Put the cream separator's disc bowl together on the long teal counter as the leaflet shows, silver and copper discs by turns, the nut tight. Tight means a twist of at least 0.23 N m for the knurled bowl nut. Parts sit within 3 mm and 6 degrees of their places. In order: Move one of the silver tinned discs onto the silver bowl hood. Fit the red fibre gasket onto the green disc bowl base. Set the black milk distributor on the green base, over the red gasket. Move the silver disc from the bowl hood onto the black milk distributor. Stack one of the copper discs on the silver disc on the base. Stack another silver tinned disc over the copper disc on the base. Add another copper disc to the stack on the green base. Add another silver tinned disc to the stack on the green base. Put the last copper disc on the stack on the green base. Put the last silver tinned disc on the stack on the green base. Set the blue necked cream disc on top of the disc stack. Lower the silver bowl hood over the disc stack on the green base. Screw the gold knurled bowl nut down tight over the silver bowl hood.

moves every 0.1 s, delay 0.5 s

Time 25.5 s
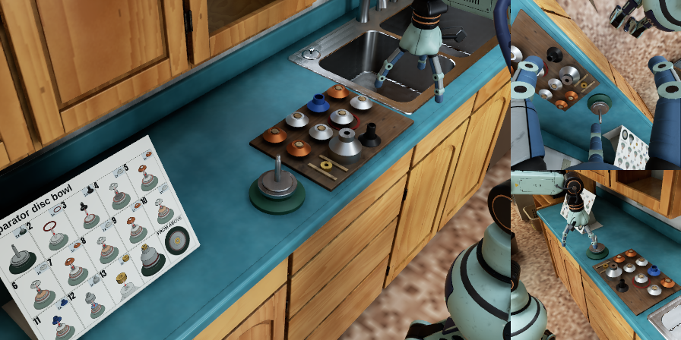C541 R594692553499600500457500410142t500418647i571541647m429541647e636624478

hold
B502498500
B506492500
B512484500
B518477500
B522472500
B525469500
B525469500
B523471500
B519475501
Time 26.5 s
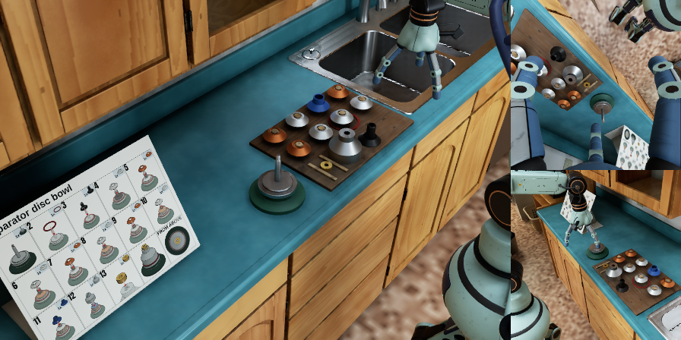C541 R593692560499600501457500410142t500418647i571541647m429541647e634624485

B514481501
B509488500
hold
hold
hold
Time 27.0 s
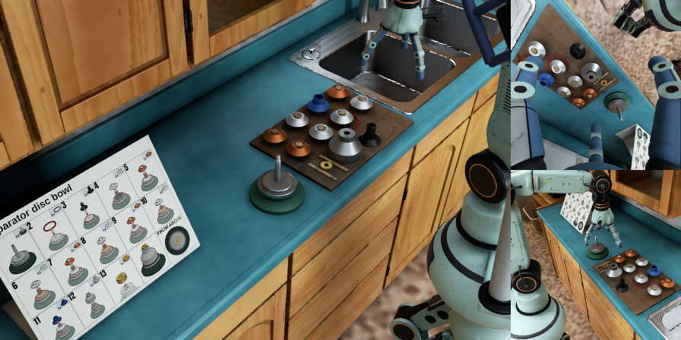C541 R588692582499600500457500410142t500418647i571541647m429541647e630624505

hold
hold
hold
hold
R500501500t500501500i499500500m501500500
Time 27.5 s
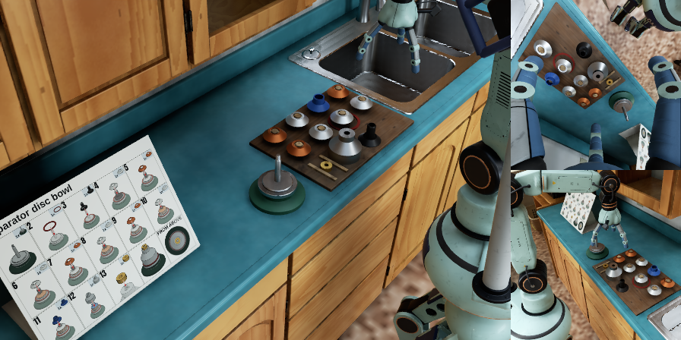C541 R587692584499600500457500410142t500418647i571541647m429541647e629624509

R498507503t500512500i490494500m510494500
R496514507
R493524512t500510499i491495499m509495499
R490532516t500507499i491495499m509495499
R488539519500501500500t500506500i490494500m510494500
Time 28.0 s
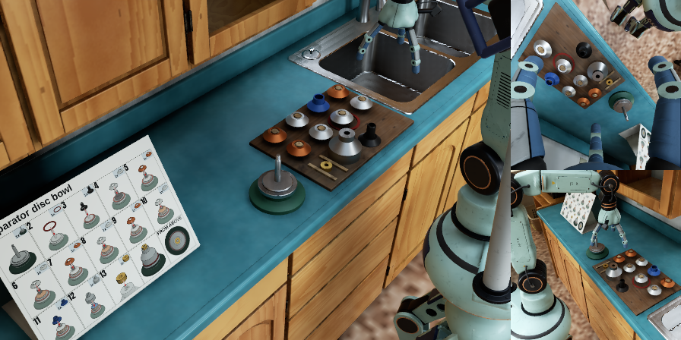C541 R587692585499600500457500410142t500418647i571541647m430541647e629624509

R487541521t500505500i490494500m510494500
R487543521t500506500i489494500m511494500
R487543521t500507500i491495500m509495500
R488543521501501500500t500508500i496497500m504498500
R488543521t500509500i497498500m503498500
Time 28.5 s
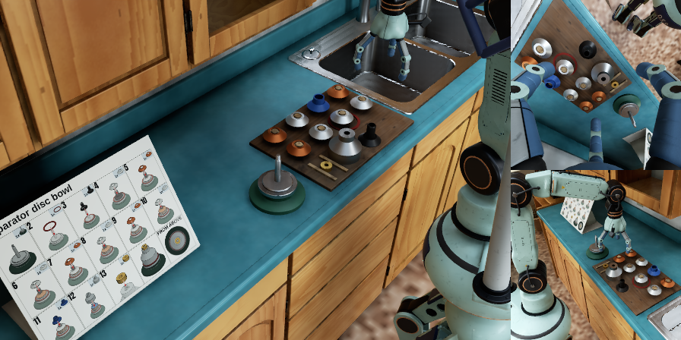C541 R583706592500600500456500410111t500435646i554531646m446531646e624625518

R487542521500501500500t500509500
R487543521t500505500i488493499m512493499
R487542522t500503500i499500500m501499500
R486540523501501501500m498501500
R486534522
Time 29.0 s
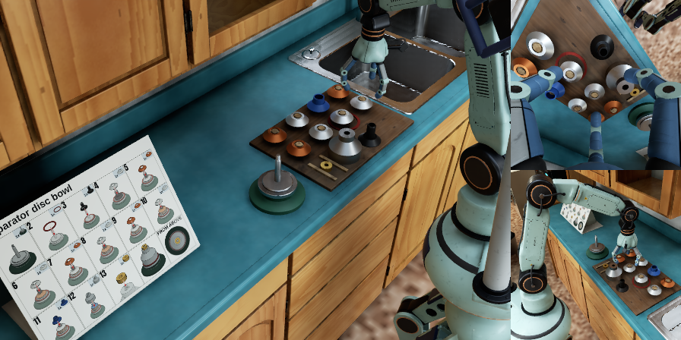C541 R575730604500600500455500411087t500446646i543525647m457525647e614630536

R488526520i502501500
R491517516501500500500
R494511510
R497505505
hold
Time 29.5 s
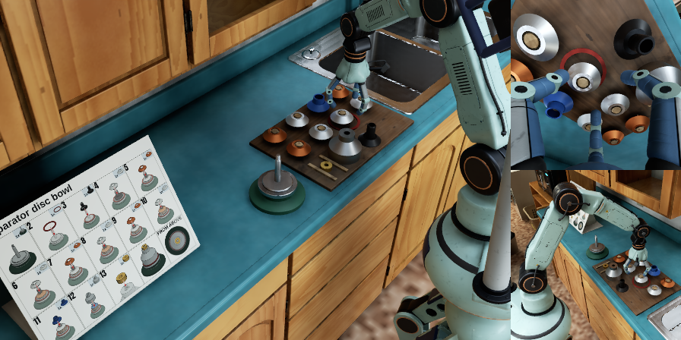C541 R568752616500600499454499411079t500452646i541524647m459523646e603642554

hold
hold
R502506497t500503500i497498500m503498500
R504513494t500507499i491495499m509495499
R504515496t500503500i496498500m504498500
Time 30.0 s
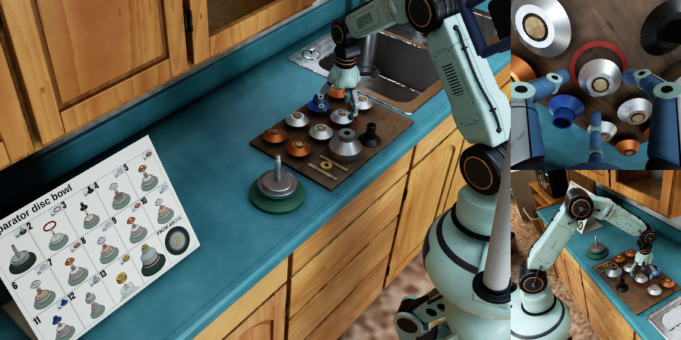C541 R565758621500600500454500411080t500452646i541524647m458524646e600647559

R502513499t500498500i502501500m498501500
R500508499
hold
R500500500
hold
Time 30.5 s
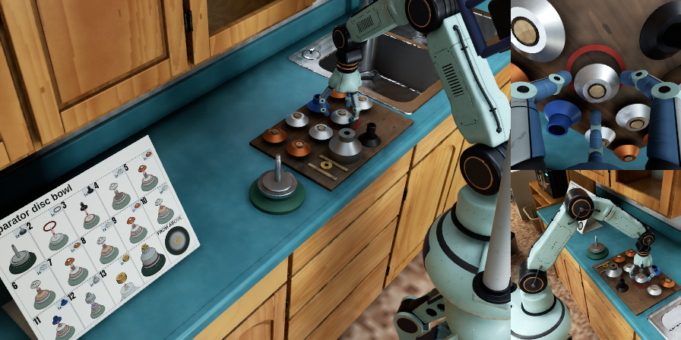C541 R566762620500600500454500411068t500457646i536521646m464521646e600647559

Rt500505500i496498500m504498500
hold
Rt500505500i496498500m504498500
Rt500505500i496498500m504498500
Ri496498500m504498500
Rt500502500
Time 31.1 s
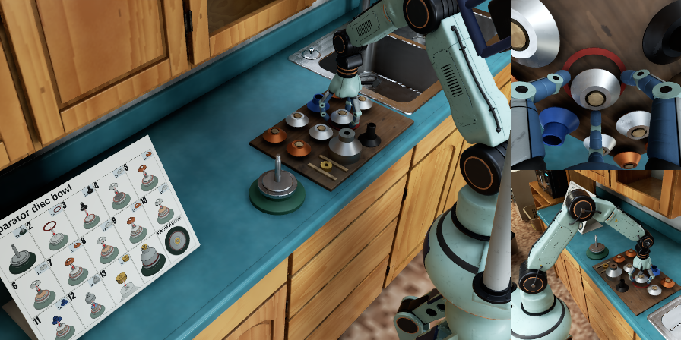C541 R566764620500600500454500411074t500454646i539523646m461523646e599648560

Rt500505499i493495498m507495498
Rt500507499i490494498m510494498
hold
Rt500507498
hold
R500497500
R500492500
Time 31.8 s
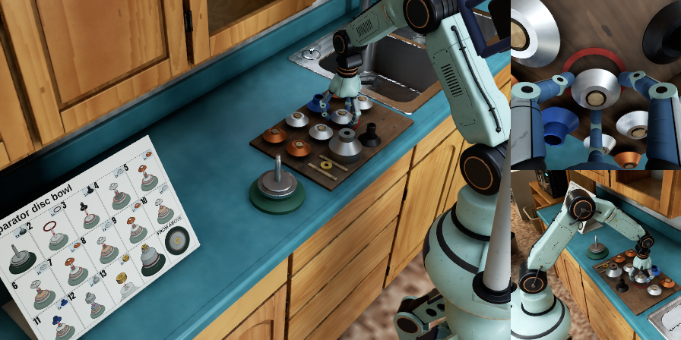C541 R566764620500600500454500411065t500459647i535520646m464520646e599648560

R500485500
R500478499
R499471491
R499467480
R499472467
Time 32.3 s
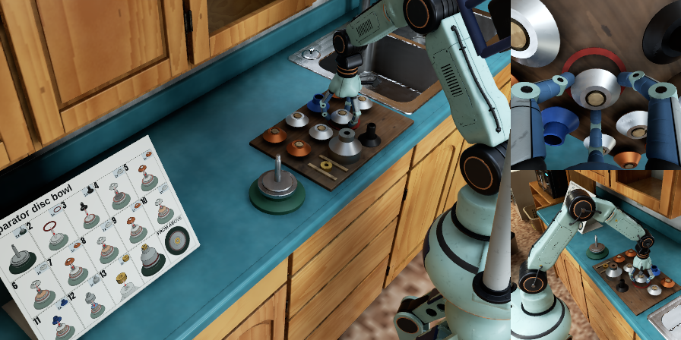C541 R566763620500600500454500411065t500460646i535520646m465520646e599647559

R498479457
R497486451
R498492451
R498497455
R498500462
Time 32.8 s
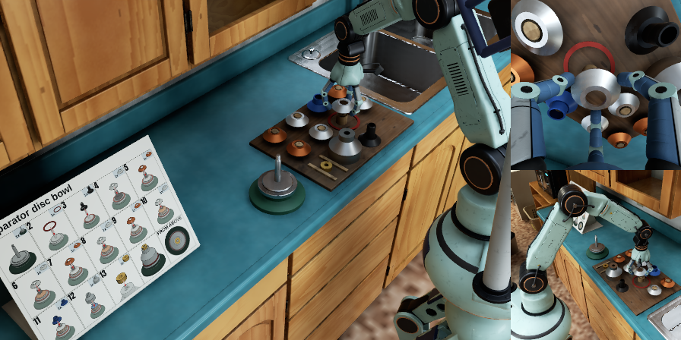C541 R566749613500600501454500411065t500460646i535520646m465520646e604639549

R499501474
R499500484
R499500492
R500500498
hold
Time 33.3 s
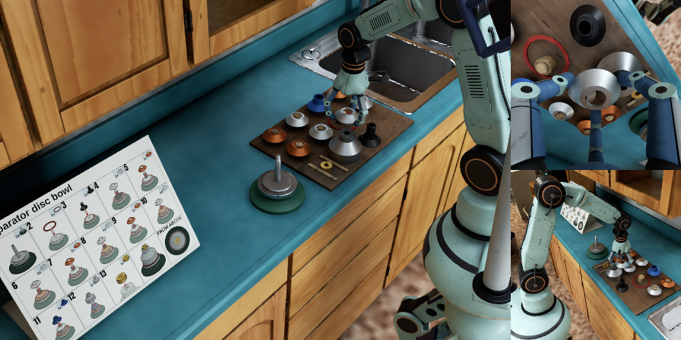C541 R565744588500600501454501411065t500460646i535520646m465520646e610631532

hold
R499506500499500500500
R498513499
R498513499499500500500
R499511499
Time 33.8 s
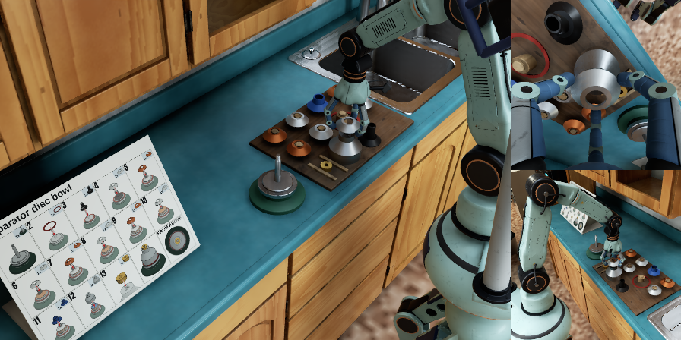C541 R565744582500600500454500411065t500460646i535520646m465520646e611630530

R500508499
R500507500
R500507500
R500506500
hold
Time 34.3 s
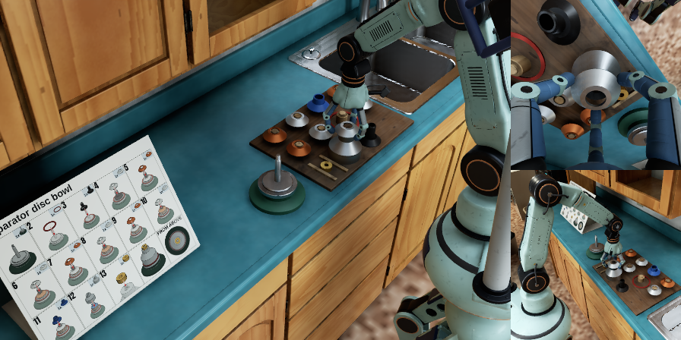C541 R564749582500600499454499411065t500460646i535520646m465520646e608631533

hold
hold
R500500500t500504500i493496499m507496499
Rt500494503i503502503m497502503
Rt500476504i515509503m485509503
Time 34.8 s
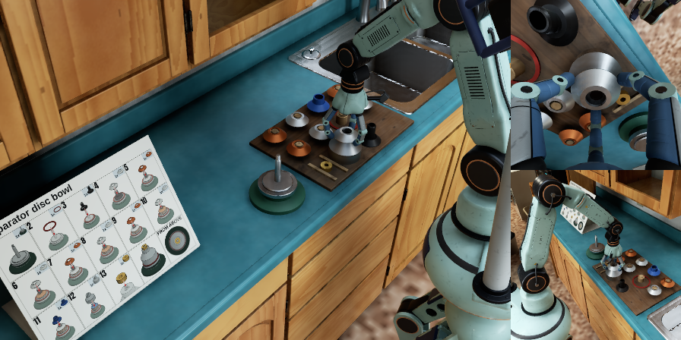C541 R564753581500600499454499411065t500460646i535520646m465520646e607632534

Rt500465501i531518501m470518501
Rt500471498i531518498m469518498
Rt500484497
Rt500492498i509505497
Rt500497499
Rt500497499
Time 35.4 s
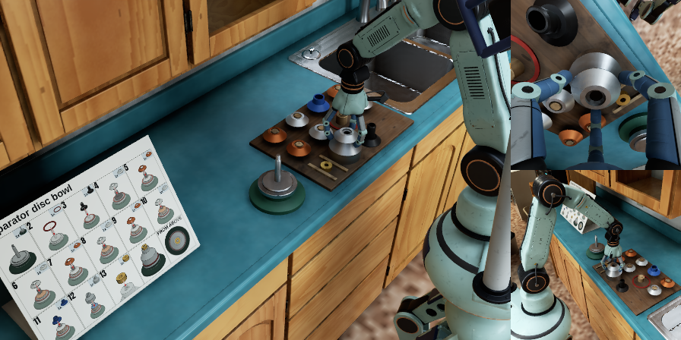C541 R564753581500600499454499411090t500443650i544526650m455526650e607632534

hold
Rt500512500i490494500m510494500
R500499500t500513500
R500496500t500511499i491495499m508495499
R500493500t500506499i491495499m507496499
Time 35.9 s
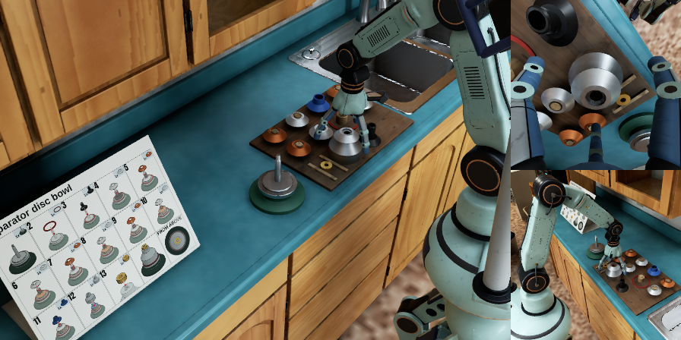C541 R564753581500600499454499411142t500419647i571541647m429541647e607632534

R500486503500499499500t500505500i490495500m508495499
R500478509500497499500t500505500i490494500m509495499
R500480522500494500500t500506500i489494500m510494500
R499491539500491501500t500507500i490494500m511494500
R499502551500488500500t500508500i490494500m511494500
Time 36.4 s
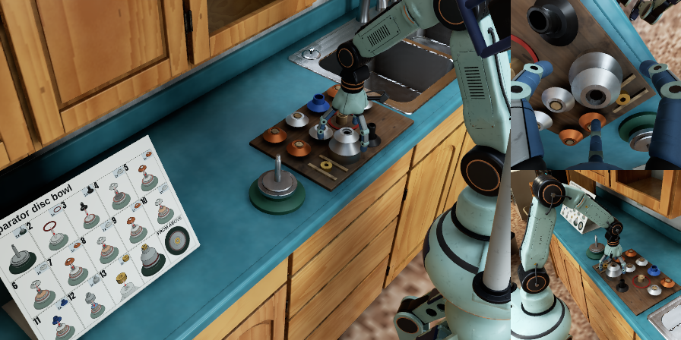C541 R564751581500600499454499411121t500432647i560534647m440535647e608632534

R499509554501486500500t500508500i490494495m510494497
R499513549501488500500t500508500i490494492m510494493
R499516541501493500500t500508500i488493487m512493488
R500516531t500510497i490494490m511494489
R500513520501499501500t500512493i490494495m510494494
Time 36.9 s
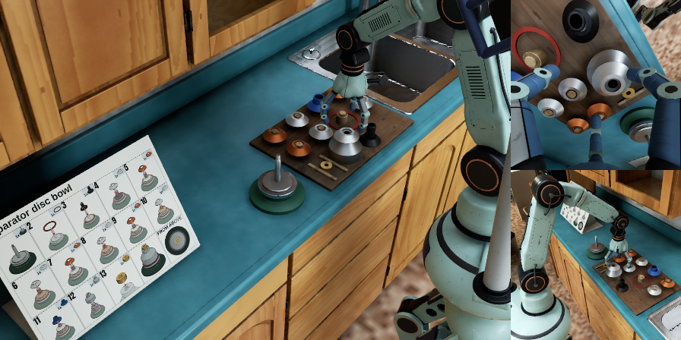C541 R564744594500600499464499407091t500442647i544525647m455526646e606634540

R500508511t500512490i491495499m509495498
R500503504t500512489i495497499m505497499
Rt500510493i496498499m505497499
Rt500508497
Rt500506499
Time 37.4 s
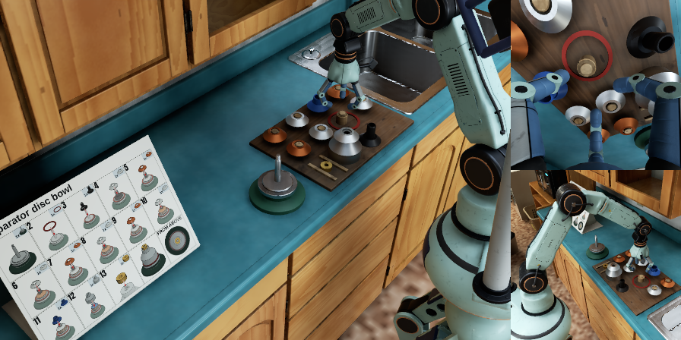C541 R563751617500600499478499402054t500456645i526515633m473516634e601644555

Rt500505499
Rt500504499
R498502499t500504499i498499499m502499499
R494507498t500500501i500499500m501500500
R490513497t500501500i497498499m503498499
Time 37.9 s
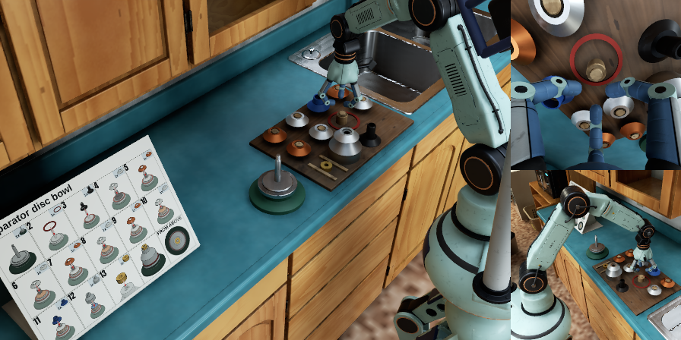C541 R563752619500600500479500402030t500473633i519511632m481511632e601644556

R488520497t500500501i501500501m499500501
R490523497t500501500i501501501
R495521498m498501501
R499518499500500500500
R501516500
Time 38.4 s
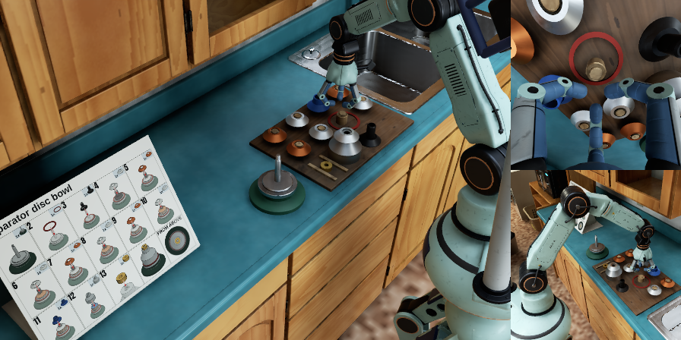C541 R561754618500600500479500402025t500478632i518510632m483510632e599646556

R501515500
R500513500
R500510500
hold
hold
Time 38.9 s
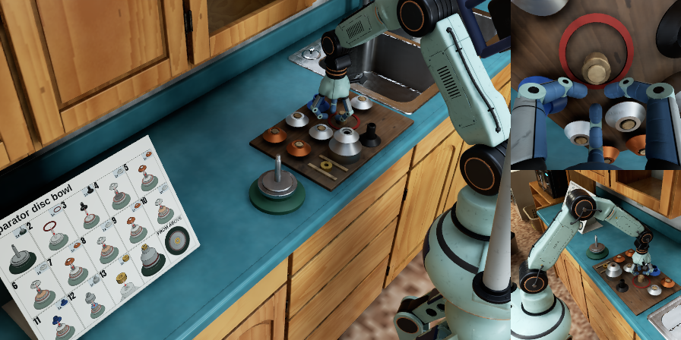C541 R558765617500600500479500402026t500479632i518510633m482510633e595651560

hold
Rt500505500i496497500m504498500
R500501500
Rt500505500i496497500m504498500
Rt500504500i496498500m504498500
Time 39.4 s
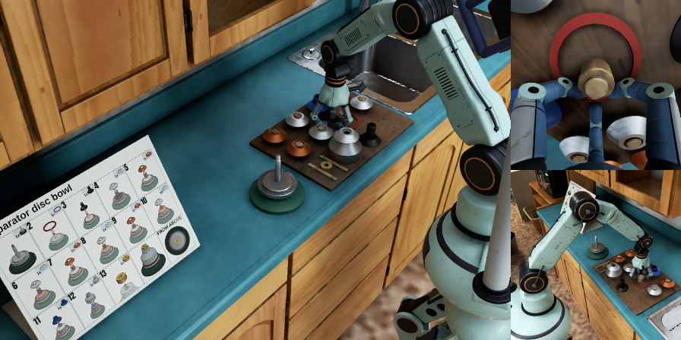C541 R558770617500600500479500402026t500479632i518511633m482510632e594652562

Rt500503500i496498500m504498500
Rt500503500i496498500m504498500
Rt500504500i496498500m499500500
Rt500504500i495498500
Rt500504500i495498500
Rt500504500i495498500
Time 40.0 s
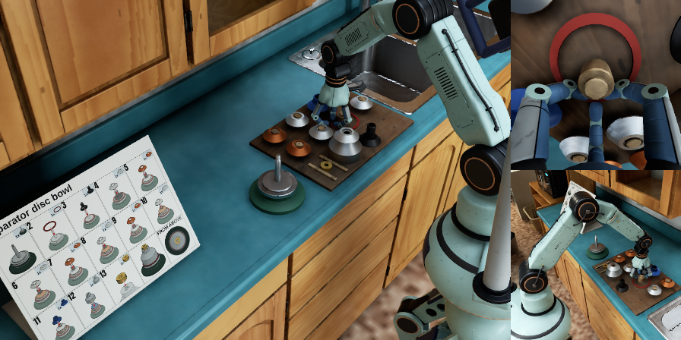C541 R558770617500600500479500402013t500486632i513507632m487508632e594652562

Rt500504500i496498500
R499501500i498500500
Rt500502498i497498497m503498498
Rt500502497i495497496m505497497
hold
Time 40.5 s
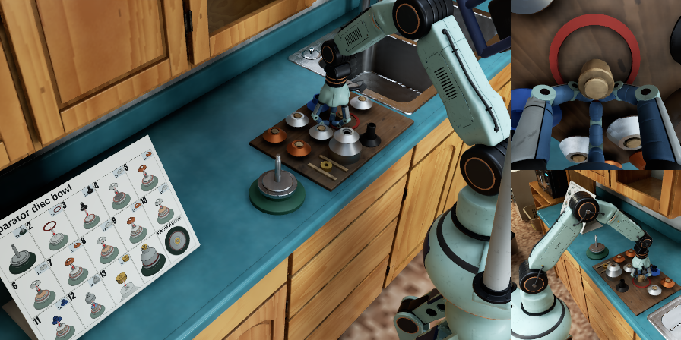C541 R558770617500600500479500402006t500491632i507504633m486508632e594652562

R500500500t500504498m506497498
Rt500504498
R500501500
hold
hold
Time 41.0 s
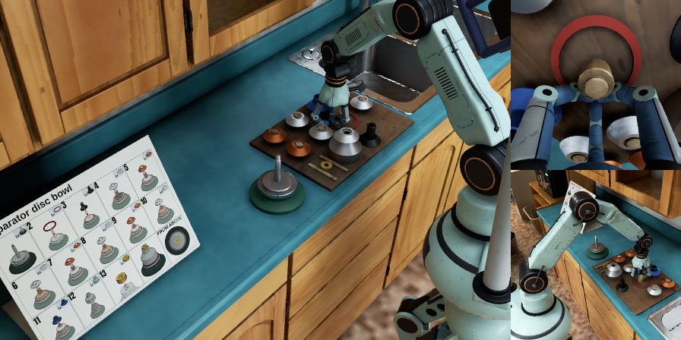C541 R558770617500600500479500402005t500492632i506504633m486507632e594652562

R500499500
R500497500
R500495500m505498497
R500494500
R500496500
hold
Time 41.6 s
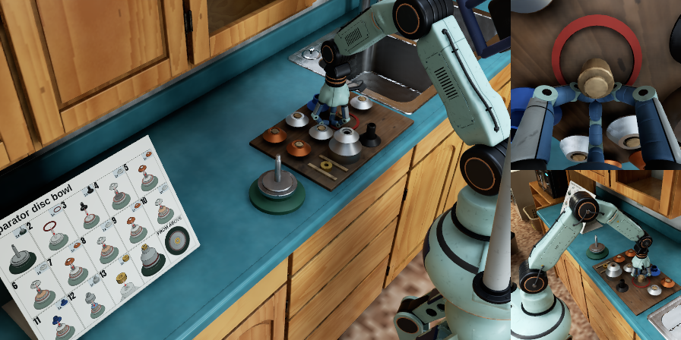C541 R558770617500600500479500402004t500492633i506504633m487507633e594652561

hold
R500497500
R500492500
R500485500
R500478500
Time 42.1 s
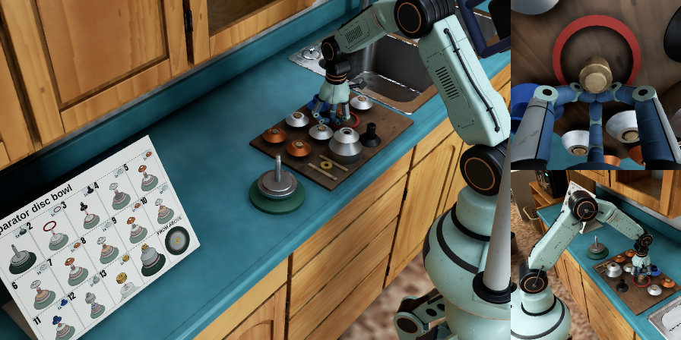C541 R558768617500600500479500402004t500492633i506503633m487507633e595651561

R499467498
R496461495500501499500
R486466482500504499500
R477475469500507500500
R472483463500508500500
R471486460500508500500
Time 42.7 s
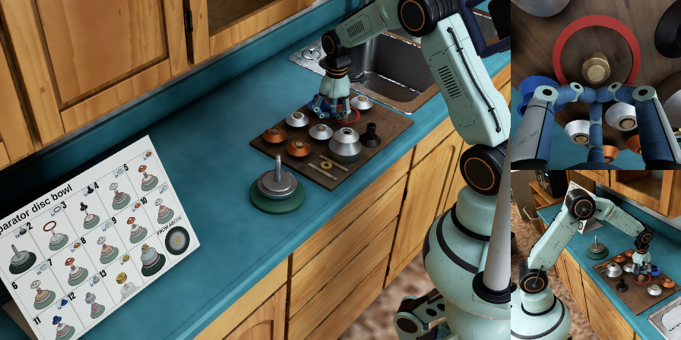C541 R558760617500600500479500402004t500492633i506503633m487507633e597647557

R470488460499508500500
R470488460499509500500
R470487460500509500500
R471487460500508500500
R471488460499508500500
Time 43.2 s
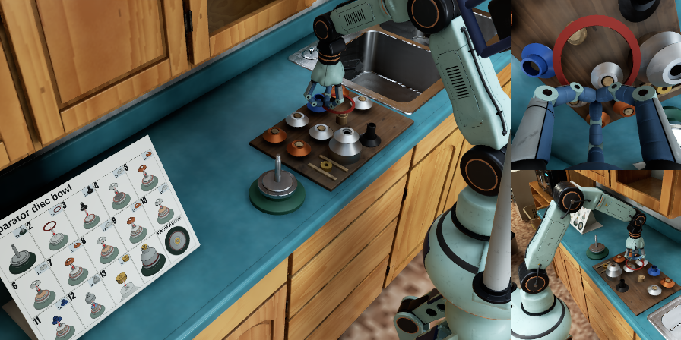C541 R548745603500600501469501405004t500492633i506503633m487507633e597640544

R470488460499509500500
R470489460500509501500
R471491460500508501500
R470493459499508500500
R471496460499508500500
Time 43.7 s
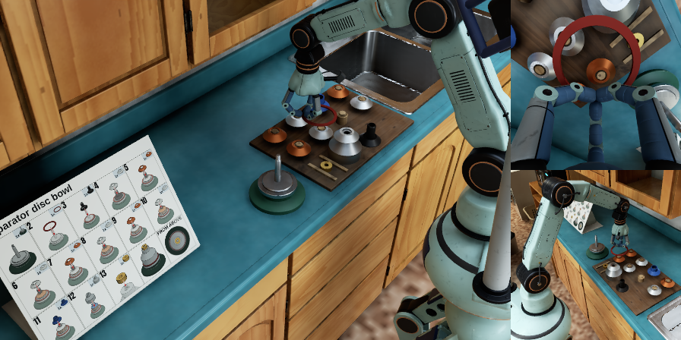C541 R532738580501600501454501411004t500492633i506503633m487507633e595637535

R473499465500507501500
R478500470500506500500
R484501477499505500500
R490501486499503501500
R495500494
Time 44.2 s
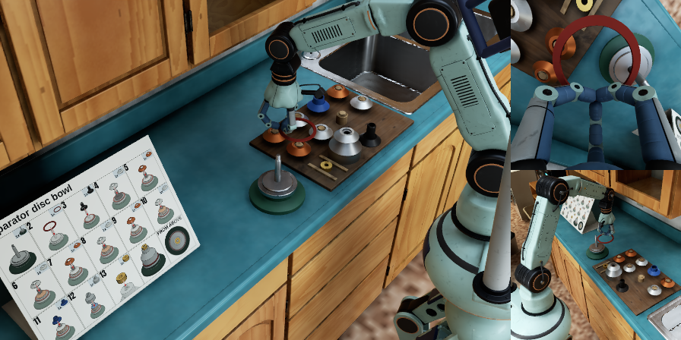C541 R515733557501600500440501420004t500492632i506503633m487507633e589639527

hold
R500500500
hold
R500502500
R501508499
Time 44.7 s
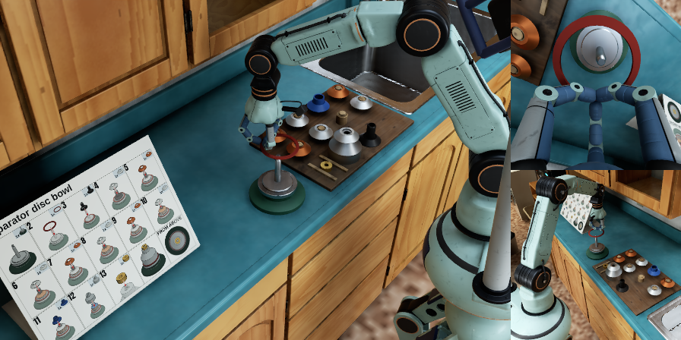C541 R506733545500600500433500426004t500492632i506503633m487507633e585641524

R501516499
R500526499
R500533499
R501536499
R501535500
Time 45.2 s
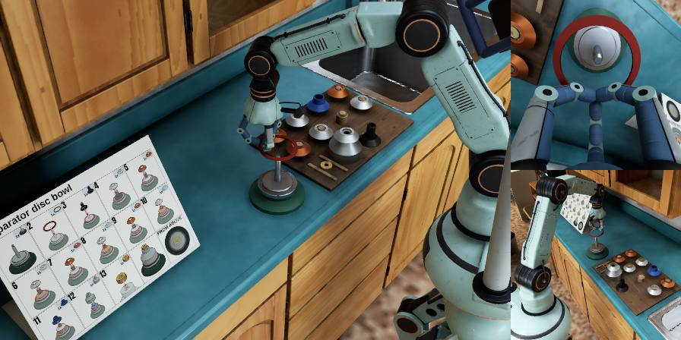C541 R506734544500600500433500426004t500492632i506503633m487507633e584641524

R500528500
R500521500
R500513500
R501508500
R501506500
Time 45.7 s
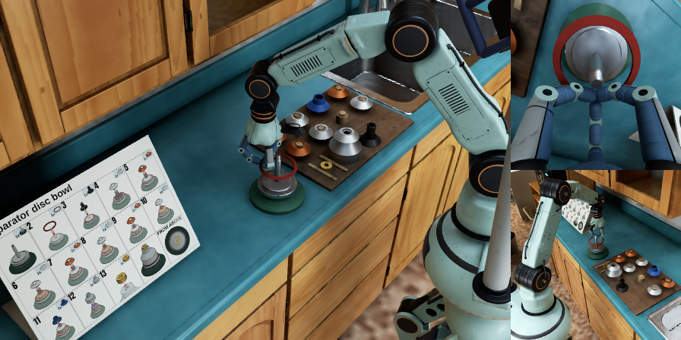C541 R506752544500600500433500426004t500492632i506503633m487507633e578646526

R500506500
R500504500
hold
hold
Rt500502498i496498497m504498497
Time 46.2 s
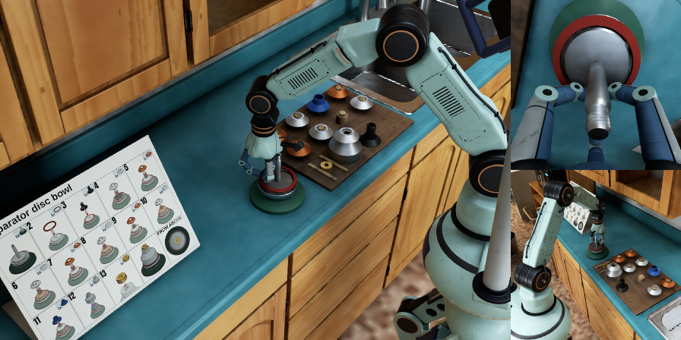C541 R506759544500600500433500426004t500492632i506503633m487507633e576648527

R500499500t500501499i499499499m501499499
Rt500499500i501501500m499501500
Rt500497500i503502500m497502500
Rt500495500i505503500m495503500
R499499500t500489500i510506500m493504500
R499494500m498501500
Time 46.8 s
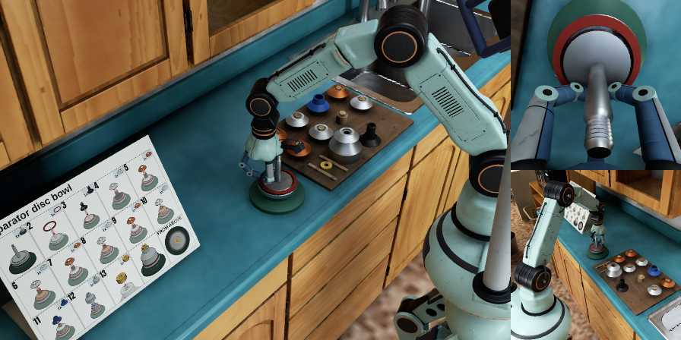C541 R506760544500600500433500426004t500492632i506503633m487507633e575648527

R500488500
R501480500i502501500m502499500
R500475500
R500478500
R500485500
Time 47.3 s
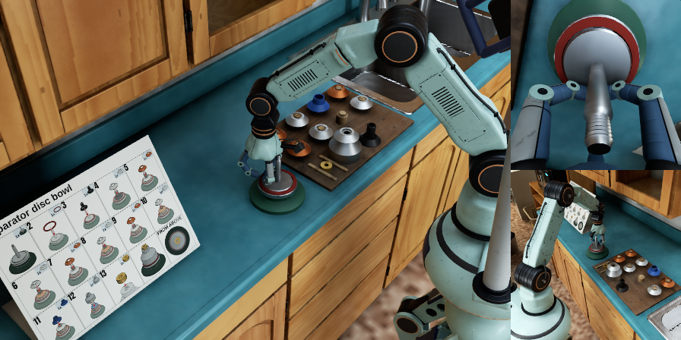C541 R506759544500600500433500426020t500484633i514508633m481511632e576648527

R499493500
R500498500
R500500500
hold
hold
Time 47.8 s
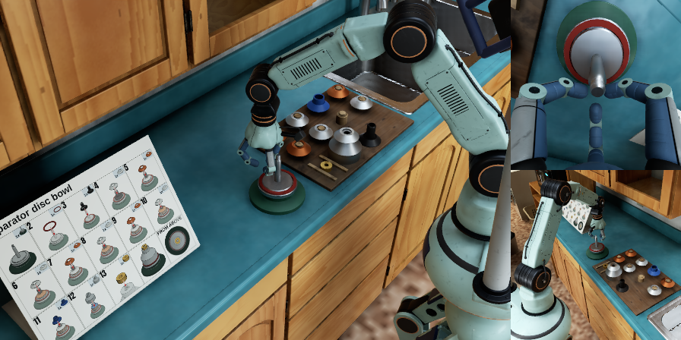C541 R506749544500600500433500426024t500480633i517510633m483510632e580644525

Rt500493506i507504506m494504506
Rt500478513i523513514m477513515
Rt500453515i538522515m462522515
Rt500453508i544525507m456525507
Rt500465500i530517500m470517500
Rt500482497i517510497m483510497
hold
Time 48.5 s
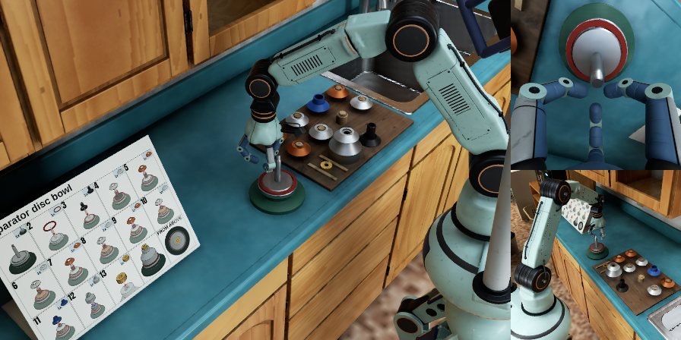C541 R506747544500600500433500426033t500475637i521512637m479512637e580644525

hold
hold
R505500499t500506501i495497500m505497500
R511499497t500513500i490494500m510494500
R516498496m510495500
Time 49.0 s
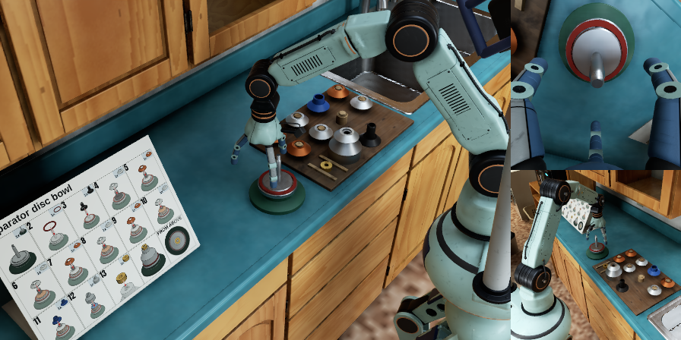C541 R506747544500600500433500426142t500420647i569540647m431540647e580644525

R518497495t500507500i495497500m504497500
R515498496t500499501i497498501m503498501
R510499498t500498499i498499499m502499499
R505500499t500500499i498499499m502499499
Rt500503499
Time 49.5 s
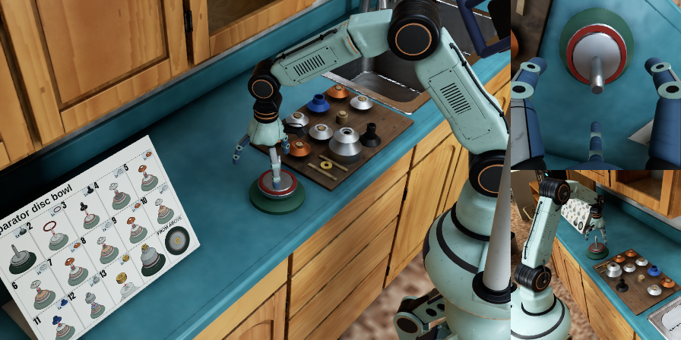C541 R510747543500600500433500426129t500428647i563536647m437536647e583642525

Rt500504501i497498501m504498501
Rt500502500i499500500m499500500
R500501500t500503500i498499500m501500500
R500507500i496498500m504498500
R500514500i500499500m501500500
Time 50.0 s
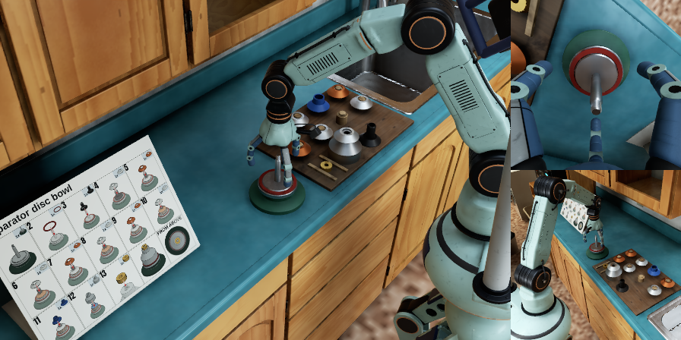C541 R516747542500600500433500426120t500430647i558534647m442533647e587639524

R500518500t500503500i496498500m504498500
R500519500t500500499i501501500m498501500
R500516500t500499500
R500511500
R500509500
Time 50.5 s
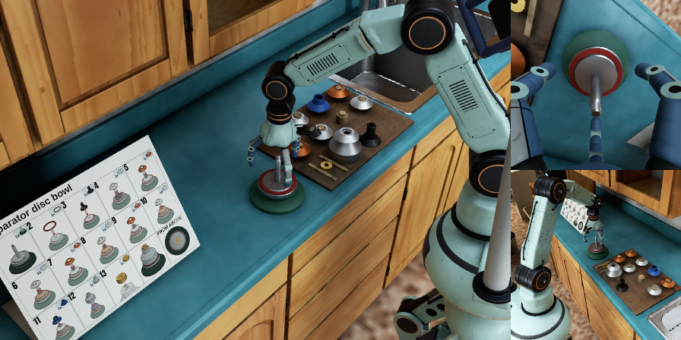C541 R515749542500600500433500426112t500435647i555532647m445532647e585640524

R500508500
hold
R500501500
hold
hold
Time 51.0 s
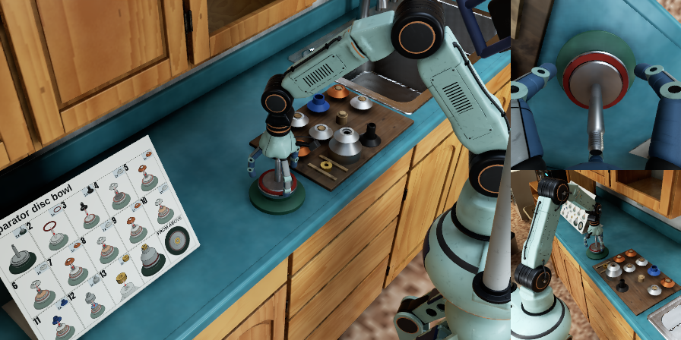C541 R515757542500600500433500426113t500435647i556532647m444533647e582643525

Rt500513500i491494500m509495500
hold
Ri491495500m509495500
Rt500497500i499500500m501499500
Rt500498500i498499500m502498500
Rt500499500m502499500
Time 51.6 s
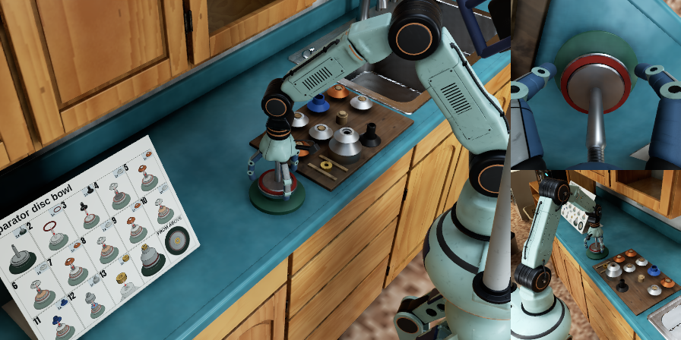C541 R515759542500600500433500426113t500435647i555532647m444532647e581643525

Rt500504500i494497500m506497500
Rt500505500i494497500m506497500
Rt500505500m506497500
hold
Ri494497500
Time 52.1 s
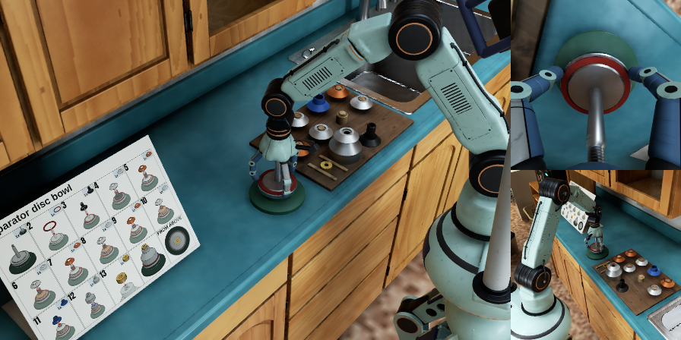C541 R515759542500600500433500426096t500443647i548527647m452528647e581643525

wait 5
Rt500502500i497498500m503498500
R500499500t500500501i500500501m500500501
R500494500t500498500i502501500m498501500
R500489500t500496500i504502500m496502500
R500481500t500492499i507504499m493504499
R500475500
R500477500
R500485500
R500493500i501501500
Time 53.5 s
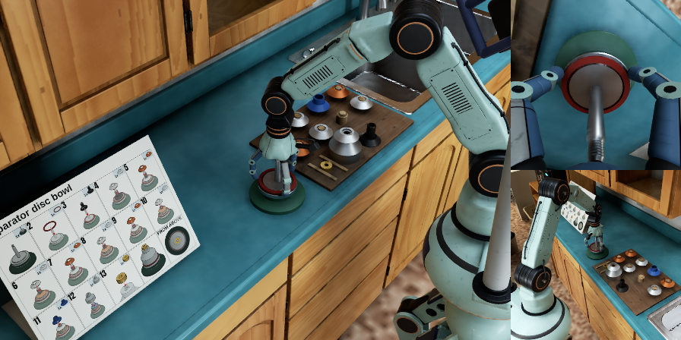C541 R515756542500600500433500426098t500443647i549528647m450528647e583642525

hold
R500500500
hold
Rt500507500i495497500m506497500
Rt500513500i490494500m511494500
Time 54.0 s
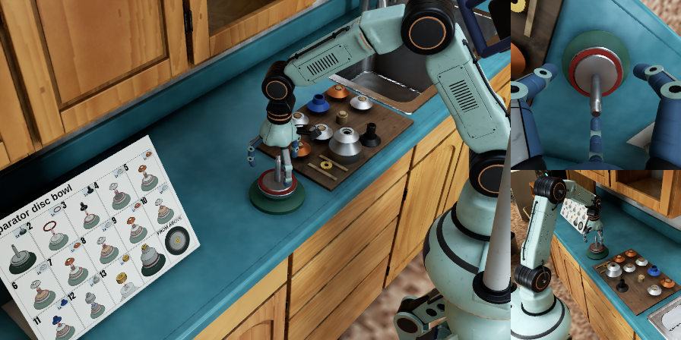C541 R516747542500600500433500426111t500436646i555531647m445532646e587639524

R500498500i490494500m511494500
R500495500i490494500m511494500
R500490500t500503500i490494500m511494500
R501480501t500503500i490494500m511494500
R504472504t500506500i490494500m510494500
R517474513t500512500i490495500m505497500
R530483523t500512500i495497500m504497500
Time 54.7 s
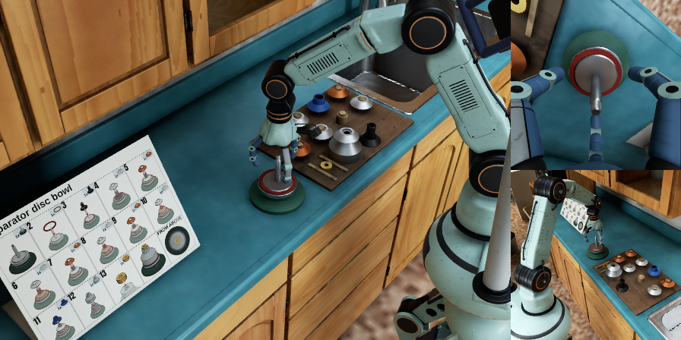C541 R516746542500600500433500426088t500448646i546526647m455526646e587639524

R537493530t500511500i496498500m504498500
R540500532t500502500i495497499m506496499
R540505532t500503500i499499500m502499500
R540506532t500503499i496498499m503498499
R540507531t500502500i501501500m499501500
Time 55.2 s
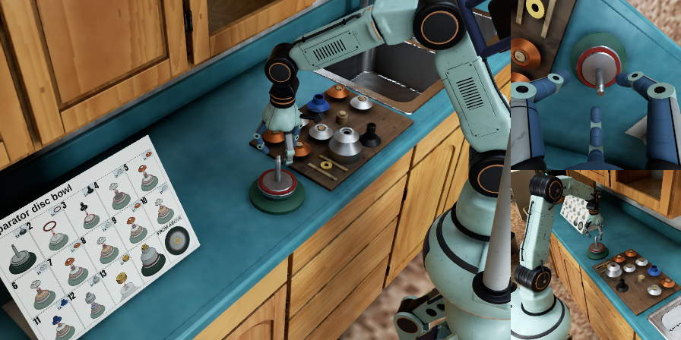C541 R521735546500600500433500426060t500459646i531518647m468519647e597634523

R540507531
R540508532
R539508531
R540507532
R539507532
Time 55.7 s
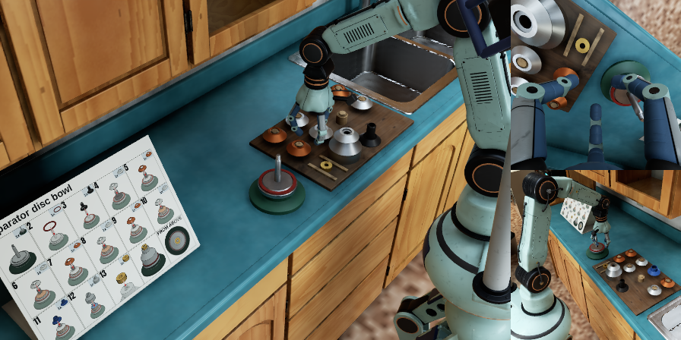C541 R542736563499600499433499426047t500467646i527516646m473515646e607630526

R539509531
R539510531
R534512527
R528515522
R518513515
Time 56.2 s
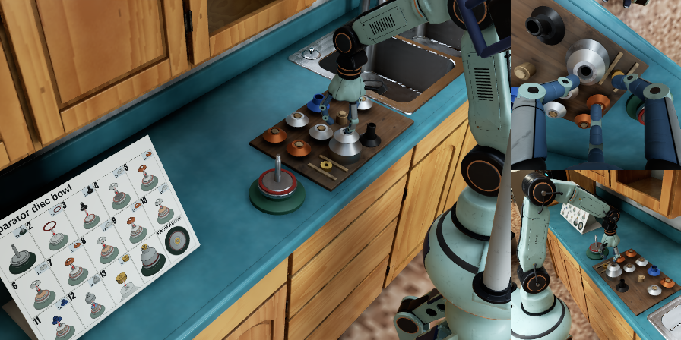C541 R564740581499600500433499426050t500467646i528517646m472516646e613629529

R511509509
R505504504
R502501501
R500500500500501500500
hold
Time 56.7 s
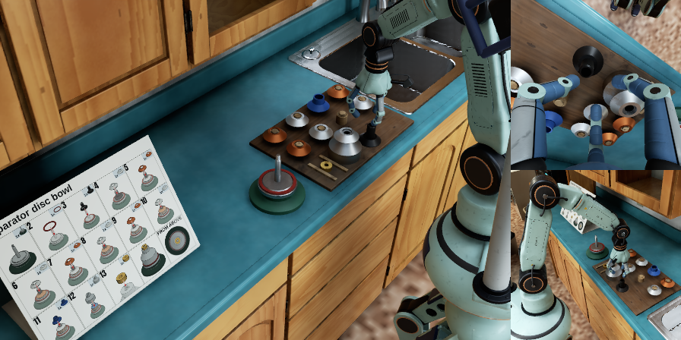C541 R583746596500600500433500426050t500467646i528517646m472516646e614631536

R500501500t500504500i497498500m503498500
R500507500t500503499i497498499
R499513500t500503500i497498500
R499518500t500502500i497498500m502499500
R499521499i500499501m500500501
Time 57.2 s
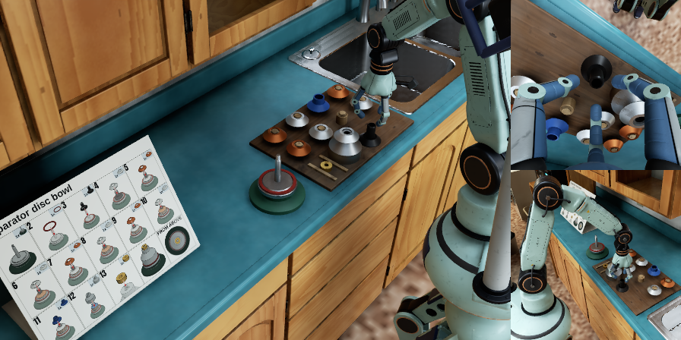C541 R585748598500600500432500426050t500467646i528517646m472516646e614631537

R499518500t500502499i497498499m504498499
R500512500t500500501i501500500m500500501
R500506499m499500500
R500502500t500499501
hold
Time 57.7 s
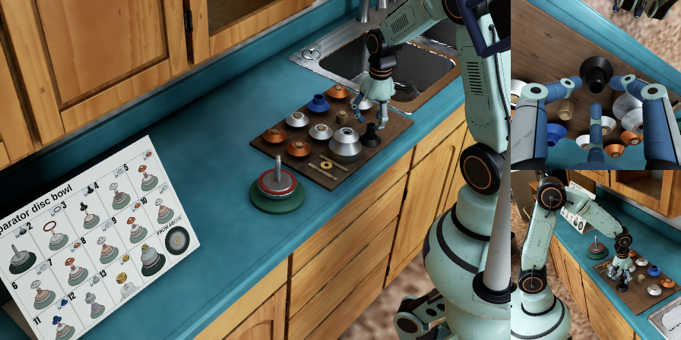C541 R584754598500600500432500426042t500471646i524514646m475515646e611633542

hold
Rt500507499i496498500m505497500
Rt500513499i490495500m510495500
Rt500513500m510494500
Rt500504500i491495500m509495500
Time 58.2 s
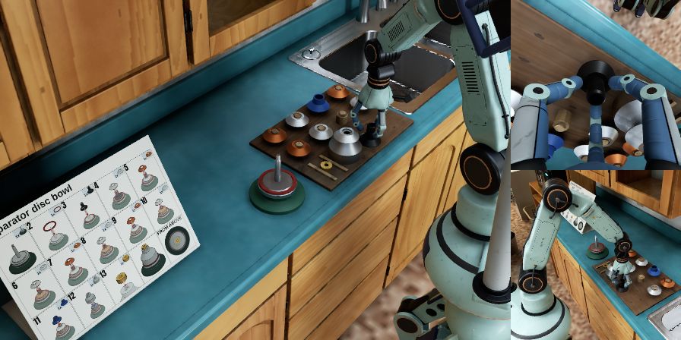C541 R584759598500600500432500426042t500471647i525514646m475514646e610634544

Ri501500500m502499500
Rt500504498i495497497m505497497
Rt500510496i490495494m510495494
Rt500511496i488494494m511494494
Rt500509496
R500496500i489493494
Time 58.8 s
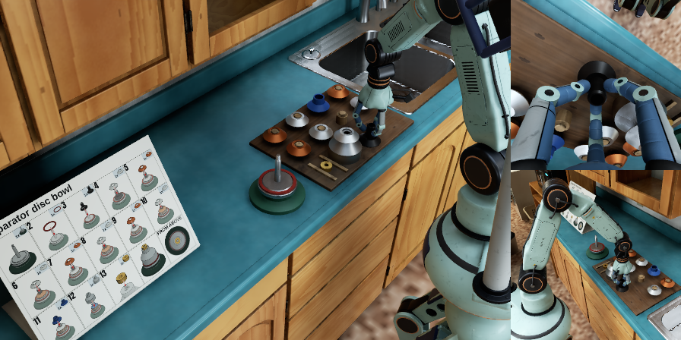C541 R584759598500600500432500426022t500482647i517510647m483509648e610634544

R500492500m511494494
R500485500t500509496i488493494m512494494
R500477500
R500466500i488493494
R498458498m512493493
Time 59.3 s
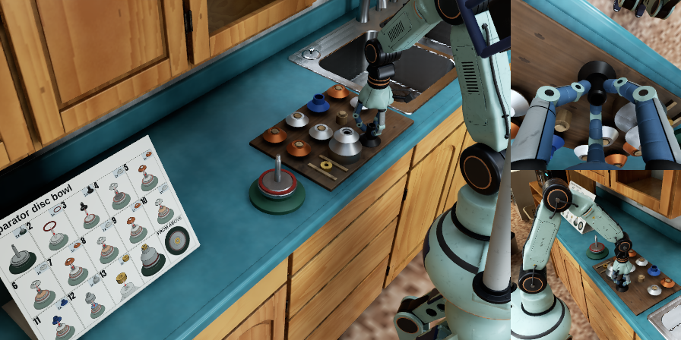C541 R584759598500600500432500426020t500484646i517510646m484509646e610634543

R487461490t500510495i487492494m513493493
R475470481
R466479474
R462487470
R459491468
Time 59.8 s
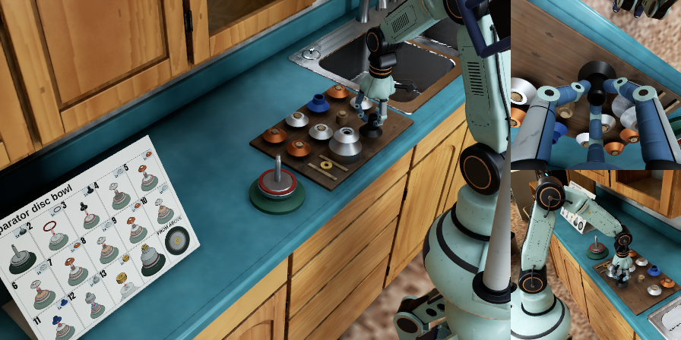C541 R584746598500600500432500426020t500484646i517510646m484509646e615630535

R460492468
R459491468
R459491468
R460492468
R460492468
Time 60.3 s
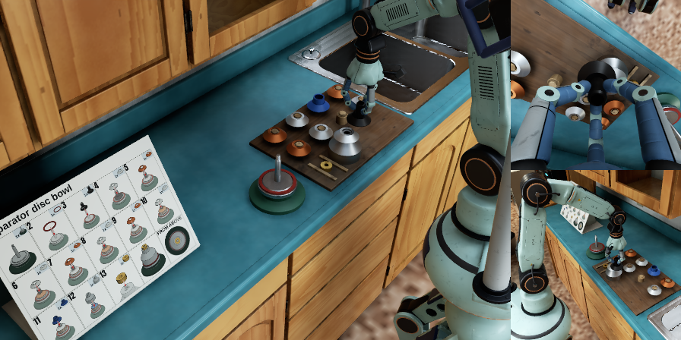C541 R568733585500600501432501426020t500484646i517510646m484509646e615627526

R459492469500500501500
R459493468
R459496468
R460498468
R464499472
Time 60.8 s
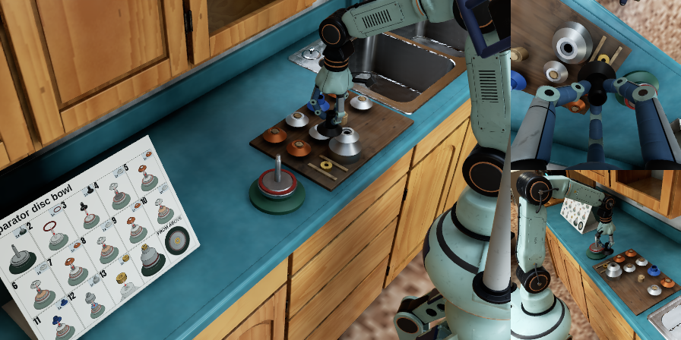C541 R546728566501600500432501426020t500484646i517510646m484509646e610628523

R470500476
R477501482
R486501489
R494500495
hold
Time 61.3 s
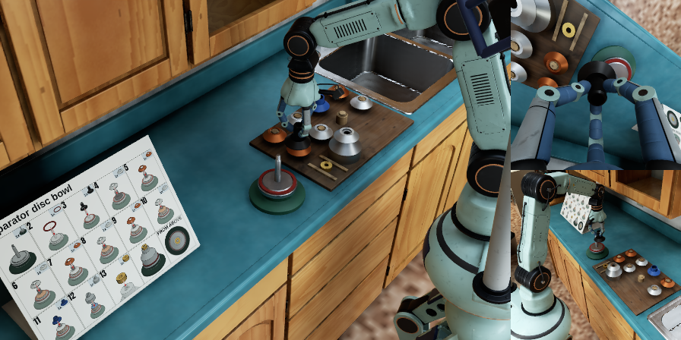C541 R524725549500600501432501426020t500484646i517510646m484509646e599632522

R500500500
hold
R500501501
R501507502499500499500
R501513502498500498500
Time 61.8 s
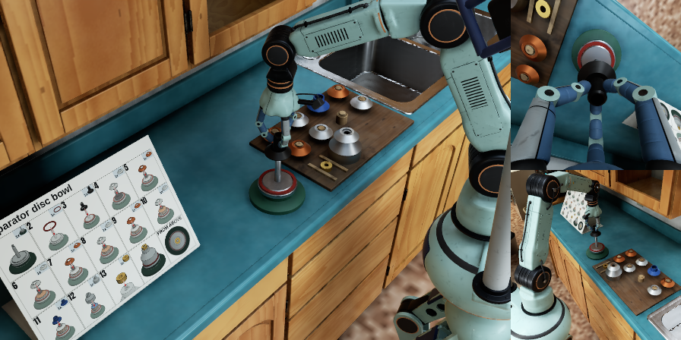C541 R515725542500600500432500426020t500484646i517510646m484509646e595634522

R500516501
R500516500
R501519500
R500521500
R500526500
R500528500
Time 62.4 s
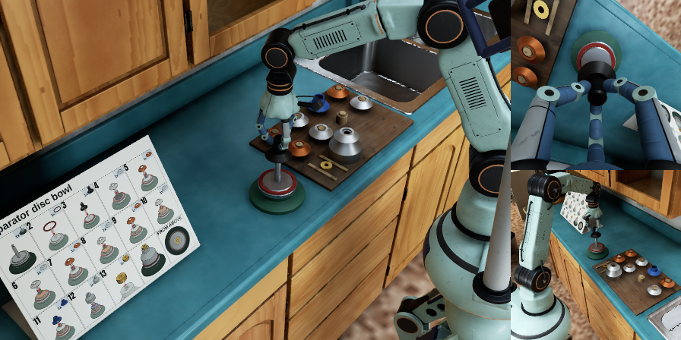C541 R516729542502600498432500427020t500484646i517510646m484509646e592636523

R500524500
R500518500
R500512500
R500507500
hold
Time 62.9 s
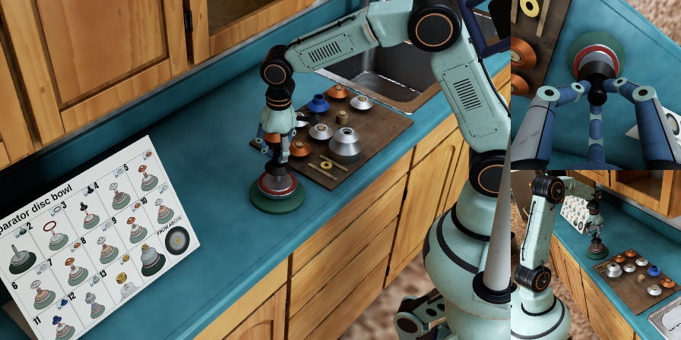C541 R516741542502600498432500427020t500484646i517510646m484509646e588639524

hold
Ri486492493m512494494
hold
Rt500507497i489494495m509495496
Rt500502499i496498499m503498499
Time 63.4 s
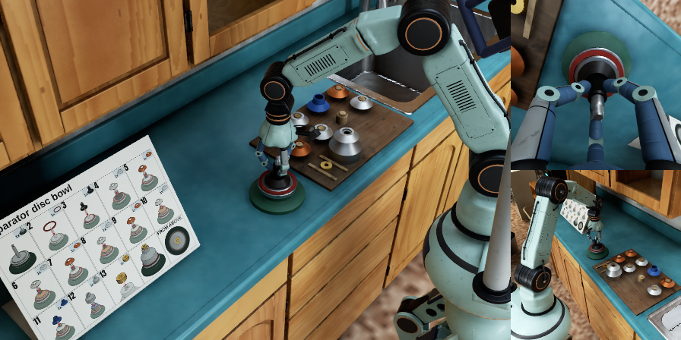C541 R516749542502600498432500427020t500484646i517510646m484509646e585640525

R500499500t500499500i501500500m499500500
R500495500t500497500i503501500m498502500
R500490500t500495500i504502500m496502500
R500481500t500482500i515509500m486509500
R503472502t500472500i523514500m477513500
R512470510i518511500
R523474519
R532485526
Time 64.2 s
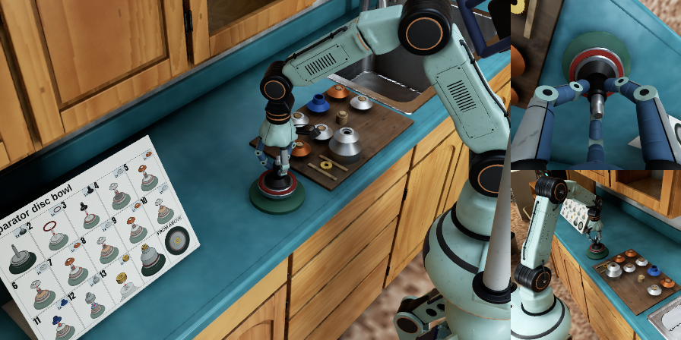C541 R515747542501600498432500427026t500480646i520511647m481511646e586640524

R538496530501500500500
R540503531
R540506531
R539506531
R539506531501499500500
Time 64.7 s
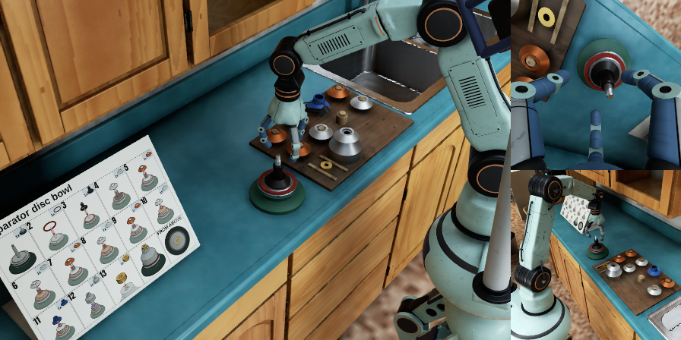C541 R525734550501600498432499426078t500452646i541524647m459523647e597634524

R539508531
R538510530
R532512526
R526513521
R519512515
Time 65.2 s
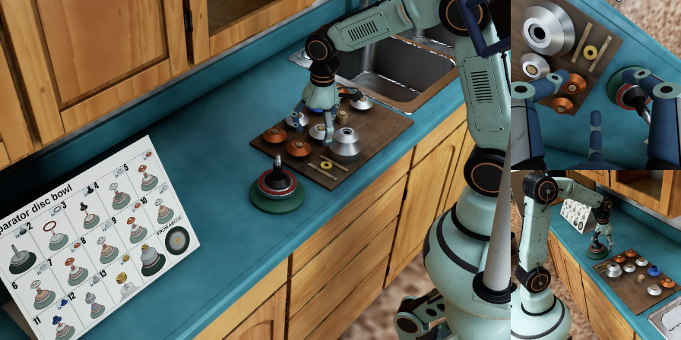C541 R546736567500600499433499426079t500452646i541524647m459524646e608630526

R511509509
R506505504
hold
hold
hold
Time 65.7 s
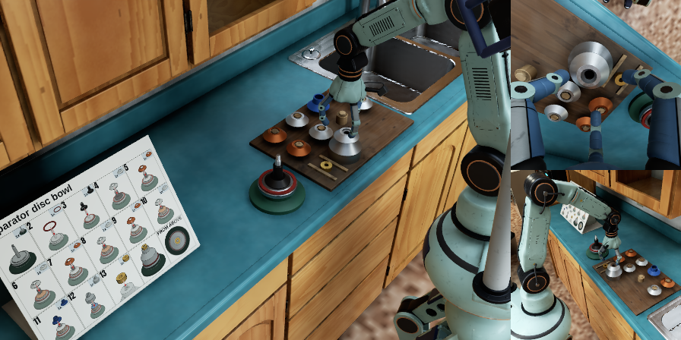C541 R563743581500600500433500426079t500452646i541524647m459524646e611630530

R499509500499500500500t500503500i497498500m503498500
R499519500498500500500t500507500i492495499m508495499
R500521500t500503500i497498500m503498500
R500517500t500498500i502501500m498501500
R501510499
hold
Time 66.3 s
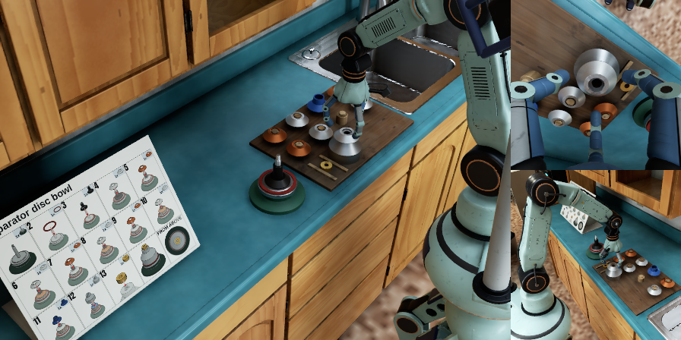C541 R564744582500600500433500426079t500452646i541524647m459524646e610630531

hold
hold
Rt500505500i496497500m504498500
hold
Rt500505500i496498500m504498500
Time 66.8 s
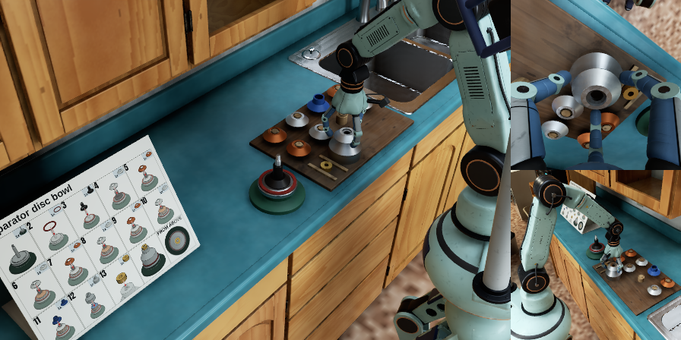C541 R564753581501600498433499426075t500454646i539523647m461522646e607632535

Rt500505500i496498500m504498500
Ri499500500m504498500
Rt500502499i496498499
Rt500505499i491495498m508495499
Rt500507499i489494498m510494498
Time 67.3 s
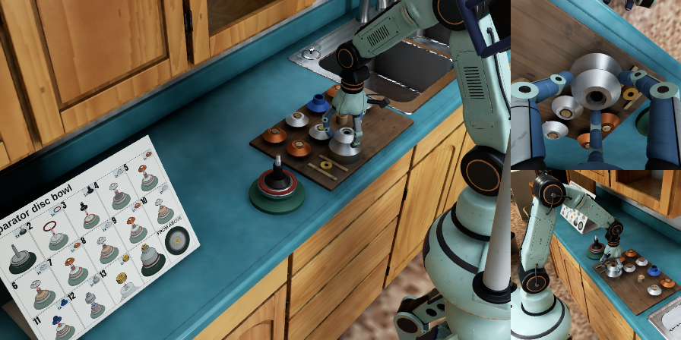C541 R564753581500600498433499426068t500458646i536521647m463521646e607632535

Ri490494498
hold
hold
R499497500
R499493500
R500485500
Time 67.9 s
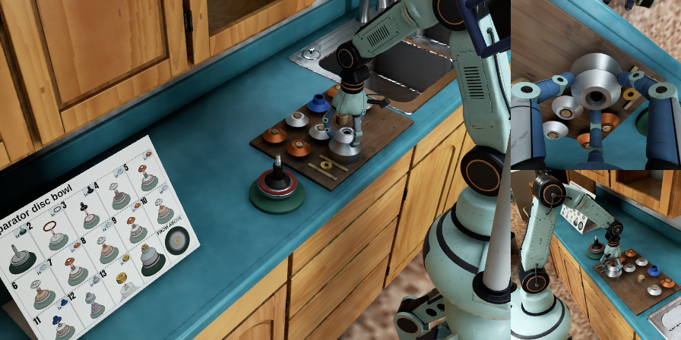C541 R564753581500600498433499426065t500460647i535520646m465520647e607632535

R499479499
R491474492501500500500
R480472484502500500500
R470479477
R463487471
R460491469
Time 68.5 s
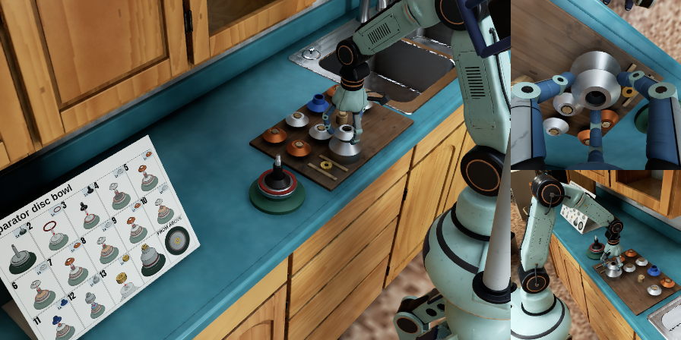C541 R564748581500600498433499426065t500459647i535520646m465520647e609631532

R460492469
R460493469
R461494469
R460495468
R461497469
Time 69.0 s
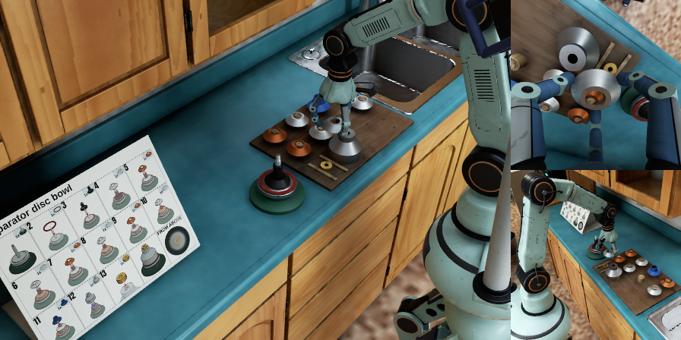C541 R550737570501600501433501426065t500459647i535520646m465520647e608629526

R465500472
R470501477
R479501483
R487501489
R494500495
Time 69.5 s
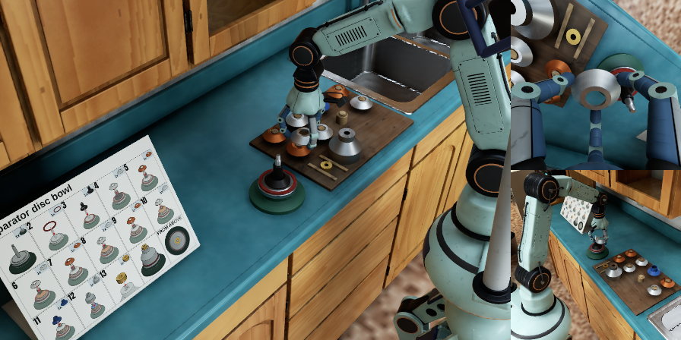C541 R528733552501600500433501426065t500459647i535520646m465520647e598633524

hold
hold
hold
R501509500501500501500
R501520500502500502500
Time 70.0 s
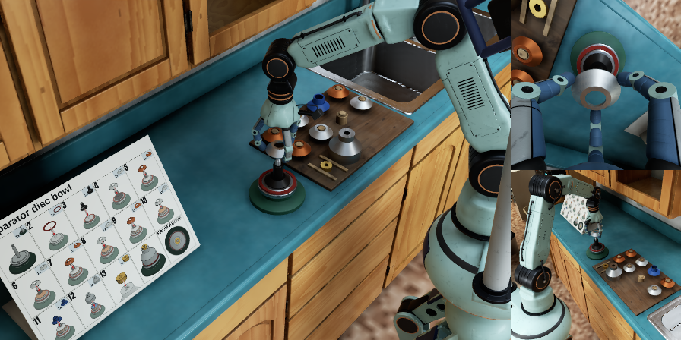C541 R515733542501600500433500426065t500459647i535520646m465520647e592636523

R501527499
R501528500501500501500
R501526500
R500522500
R500521500
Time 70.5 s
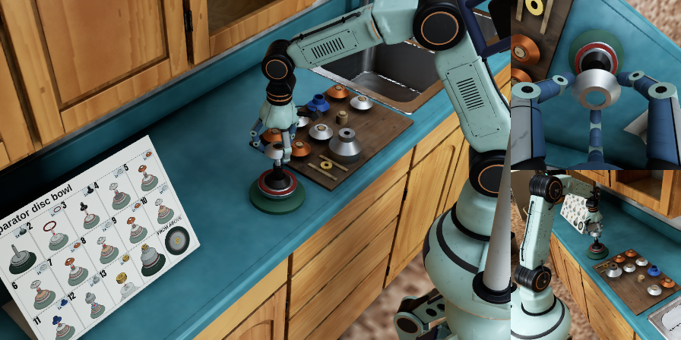C541 R515736542499600501433500426065t500459647i535520646m465520647e591636523

R500521500
R500517500
R501511500
R500505500
R500501500
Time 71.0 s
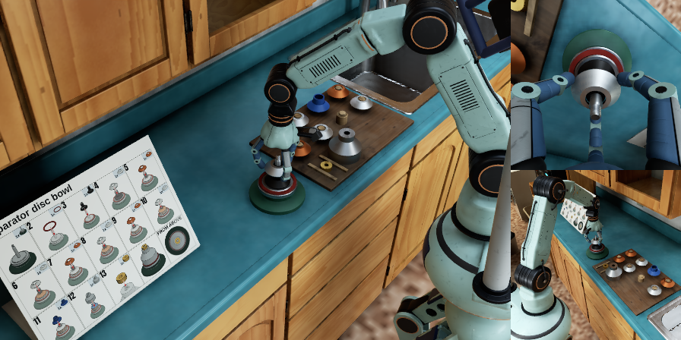C541 R516750542498600502433500426065t500459647i535520646m465520647e586640524

hold
hold
Rt500504499i496497499m505497499
R500498500t500499500i500499500m500500501
R500494500t500498500i502501500m498501500
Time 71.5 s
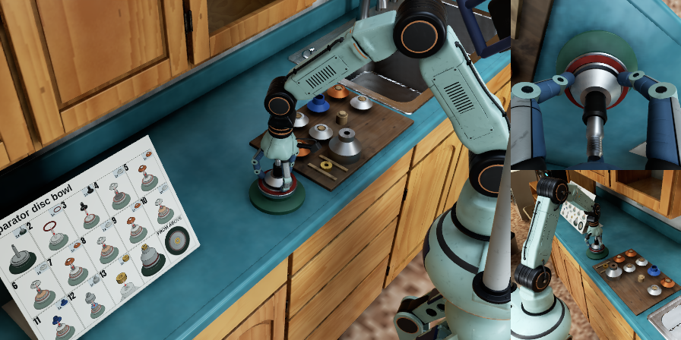C541 R516757542498600502433500426065t500459647i535520646m465520647e583642524

R500489500t500496500i503502500m496502500
R500478500t500494500i506504500m494503499
R500467501m496503500
R501458504
R504456511500500499500i501501500
R511470527
R517490541499500499500
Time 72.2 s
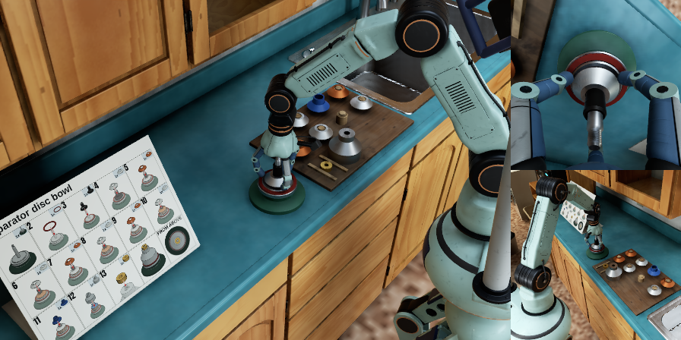C541 R516753542498600502433500426071t500456647i537521646m462522647e586640524

R518509546
R518521545499500499500
R517530541
R515533538
R514532534
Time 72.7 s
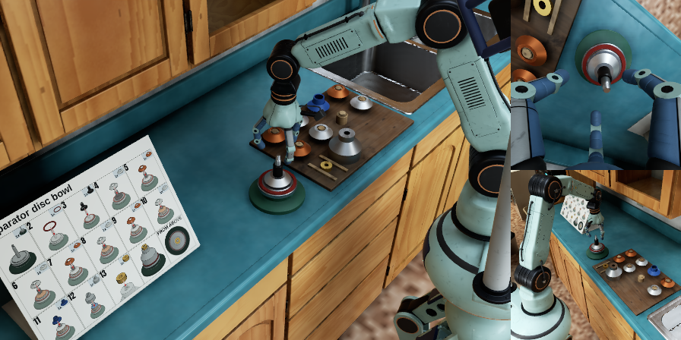C541 R519734550499600502433500426080t500452647i542524646m459524647e594635525

R512527530500501500500
R509519522
R506511514
R503505506
hold
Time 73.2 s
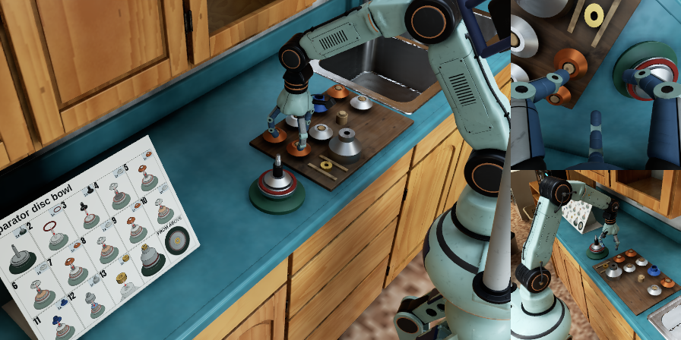C541 R528748573500600500433500426080t500452647i542524646m459524647e590640536

hold
hold
R500510499t500503500i497498500m503498500
R500519499t500506499i492496499m508495499
R500521500t500502500i497499500m503498500
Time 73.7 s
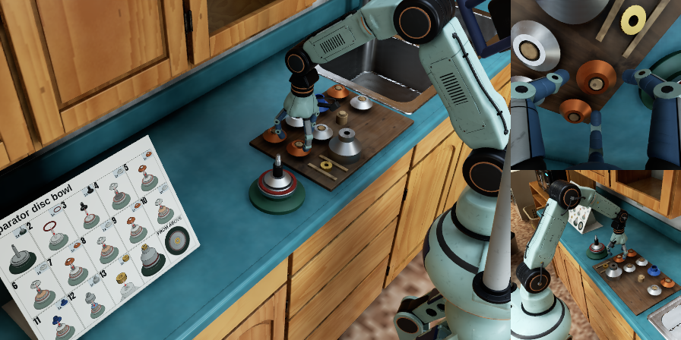C541 R532755582500600500432500426080t500452647i542524646m459524647e589643541

R500518500t500499500i502501500m498501500
R500510499
R500503499
R500500500
hold
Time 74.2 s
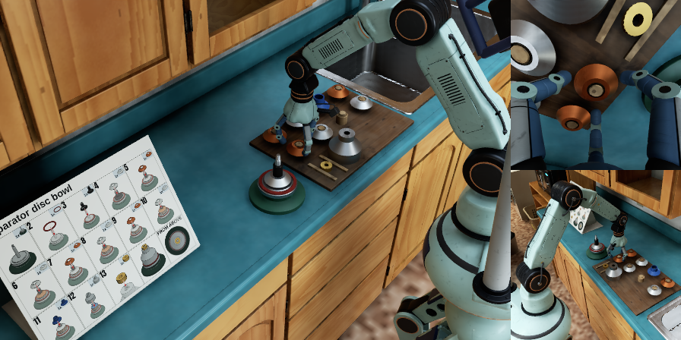C541 R532762582500600500432500426069t500456646i537521646m464521647e586645542

Rt500505500i496498500m504497500
hold
Rt500505500i496498500m504498500
Rt500505500i496498500m505498500
Rt500500501i496498500m501500500
Rt500502500i497498500m503498499
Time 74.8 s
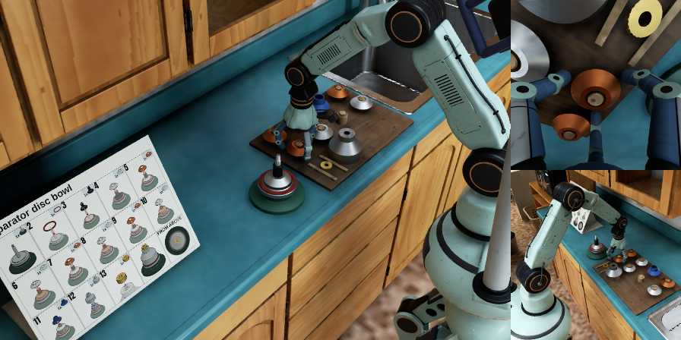C541 R532764582500600500432500427074t500455646i540523646m461523647e585646543

Rt500506499i493496499m508495498
Rt500509498i491495498m511493498
Rm510494498
Ri491495498
hold
R500497500
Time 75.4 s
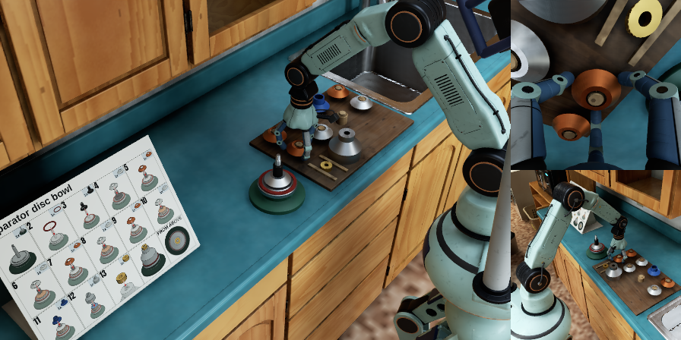C541 R532764582500600500432500427066t500459647i536521647m464521647e585646543

R500492500
R500485500
R500478499
R497470494500500499500
R494464486
R490464476
R487466469
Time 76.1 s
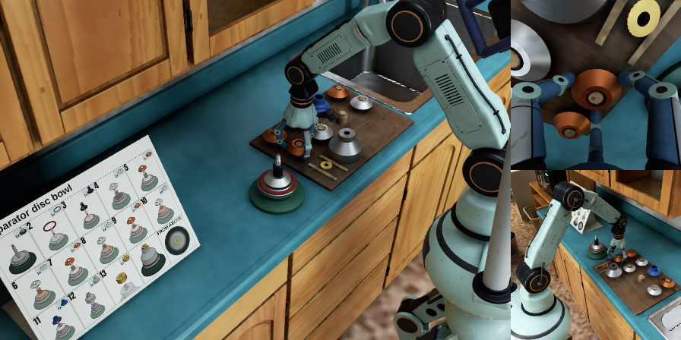C541 R532762582500600500432500426065t500460647i535520646m465520647e587645542

R485470465
R483473461
R482481458
R482488458
R483495461
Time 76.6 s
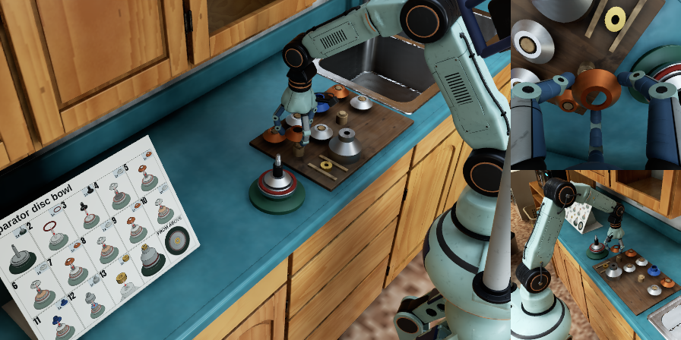C541 R528744574500600500432501426065t500460647i535520646m465520647e593638533

R486499467
R490500476
R494500485
R497501493
hold
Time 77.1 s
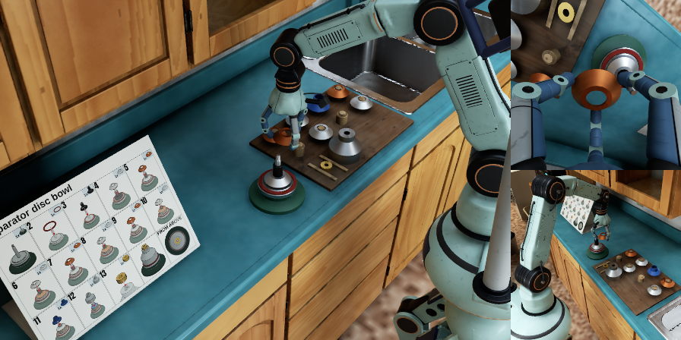C541 R519733551501600501432501426065t500460647i535520646m465520647e593636525

R500500500
hold
R500501500
R500509501
R501519501499500501500
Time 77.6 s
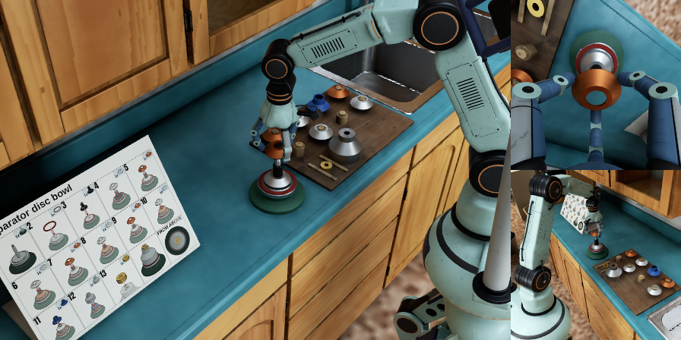C541 R515734542501600500432501426065t500460647i535520646m465520647e592636522

R501526501
R501528500
R500525500m509493498
R500520500
R500520500
R500521500
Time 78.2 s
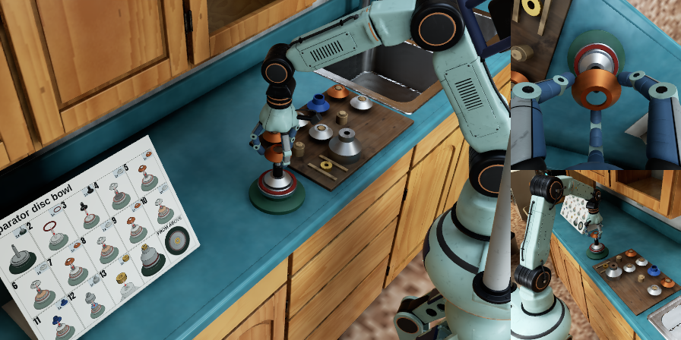C541 R516739542500600499432499427065t500460647i535520646m465520647e589637523

R501517500
R500510500
R500504500
hold
hold
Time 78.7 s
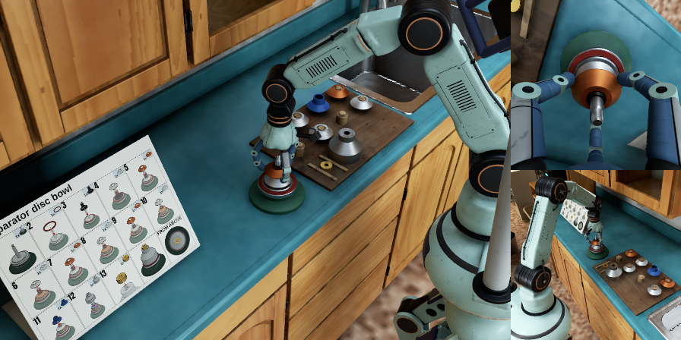C541 R515752542500600499432499426065t500460647i535520646m465520647e584641525

Rt500506499i493496499m507495499
R500498500t500502500i498498500m502498500
R500494500t500499500i501501500m499500500
R500488500t500497500i503502500m497501500
R500477500t500495500i504503500m496502500
R500467500t500493500i505503500m495504500
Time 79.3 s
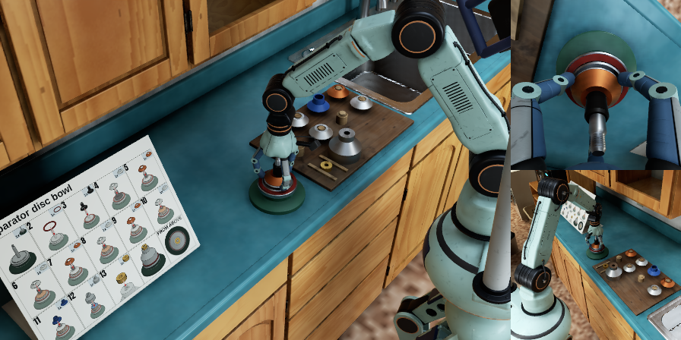C541 R516756542500600499432499427065t500460647i535520646m465520647e583642525

R501461502t500495500i504502500m496503500
R503461506500501499500m498502500
R508472514500507499500
R513485523500514500500
R516495529500517500500
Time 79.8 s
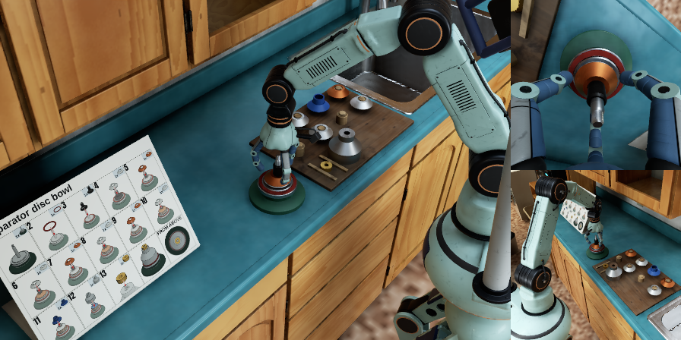C541 R516746542499600499432499427075t500454647i539523647m460522647e587639524

R518501532501518500500
R519506533501519499500
R519509533500519499500
R518512532500518500500
R518513532501518500500
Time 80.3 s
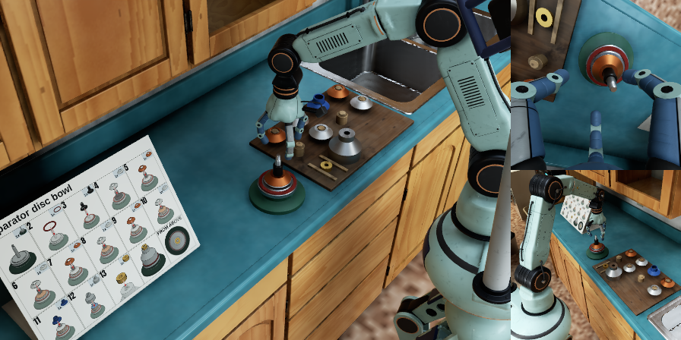C541 R521734551500600499421499439080t500452647i541524647m458524647e595635525

R519514531501519500500
R519514531501519500500
R518514532501518499500
R518514532500518499500
R518515531501519500500
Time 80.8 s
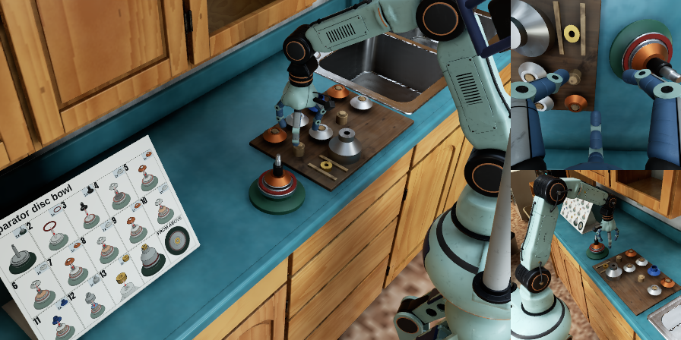C541 R531739570500600499404499471080t500452647i541524647m458524647e597635531

R518516531501518500500
R518517530501513500500
R516517528501508500500
R512514521
R507510513500501500500
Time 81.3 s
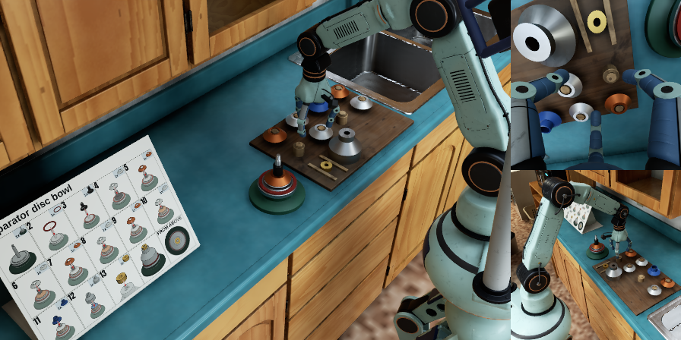C541 R541747587500600500400500507080t500452647i541524647m458524647e596638539

R504505506
hold
R500500500
hold
R500502500t500501500i499499500m501499500
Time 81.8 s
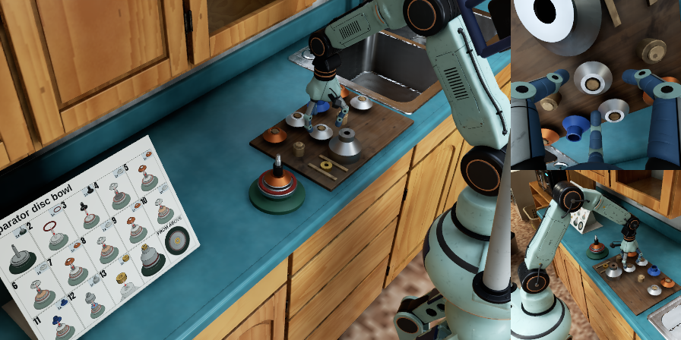C541 R548755600500600500402500521080t500452647i541524647m458524647e595642548

R500509499t500505499i495497499m506497499
R500518499t500500499i500499500m501500500
R499521499t500501500i501500500
R500518499t500499500i501501500m498501500
R500510500
hold
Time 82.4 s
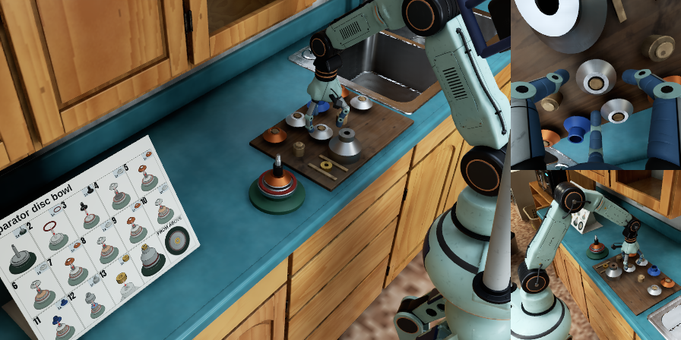C541 R549756601500600500402500521079t500452647i541524647m459524647e595643549

hold
hold
Rt500505500i496497500m504497500
hold
Rt500505500i496498500m504497500
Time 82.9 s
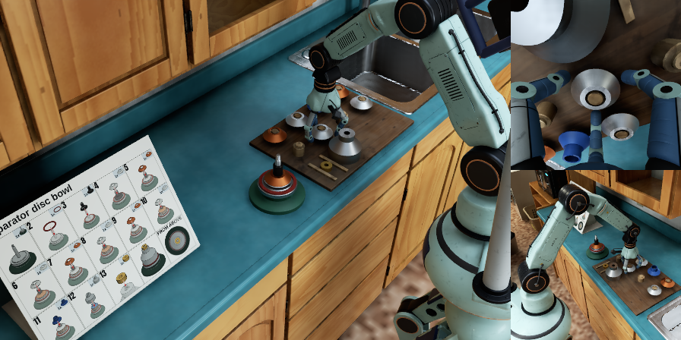C541 R549764601500600500402500521077t500454646i540523646m460523647e592646551

Rt500505500i496498500m504498500
Rt500501500i499500500m501500500
Rt500503499i495497499m505497499
Rt500506499i491494498m510494498
Rt500507499i490494498m510494498
hold
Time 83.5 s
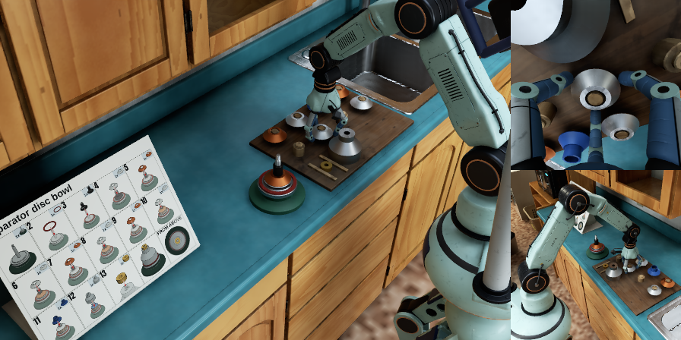C541 R549764601500600500402500521067t500459646i536521646m464521647e592646551

hold
R500498500
R500495500
R500489500
R500481500
R500470500
R500458500
R500451500
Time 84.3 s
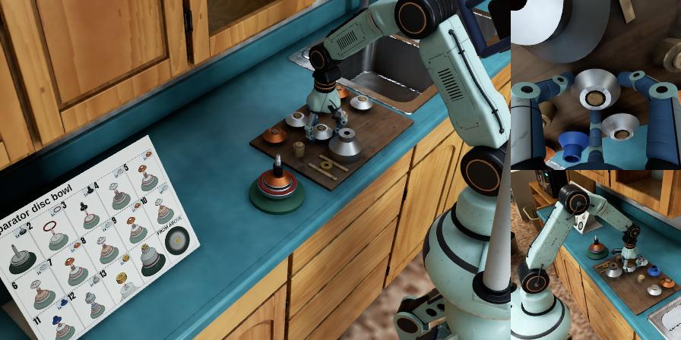C541 R549764601500600500402500521065t500460646i535520646m465520646e593646551

R500447500
R496452494
R489461482
R481476469
R476492460
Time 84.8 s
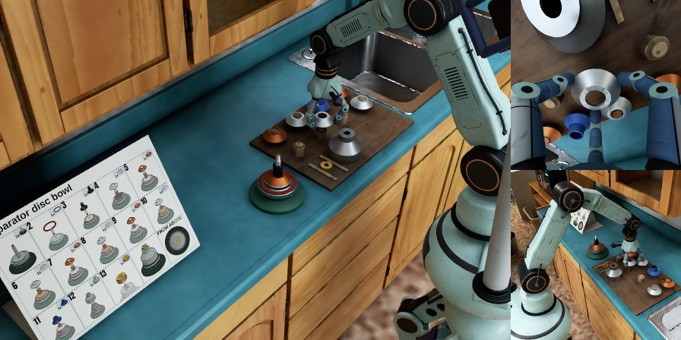C541 R549747601500600500402500521065t500460646i535520646m465520646e599639544

R473501454
R473504454
R473503454500500500500
R473504453
R473505453
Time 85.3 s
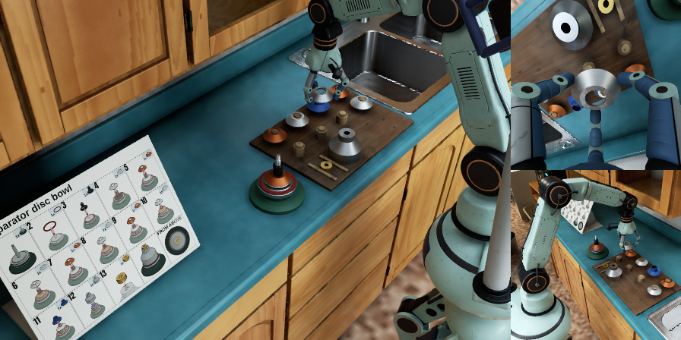C541 R543727591500600500402500521065t500460646i535520646m465520646e602634535

R473506453
R475507457
R478508461
R483507469
R488505479
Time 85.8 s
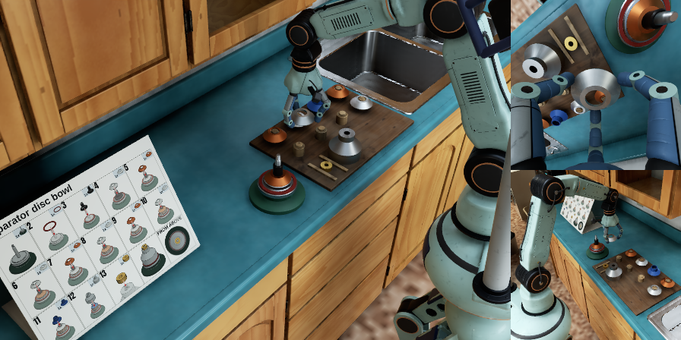C541 R528729565500600501402500521065t500460646i535520646m465520646e598634527

R493502489
R497501496
hold
hold
hold
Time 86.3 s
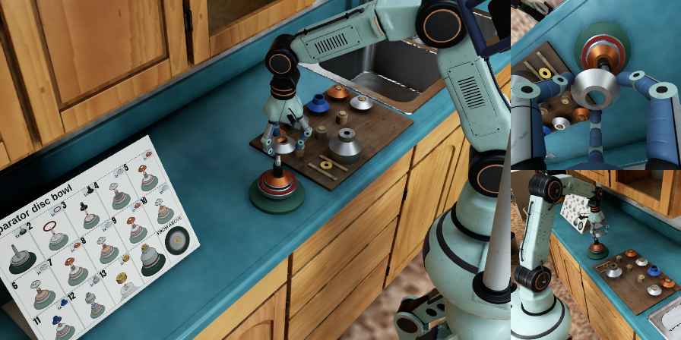C541 R517733544501600501402500521065t500460646i535520646m465520646e592636523

R500508500
R501518500
R501525500
R500528500
R500525500
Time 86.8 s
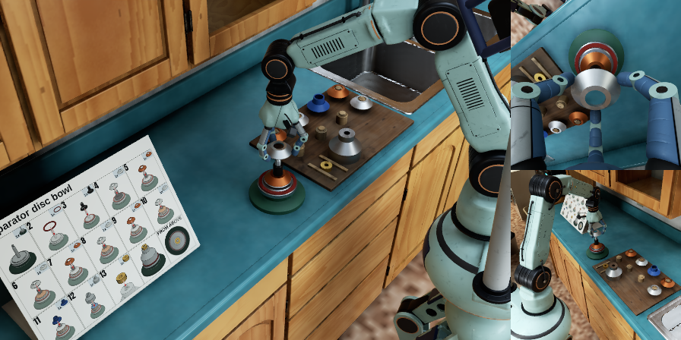C541 R515733542500600500402500521065t500460646i535520646m465520646e592636522

R500520500
R501519499
R501519499
R500515500
R500510500
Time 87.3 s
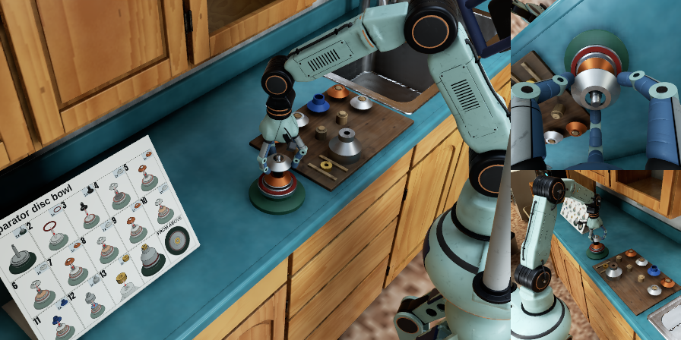C541 R515746542500600500402500521065t500460646i535520646m465520646e587639524

hold
R500501500
hold
hold
R500499500t500505499i494495499m507496499
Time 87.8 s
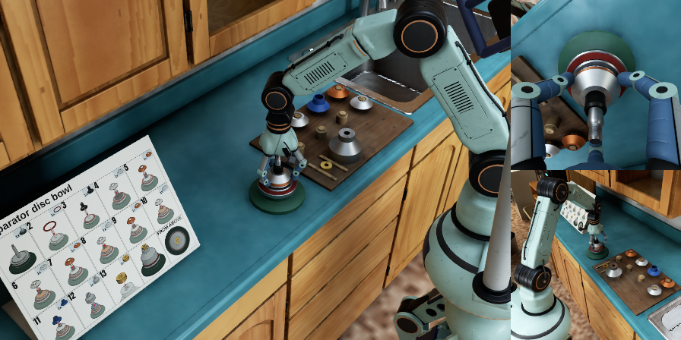C541 R515755542500600500402500521065t500460646i535520646m465520646e583642525

R500498500t500502500i498498500m502499500
R500495500t500499500i501501500m499501500
R500489500t500497500i502502500m497502500
R500479500t500495500i504503500m496502500
R500469501t500494500i505503500m495503500
R500461505
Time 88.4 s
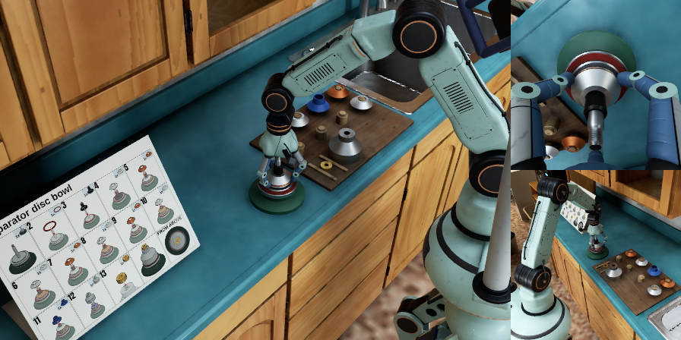C541 R516755542500600500402500521065t500459647i536520646m465520647e583642525

R500459513
R500472529
R500491544
R499506550
R499515550
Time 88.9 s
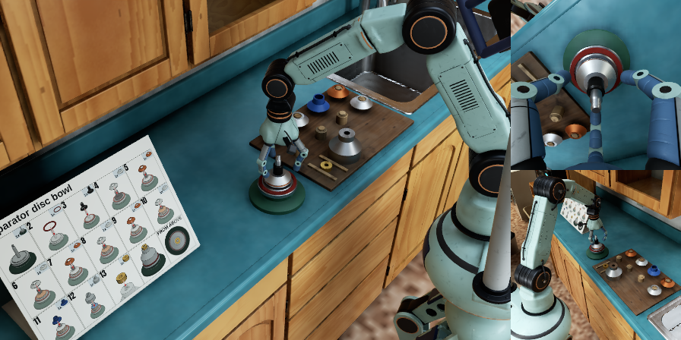C541 R515741543500600500402500521078t500453647i541523646m459523647e589638524

R500520548
R500523546
R500526546
R500526544
R500524539
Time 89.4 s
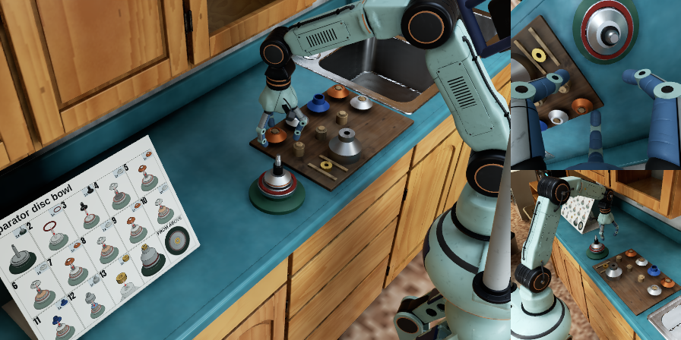C541 R515737565500600500402500521079t500452647i541524646m458524647e587641532

R500521534
R500515523
R500510514
R500505507
R500502502500500500500
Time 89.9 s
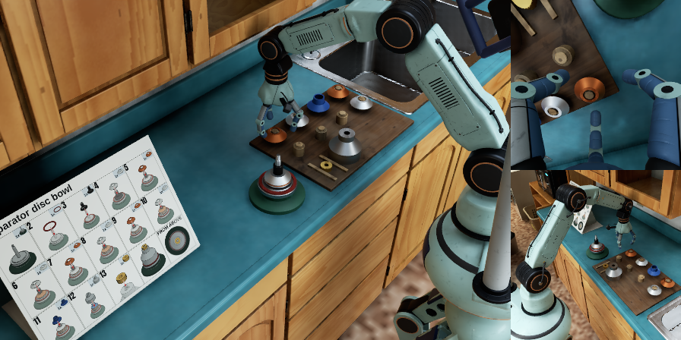C541 R515750590500600500402500521080t500452647i541524646m458524647e580652545

hold
hold
R500509499t500503500i496498500m504498500
R501519499t500507499i492495499m509495499
R500521500t500503500i497498500m503498500
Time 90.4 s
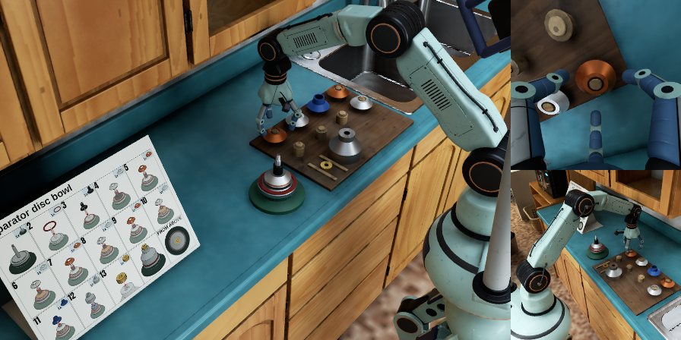C541 R515755597500600500402500521080t500452647i541524646m458524647e578657550

R500517500t500498500i502501500m498502500
R500510500
R500503500m497502500
hold
hold
Rt500505500i496498500m504497500
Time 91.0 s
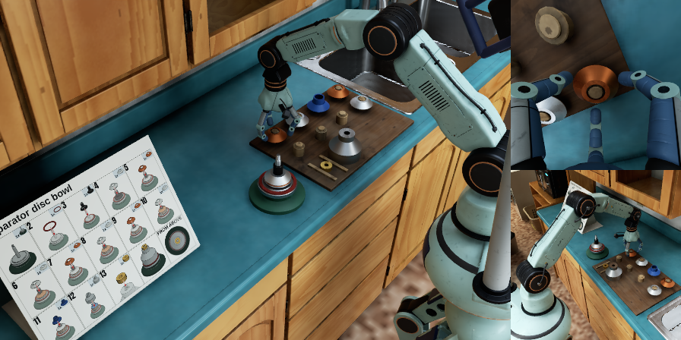C541 R515763597500600500402500521069t500457646i537521646m464521646e576660551

hold
Rt500505500i496498500m504497500
Rt500505500i496498500m504498500
Rt500501500i499499500m501499500
Rt500503499i495497499m506497499
Rt500507499i490494498m510494498
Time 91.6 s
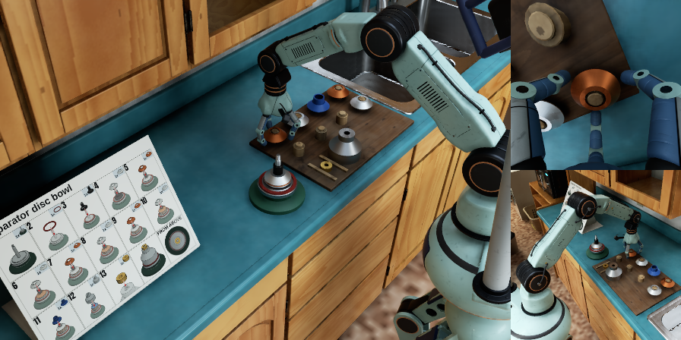C541 R515764597500600500402500521072t500456646i538522646m462522647e575660552

Rm510494498
Rt500507499
hold
R500499500
R500496500
R500492500
R500486500
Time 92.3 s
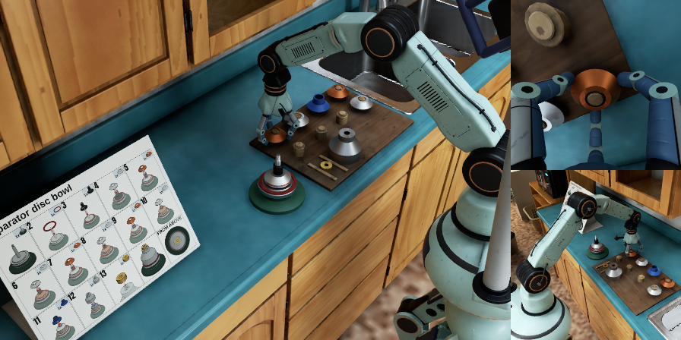C541 R515764597500600500402500521065t500459647i535520646m465520647e575660552

R500479498
R500472491
R500467482500500501500
R500468471
R500474461500500499500
R500476457
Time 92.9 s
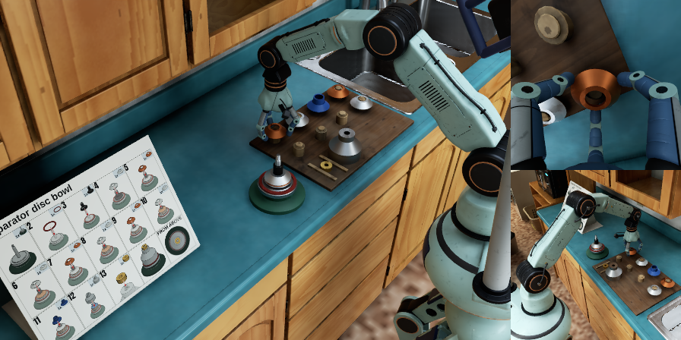C541 R515758597500600500402500521065t500459647i535520646m465520647e577658550

R500476457
R500478456
R500481454
R500487453
R500492453
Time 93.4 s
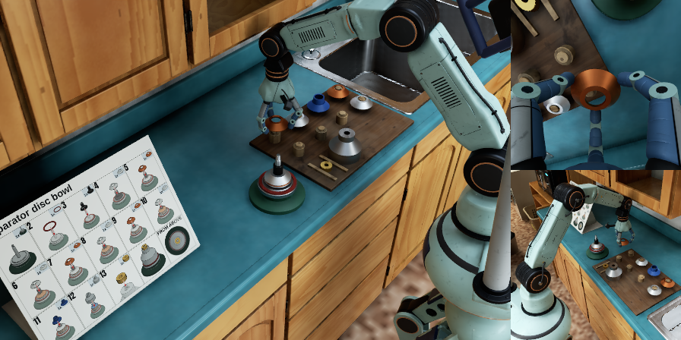C541 R515742580500600501402500521065t500459647i535520646m465520647e584646539

R501496458
R501499464
R500500475
R499500484
R500501493
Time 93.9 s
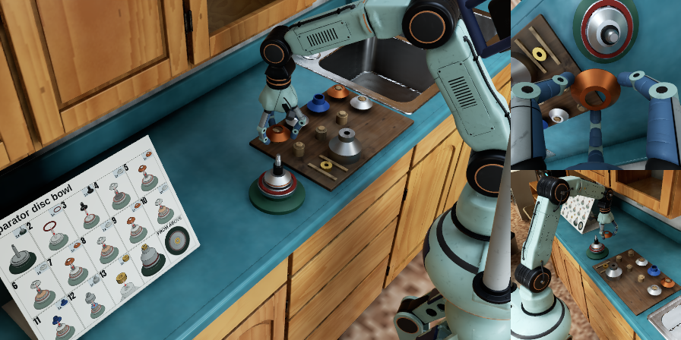C541 R515734554500600501402500521065t500459647i535520646m465520647e590638527

R500500498
hold
hold
R499509500
R499518499
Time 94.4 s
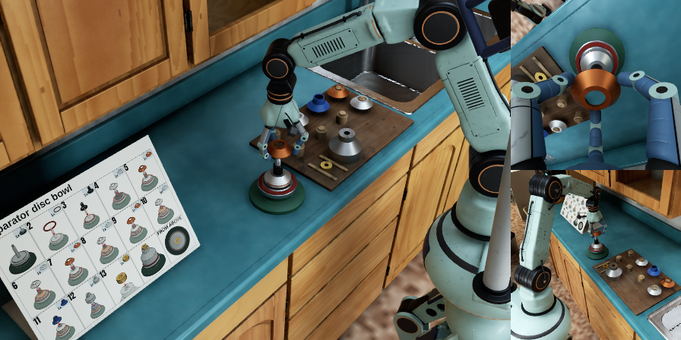C541 R516733542500600500402500521065t500459647i535520646m465520647e592636522

R500525499
R500527500
R500525500
R500521500
R500519500
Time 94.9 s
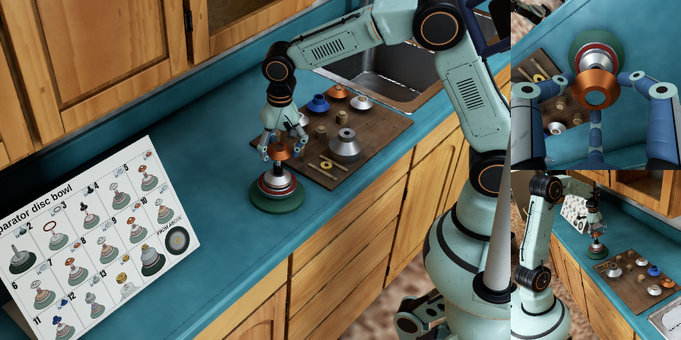C541 R515737542500600500402500521065t500459647i535520646m465520647e590637523

R500517500
R500514500
R501509500
R500504500
hold
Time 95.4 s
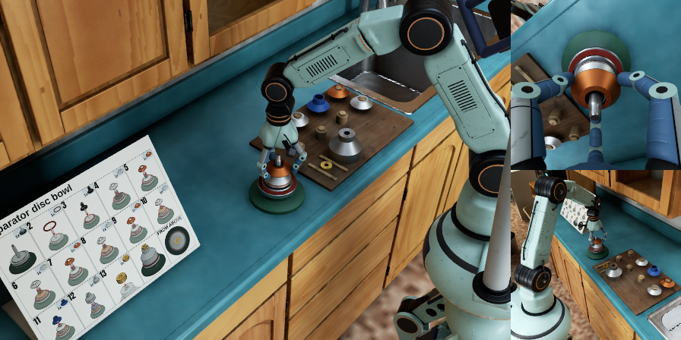C541 R515750542500600500402500521065t500459647i535520646m465520647e585640524

hold
R500499500t500506499i494496499m507496499
R500498500t500502500i498499500m502499500
R500495500t500499500i501501500m499501500
R500490500t500497500i503502500m497501500
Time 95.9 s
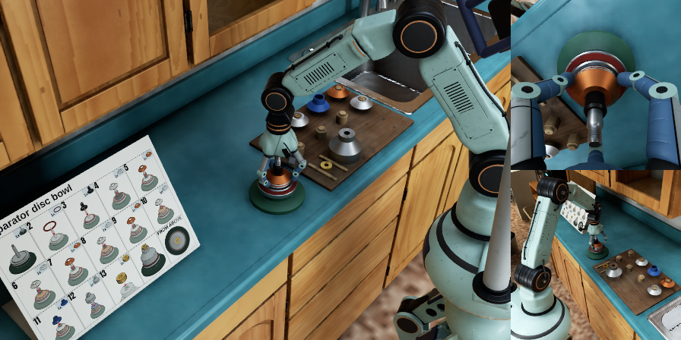C541 R515755542500600500402500521065t500459647i535520646m465520647e583642525

R500481500t500495500i504502500m496502500
R500471501t500494500i505503500m495503500
R501462504i504502500
R502459511
R506472527
R510489541
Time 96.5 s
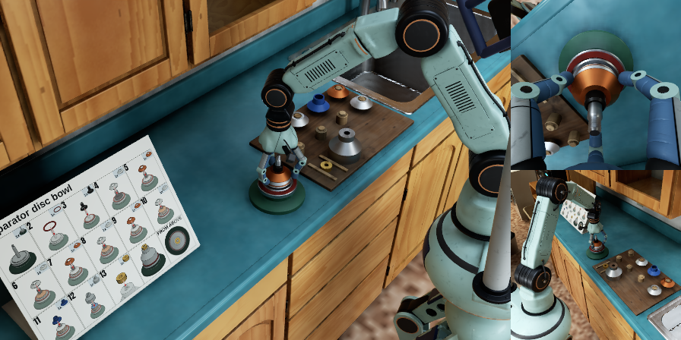C541 R515750542500600500402500521071t500456647i538522646m462521647e586640524

R511500548
R511507549
R511512548
R511515547
R511516547
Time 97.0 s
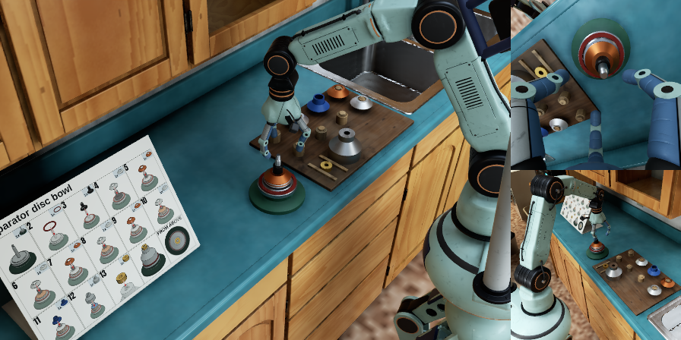C541 R518734553500600500402500521080t500452647i541524646m459524647e592636526

R511515546
R511515546
R511516546
R511517546
R510517544
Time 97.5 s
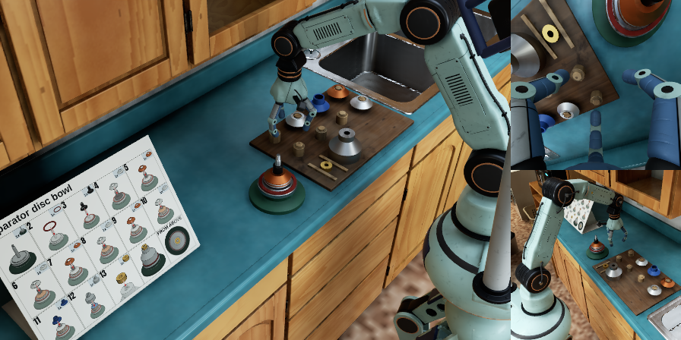C541 R524740579500600500402500521080t500452647i541524646m458524647e590641537

R509517539
R507517531
R505514522
R503509513
R502504506
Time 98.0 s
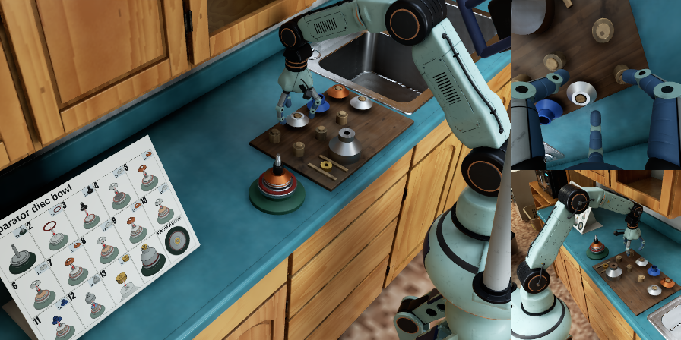C541 R529749605500600500402500521080t500452647i541524646m458524647e586650551

hold
R500500500500500500500
hold
R500501500t500501500i499500500m501500500
R500509500t500505499i494497499m506497499
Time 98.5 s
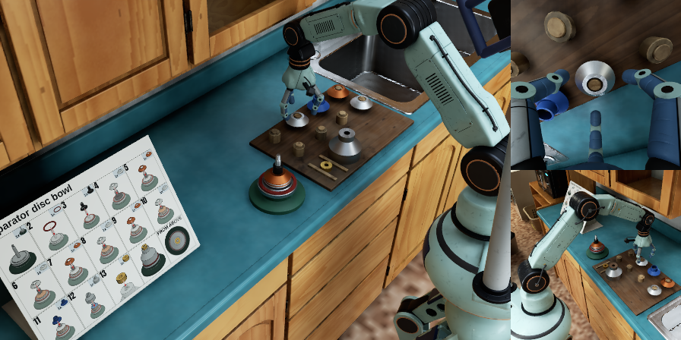C541 R532755616500600500402500521080t500452647i541524646m458524647e585656558

R500518499t500501500i499500500m501500500
R500520499
R500518500
R500511500i501500500
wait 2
Rt500505500i496497500m504497500
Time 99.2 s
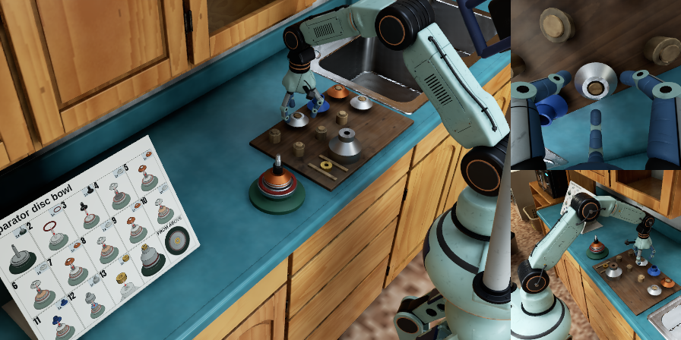C541 R532760616500600500402500521074t500454646i539523646m461523647e584659560

hold
Rt500505500i496498500m504497500
Rt500505500i496498500m505498500
Rt500501500i499500500m501500500
Rt500503499i495497499m505497499
Rt500507498i491495498m509494497
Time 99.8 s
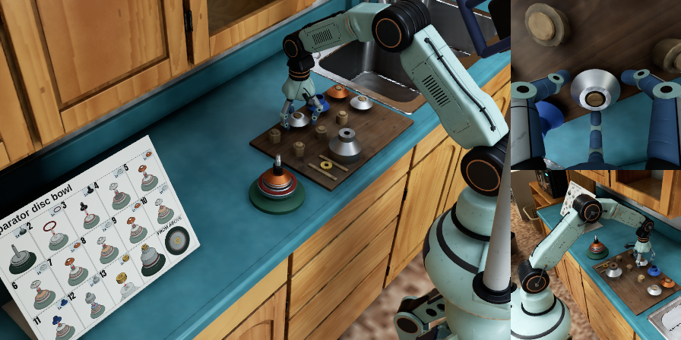C541 R532764616500600500402500521072t500456647i539522646m461522647e583660560

Rt500508498i490494498m511493497
Rm510494498
hold
hold
hold
hold
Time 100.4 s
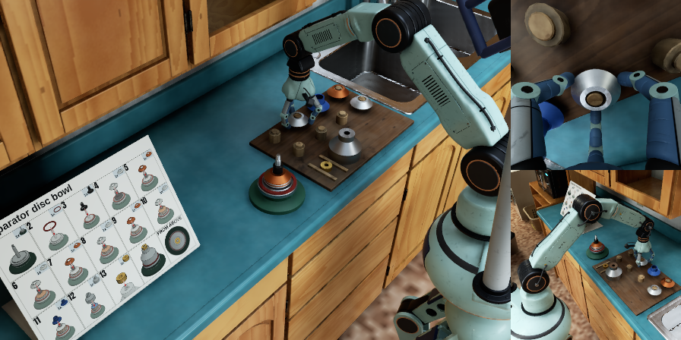C541 R532764616500600500402500521065t500460646i535520646m465520646e583660560

hold
R500499500
R500496500
R500492500
R500485500
R500477498
R498471487
R494468474
R491473462
R489479454
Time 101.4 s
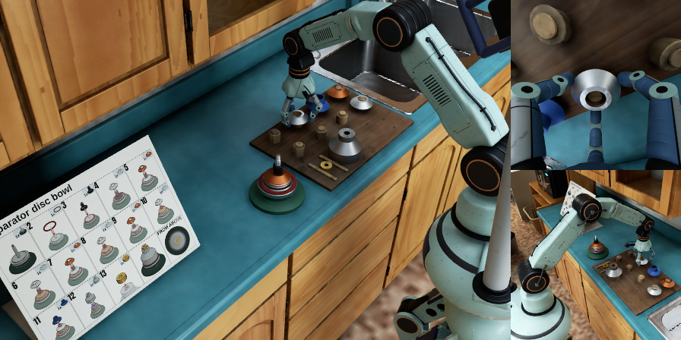C541 R532760616500600500402500521065t500460646i535520646m465520646e584658559

R489482452
R488482451
R488483450
R489483450
R489484452
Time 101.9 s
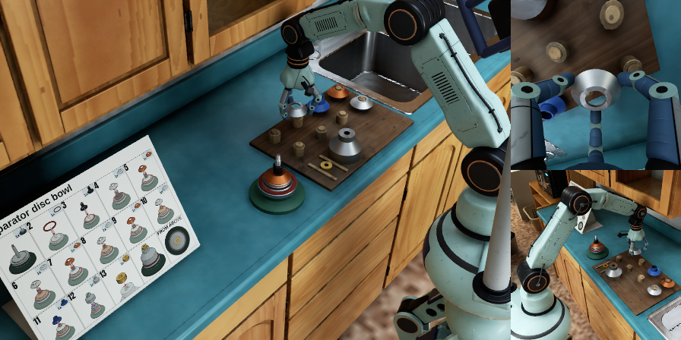C541 R529746600500600501402500521065t500460646i535520646m465520646e587647548

R488485451
R488489450
R489493450
R489497454
R490499461
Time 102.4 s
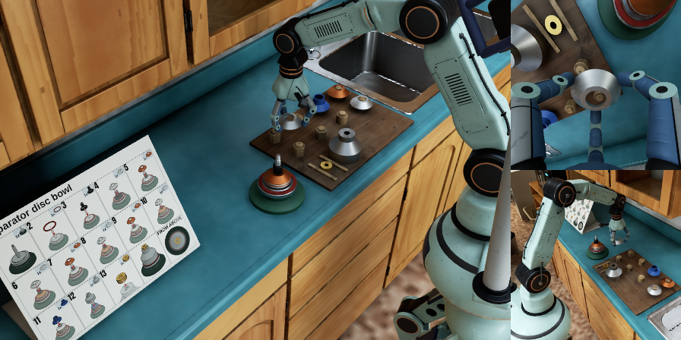C541 R523737572500600501402500521065t500460646i535520646m465520646e591639533

R493501472
R496501482
R498500491
hold
hold
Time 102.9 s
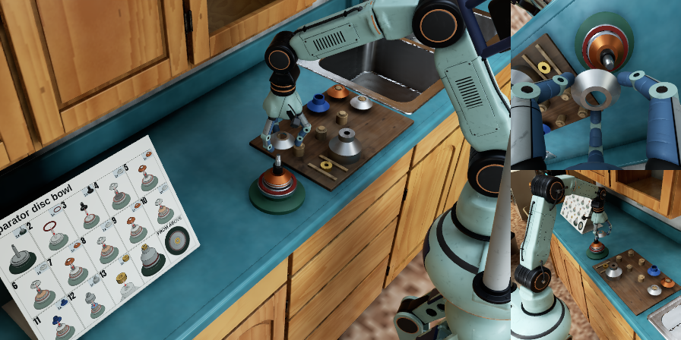C541 R517733547500600500402500521065t500460646i535520646m465520646e592636524

R500500501
hold
hold
R500508500
R500517500500500501500
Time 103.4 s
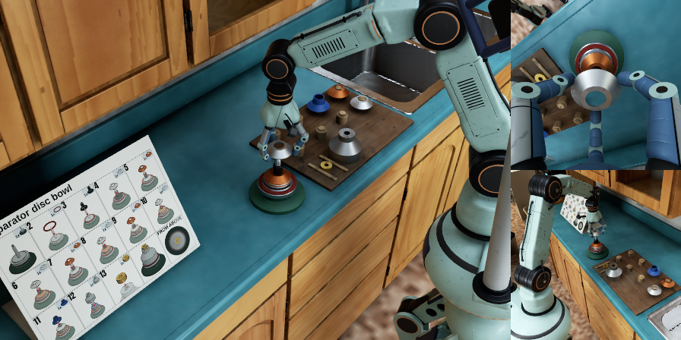C541 R516733542500600500402500521065t500460646i535520646m465520646e592636522

R500524500
R500526500
R500524500
R500521500
R500518500
R501516500
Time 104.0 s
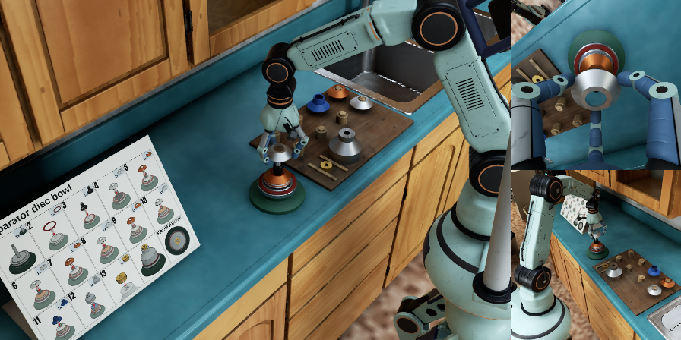C541 R516738542499600500402500521065t500460646i535520646m465520646e590637523

R501512500
R500508500
R500504500
hold
R500500500
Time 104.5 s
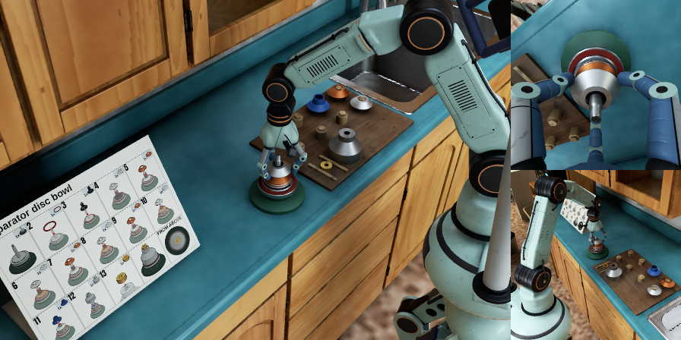C541 R515750542499600500402500521065t500460646i535520646m465520646e585640524

hold
Rt500505499i492497498m507496498
Rt500502500i497499500m502498500
R500498500t500499500i501500500m499501500
R500494500t500497500i503501500m498502500
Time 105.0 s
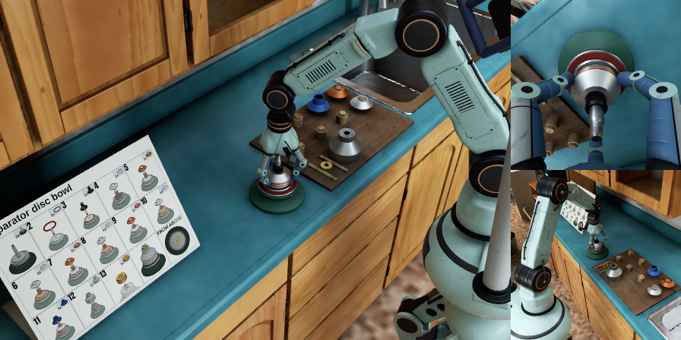C541 R516754542499600500402499521064t500460646i535520646m465520646e584641525

R500489500t500495500i504502500m496502500
R500478500t500493500i506503500m495503500
R500468501t500495500i504503500
R504462509500499500500t500498500
R509463520500498500500
R516477534500497499500
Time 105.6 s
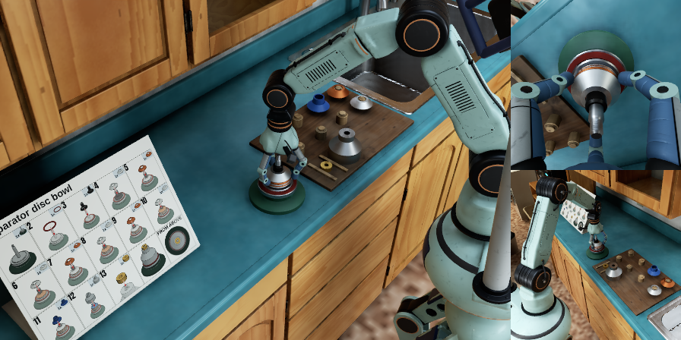C541 R516752542499600500402499521069t500457646i537521646m463521647e585640524

R520494545500496499500
R522503549500496500500
R522506549500496500500
R522508548501496500500
R522509548501496499500
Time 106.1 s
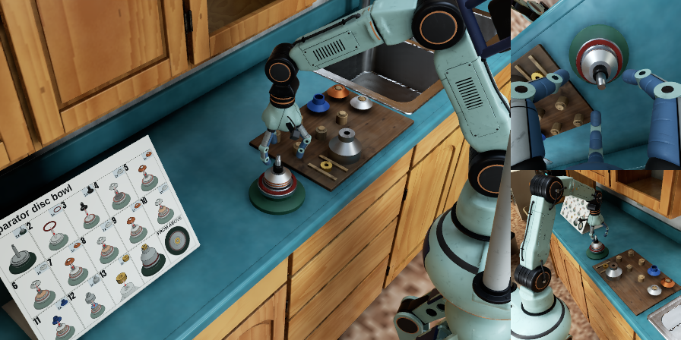C541 R518734548499600500402499519080t500452646i542524646m459524647e594635525

R523510548501496499500
R522509548501496500500
R523509548500496500500
R522509548500496500500
R522510548501496499500
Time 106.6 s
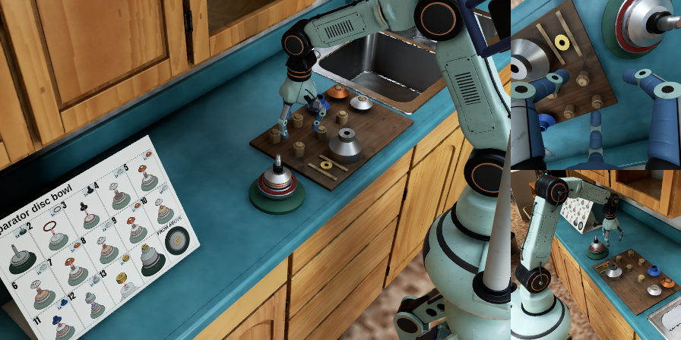C541 R530737575499600499401499511080t500452646i542524646m459524647e596637534

R522509547501496499500
R522509548501496500500
R522509549501496500500
R522509548501496500500
R522509548500496500500
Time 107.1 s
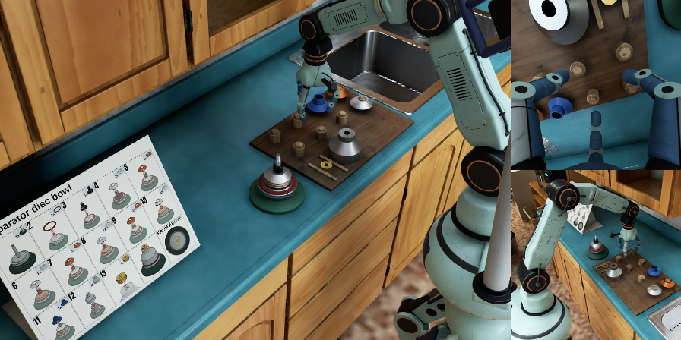C541 R542742602499600499400499503080t500452646i542524646m459524647e596642547

R522510548500496500500
R522512546501496500500
R520514541501497500500
R516515535
R511513524
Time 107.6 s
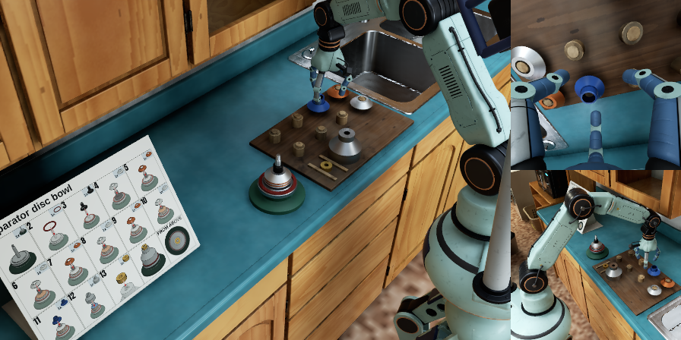C541 R555746629500600500400500495080t500452646i542524646m459524647e597652563

R506510515
R503505507
hold
hold
hold
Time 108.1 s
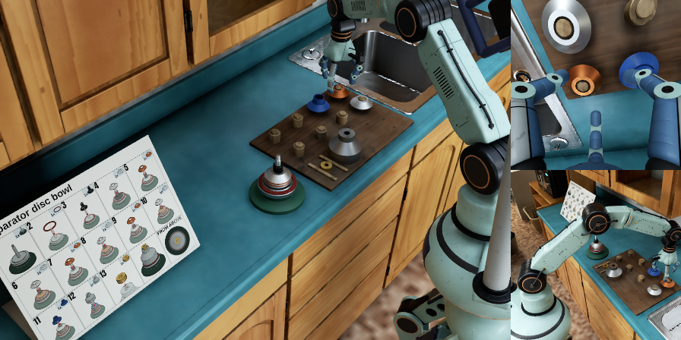C541 R565753651500600499400500490080t500452646i542524646m459524647e599665577

R500510499t500501500i499499500m501500500
R501519499t500505500i494497500m506497500
R501520499t500501500i499500500m501500500
R501516500i500500501
R500510500i502501500m498501500
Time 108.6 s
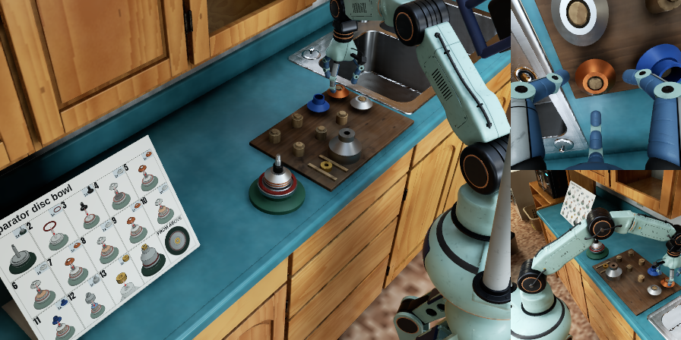C541 R566755654500600500400500490080t500452646i542524646m459524647e599667579

Ri501500500m499500500
hold
hold
Rt500505500i496497500m504497500
hold
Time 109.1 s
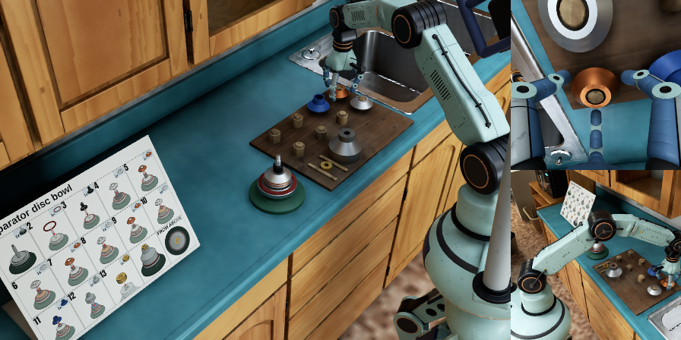C541 R566764654500600500400500490076t500454646i540523647m460523647e599669580

Rt500505500i496498500m504498500
Rt500505500i495498500m505498500
Rt500501500i498499500m502499500
Rt500504499i494497499m505497499
Rt500507498i490494497m510494497
hold
Rt500507499
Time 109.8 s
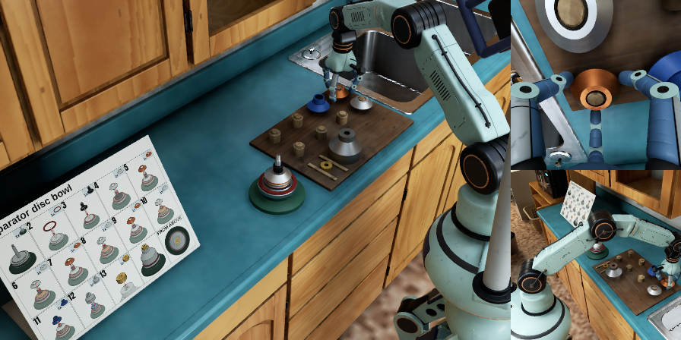C541 R566764654500600500400500490066t500459647i536521647m464521647e599669580

Rm509495498
R500498500
R500495500
R500489500
R500481500
R501471499502499502500
R501460499505499505500
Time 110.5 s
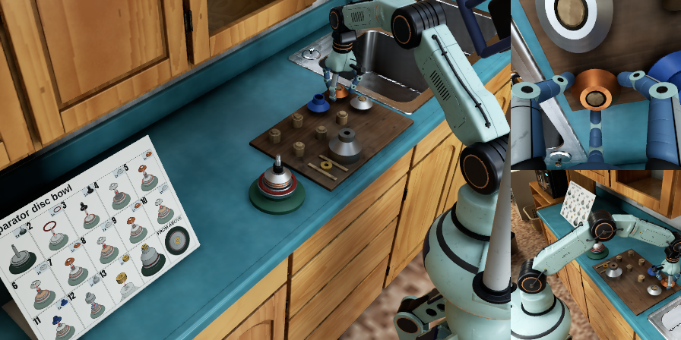C541 R566764654500600500400500490064t500460646i535520646m465520646e599669580

R500453499505500505500
R500448500
R497452495
R492459485498500498500
R486471472496500496500
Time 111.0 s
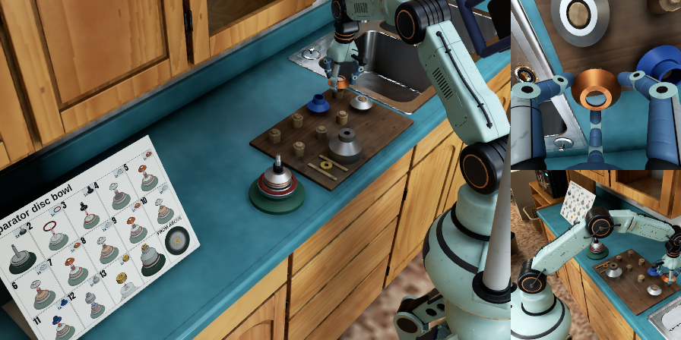C541 R566751654496600504401497489064t500460646i535520646m465520646e601662576

R481488460495500495500
R478499455496500496500
R477501453
R478501452
R479501452
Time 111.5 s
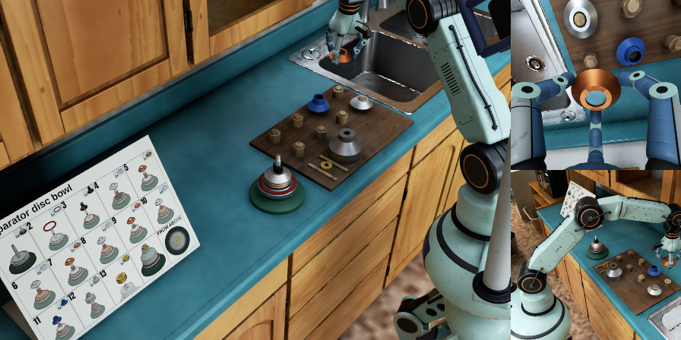C541 R563727646497600503401497490064t500460646i535520646m465520646e602652567

R478501452i491494498
R477501453
R478501453
R478501452
R478501453
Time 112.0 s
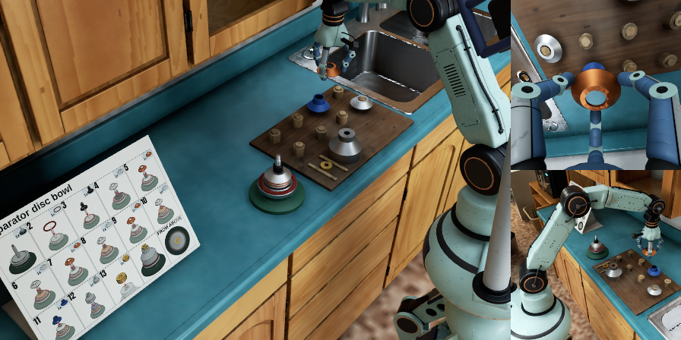C541 R551728620500600500401500490064t500460646i535520646m465520646e599643552

R478501453
R478501452500500500500
R478500453
R478501453
R478502452
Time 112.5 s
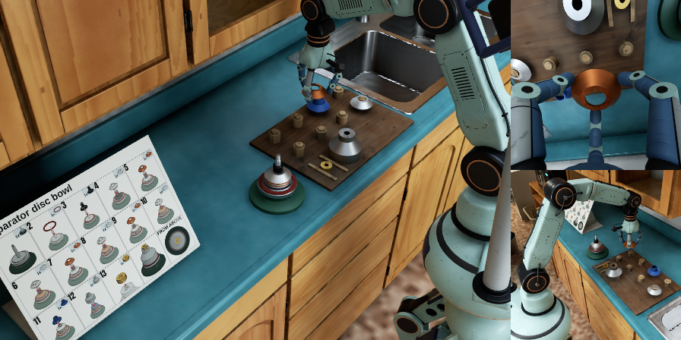C541 R539728594500600500401500490064t500460646i535520646m465520646e599637539

R478504453
R478506453
R480508457
R482508461
R485506469
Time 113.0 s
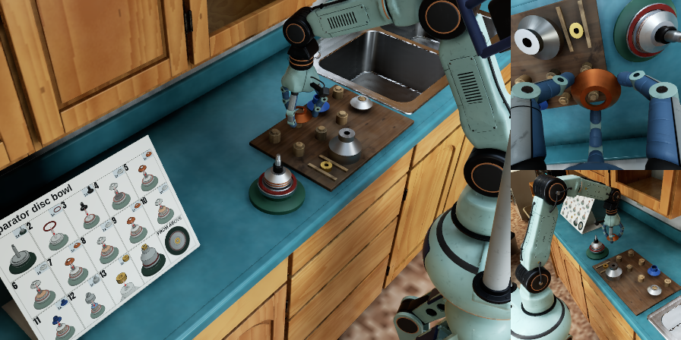C541 R527729567501600501401501490064t500460646i535520646m465520646e598634529

R490504480
R495503489
R498501496
hold
hold
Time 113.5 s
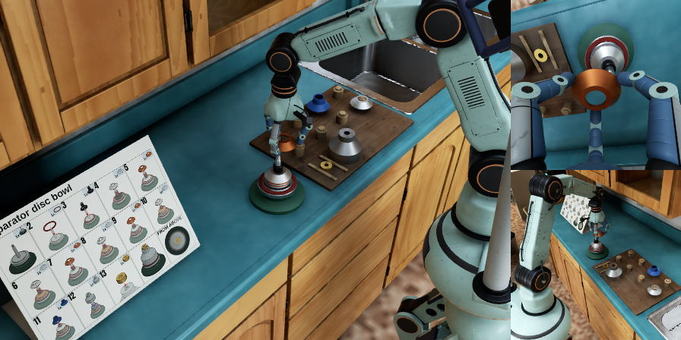C541 R517733545501600500401501490064t500460646i535520646m465520646e593636523

R500507501
R500515501
R500522500
R501525500
R501524500
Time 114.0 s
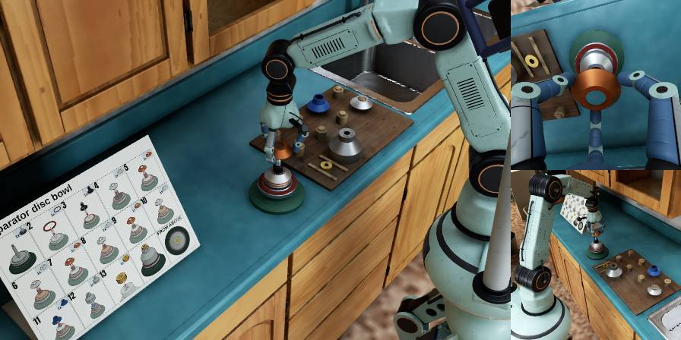C541 R516733542501600500401501490064t500460646i535520646m465520646e592636522

R500520500
R500517500
R500515500
R500511500t500508498i492494498
R500508500
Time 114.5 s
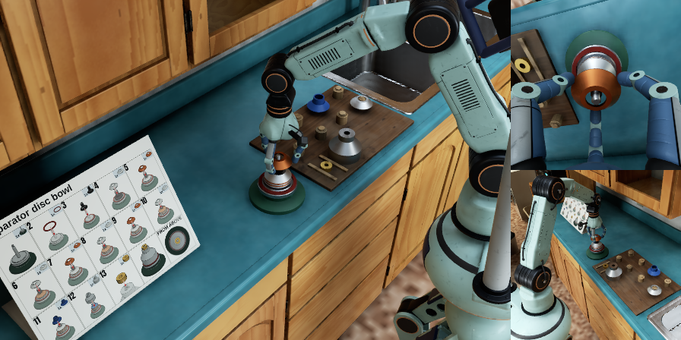C541 R516745542501600500401501490064t500460646i535520646m465520646e588639524

hold
hold
hold
Rt500504499i496497499m504497499
R500498500t500500501i499500500m501500500
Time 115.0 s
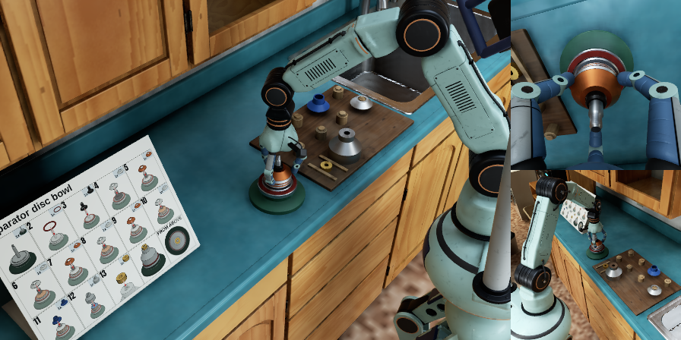C541 R516752542501600500401501490064t500460646i536520646m465520646e584641525

R500495500t500498500i502501500m498501500
R500490500t500496500i503502500m496502500
R500480500t500494499i506503500m494503500
R501470501i504503500m495503500
R506463508t500497500
R512464517
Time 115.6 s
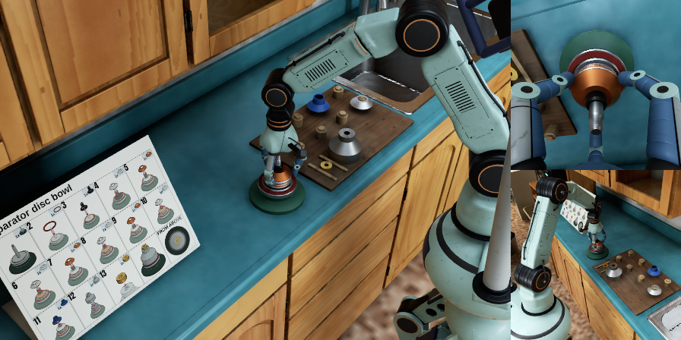C541 R516751542500600500401500490067t500458647i537521646m464521646e585641524

R521478529
R527494539500501500500
R530503542
R530506543500501500500
R530508542
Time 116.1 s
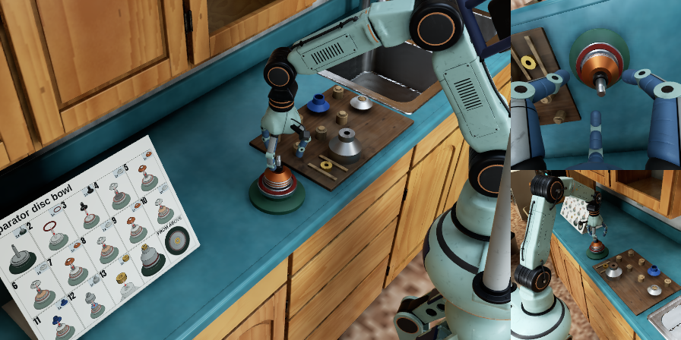C541 R518735546500600500401500490079t500452646i541524646m459524646e593636524

R530509541
R529509541
R529509541500501499500
R530509542
R530509542501501500500
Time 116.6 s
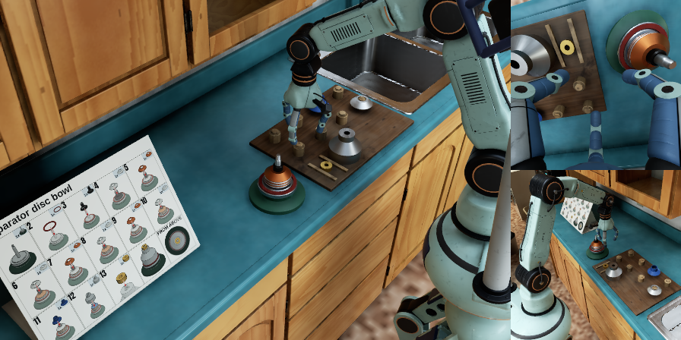C541 R534736568499600499400499491080t500452646i541524646m459524646e600633529

R529509541
R529509541
R529509541501501499500
R530509542
R530509542501501500500
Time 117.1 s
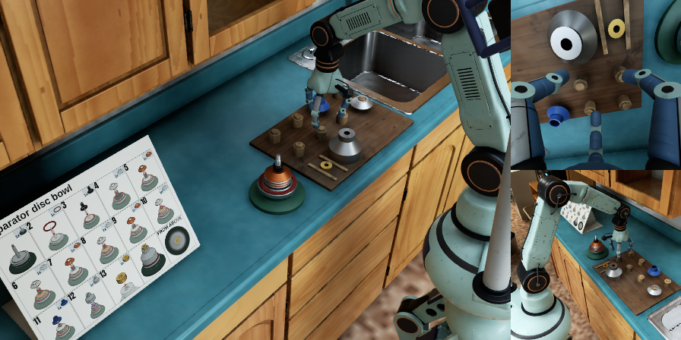C541 R550741591500600499400500493080t500452646i541524646m459524646e602635538

R529509541
R529510540500501500500
R529512540
R525514535
R520515529
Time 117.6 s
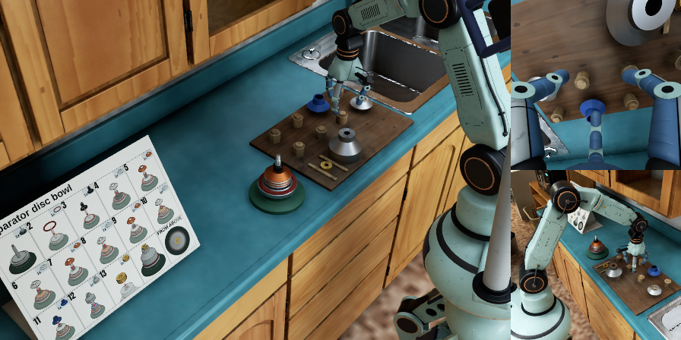C541 R567746615500600500400500494080t500452646i541524646m459524646e604640551

R514512520
R509509512
R504505505
hold
hold
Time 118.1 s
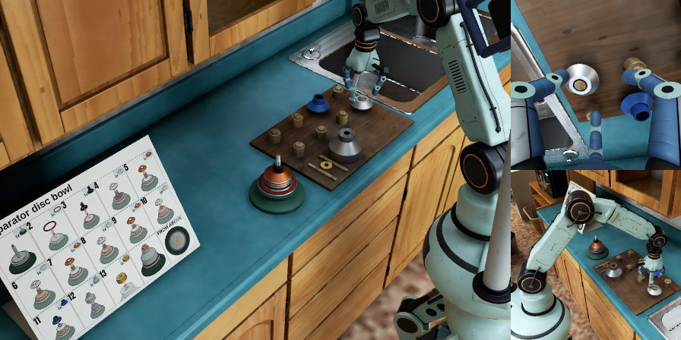C541 R581753635499600499400499495080t500452646i541524646m459524646e607648565

hold
R500509500t500501500i499500500m501500500
R500519500t500504500i494497500m506497500
R500521500t500501500i499500500m500500501
R500518500m500500501
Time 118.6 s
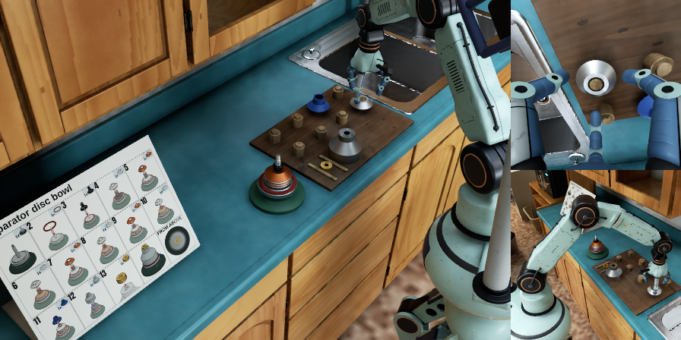C541 R583755638500600500400500495080t500452646i541524646m459524646e607650567

R500510499i502501500m498501500
hold
R500500500
hold
Rt500505500i496497500m504497500
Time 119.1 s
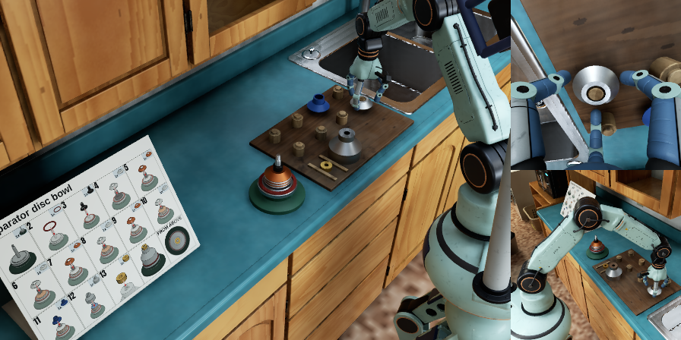C541 R583763638500600500400500495076t500454646i539523646m460523647e606653570

hold
Rt500505500i496497500m504497500
Rt500505500i496498500m504498500
Ri496498500m504498500
Rm504498499
Rt500505499i492495498m509495498
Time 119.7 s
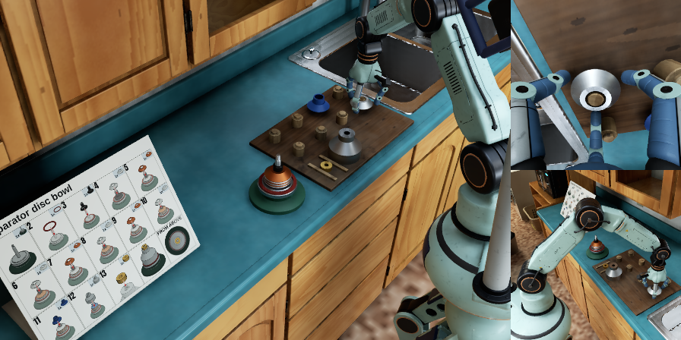C541 R583764638500600500400500495073t500456646i538522646m461522647e606653571

Rt500507498i490494497m510494497
Ri490494498m510494498
Ri491495498
R500499500
R500496500
R500492500
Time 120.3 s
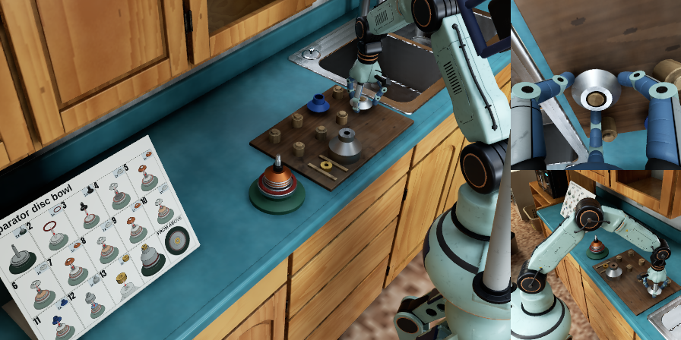C541 R583764638500600500400500495065t500460647i535520646m465520646e606653571

R500484500
R500475500
R500463500
R500454501
R500449501
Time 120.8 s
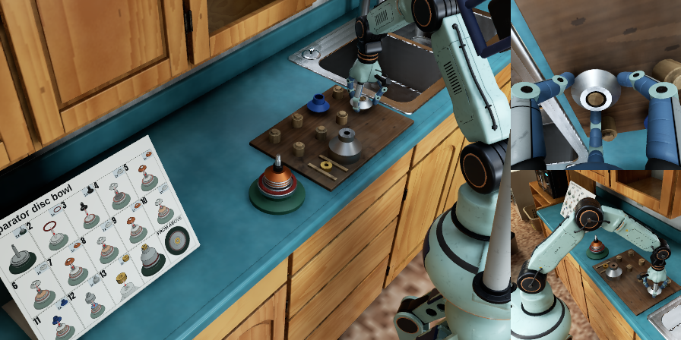C541 R583763638500600500400500495065t500460646i535520646m465520646e606653570

R499449498
R491457487
R482468475500501499500
R474484465
R469496458500500500500
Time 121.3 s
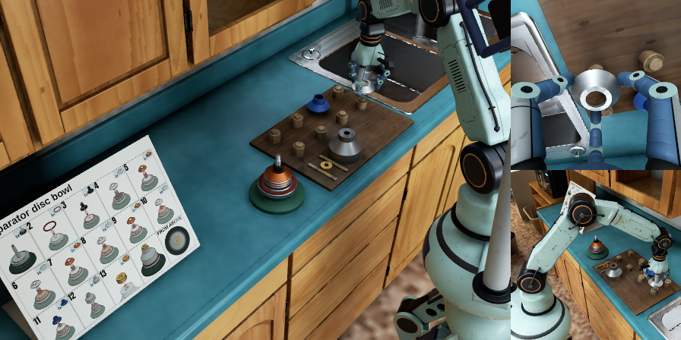C541 R583744638500600500400500495065t500460646i535520646m465520646e609646563

R468501455
R468502455
R468502456
R468502456
R468501456
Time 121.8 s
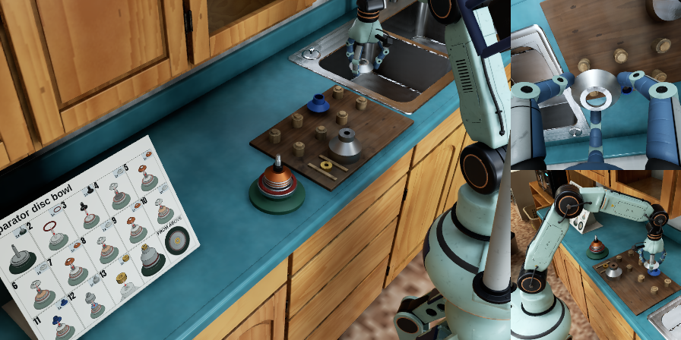C541 R575727626500600500400500496065t500460646i535520646m465520646e609637549

R468501456
R468501455
R468502455
R468501456
R469502456
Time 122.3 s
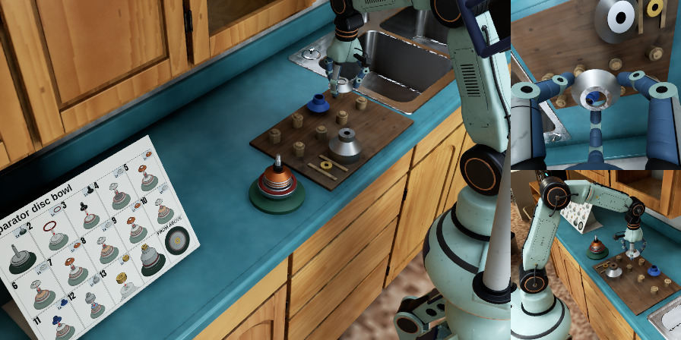C541 R557728601500600501400500496065t500460646i535520646m465520646e607633537

R468502456
R468503456
R468505456
R469506457m508494498
R472507461
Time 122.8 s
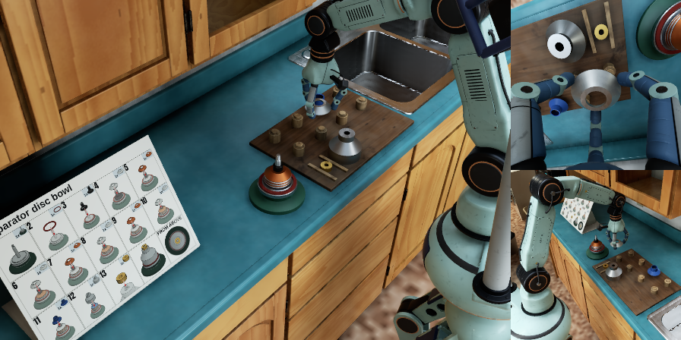C541 R540729576500600501400500496065t500460646i535520646m465520646e603632529

R475508466
R482506476
R489504485
R495502493
hold
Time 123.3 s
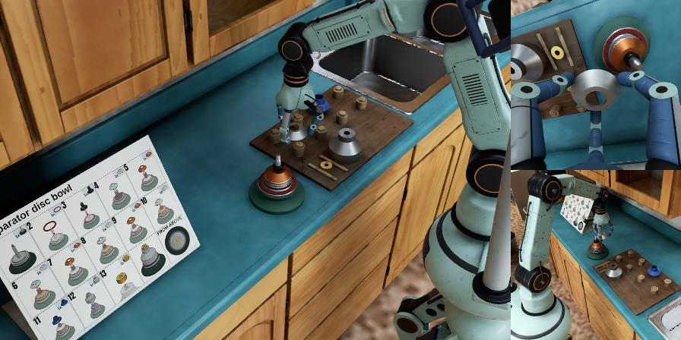C541 R522731552500600500400500496065t500460646i535520646m465520646e596634524

hold
hold
R501509500
R501519500500500501500
R501527500
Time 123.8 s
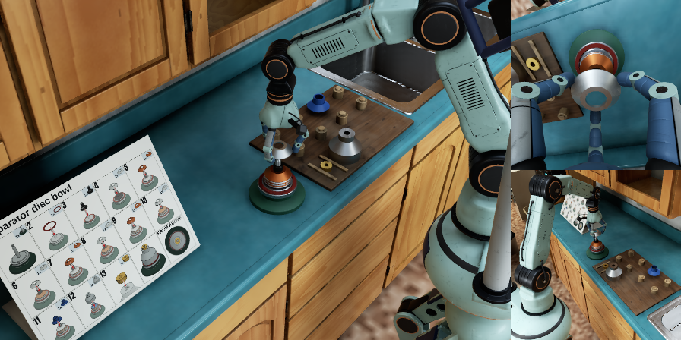C541 R515734542500600500400500496065t500460646i535520646m464520646e592636523

R501529500
R501526500
R500519500
R500514500
R500510500
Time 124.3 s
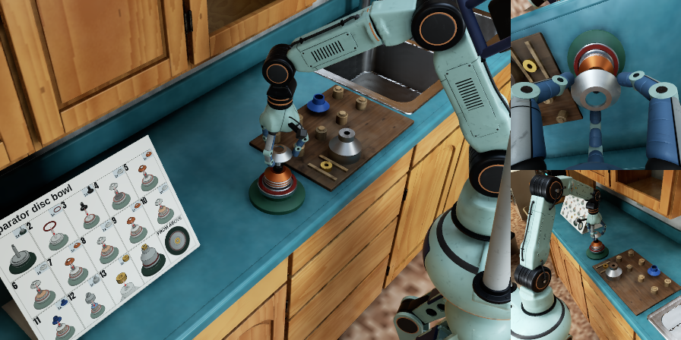C541 R516739542499600500400499496065t500460646i535520646m464520646e590637523

hold
R500501500
hold
hold
R500499500t500504499i496497499m505497499
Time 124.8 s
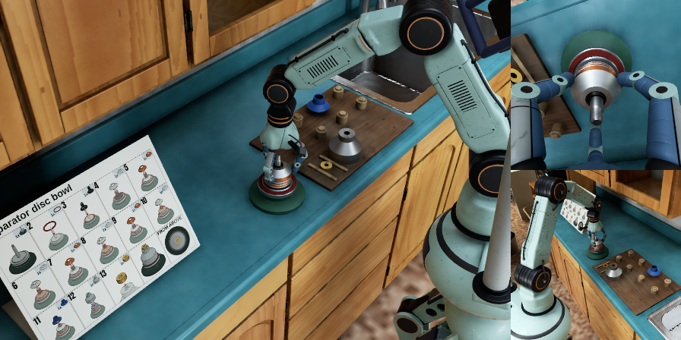C541 R516751542499600500400499496065t500460646i535520646m464520646e585640524

R500498500t500501500i500500501m501500500
R500495500t500498500i502501500m498501500
R500489500t500496500i503502500m496502500
R500479500t500494500i504503500m495502500
R501470502
R505466512t500498500m498502500
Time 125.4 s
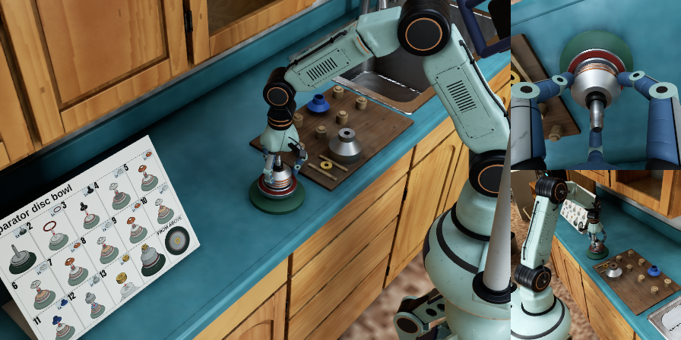C541 R516751542499600500400499496066t500459646i536520646m464520646e585640524

R509467525
R513481538
R517495547
R518504550500500499500
R518506549
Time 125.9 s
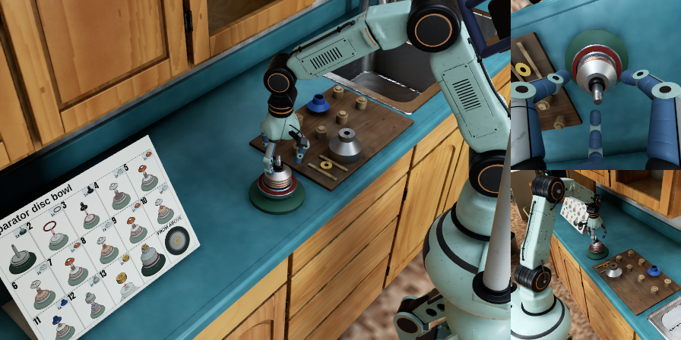C541 R517738544499600500400499496077t500453646i540523647m459523646e591636524

R518506548
R519506549
R519507549
R518507549
R518507549
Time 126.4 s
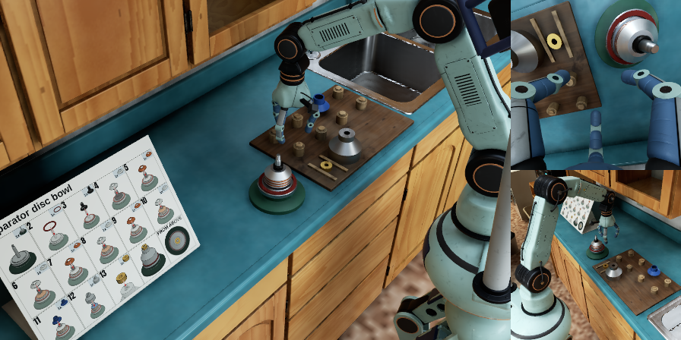C541 R525735568499600499400499495077t500453646i540523647m459524646e594637531

R518507549
R518507549
R518507549
R518508549
R517509547
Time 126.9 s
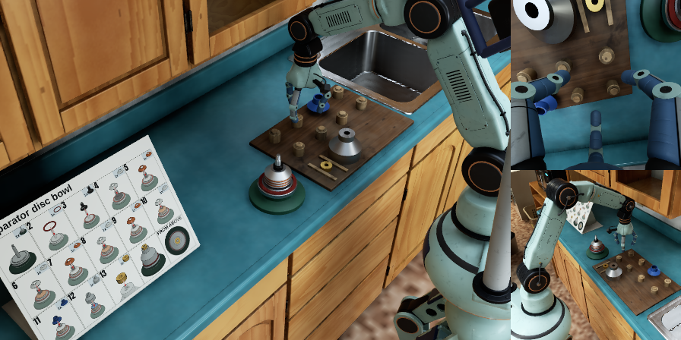C541 R535738596499600499400499495077t500453646i540523647m459524646e594641543

R516512541503500502500
R513514533505500504500
R510513523505500504500
R506509514
R503505507502500501500
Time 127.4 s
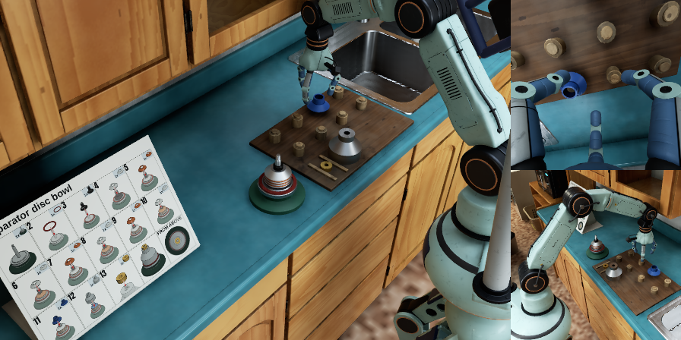C541 R545743623500600499400500495077t500453646i540523647m459524646e593650558

hold
hold
hold
hold
R499510500498500498500t500506500i495497500m505497500
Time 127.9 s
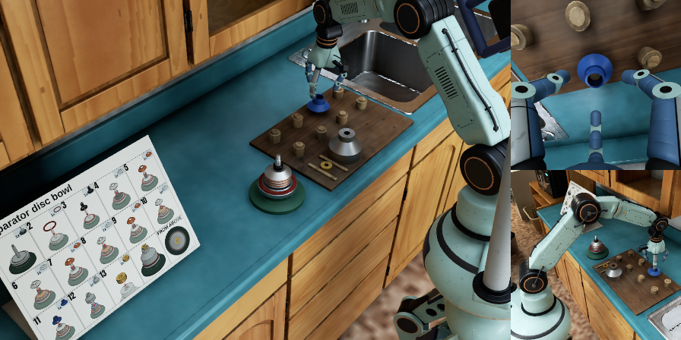C541 R549748635494600505400495495077t500453646i540523647m459524646e595653564

R500519499496500496500t500512500i490494500m510494500
R500521500496500496500t500512500i490494500m510494500
R500518500497500497500t500510500i491495500m510494500
R500511499t500503499i495497498m505497499
Rt500503500i497498500m503498500
Rt500502500i497498500m503499500
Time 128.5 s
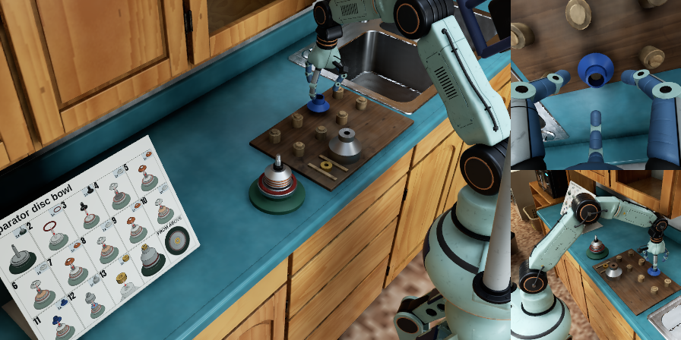C541 R549751635496600504400497495072t500457646i538522647m461522646e594656566

Rt500506499i493496498m506496498
Rt500501500i498499500m502499500
Rt500503501i498499501m502499501
Rt500505501i498498501m503498501
Rt500505499i494496498m506496498
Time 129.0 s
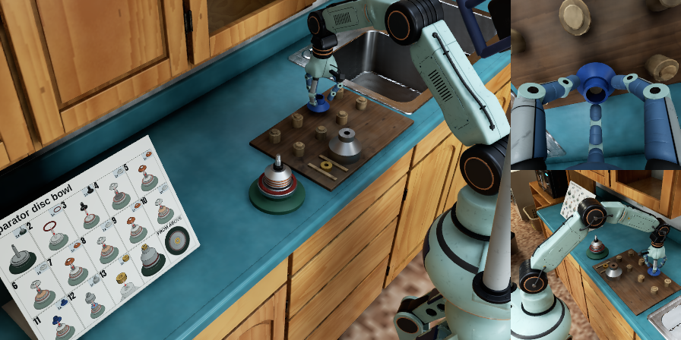C541 R549757635500600500400500495048t500468646i527516646m472516646e592660568

Rt500504500i497498500m503498500
Rt500504501i497499501m503499501
Rt500501500i498499500m502499500
Rt500506497i491495496m509495496
Rt500510494i486491492m515491492
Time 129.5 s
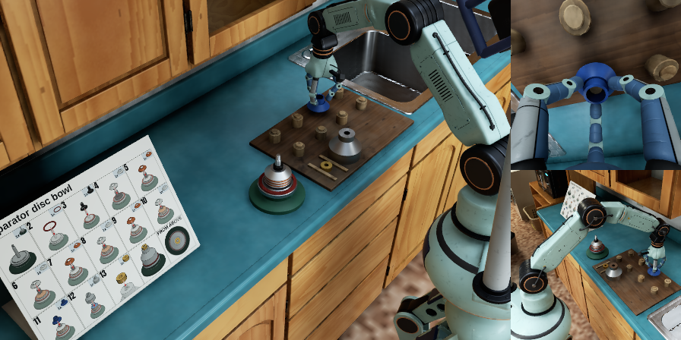C541 R549757635500600500400500495036t500475647i522513646m477513646e592660568

Rt500511495i485492492
R500499500i486492493
R500496500
R500492501
R500485500502500503500
R500478497504500504500
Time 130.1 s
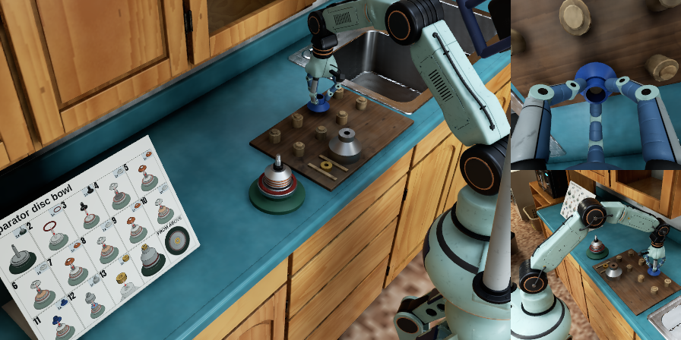C541 R549757635500600500400500495028t500477646i519511645m480511646e592660568

R496472487502500502500
R490471476499500498500
R485478464497500497500
R482485456497500497500
R482488453
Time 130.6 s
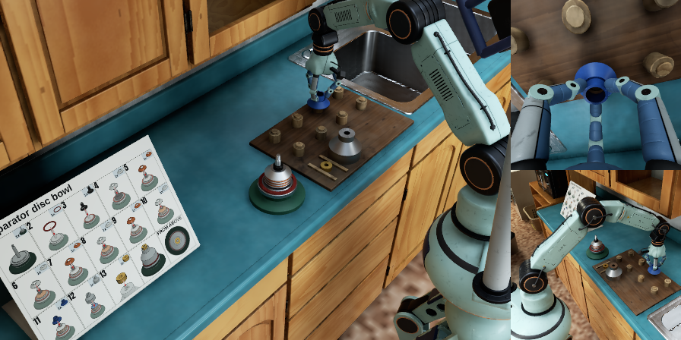C541 R549753635497600502400497495028t500478646i519511645m480511646e594655565

R483488453
R482488452
R482489452
R482489453
R482488453
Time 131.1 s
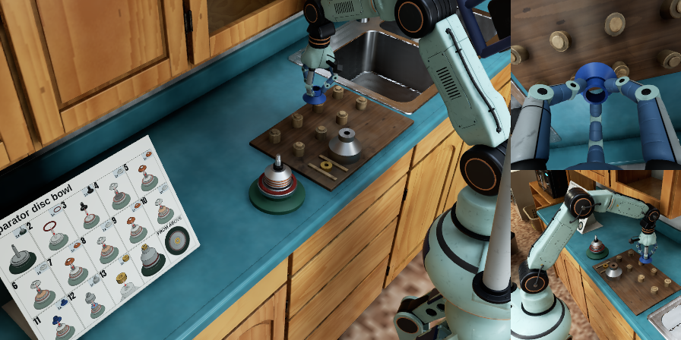C541 R543741617500600500400500495028t500478646i519511645m480511646e594646552

R482488452
R482488452
R481489452
R481491451
R482494452
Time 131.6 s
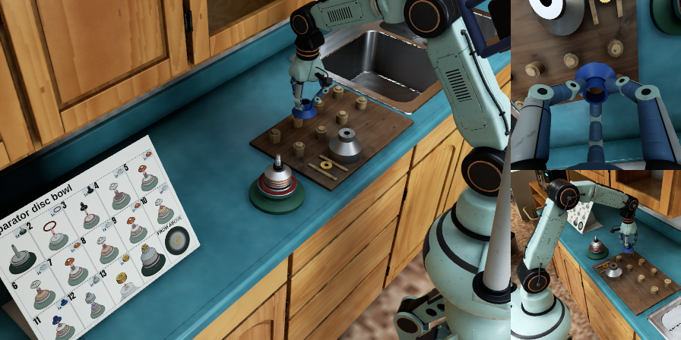C541 R533734590500600500400500495028t500478646i519511645m480511646e595638538

R482496453
R484498457
R486500462
R490500473
R493500484
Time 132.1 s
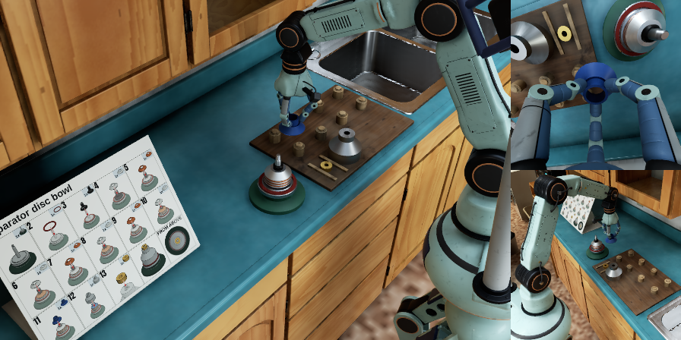C541 R523729563500600500400500495028t500478646i519511645m480511646e596635527

R497500493500500501500
R499500498
R500500500
hold
R500501500
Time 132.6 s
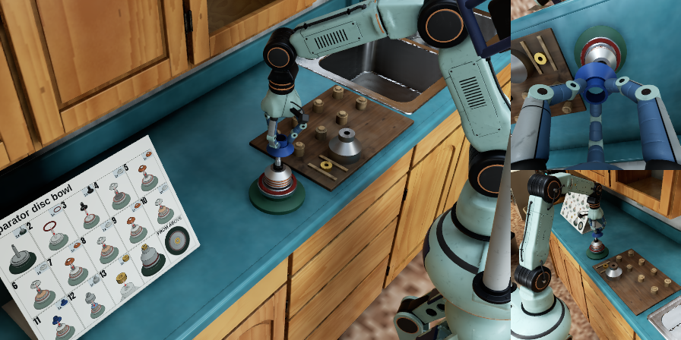C541 R516728543500600500400500495028t500478646i519511645m480511646e594635522

R501508500
R501516499500500499500t500510496i486493494m514491493
R500522499
R500524499
R500520500
R501515500
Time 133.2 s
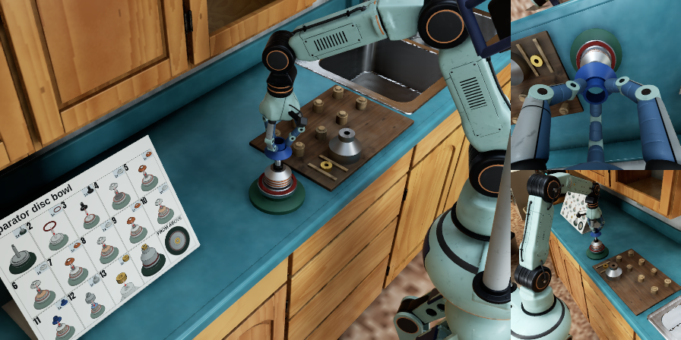C541 R515729542500600500400500495028t500478646i519511645m480511646e594635522

R501511500
R500508500
R500507500
R500506500
R500504500
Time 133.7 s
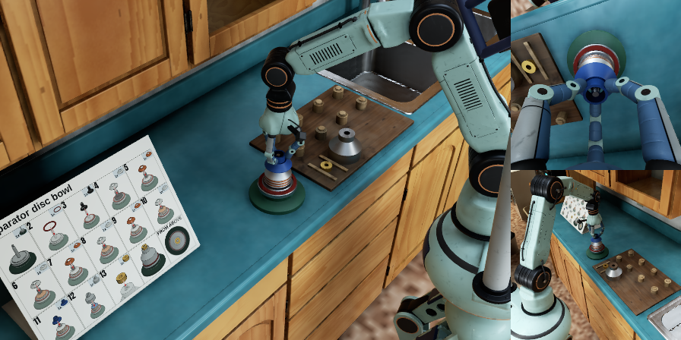C541 R516740542501600500400501495028t500478646i519511646m480511646e589637523

hold
hold
hold
R500499500t500505498i493496497m507496497
R500498500t500501500i499500500m501500500
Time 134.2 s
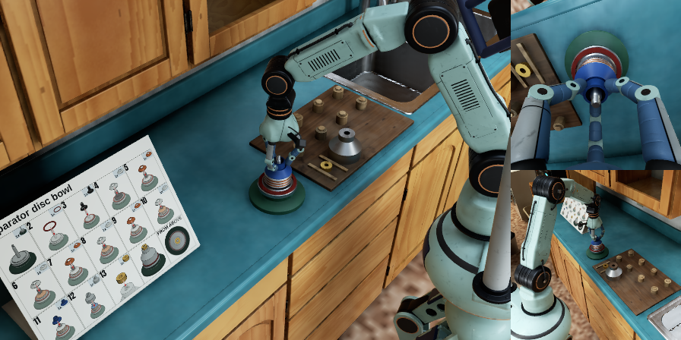C541 R516744542501600500400501495028t500478646i518511646m480511646e588638523

R500494500t500498500i502501500m498501500
R501489501t500496500i503502500m497502500
R505480504500498500500t500489500i510506500m491505500
R511474509500496500500t500486500i513507500m488507500
R523481519500491500500
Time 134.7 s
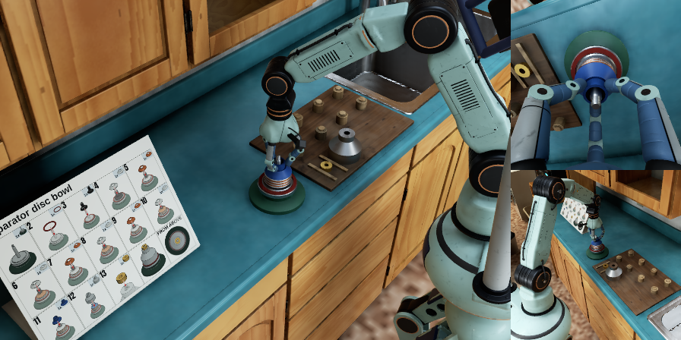C541 R516744542501600500400501495030t500477646i519511646m479511646e588638523

R535492528500485500500t500495500i506503500m495504500
R541499533499482500500
R543502535500482500500
R543504535500482500500
R543505534500482499500
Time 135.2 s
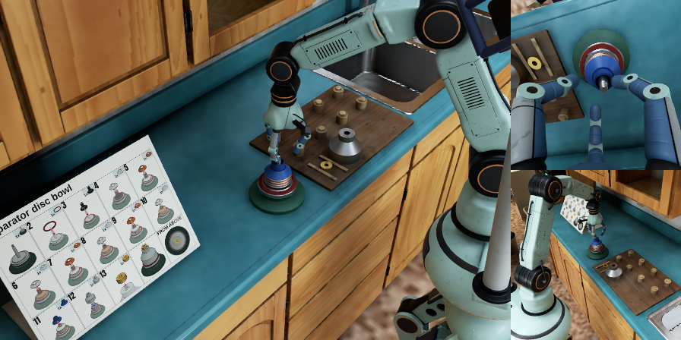C541 R521734546500600500401500488057t500462646i531518646m468518646e595634523

R542506534501482499500
R541507533501483499500
R537510530500487499500
R531514525500492499500
R522513518501496500500
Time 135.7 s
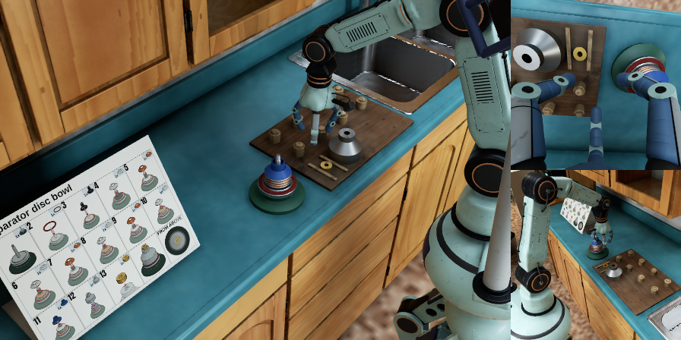C541 R544735565499600499411499455061t500461646i533519646m467520646e608630525

R513509511
R507505505
R502502501500500499500
hold
hold
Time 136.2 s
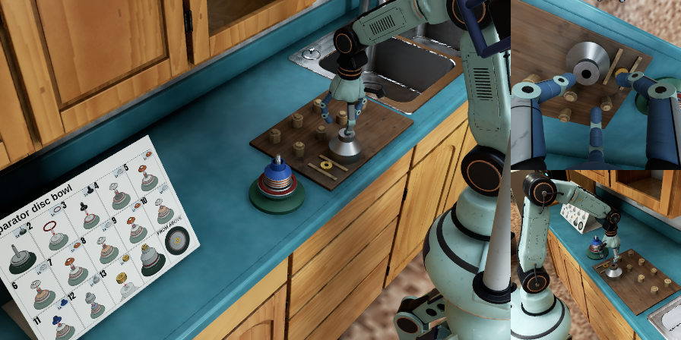C541 R562741580499600500422499438061t500461646i533519646m467520646e612629529

R500510500t500503501i498499501m502498501
R500520501t500503500i496498500m504497500
R499523501t500502500i498499500m502499500
R500519500t500505499i494496499m506497499
R500510500t500500501i500500501m499500500
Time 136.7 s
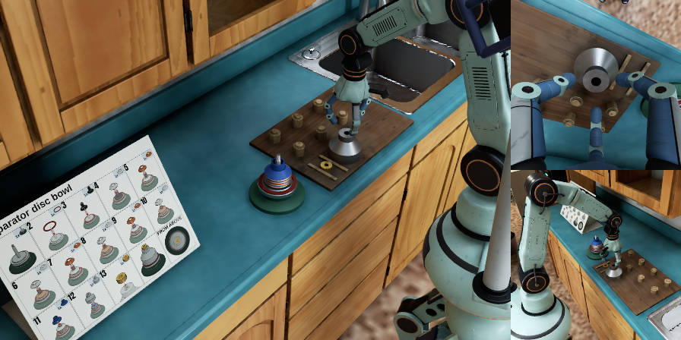C541 R564743581500600500422500438061t500461646i533519646m467520646e611629530

R500503500t500499500i501501500m499501500
hold
hold
Rt500506500i495497500m504497500
Rt500511500i490494500m510494500
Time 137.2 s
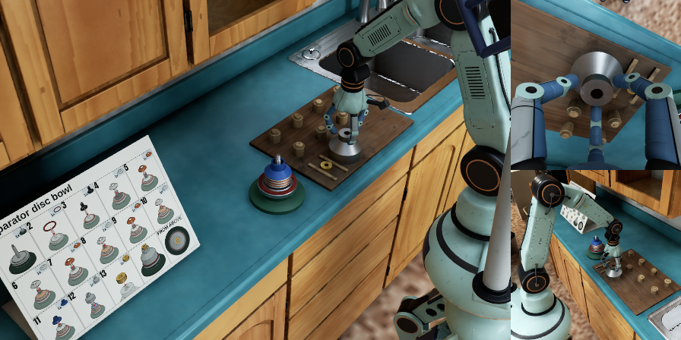C541 R564752582500600500422500438051t500466646i529517646m471517646e607632534

Rt500511500i490494500
Rt500501499i498498499m502499499
R500500500t500505497i490494495m508495496
Rt500511495i483490492m516491493
R500499500t500514494i481489490m518490491
R500496500t500514494i481489491m519490491
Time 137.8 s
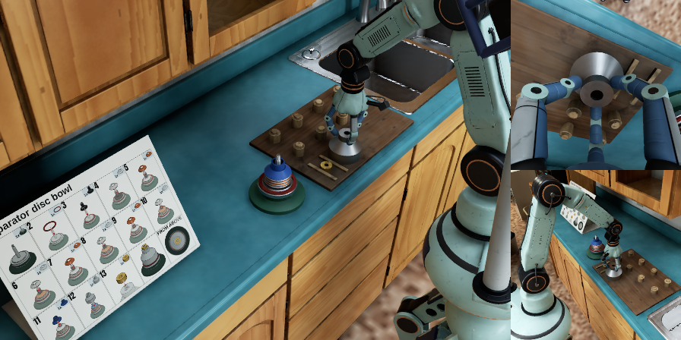C541 R564752582500600500422500438041t500472647i525515647m475514647e607632534

R500491500
R500484500
R500476500i481490491
R500464500
R500454500
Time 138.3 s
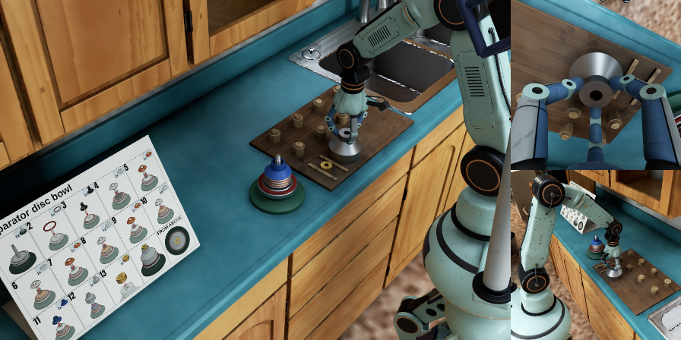C541 R564752582500600500422500438039t500473645i524514646m476513646e607632534

R500449501
R499449500
R492454494
R483462487
R472479478
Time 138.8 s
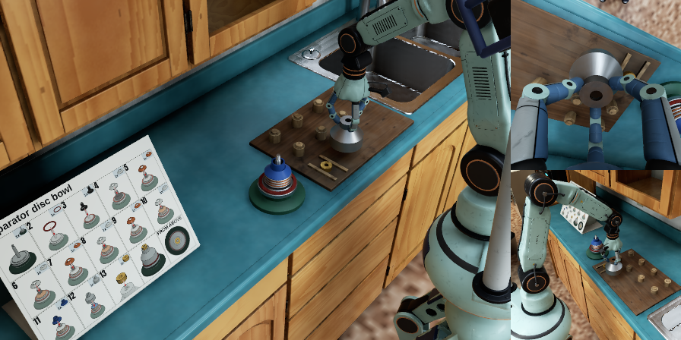C541 R564736582500600500422500438039t500473645i524514646m476513646e614628527

R463495470500500500500
R459503468
R459504467
R460503467
R460502468
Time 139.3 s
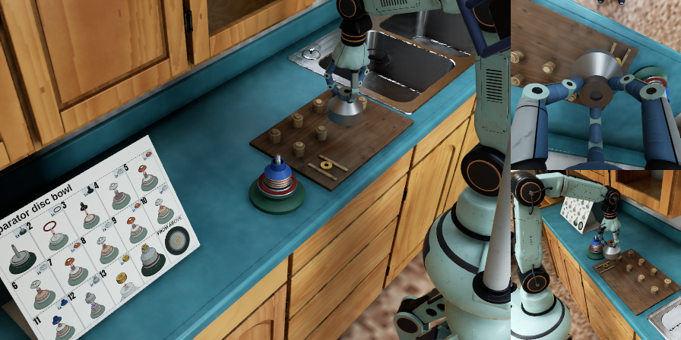C541 R557715576500600500422500438039t500473645i524514646m476513646e618626521

R460502468
R460502468
R464502471
R470501475
R479500483
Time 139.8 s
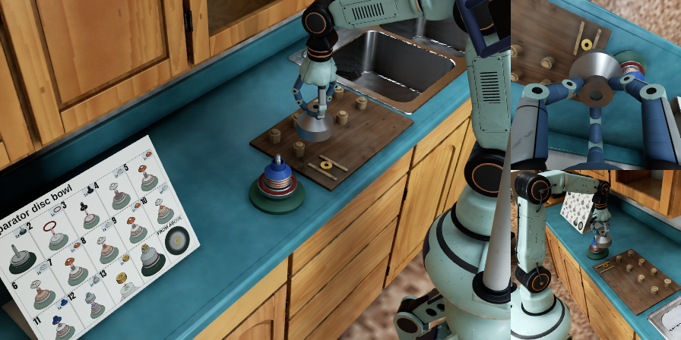C541 R535717558501600500422501438039t500473645i524514646m476513646e609629522

R487500489
R494499495
hold
hold
hold
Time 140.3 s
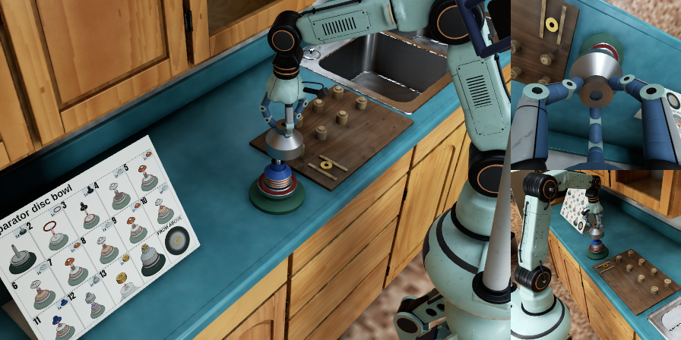C541 R517718543501600500422501438039t500473645i524514646m476513646e597633521

Rt500513495m520491491
R500500500
R500507501
R501516501
R501525500499500500500
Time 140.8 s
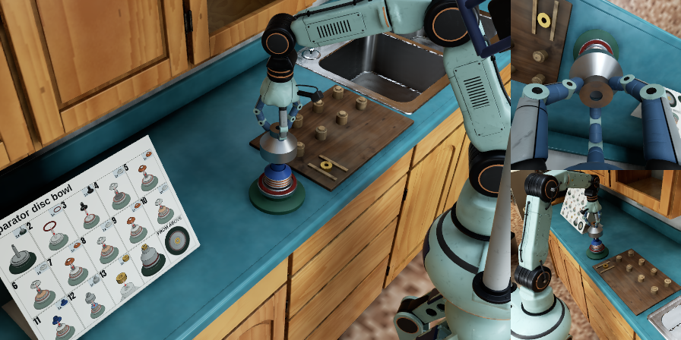C541 R515718542500600500422500437039t500473645i524514646m476513646e596633521

R500531500
R500532500
R501527500
R501520500
R500512500
R500508500
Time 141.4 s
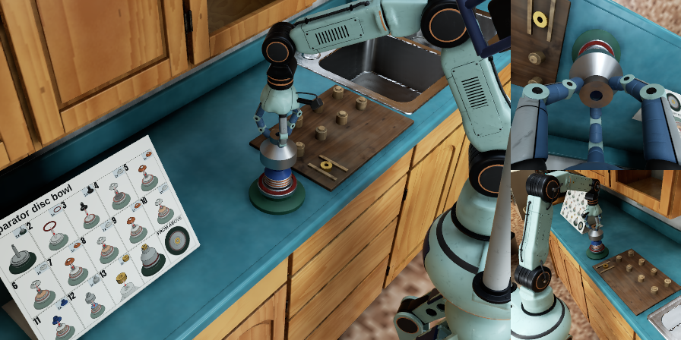C541 R515727542500600499422499438039t500473645i524514646m476513646e593635522

R501507500
R501506500
R500505500
hold
hold
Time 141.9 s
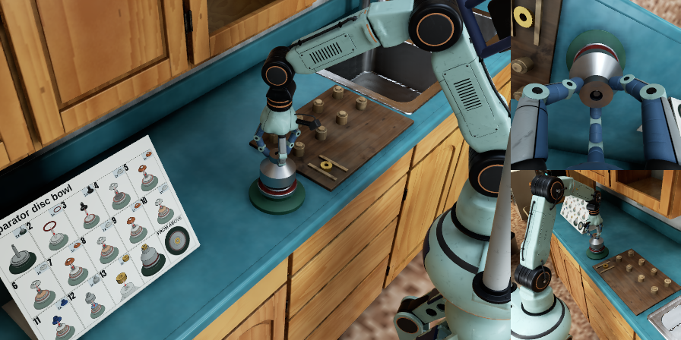C541 R515739542500600499422499438039t500473645i524514646m476513646e590637523

hold
R500500500t500510497i485492494m515493494
R500499500t500503499i495497498m505497498
R501494500t500499500i501501500m499501500
R501489500t500497500i502502500m497502500
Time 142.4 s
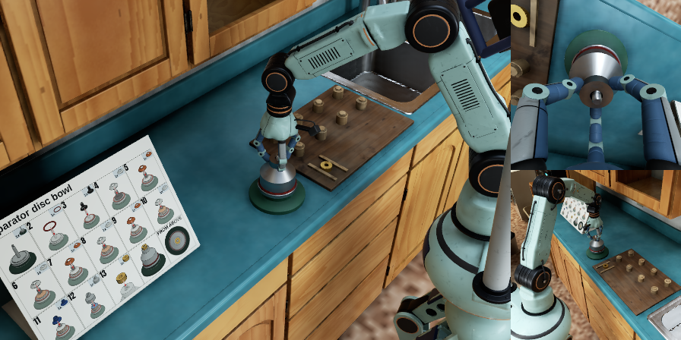C541 R515743542500600499422499438039t500473645i524514646m476513646e589638524

R504483502500498500500t500495500i504502500m496502500
R509481506500495500500t500494500i505503500m495503500
R514485510500490500500t500496501m496503501
R517492512500484500500t500497501
R520497513500481500500
R521501514500481500500
R521505514500482500500m499500500
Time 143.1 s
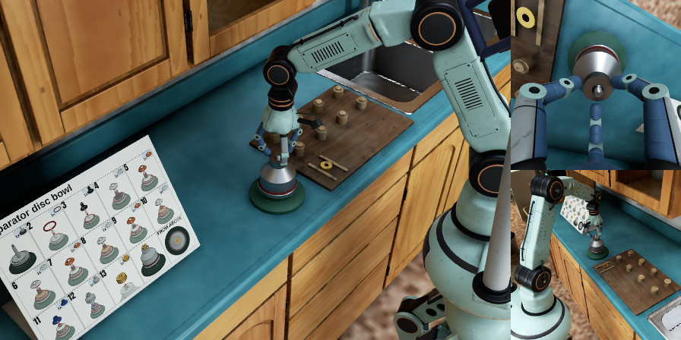C541 R517736543500600499424499435049t500467646i529516646m472516646e593636523

R520509513501482499500
R519512513501481499500
R519515512500481500500
R518518512500481500500
R517520512500481500500
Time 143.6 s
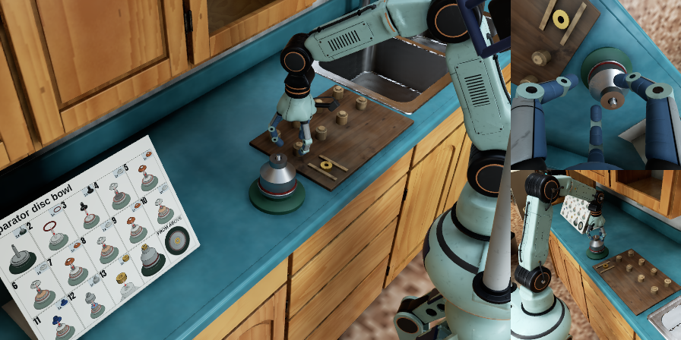C541 R528735551499600499450499413055t500465646i531518646m469518647e600632524

R517520511500482500500
R518519511501482500500
R519519512501487500500
R519519513500493500500
R516516511
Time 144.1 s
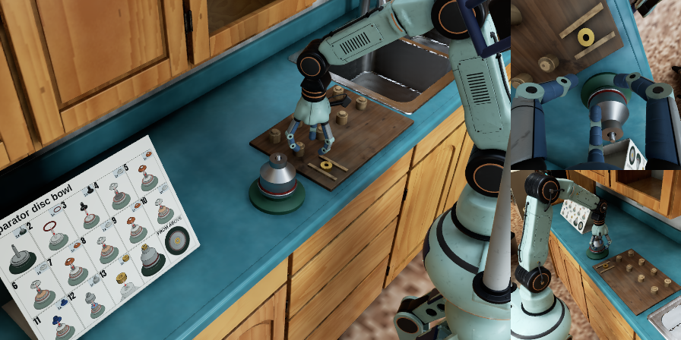C541 R538744558500600499484499401055t500464647i531518646m469518647e602632526

R512511508
R507506504
hold
hold
hold
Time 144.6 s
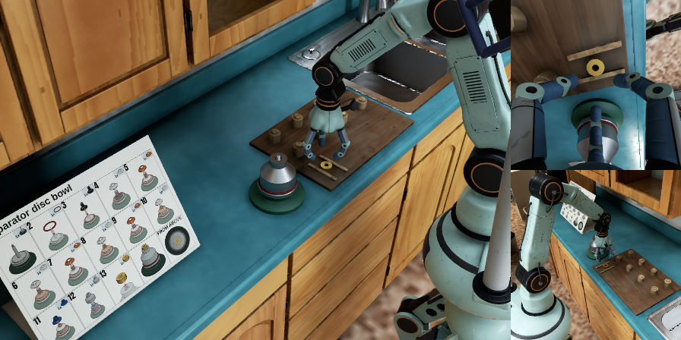C541 R548754564499600500505500400055t500464647i531518646m469518647e601633530

R501505499502506502500t500505500i496498500m505498500
R502510499504513505500
R502512498505516506500t500505500m504497500
R502512498504515506500i497498500m503498500
R502512499502510504500t500504499i495497499m506496498
R501511500501505502500t500501500i498499500m501499500
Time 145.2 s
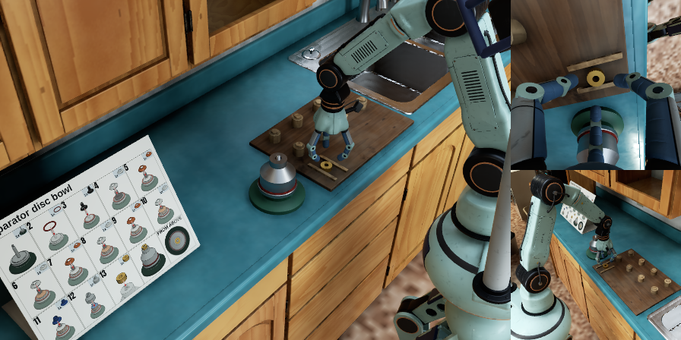C541 R550756565498600501501501400053t500466647i530517646m470517647e602633530

R497510503t500505499i494497499m507496498
R495507505t500499501i501500501m498501501
R493504507
R491501508
R491500508t500499500i501501500
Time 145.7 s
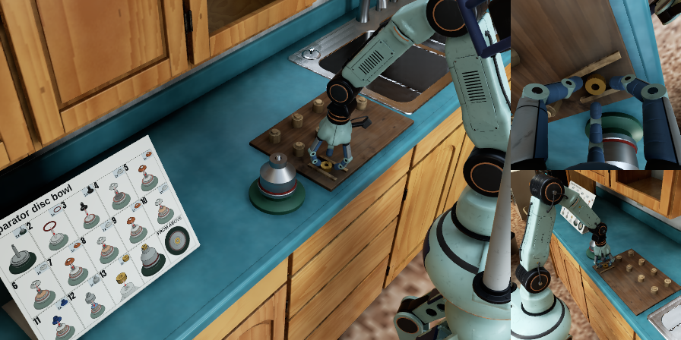C541 R551763565491599508478506403039t500472646i524514646m477513646e601633530

R490500509
R490500509
R491500508i499500500
R491500508
R492500507
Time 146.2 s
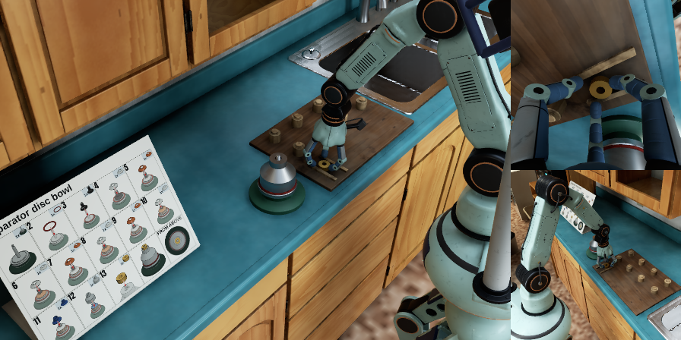C541 R547765569491599508478506403042t500471647i526514647m475514647e597636533

R495500505
Ri498499500
hold
hold
hold
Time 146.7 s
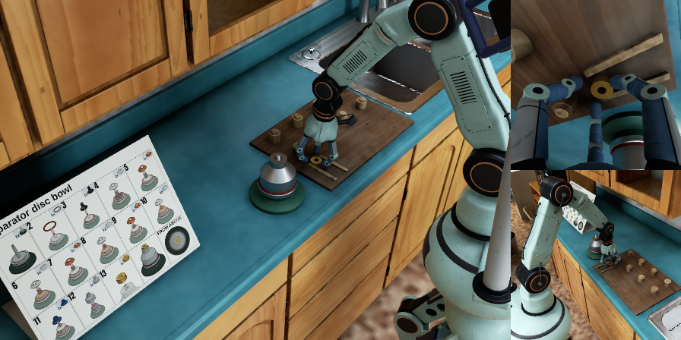C541 R542765573491599508478506403043t500471647i526515647m475514647e594638535

R501502499498501497500
R501503497496503495500
R501504497495504494500
R501503497495503495500
R501502498497502497500
hold
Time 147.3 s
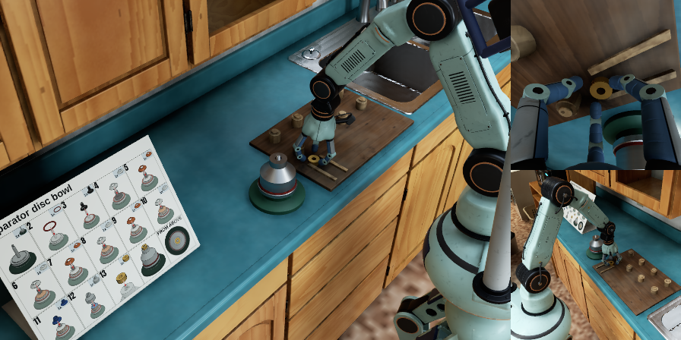C541 R541765574492599508478506403042t500471647i525514647m475514647e593639536

hold
hold
Rt500512500i490494500m510494500
Rt500504499i495497499m505498499
Rt500504500i496498500m504498500
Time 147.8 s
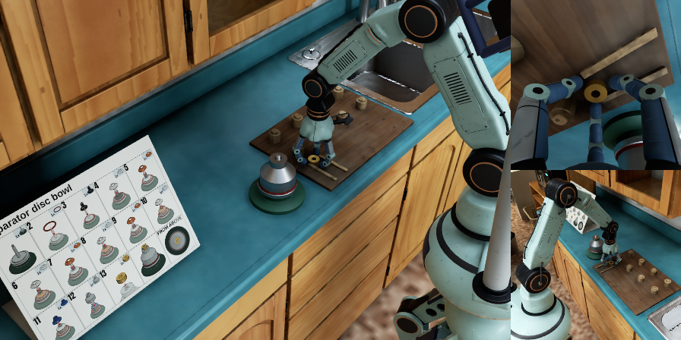C541 R542767572500600501473501404041t500471647i525514647m475514647e591641538

Rt500503499i497499499m503498499
Rt500507498i492496497m507496497
Rt500508497i490495496m510495496
R500498500t500508497i489494495m511494495
R500495500t500509496i488493494m512493494
R500489500
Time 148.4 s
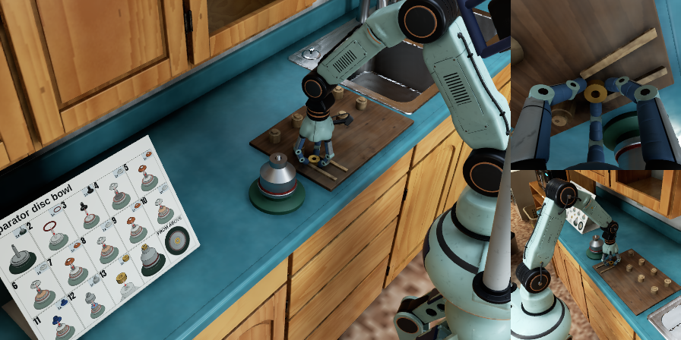C541 R542767572500600501473501404030t500477647i520511647m480512647e591641538

R500481500
R498475499499498500500t500508497m512494495
R496472497499496500500
R494473494500492500500t500510496i487492493m514493494
R492477491500487499500t500511495i485491492m515492492
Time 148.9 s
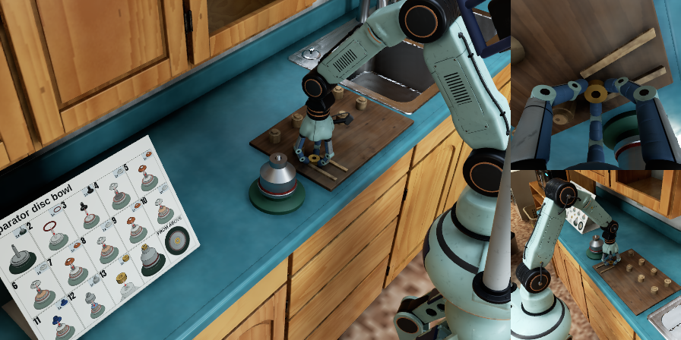C541 R542765572500600501473501404026t500480646i518511646m481511646e592640537

R490480489500483499500t500512495i484490492m517491492
R489480489500481500500
R489481488499482500500
R489481488499482500500
R489482487500482500500
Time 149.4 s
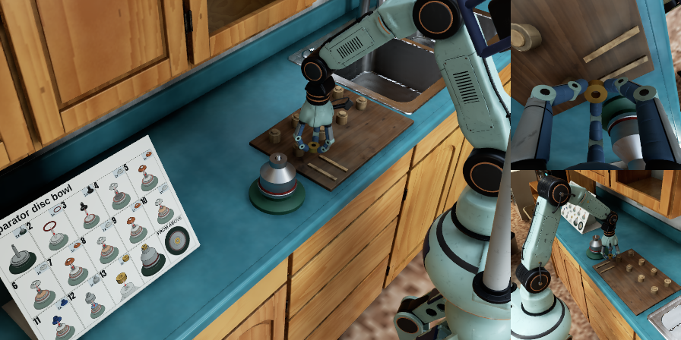C541 R540751570500600500483500402026t500480646i518510646m481511646e597635532

R488483487500482500500
R487486486500482500500
R486488486499482500500i483492491
R486490485499482500500
R485493484500482500500
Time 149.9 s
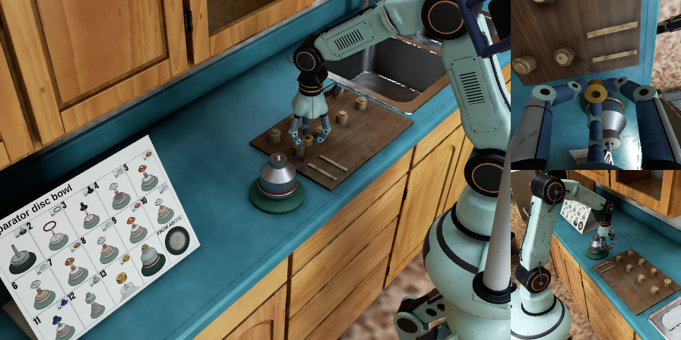C541 R534741563500600500517500402026t500479646i518510646m482511646e599633528

R485495483500482500500
R484496482500482501500
R484498482499482500500
R484500482499482500500
R485501483500484500500
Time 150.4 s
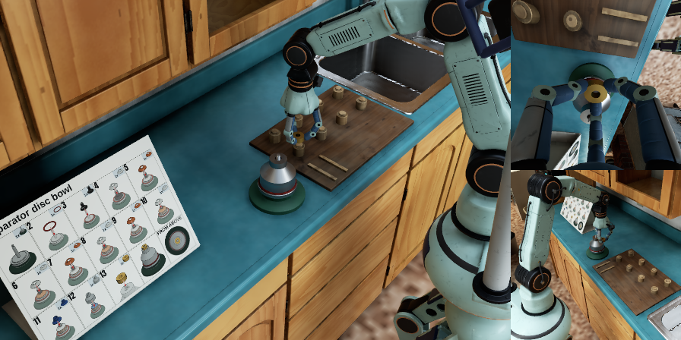C541 R527734555500600500550500414026t500480646i518510646m481511646e598633525

R487500486500487500500
R492500490499491501500
R497500496
R500500499500499500500
hold
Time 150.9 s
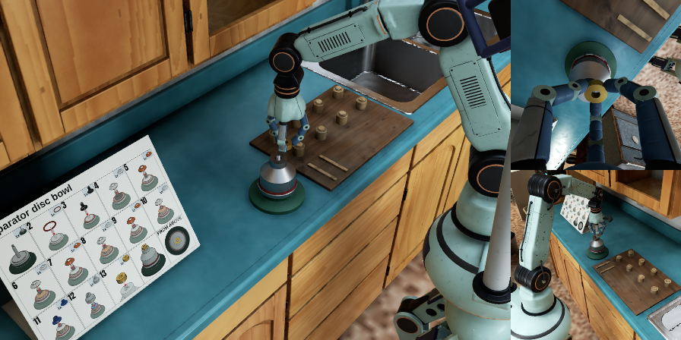C541 R518733545500600500577500436026t500480646i518510646m481511646e593635523

hold
R500503501
R500506502500500501500
R500507502
R500505500
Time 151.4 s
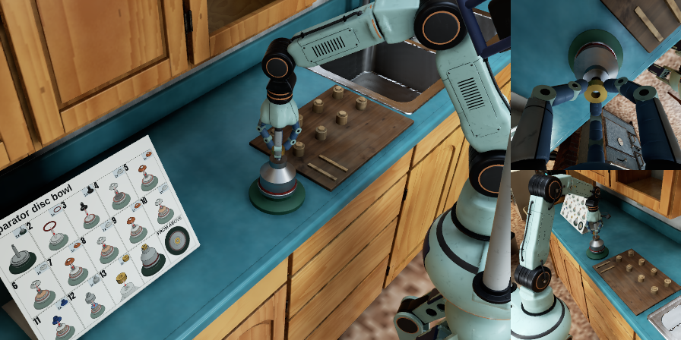C541 R515733542500600500583500445026t500480646i518510646m481511646e592636522

R500504500
R500503500501502500500
R500503500501509500500
R500501500500518500500
R500500501500532500500
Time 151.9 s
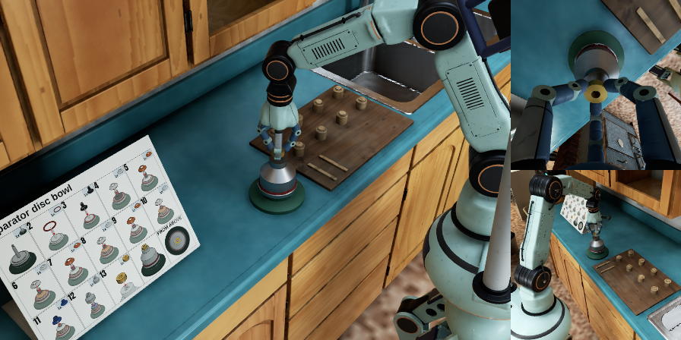C541 R515735542499600500583501445026t500480646i518510646m481511646e591636523

R500501501500545500500
R500501500500550501500
R499500500500552501500
R499501501500552500500
R499501501500551500500
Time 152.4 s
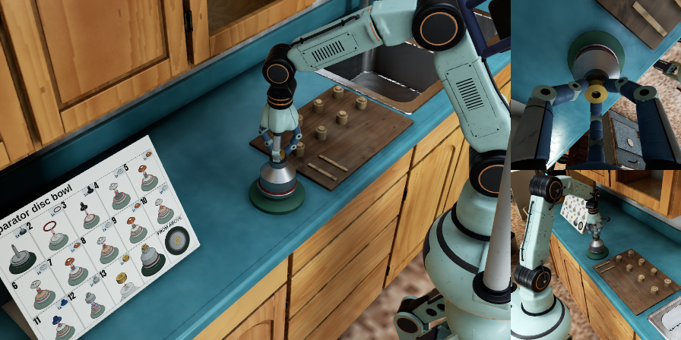C541 R515736542500600501570501429025t500480646i518511646m481511646e591636523

R499500501500551500500
R499500501500552500500
R499501501500552501500
R499501501501552501500
R499500501500552500500
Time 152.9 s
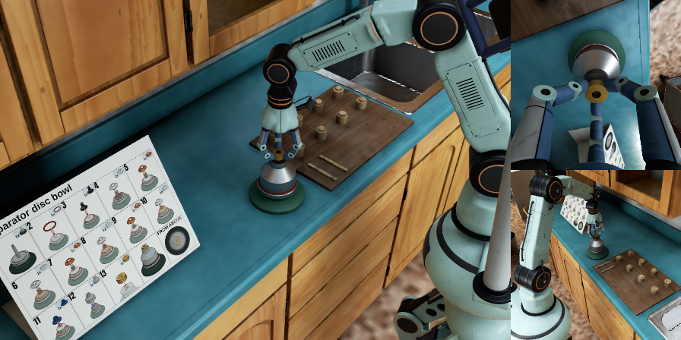C541 R516736542499600500482500402026t500480646i519511646m482512646e591636523

R499501501500551500500
R499501501500551501500
R499500501500552501500i481493492m514490492
R499500501500552500500
R499501501500552500500
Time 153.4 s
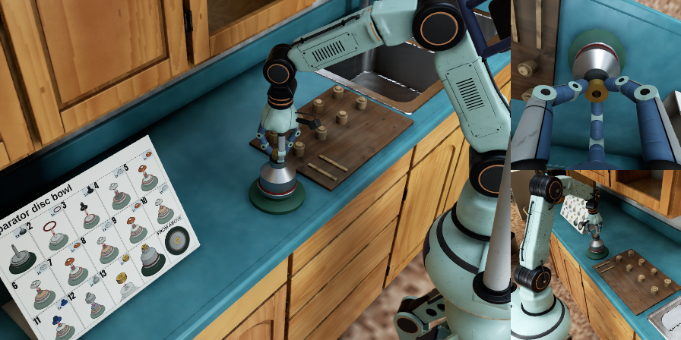C541 R516736542499600501408500461025t500480646i519510646m483512646e591636523

R499501501501551501500
R500500502501552501500
R500501502500551501500
R500501502500552500500
R500500501500552500500
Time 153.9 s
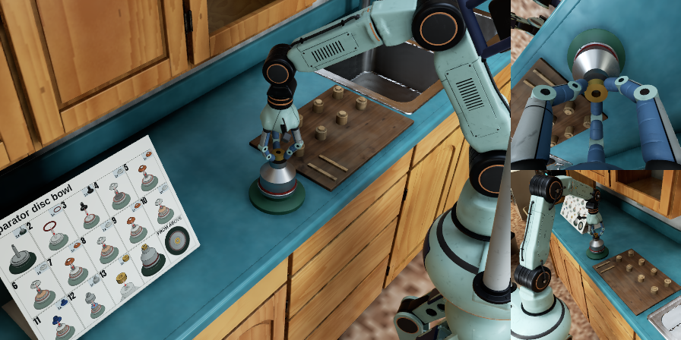C541 R515736542500600500416500555025t500479646i519510646m483511646e591636523

R500501501501551500500
R500501501501551501500
R500501501500552501500
R500501501500552500500
R500501501500551500500
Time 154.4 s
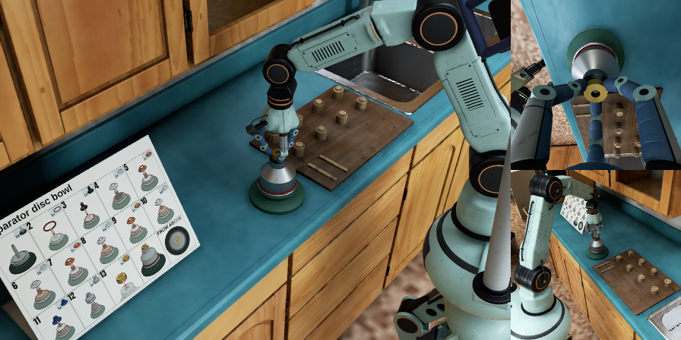C541 R515736542500600500500500600025t500479646i518510646m482510646e591636523

R500501501500552500500
R500500501500548500500
R500500501501530500500
hold
hold
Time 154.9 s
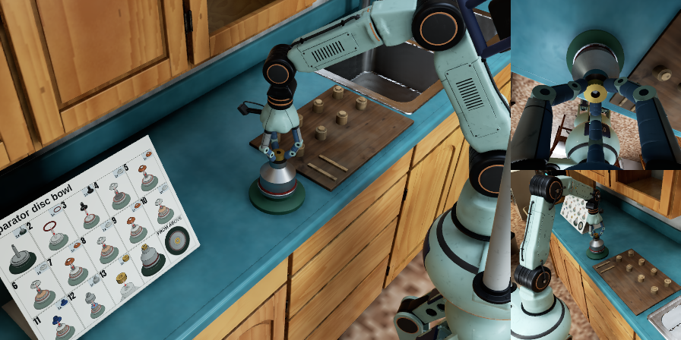C541 R515737542499600500583500556025t500479646i518510646m482510646e591636523

R500501501500500500500
R500501501500499500500t500510496i488494494m513494494
R500501501500494500500t500503499i496498498m505498498
R500501501500488500500t500499500i501500500m499500500
R500501500500479500500t500497500i503501500m498502500
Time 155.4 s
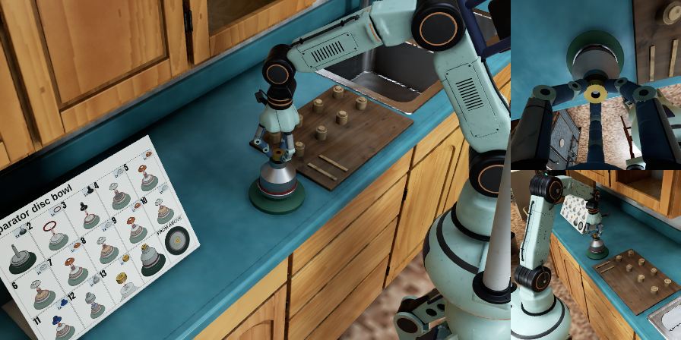C541 R515737542499600501600501503026t500480646i517511646m481510646e591636523

R500501500500469499500t500495500i504502500m497503500
R500500500500458499500
R500500500500451500500i503502500m499501500
R500500500500447500500i502501500
R500499500500446499500t500499500
R500500500500445499500i501500500
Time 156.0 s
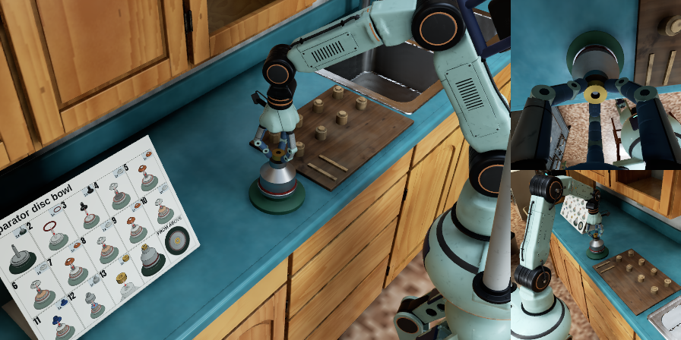C541 R515737542499600501596500527031t500477646i519512646m478511647e591637523

R500500500499446499500
R500500500499446499500
R500500500500446500500
R500500500500445500500
R500500500500445500500
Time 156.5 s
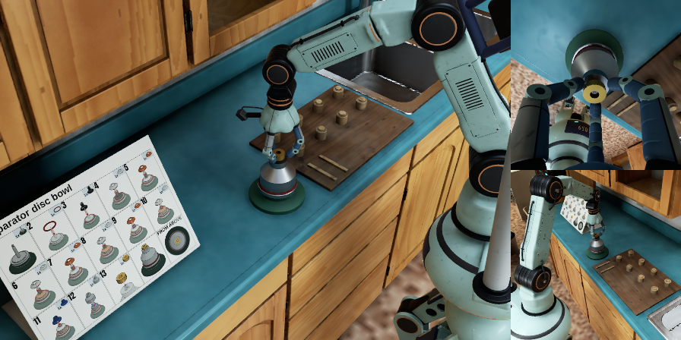C541 R515737542500600501532499595037t500473646i523514646m476513647e591636523

R500500500500446499500
R500500500500446499500
R500500500500445499500
R500500500500446499500
R500500500500446499500
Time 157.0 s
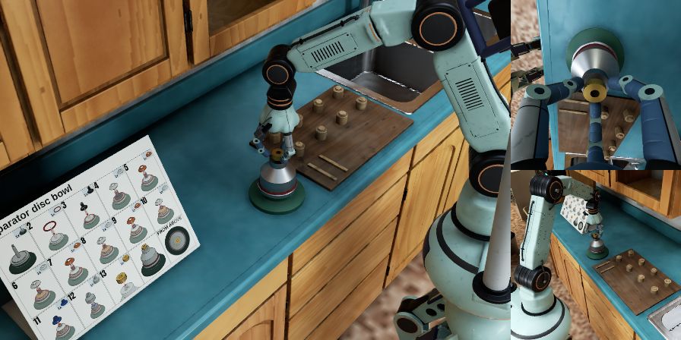C541 R515737542499600501435499576038t500473646i523514646m476513647e591636523

R500500500499446500500
R500500500499445500500
R500500500500446499500
R500500500500445499500
R500500500500445500500
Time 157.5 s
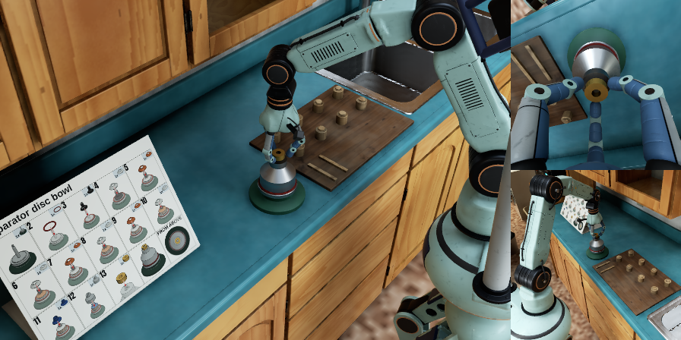C541 R515737542500600501401500483038t500473646i523514646m476513647e591636523

R500500500500445500500
R500500500500446500500
R500500500500445499500
R500500500500446499500
R500500500500446500500
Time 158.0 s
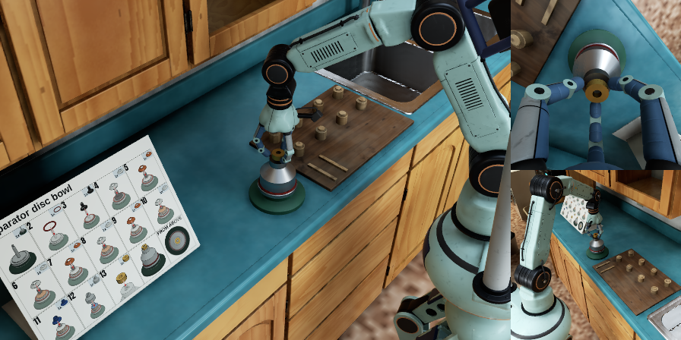C541 R515737542500600500465500406038t500473646i523514646m476513647e591636523

R500500500500449500500
R500500500500469500500
R500500500500489500500
hold
hold
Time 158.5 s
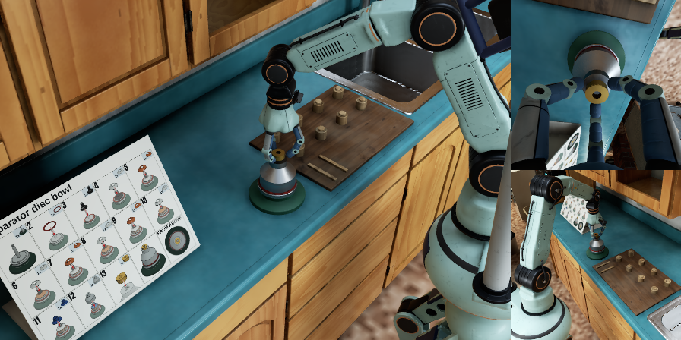C541 R515737542500600501562500422038t500473646i523514646m476513647e591636523

R501500499500504500500t500505500i496497500m505498500
R501499499500507500500
R500499499500508500500t500505500i496497500m505498500
R500500499500509500500t500501500i499500500m502499499
R500500500500516500500t500504498i494497497m507496497
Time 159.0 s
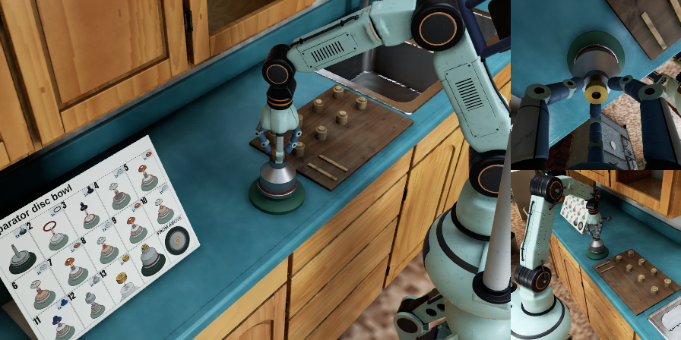C541 R515737542499600501587501451038t500473646i523514646m476513647e591636523

R500500500500525500500t500509496i488494494m511493494
R500500500500537500500t500511495i486492493m513491493
R500500500500548501500i488493494
R500500501500553501500t500511495i487492493
R501499501500555500500t500512494i485491492m514490492
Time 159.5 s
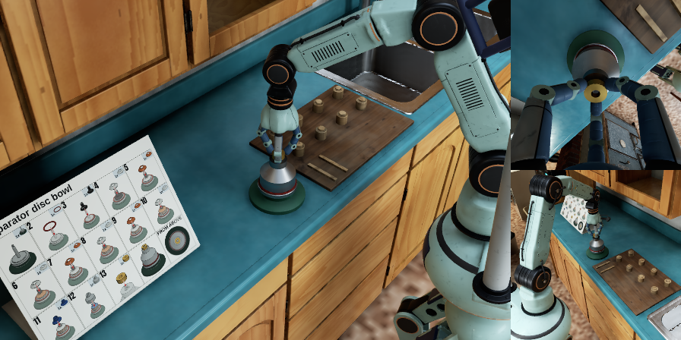C541 R516736542500600501579501439029t500477647i520511647m481512647e591636523

R500499500500555500500t500514494i483490491m516489491
R500500500500555500500i483489490m517488490
R501499500500554500500
R501499500500555500500t500514493
R501499500501555501500
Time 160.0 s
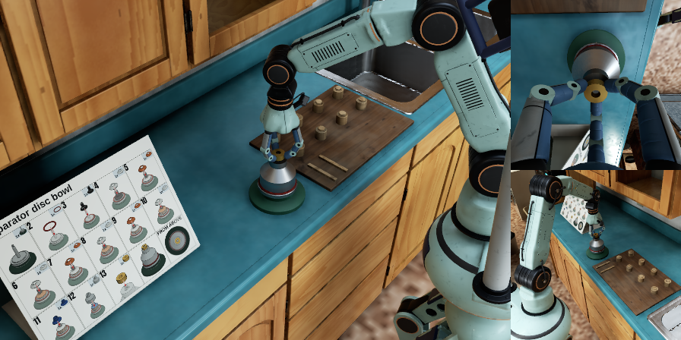C541 R515737542499600500508500400026t500479646i518511645m483511646e591636523

R501499500501554501500
R501499500500555500500
R500499500500555500500
R500499500500554501500
R501499500500555501500
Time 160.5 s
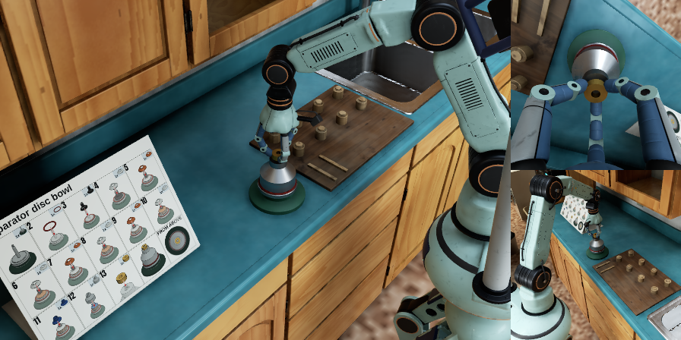C541 R515737542500600500418500443025t500479646i518511645m483511646e591636523

R501499500500556501500
R500499500500555500500
R500499500500554500500
R500499500500554501500
R501499500501555501500
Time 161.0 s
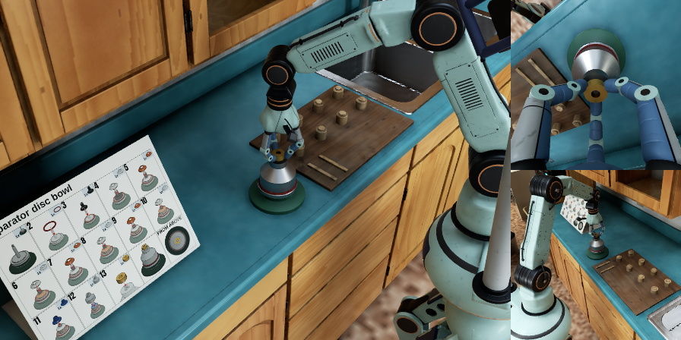C541 R515737542499600501409499541025t500479645i518510645m483510646e591636523

R500499500500555500500i484488491m516488491
R500499500500555500500
R500499500501555501500
R500499500501555501500
R500499500500554501500
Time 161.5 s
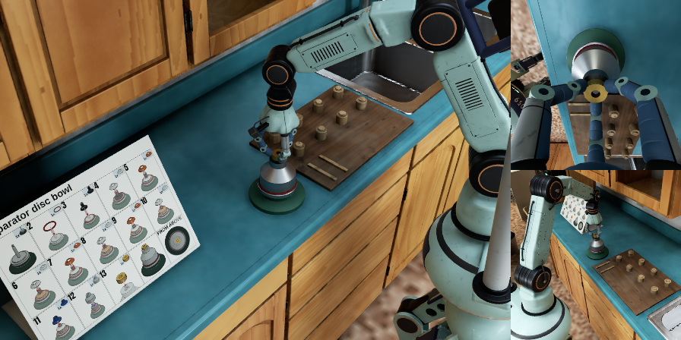C541 R516737542499600500490499599025t500479645i518510645m483510646e591636523

R500499500500555501500
R500499500500551500500
R500499500500531500500
R500499501500511500500
hold
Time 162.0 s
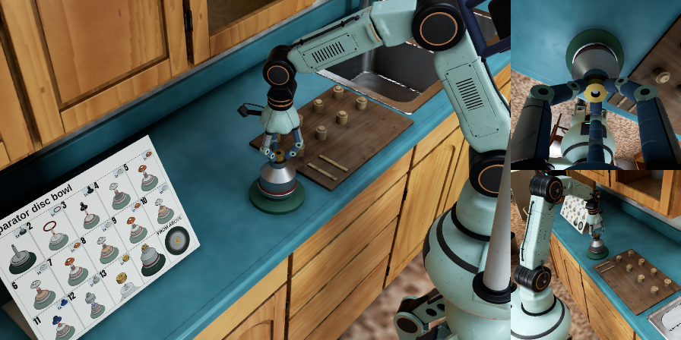C541 R516737542499600501582500558025t500478646i518510645m483510646e591636523

hold
R500499500500494500500t500508497i491494496m508494496
R500499500500487500500t500499500i500499500m501500500
R500499500500479500500t500498500i502501500m498501500
R500500500500470500500t500497500i503501500m498502500
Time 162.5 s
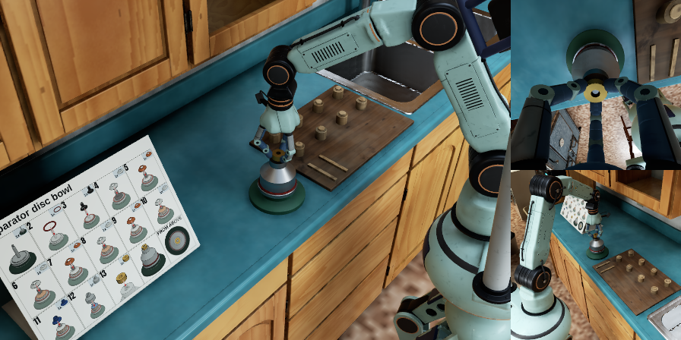C541 R516737542500600500600500502025t500478646i518510645m483510646e591636523

R500500500500458500500
R500500500500450499500t500499500
R500500500500447499500t500501500m499501500
R500500500500445500500t500499500i501501500m498501500
R500500500500445500500m498501500
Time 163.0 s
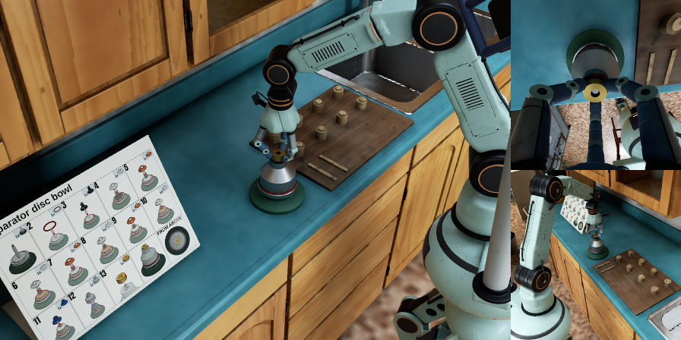C541 R516737542499600500596501527030t500476646i520511646m481511646e591636523

R500500500500446499500i502501500m498501500
R500500500500446499500
R500500501500446499500t500499501i501501501
R500500501500446499500
R500500500499445500500m499500500
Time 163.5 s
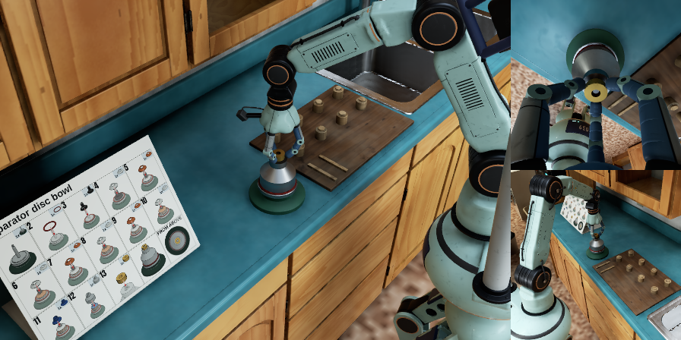C541 R516737542499600501532500595034t500475646i522512646m479512646e591636522

R500500500499445500500
R500500500500446499500
R500500500500446499500
R500500500500446500500
R500500500500446500500
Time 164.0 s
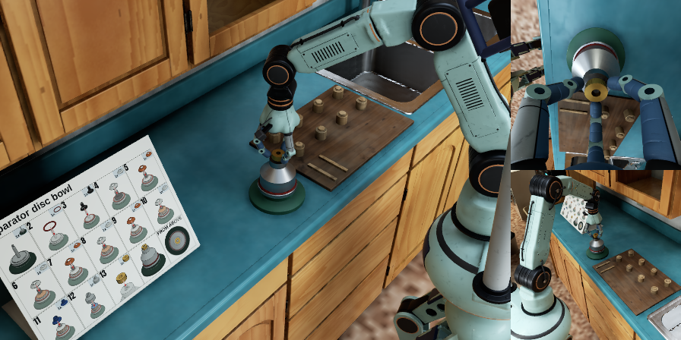C541 R516737542500600501435499576037t500473647i523513647m477513646e591636523

R500500500500446499500
R499500499500445499500
R500500499500445499500
R500500500500445500500
R500500501500446500500
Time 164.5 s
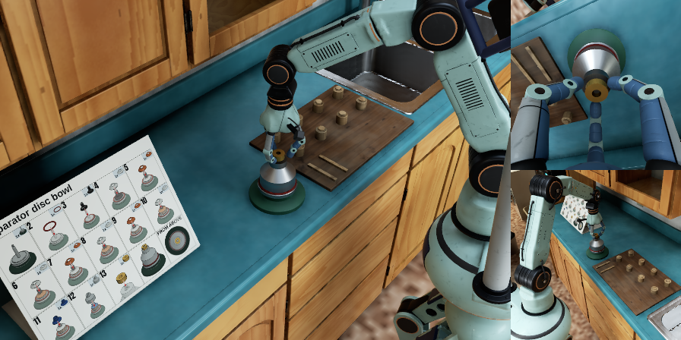C541 R516737542499600501401499484038t500473647i523513647m476513646e591636523

R500500500500446499500
R500500500500445499500
R500500500500445500500
R500500500500446500500
R500500500500446499500
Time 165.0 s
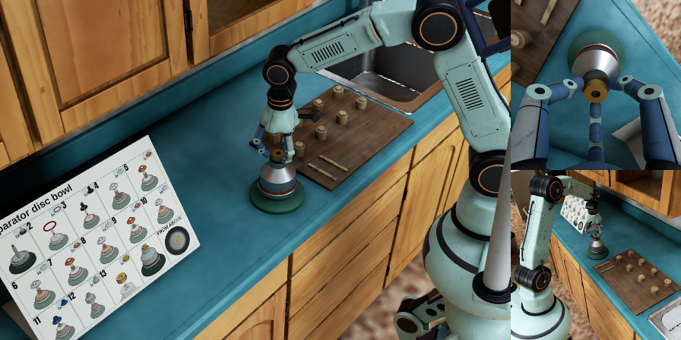C541 R516737542499600501464500407038t500473647i523513647m476513646e591636523

R500500500500450499500
R500500500500468500500
hold
hold
R500500500500500500500
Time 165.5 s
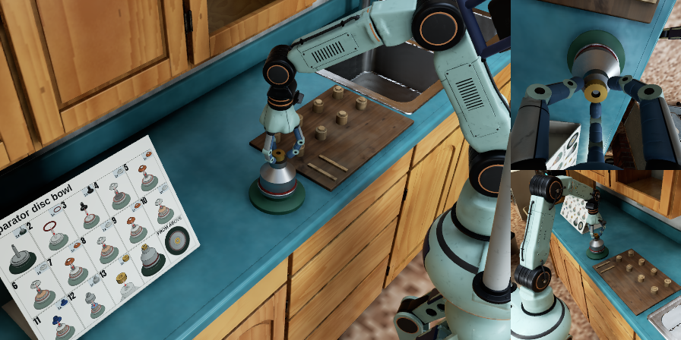C541 R516737542499600501562501422038t500473647i523513647m476513646e591636523

hold
R500500500500501500500t500506500i495497500m504498500
R500500500500504500500
R500500500500506500500t500506500i495497500m504498500
R500500500500507500500t500501499m504498500
R500500500500509500500t500507497i492496496m506496497
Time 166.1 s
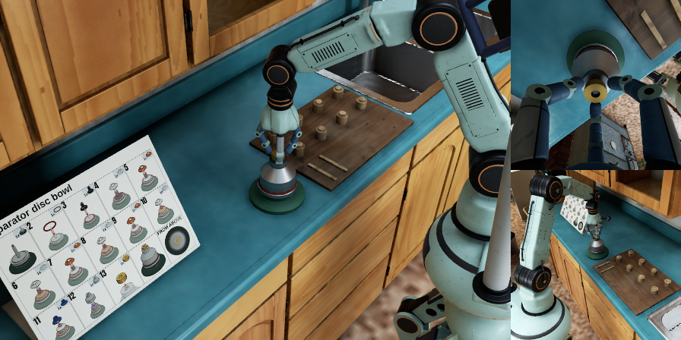C541 R516737542499600501587501451038t500473647i523513647m476513646e591636523

R500500500500516500500t500513494i485492492m513492493
R500500500500525500500t500517492i479489488m518489489
R500500500500537501500m518488490
R500499500500548501500
R500499500500554500500m517487490
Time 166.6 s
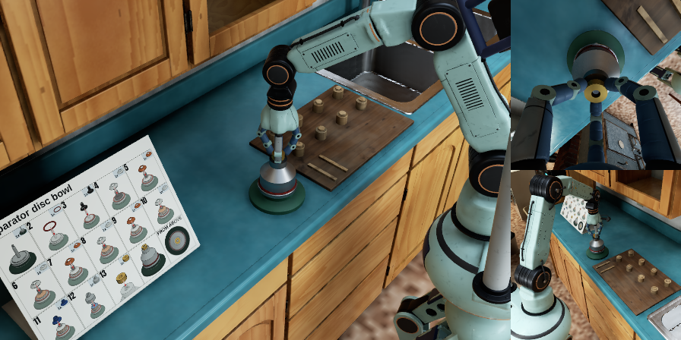C541 R516737542500600501581501441028t500478647i519510647m481511647e591636523

R500500500500555500500
R500499500500555501500
R500499500500554501500
R500499500500555500500
R500499500500554500500
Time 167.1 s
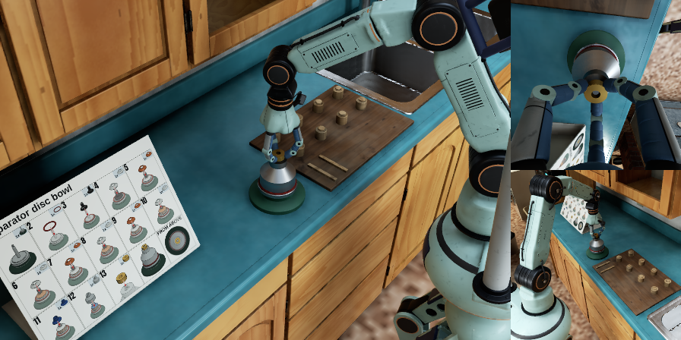C541 R516737542500600501519501402025t500480646i518509646m482512646e591636523

R500499500500554501500
R500499501500555501500
R500499501500555500500i480491489m516486490
R500499501500554500500
R500499501501554500500
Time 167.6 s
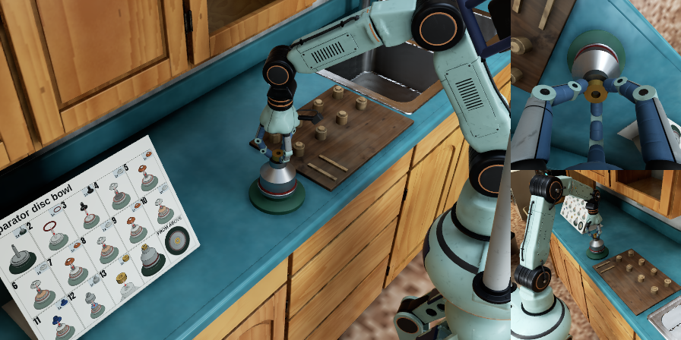C541 R516737542500600500425500434025t500480646i518509646m482512646e591636523

R500499501501555501500
R500499501500555501500
R501499501500555501500
R501499501500555500500
R501499501500555500500
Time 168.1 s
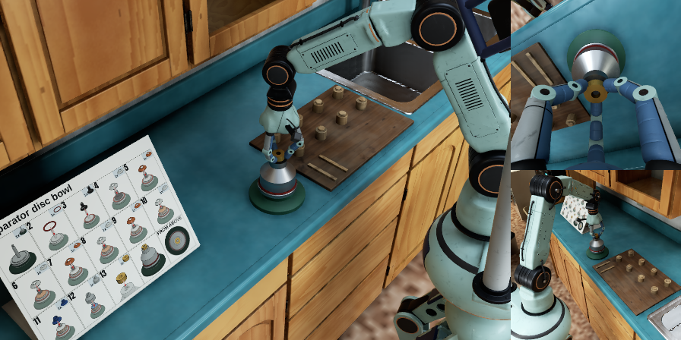C541 R515737542500600501405500531025t500479646i518509646m482511646e591637523

R501499501500554500500
R501499500501554501500
R501499500501555501500
R501499500500555500500
R501499500500554500500
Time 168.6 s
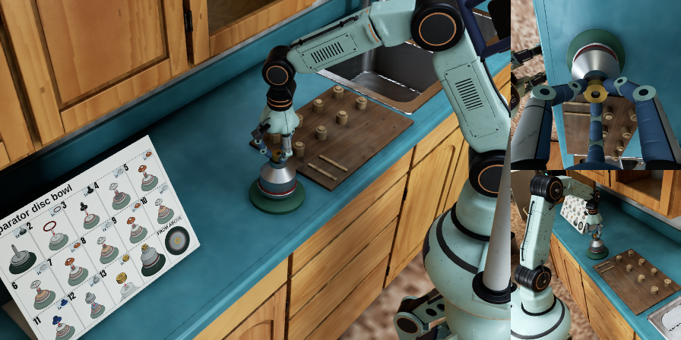C541 R515737542500600500480500598025t500479646i517509646m482511646e591637523

R501499500500555500500
R501499500500555501500i480492489m516485489
R501499500500551500500
R501499499500532500500
hold
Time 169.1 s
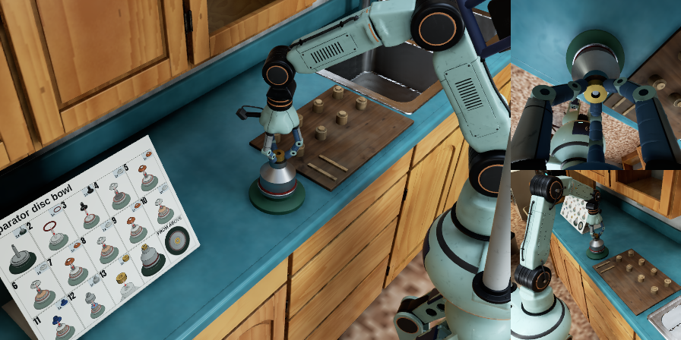C541 R515737542500600500574500567025t500479646i517510646m482511646e591637523

hold
hold
R500499499500494500500t500508497i490495496m509493496
R500499499500487500500t500499500i499500500m501500500
R500499499500478500500t500498500i502501500m498501500
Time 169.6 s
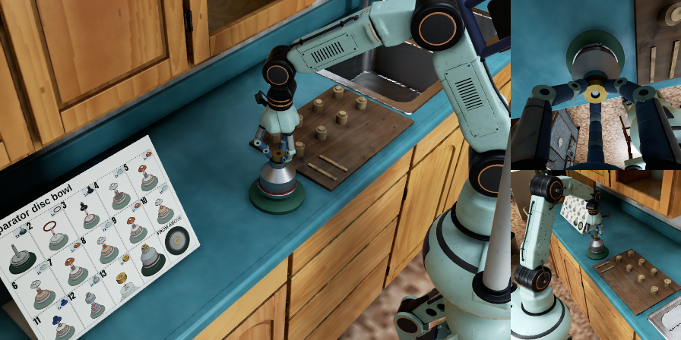C541 R515737542499600500600501503025t500479646i517510646m481510646e591636523

R500500499500469499500t500496500i503501500m497502500
R500500500500459499500
R500500500500450500500m499501500
R500500500500446500500i502501500
R500500500500446499500i503501500m499501500
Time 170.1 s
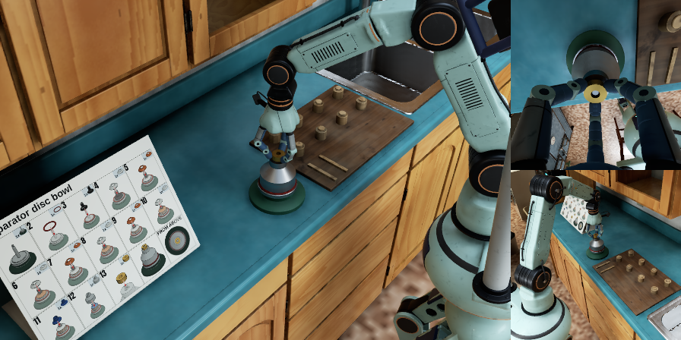C541 R515737542499600500598501522029t500477647i518512647m480510646e591636523

R500500500500446499500
R500500500500446500500t500499500
R500500500500445500500
R500500501500445499500m500501500
R500500501500445499500
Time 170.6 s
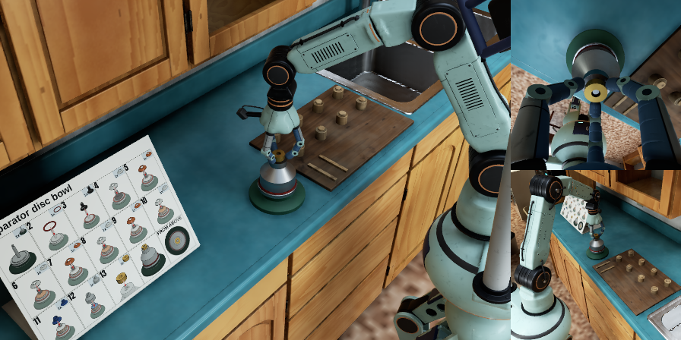C541 R516737542500600501542499591035t500474646i522513647m478512646e591637523

R500500500499446499500
R500500500499445499500
R500500500500447500500
R500500500500446500500
R500500500500446499500
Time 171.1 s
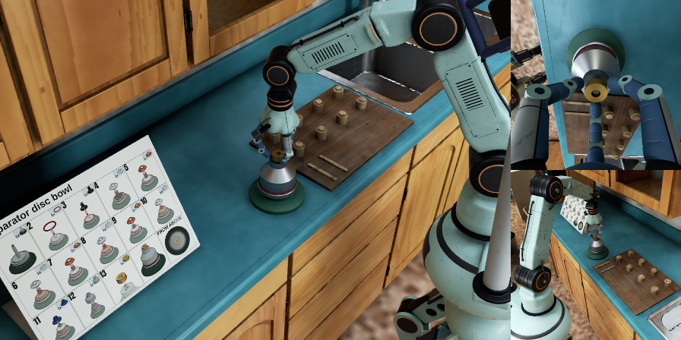C541 R515737542500600501443499582037t500473646i523513647m477513646e591636523

R500500500500446499500
R500500500500446500500
R500500500500445500500
R500500500500446499500
R500500500500446499500
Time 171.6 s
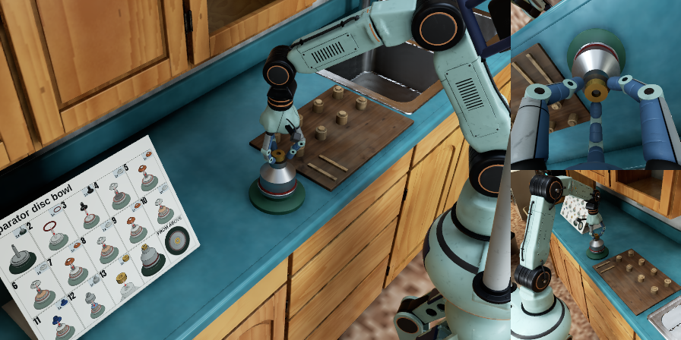C541 R516737542500600501400500493037t500473646i523513647m477513646e591637523

R500500500500446499500
R500500500500446500500
R500500500500445500500
R500500500500446499500
R500500500500446499500
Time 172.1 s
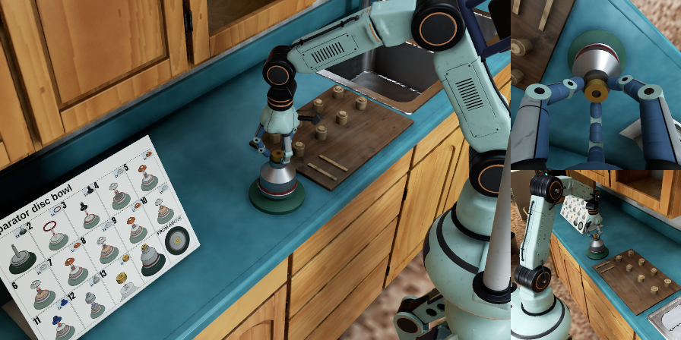C541 R516737542500600501456500410037t500473646i523513647m477513646e591636523

R500500500500446500500
R500500500500449500500
R500500500500469500500
R500500500500489500500
hold
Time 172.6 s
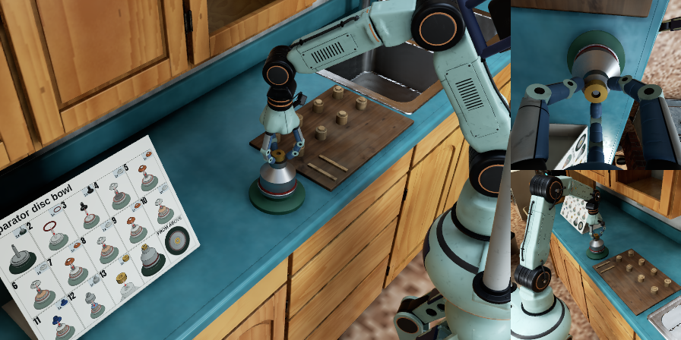C541 R515737542500600501554501416037t500473646i523513647m477513646e591637523

hold
R500500500500504500500t500505500i496498500m503498500
R500500500500507500500
R500500500500508500500t500505500i496498500m504498500
R500500500500509500500t500504500i496498500m504498500
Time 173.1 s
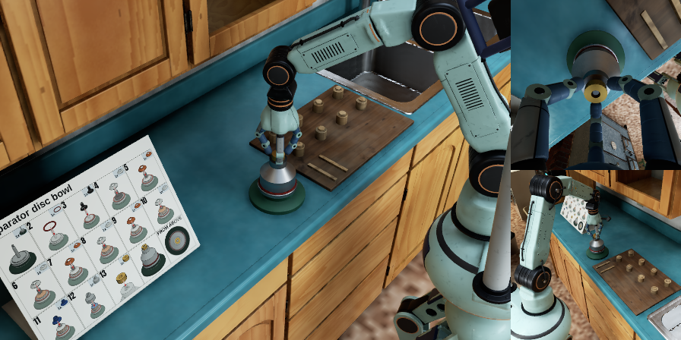C541 R516737542499600501587501451037t500473646i523513647m477513646e591636523

R500500500500515500500t500503499i497498499m502498499
R500500500500524500500t500508496i490494495m510493495
R500500500500538500500t500514493i482491490m516489490
R500500500500549500500t500516492i480490489m518487489
R500499500500553501500t500515493
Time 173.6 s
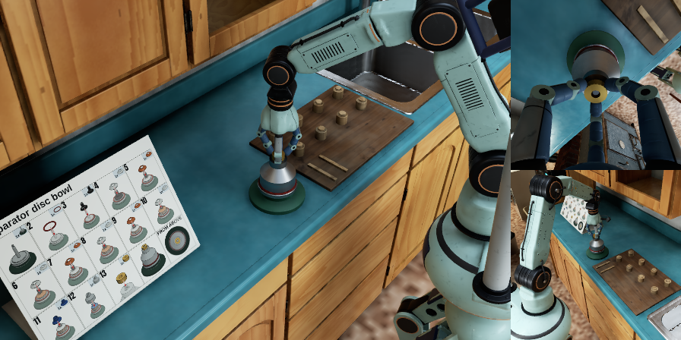C541 R516737542499600501581501441029t500478647i519511647m480512647e591636523

R500499500500555501500m517487490
R500499500500556501500
R499499500500554500500
R499499500500554500500
R500499500500554501500
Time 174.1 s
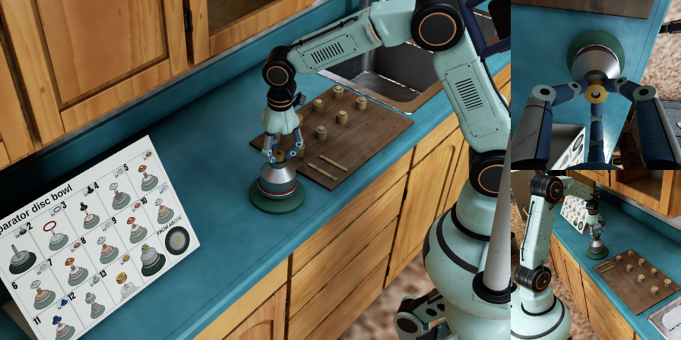C541 R516737542500600501519501402025t500480646i517509646m482512645e591636523

R500499501500555501500
R500499501500555500500
R500499501500555500500
R500499501500555501500i481492490m516486490
R500499501501555501500
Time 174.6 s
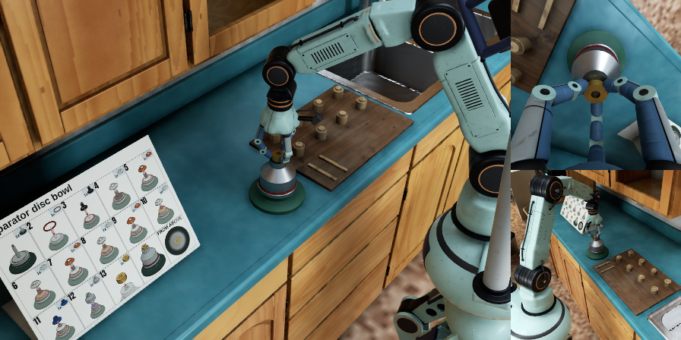C541 R516738542499600501425500434025t500480646i517509646m482512645e591636523

R500499501501554500500
R501499501500554500500
R501499501500555501500
R501499501500555501500
R501499501500554500500
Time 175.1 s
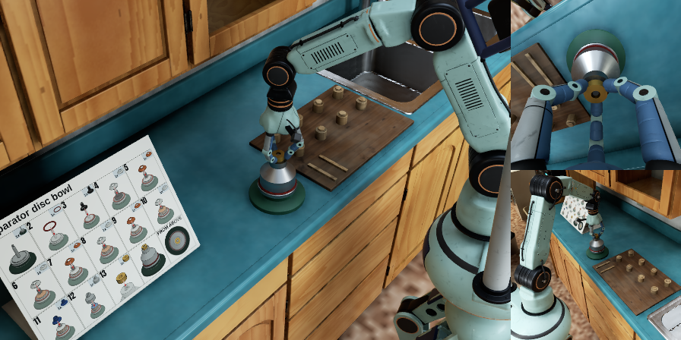C541 R515738542499600501406499533025t500480646i517510646m482512646e591636523

R501499501500555500500
R501499501501555500500
R502499500501555500500
R502499500500554501500
R501499500500555501500
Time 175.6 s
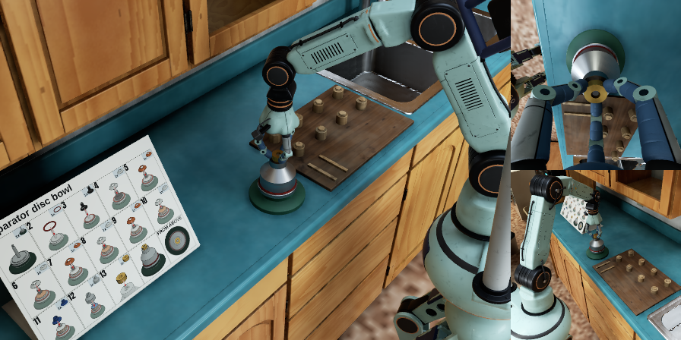C541 R515738542500600500480500598025t500480646i517510646m482511646e591637523

R501499500500555500500
R501499499500555500500
R501499499500551500500
R501499499500531500500m516485490
hold
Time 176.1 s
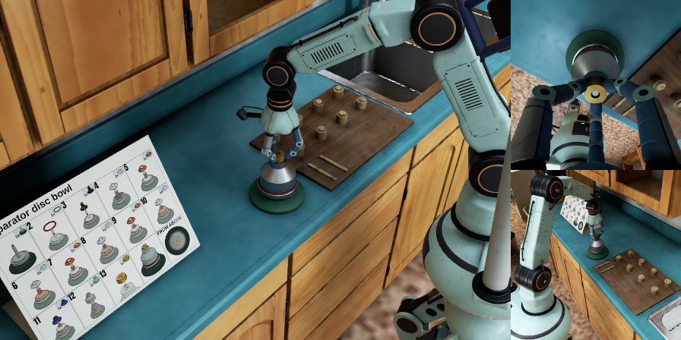C541 R515738542499600500575500567025t500480646i517510646m481511646e591637523

hold
R500499499500500500500
hold
R500499499500499500500t500511495i486494493m513489493
R500499499500494500500t500504499i495498498m505496498
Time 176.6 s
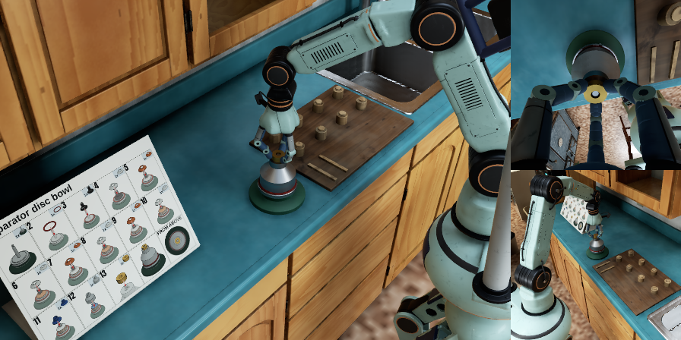C541 R515738542499600500600501503025t500479646i517510646m481511646e591637523

R500499499500487500500t500499500i501500500m499500500
R500499499500478500500t500497500i503501500m498502500
R500499499500469499500t500497500i503501500m497502500
R501500499500459499500
R500501500500450500500m500500499
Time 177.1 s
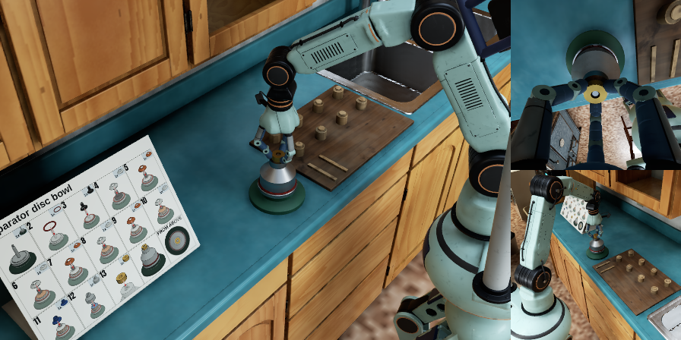C541 R515738542499600500600501506026t500479646i517510646m480511646e591637523

R500500500500446500500m501500500
R500500500500446499500t500499500i502501500m501500500
R500500500500446499500m499501501
R500500501500446500500t500499500i502501500
R500500501500446500500t500499500
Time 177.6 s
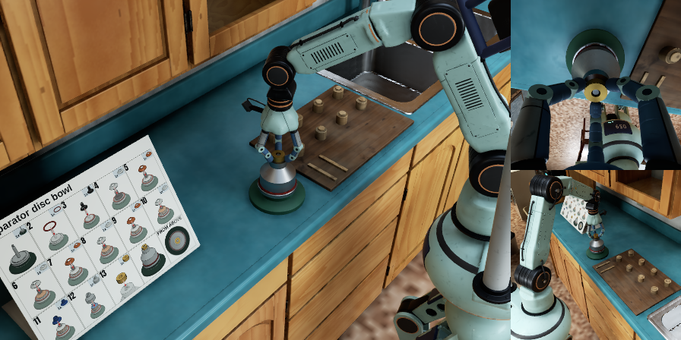C541 R516738542499600501575500566033t500475646i520512646m478513646e591637523

R500500500500446499500t500499500
R500500500500445499500t500499500
R500500500499446499500m499500500
R500500500499446499500i501500500
R500500500500445500500
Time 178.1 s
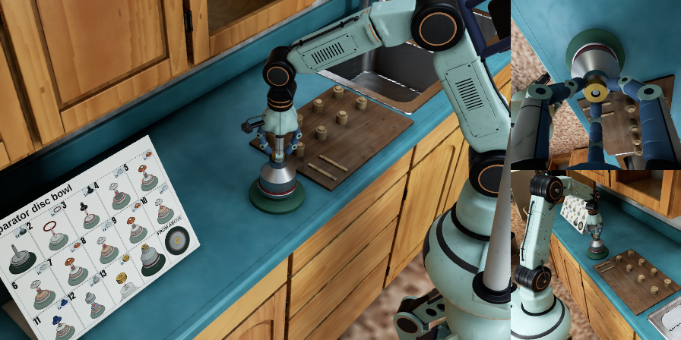C541 R516738542499600501482499598036t500474646i522513646m477513647e591636523

R500500500500445500500
R500500500500446499500
R500500500500446499500
R500500500500445500500
R500500500500446500500
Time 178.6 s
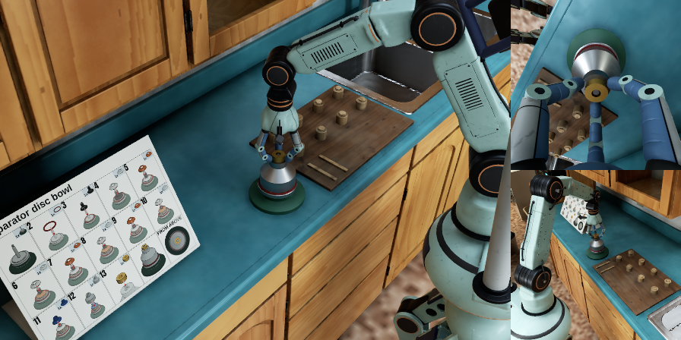C541 R516738542499600501406499534037t500473646i523513646m477513647e591636523

R500500500500447499500
R500500500500446499500
R500500500500445499500
R500500500500445500500
R500500500500446500500
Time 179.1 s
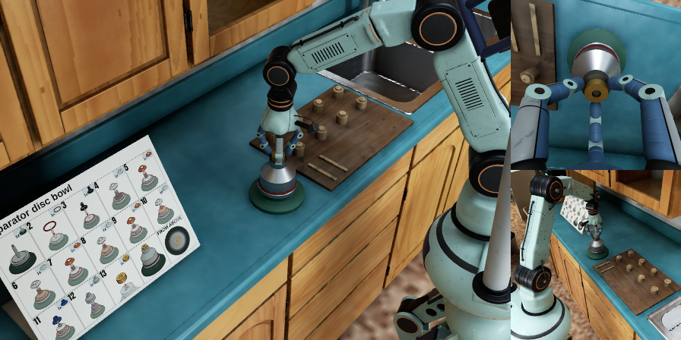C541 R516738542499600501423500436038t500473646i524513646m477513647e591636523

R500499500500446499500
R500500500500446499500
R500500500500447500500
R500500500500450500500
R500500500500468500500
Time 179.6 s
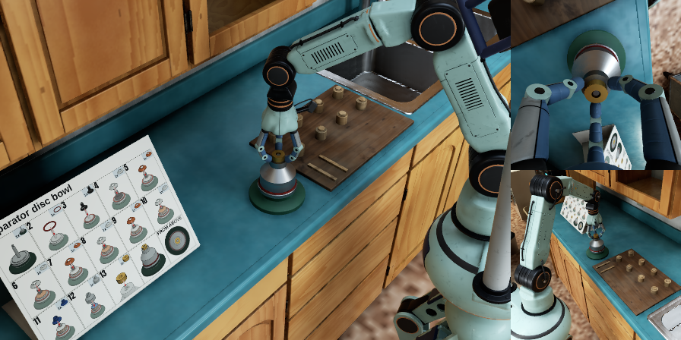C541 R516738542499600501515501401038t500473646i524513646m477513647e591636523

R500500500500489500500
hold
hold
R500500500500504500500t500506500i495498500m505497500
R500500500500507500500t500503499i497499499m503498499
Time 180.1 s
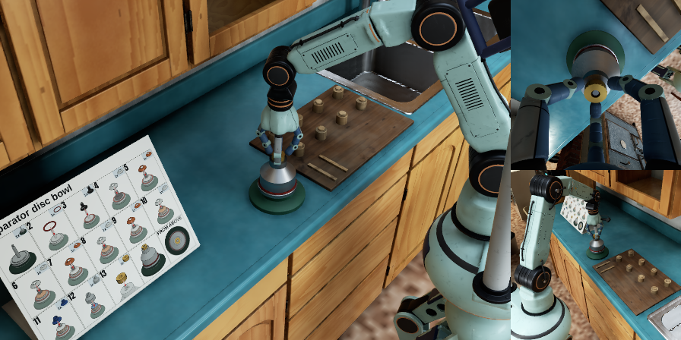C541 R516738542499600501586501450038t500473646i524513646m477513647e591636523

R500500500500508500500t500511496i486492494m514492494
R500500500500509500500t500504500i497498500m501500500
R500500500500515500500t500499501i501501501m501499500
R500500500500524500500t500510496i488494495m514491493
R500500500500536500500t500520489i475487484m526483483
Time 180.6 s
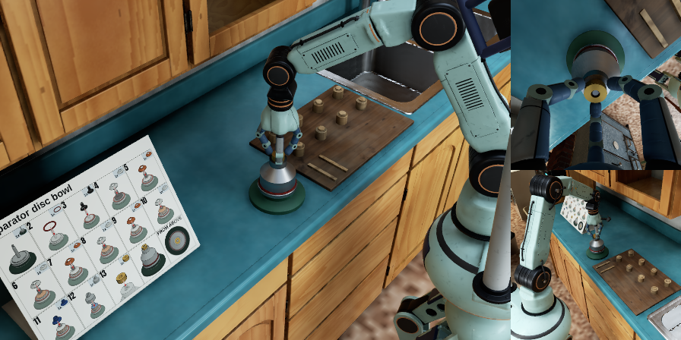C541 R516737542499600501584501446031t500477646i521512646m479512647e591636523

R500500500500546500500t500519490i476488486m524485485
R500500500500550501500t500517491i477489486
R500499500500551501500t500519490i474487484m526484483
R500499500500551500500t500522488i471486481m528482480
R500499500500551500500t500523487i470485479m530481478
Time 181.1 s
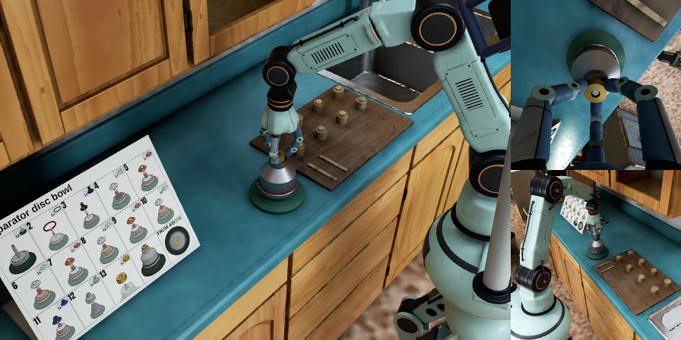C541 R516738542500600501557501418025t500480646i518509645m482511646e591637523

R500499500500551501500
R500499500500551501500i470486479
R500499500500551500500
R500499500500551500500
R500499501500551500500
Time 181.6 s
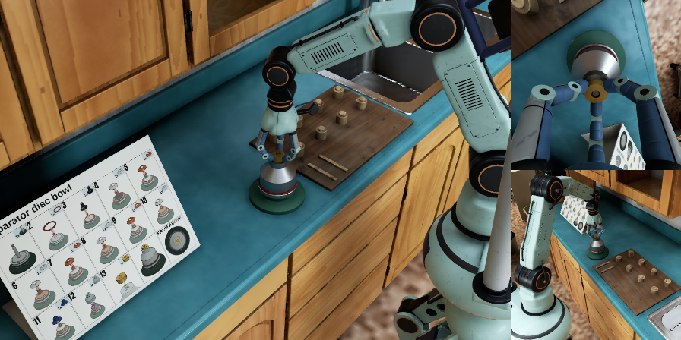C541 R516738542500600500465500406024t500480645i518509645m482511645e591637523

R500499501500549500500
R500499501501540500500
R500499501501530500500
R500499501500526501500
R500499501500525501500
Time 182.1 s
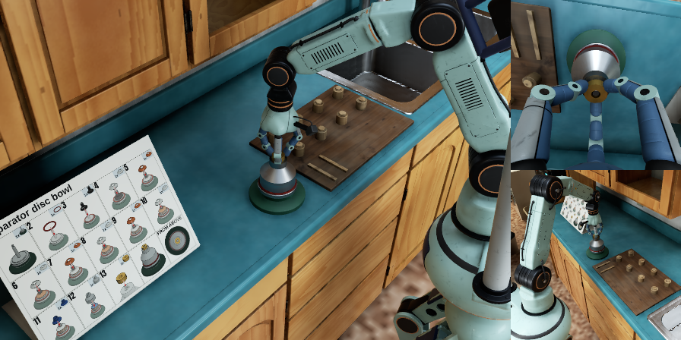C541 R516738542500600500403500477024t500480645i518509645m482511645e591637523

R500499501500525500500
R500499501500525500500
R501499501500525500500
R501499501500525500500i469487479
R500499501500525500500
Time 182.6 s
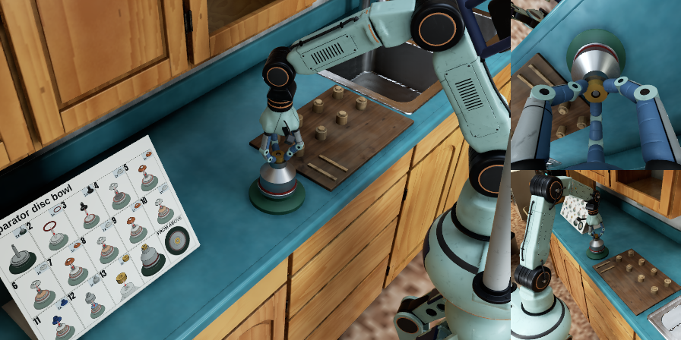C541 R515738542499600501407499538024t500480645i518509645m482511645e591637523

R501499501500525500500
R501499501501525500500
R501500501501526500500m529481479
R501499501500525501500
R501499501500525501500
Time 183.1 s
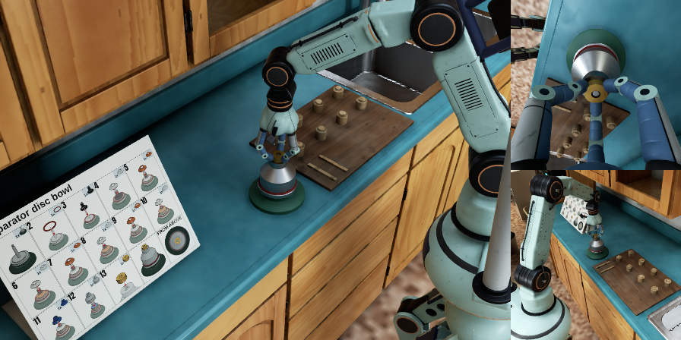C541 R515738542500600500435500576024t500480645i518509645m482511645e591637523

R500500501500526500500i467489479m527479479
R500500500500525500500
R500500500500500500500i466491479
hold
hold
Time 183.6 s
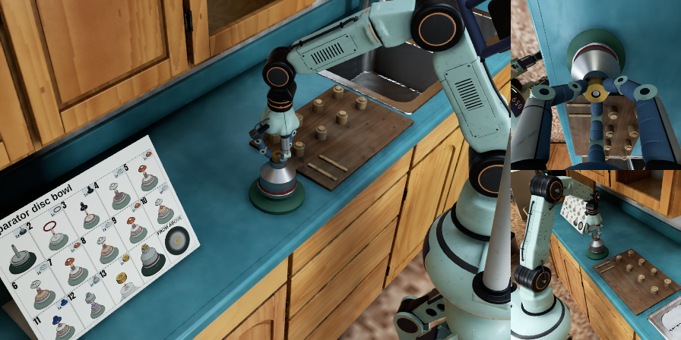C541 R516738542499600501477499597024t500480645i519507645m484512645e591637523

hold
Ri466491478m526478479
hold
R500500500500504500500
R500500500500511500500
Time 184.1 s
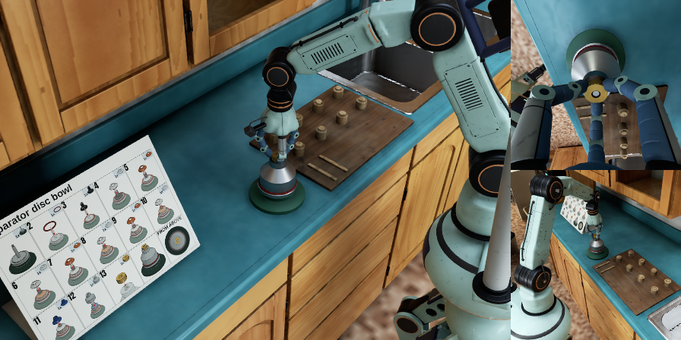C541 R515738542499600501487499599024t500480645i518508645m483511645e591637523

R500500501500515500500
R500500501500515500500i465493478
R500500501500512500500
hold
R500500500500498500500i464495478m525476479
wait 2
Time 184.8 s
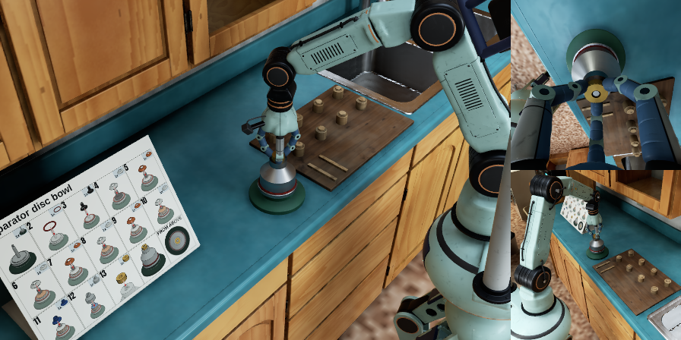C541 R515738542500600500504500600024t500480645i519507645m484512645e591637523

hold
hold
Rt501515493i474495487m519486488
R500498501t500504499i493499498m504496498
R500495501t500499500i501501500m499500500
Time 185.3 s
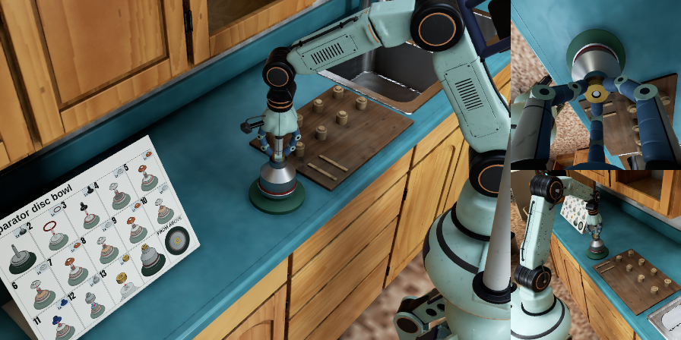C541 R515738542500600500505500600024t500480645i519508645m483512645e591637523

R500491500t500497500i502502500m497501500
R500482500t500494500i505504500m494503500
R502475498t500485500i512509500m486507500
R511472490t500487501i511508501m488506501
R520472482t500491501i507506501
R527479474i503503501
R531487470m498500500
R529493473
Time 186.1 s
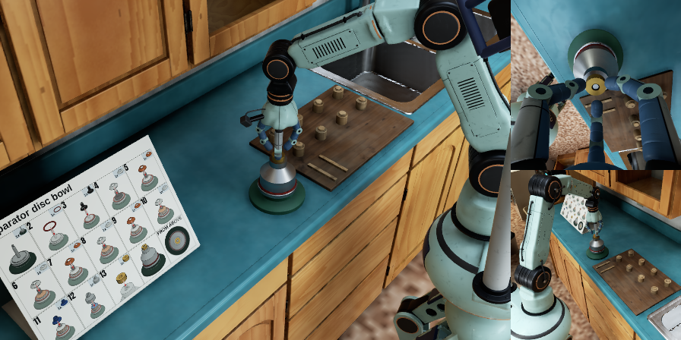C541 R516731541499600500506500600041t500471646i526512646m476515646e594635522

R524494477i500501500
R517496483
R511498490
R505499496
hold
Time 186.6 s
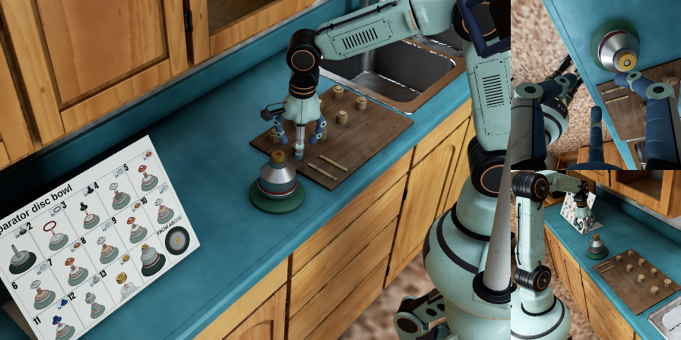C541 R530721528499600501506499600059t500462647i533518647m468519647e610627516

R500500500
hold
hold
hold
hold
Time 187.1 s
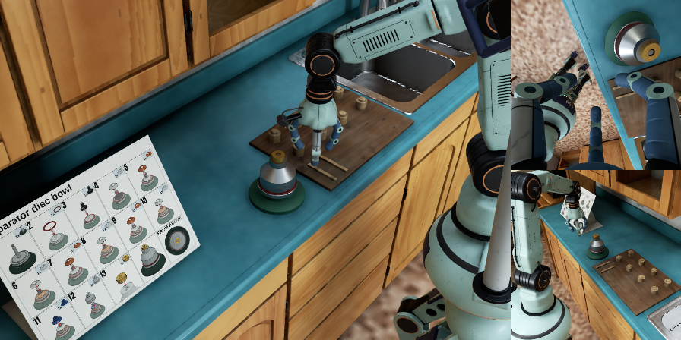C541 R536719523499600500506500600059t500462647i533519647m467519647e616626515

hold
hold
hold
hold
hold
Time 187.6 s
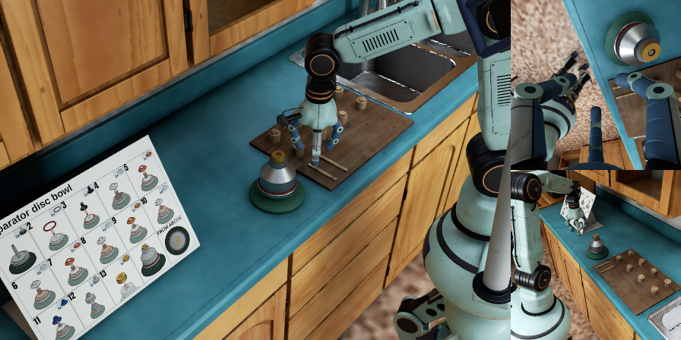C541 R536719523500600500506500600059t500462647i533519647m467519647e616626515

hold
hold
hold
hold
hold
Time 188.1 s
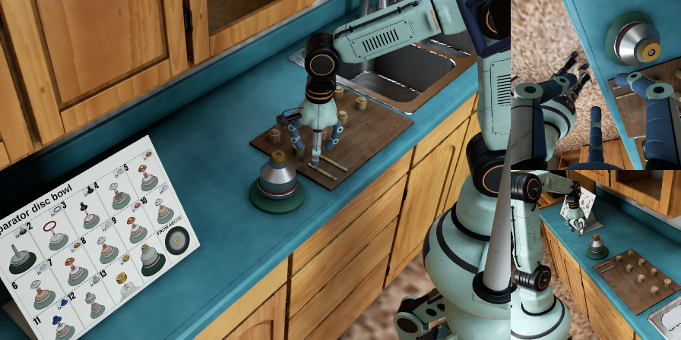C541 R536719523500600500506500600059t500462647i533519647m467519647e616626515

done
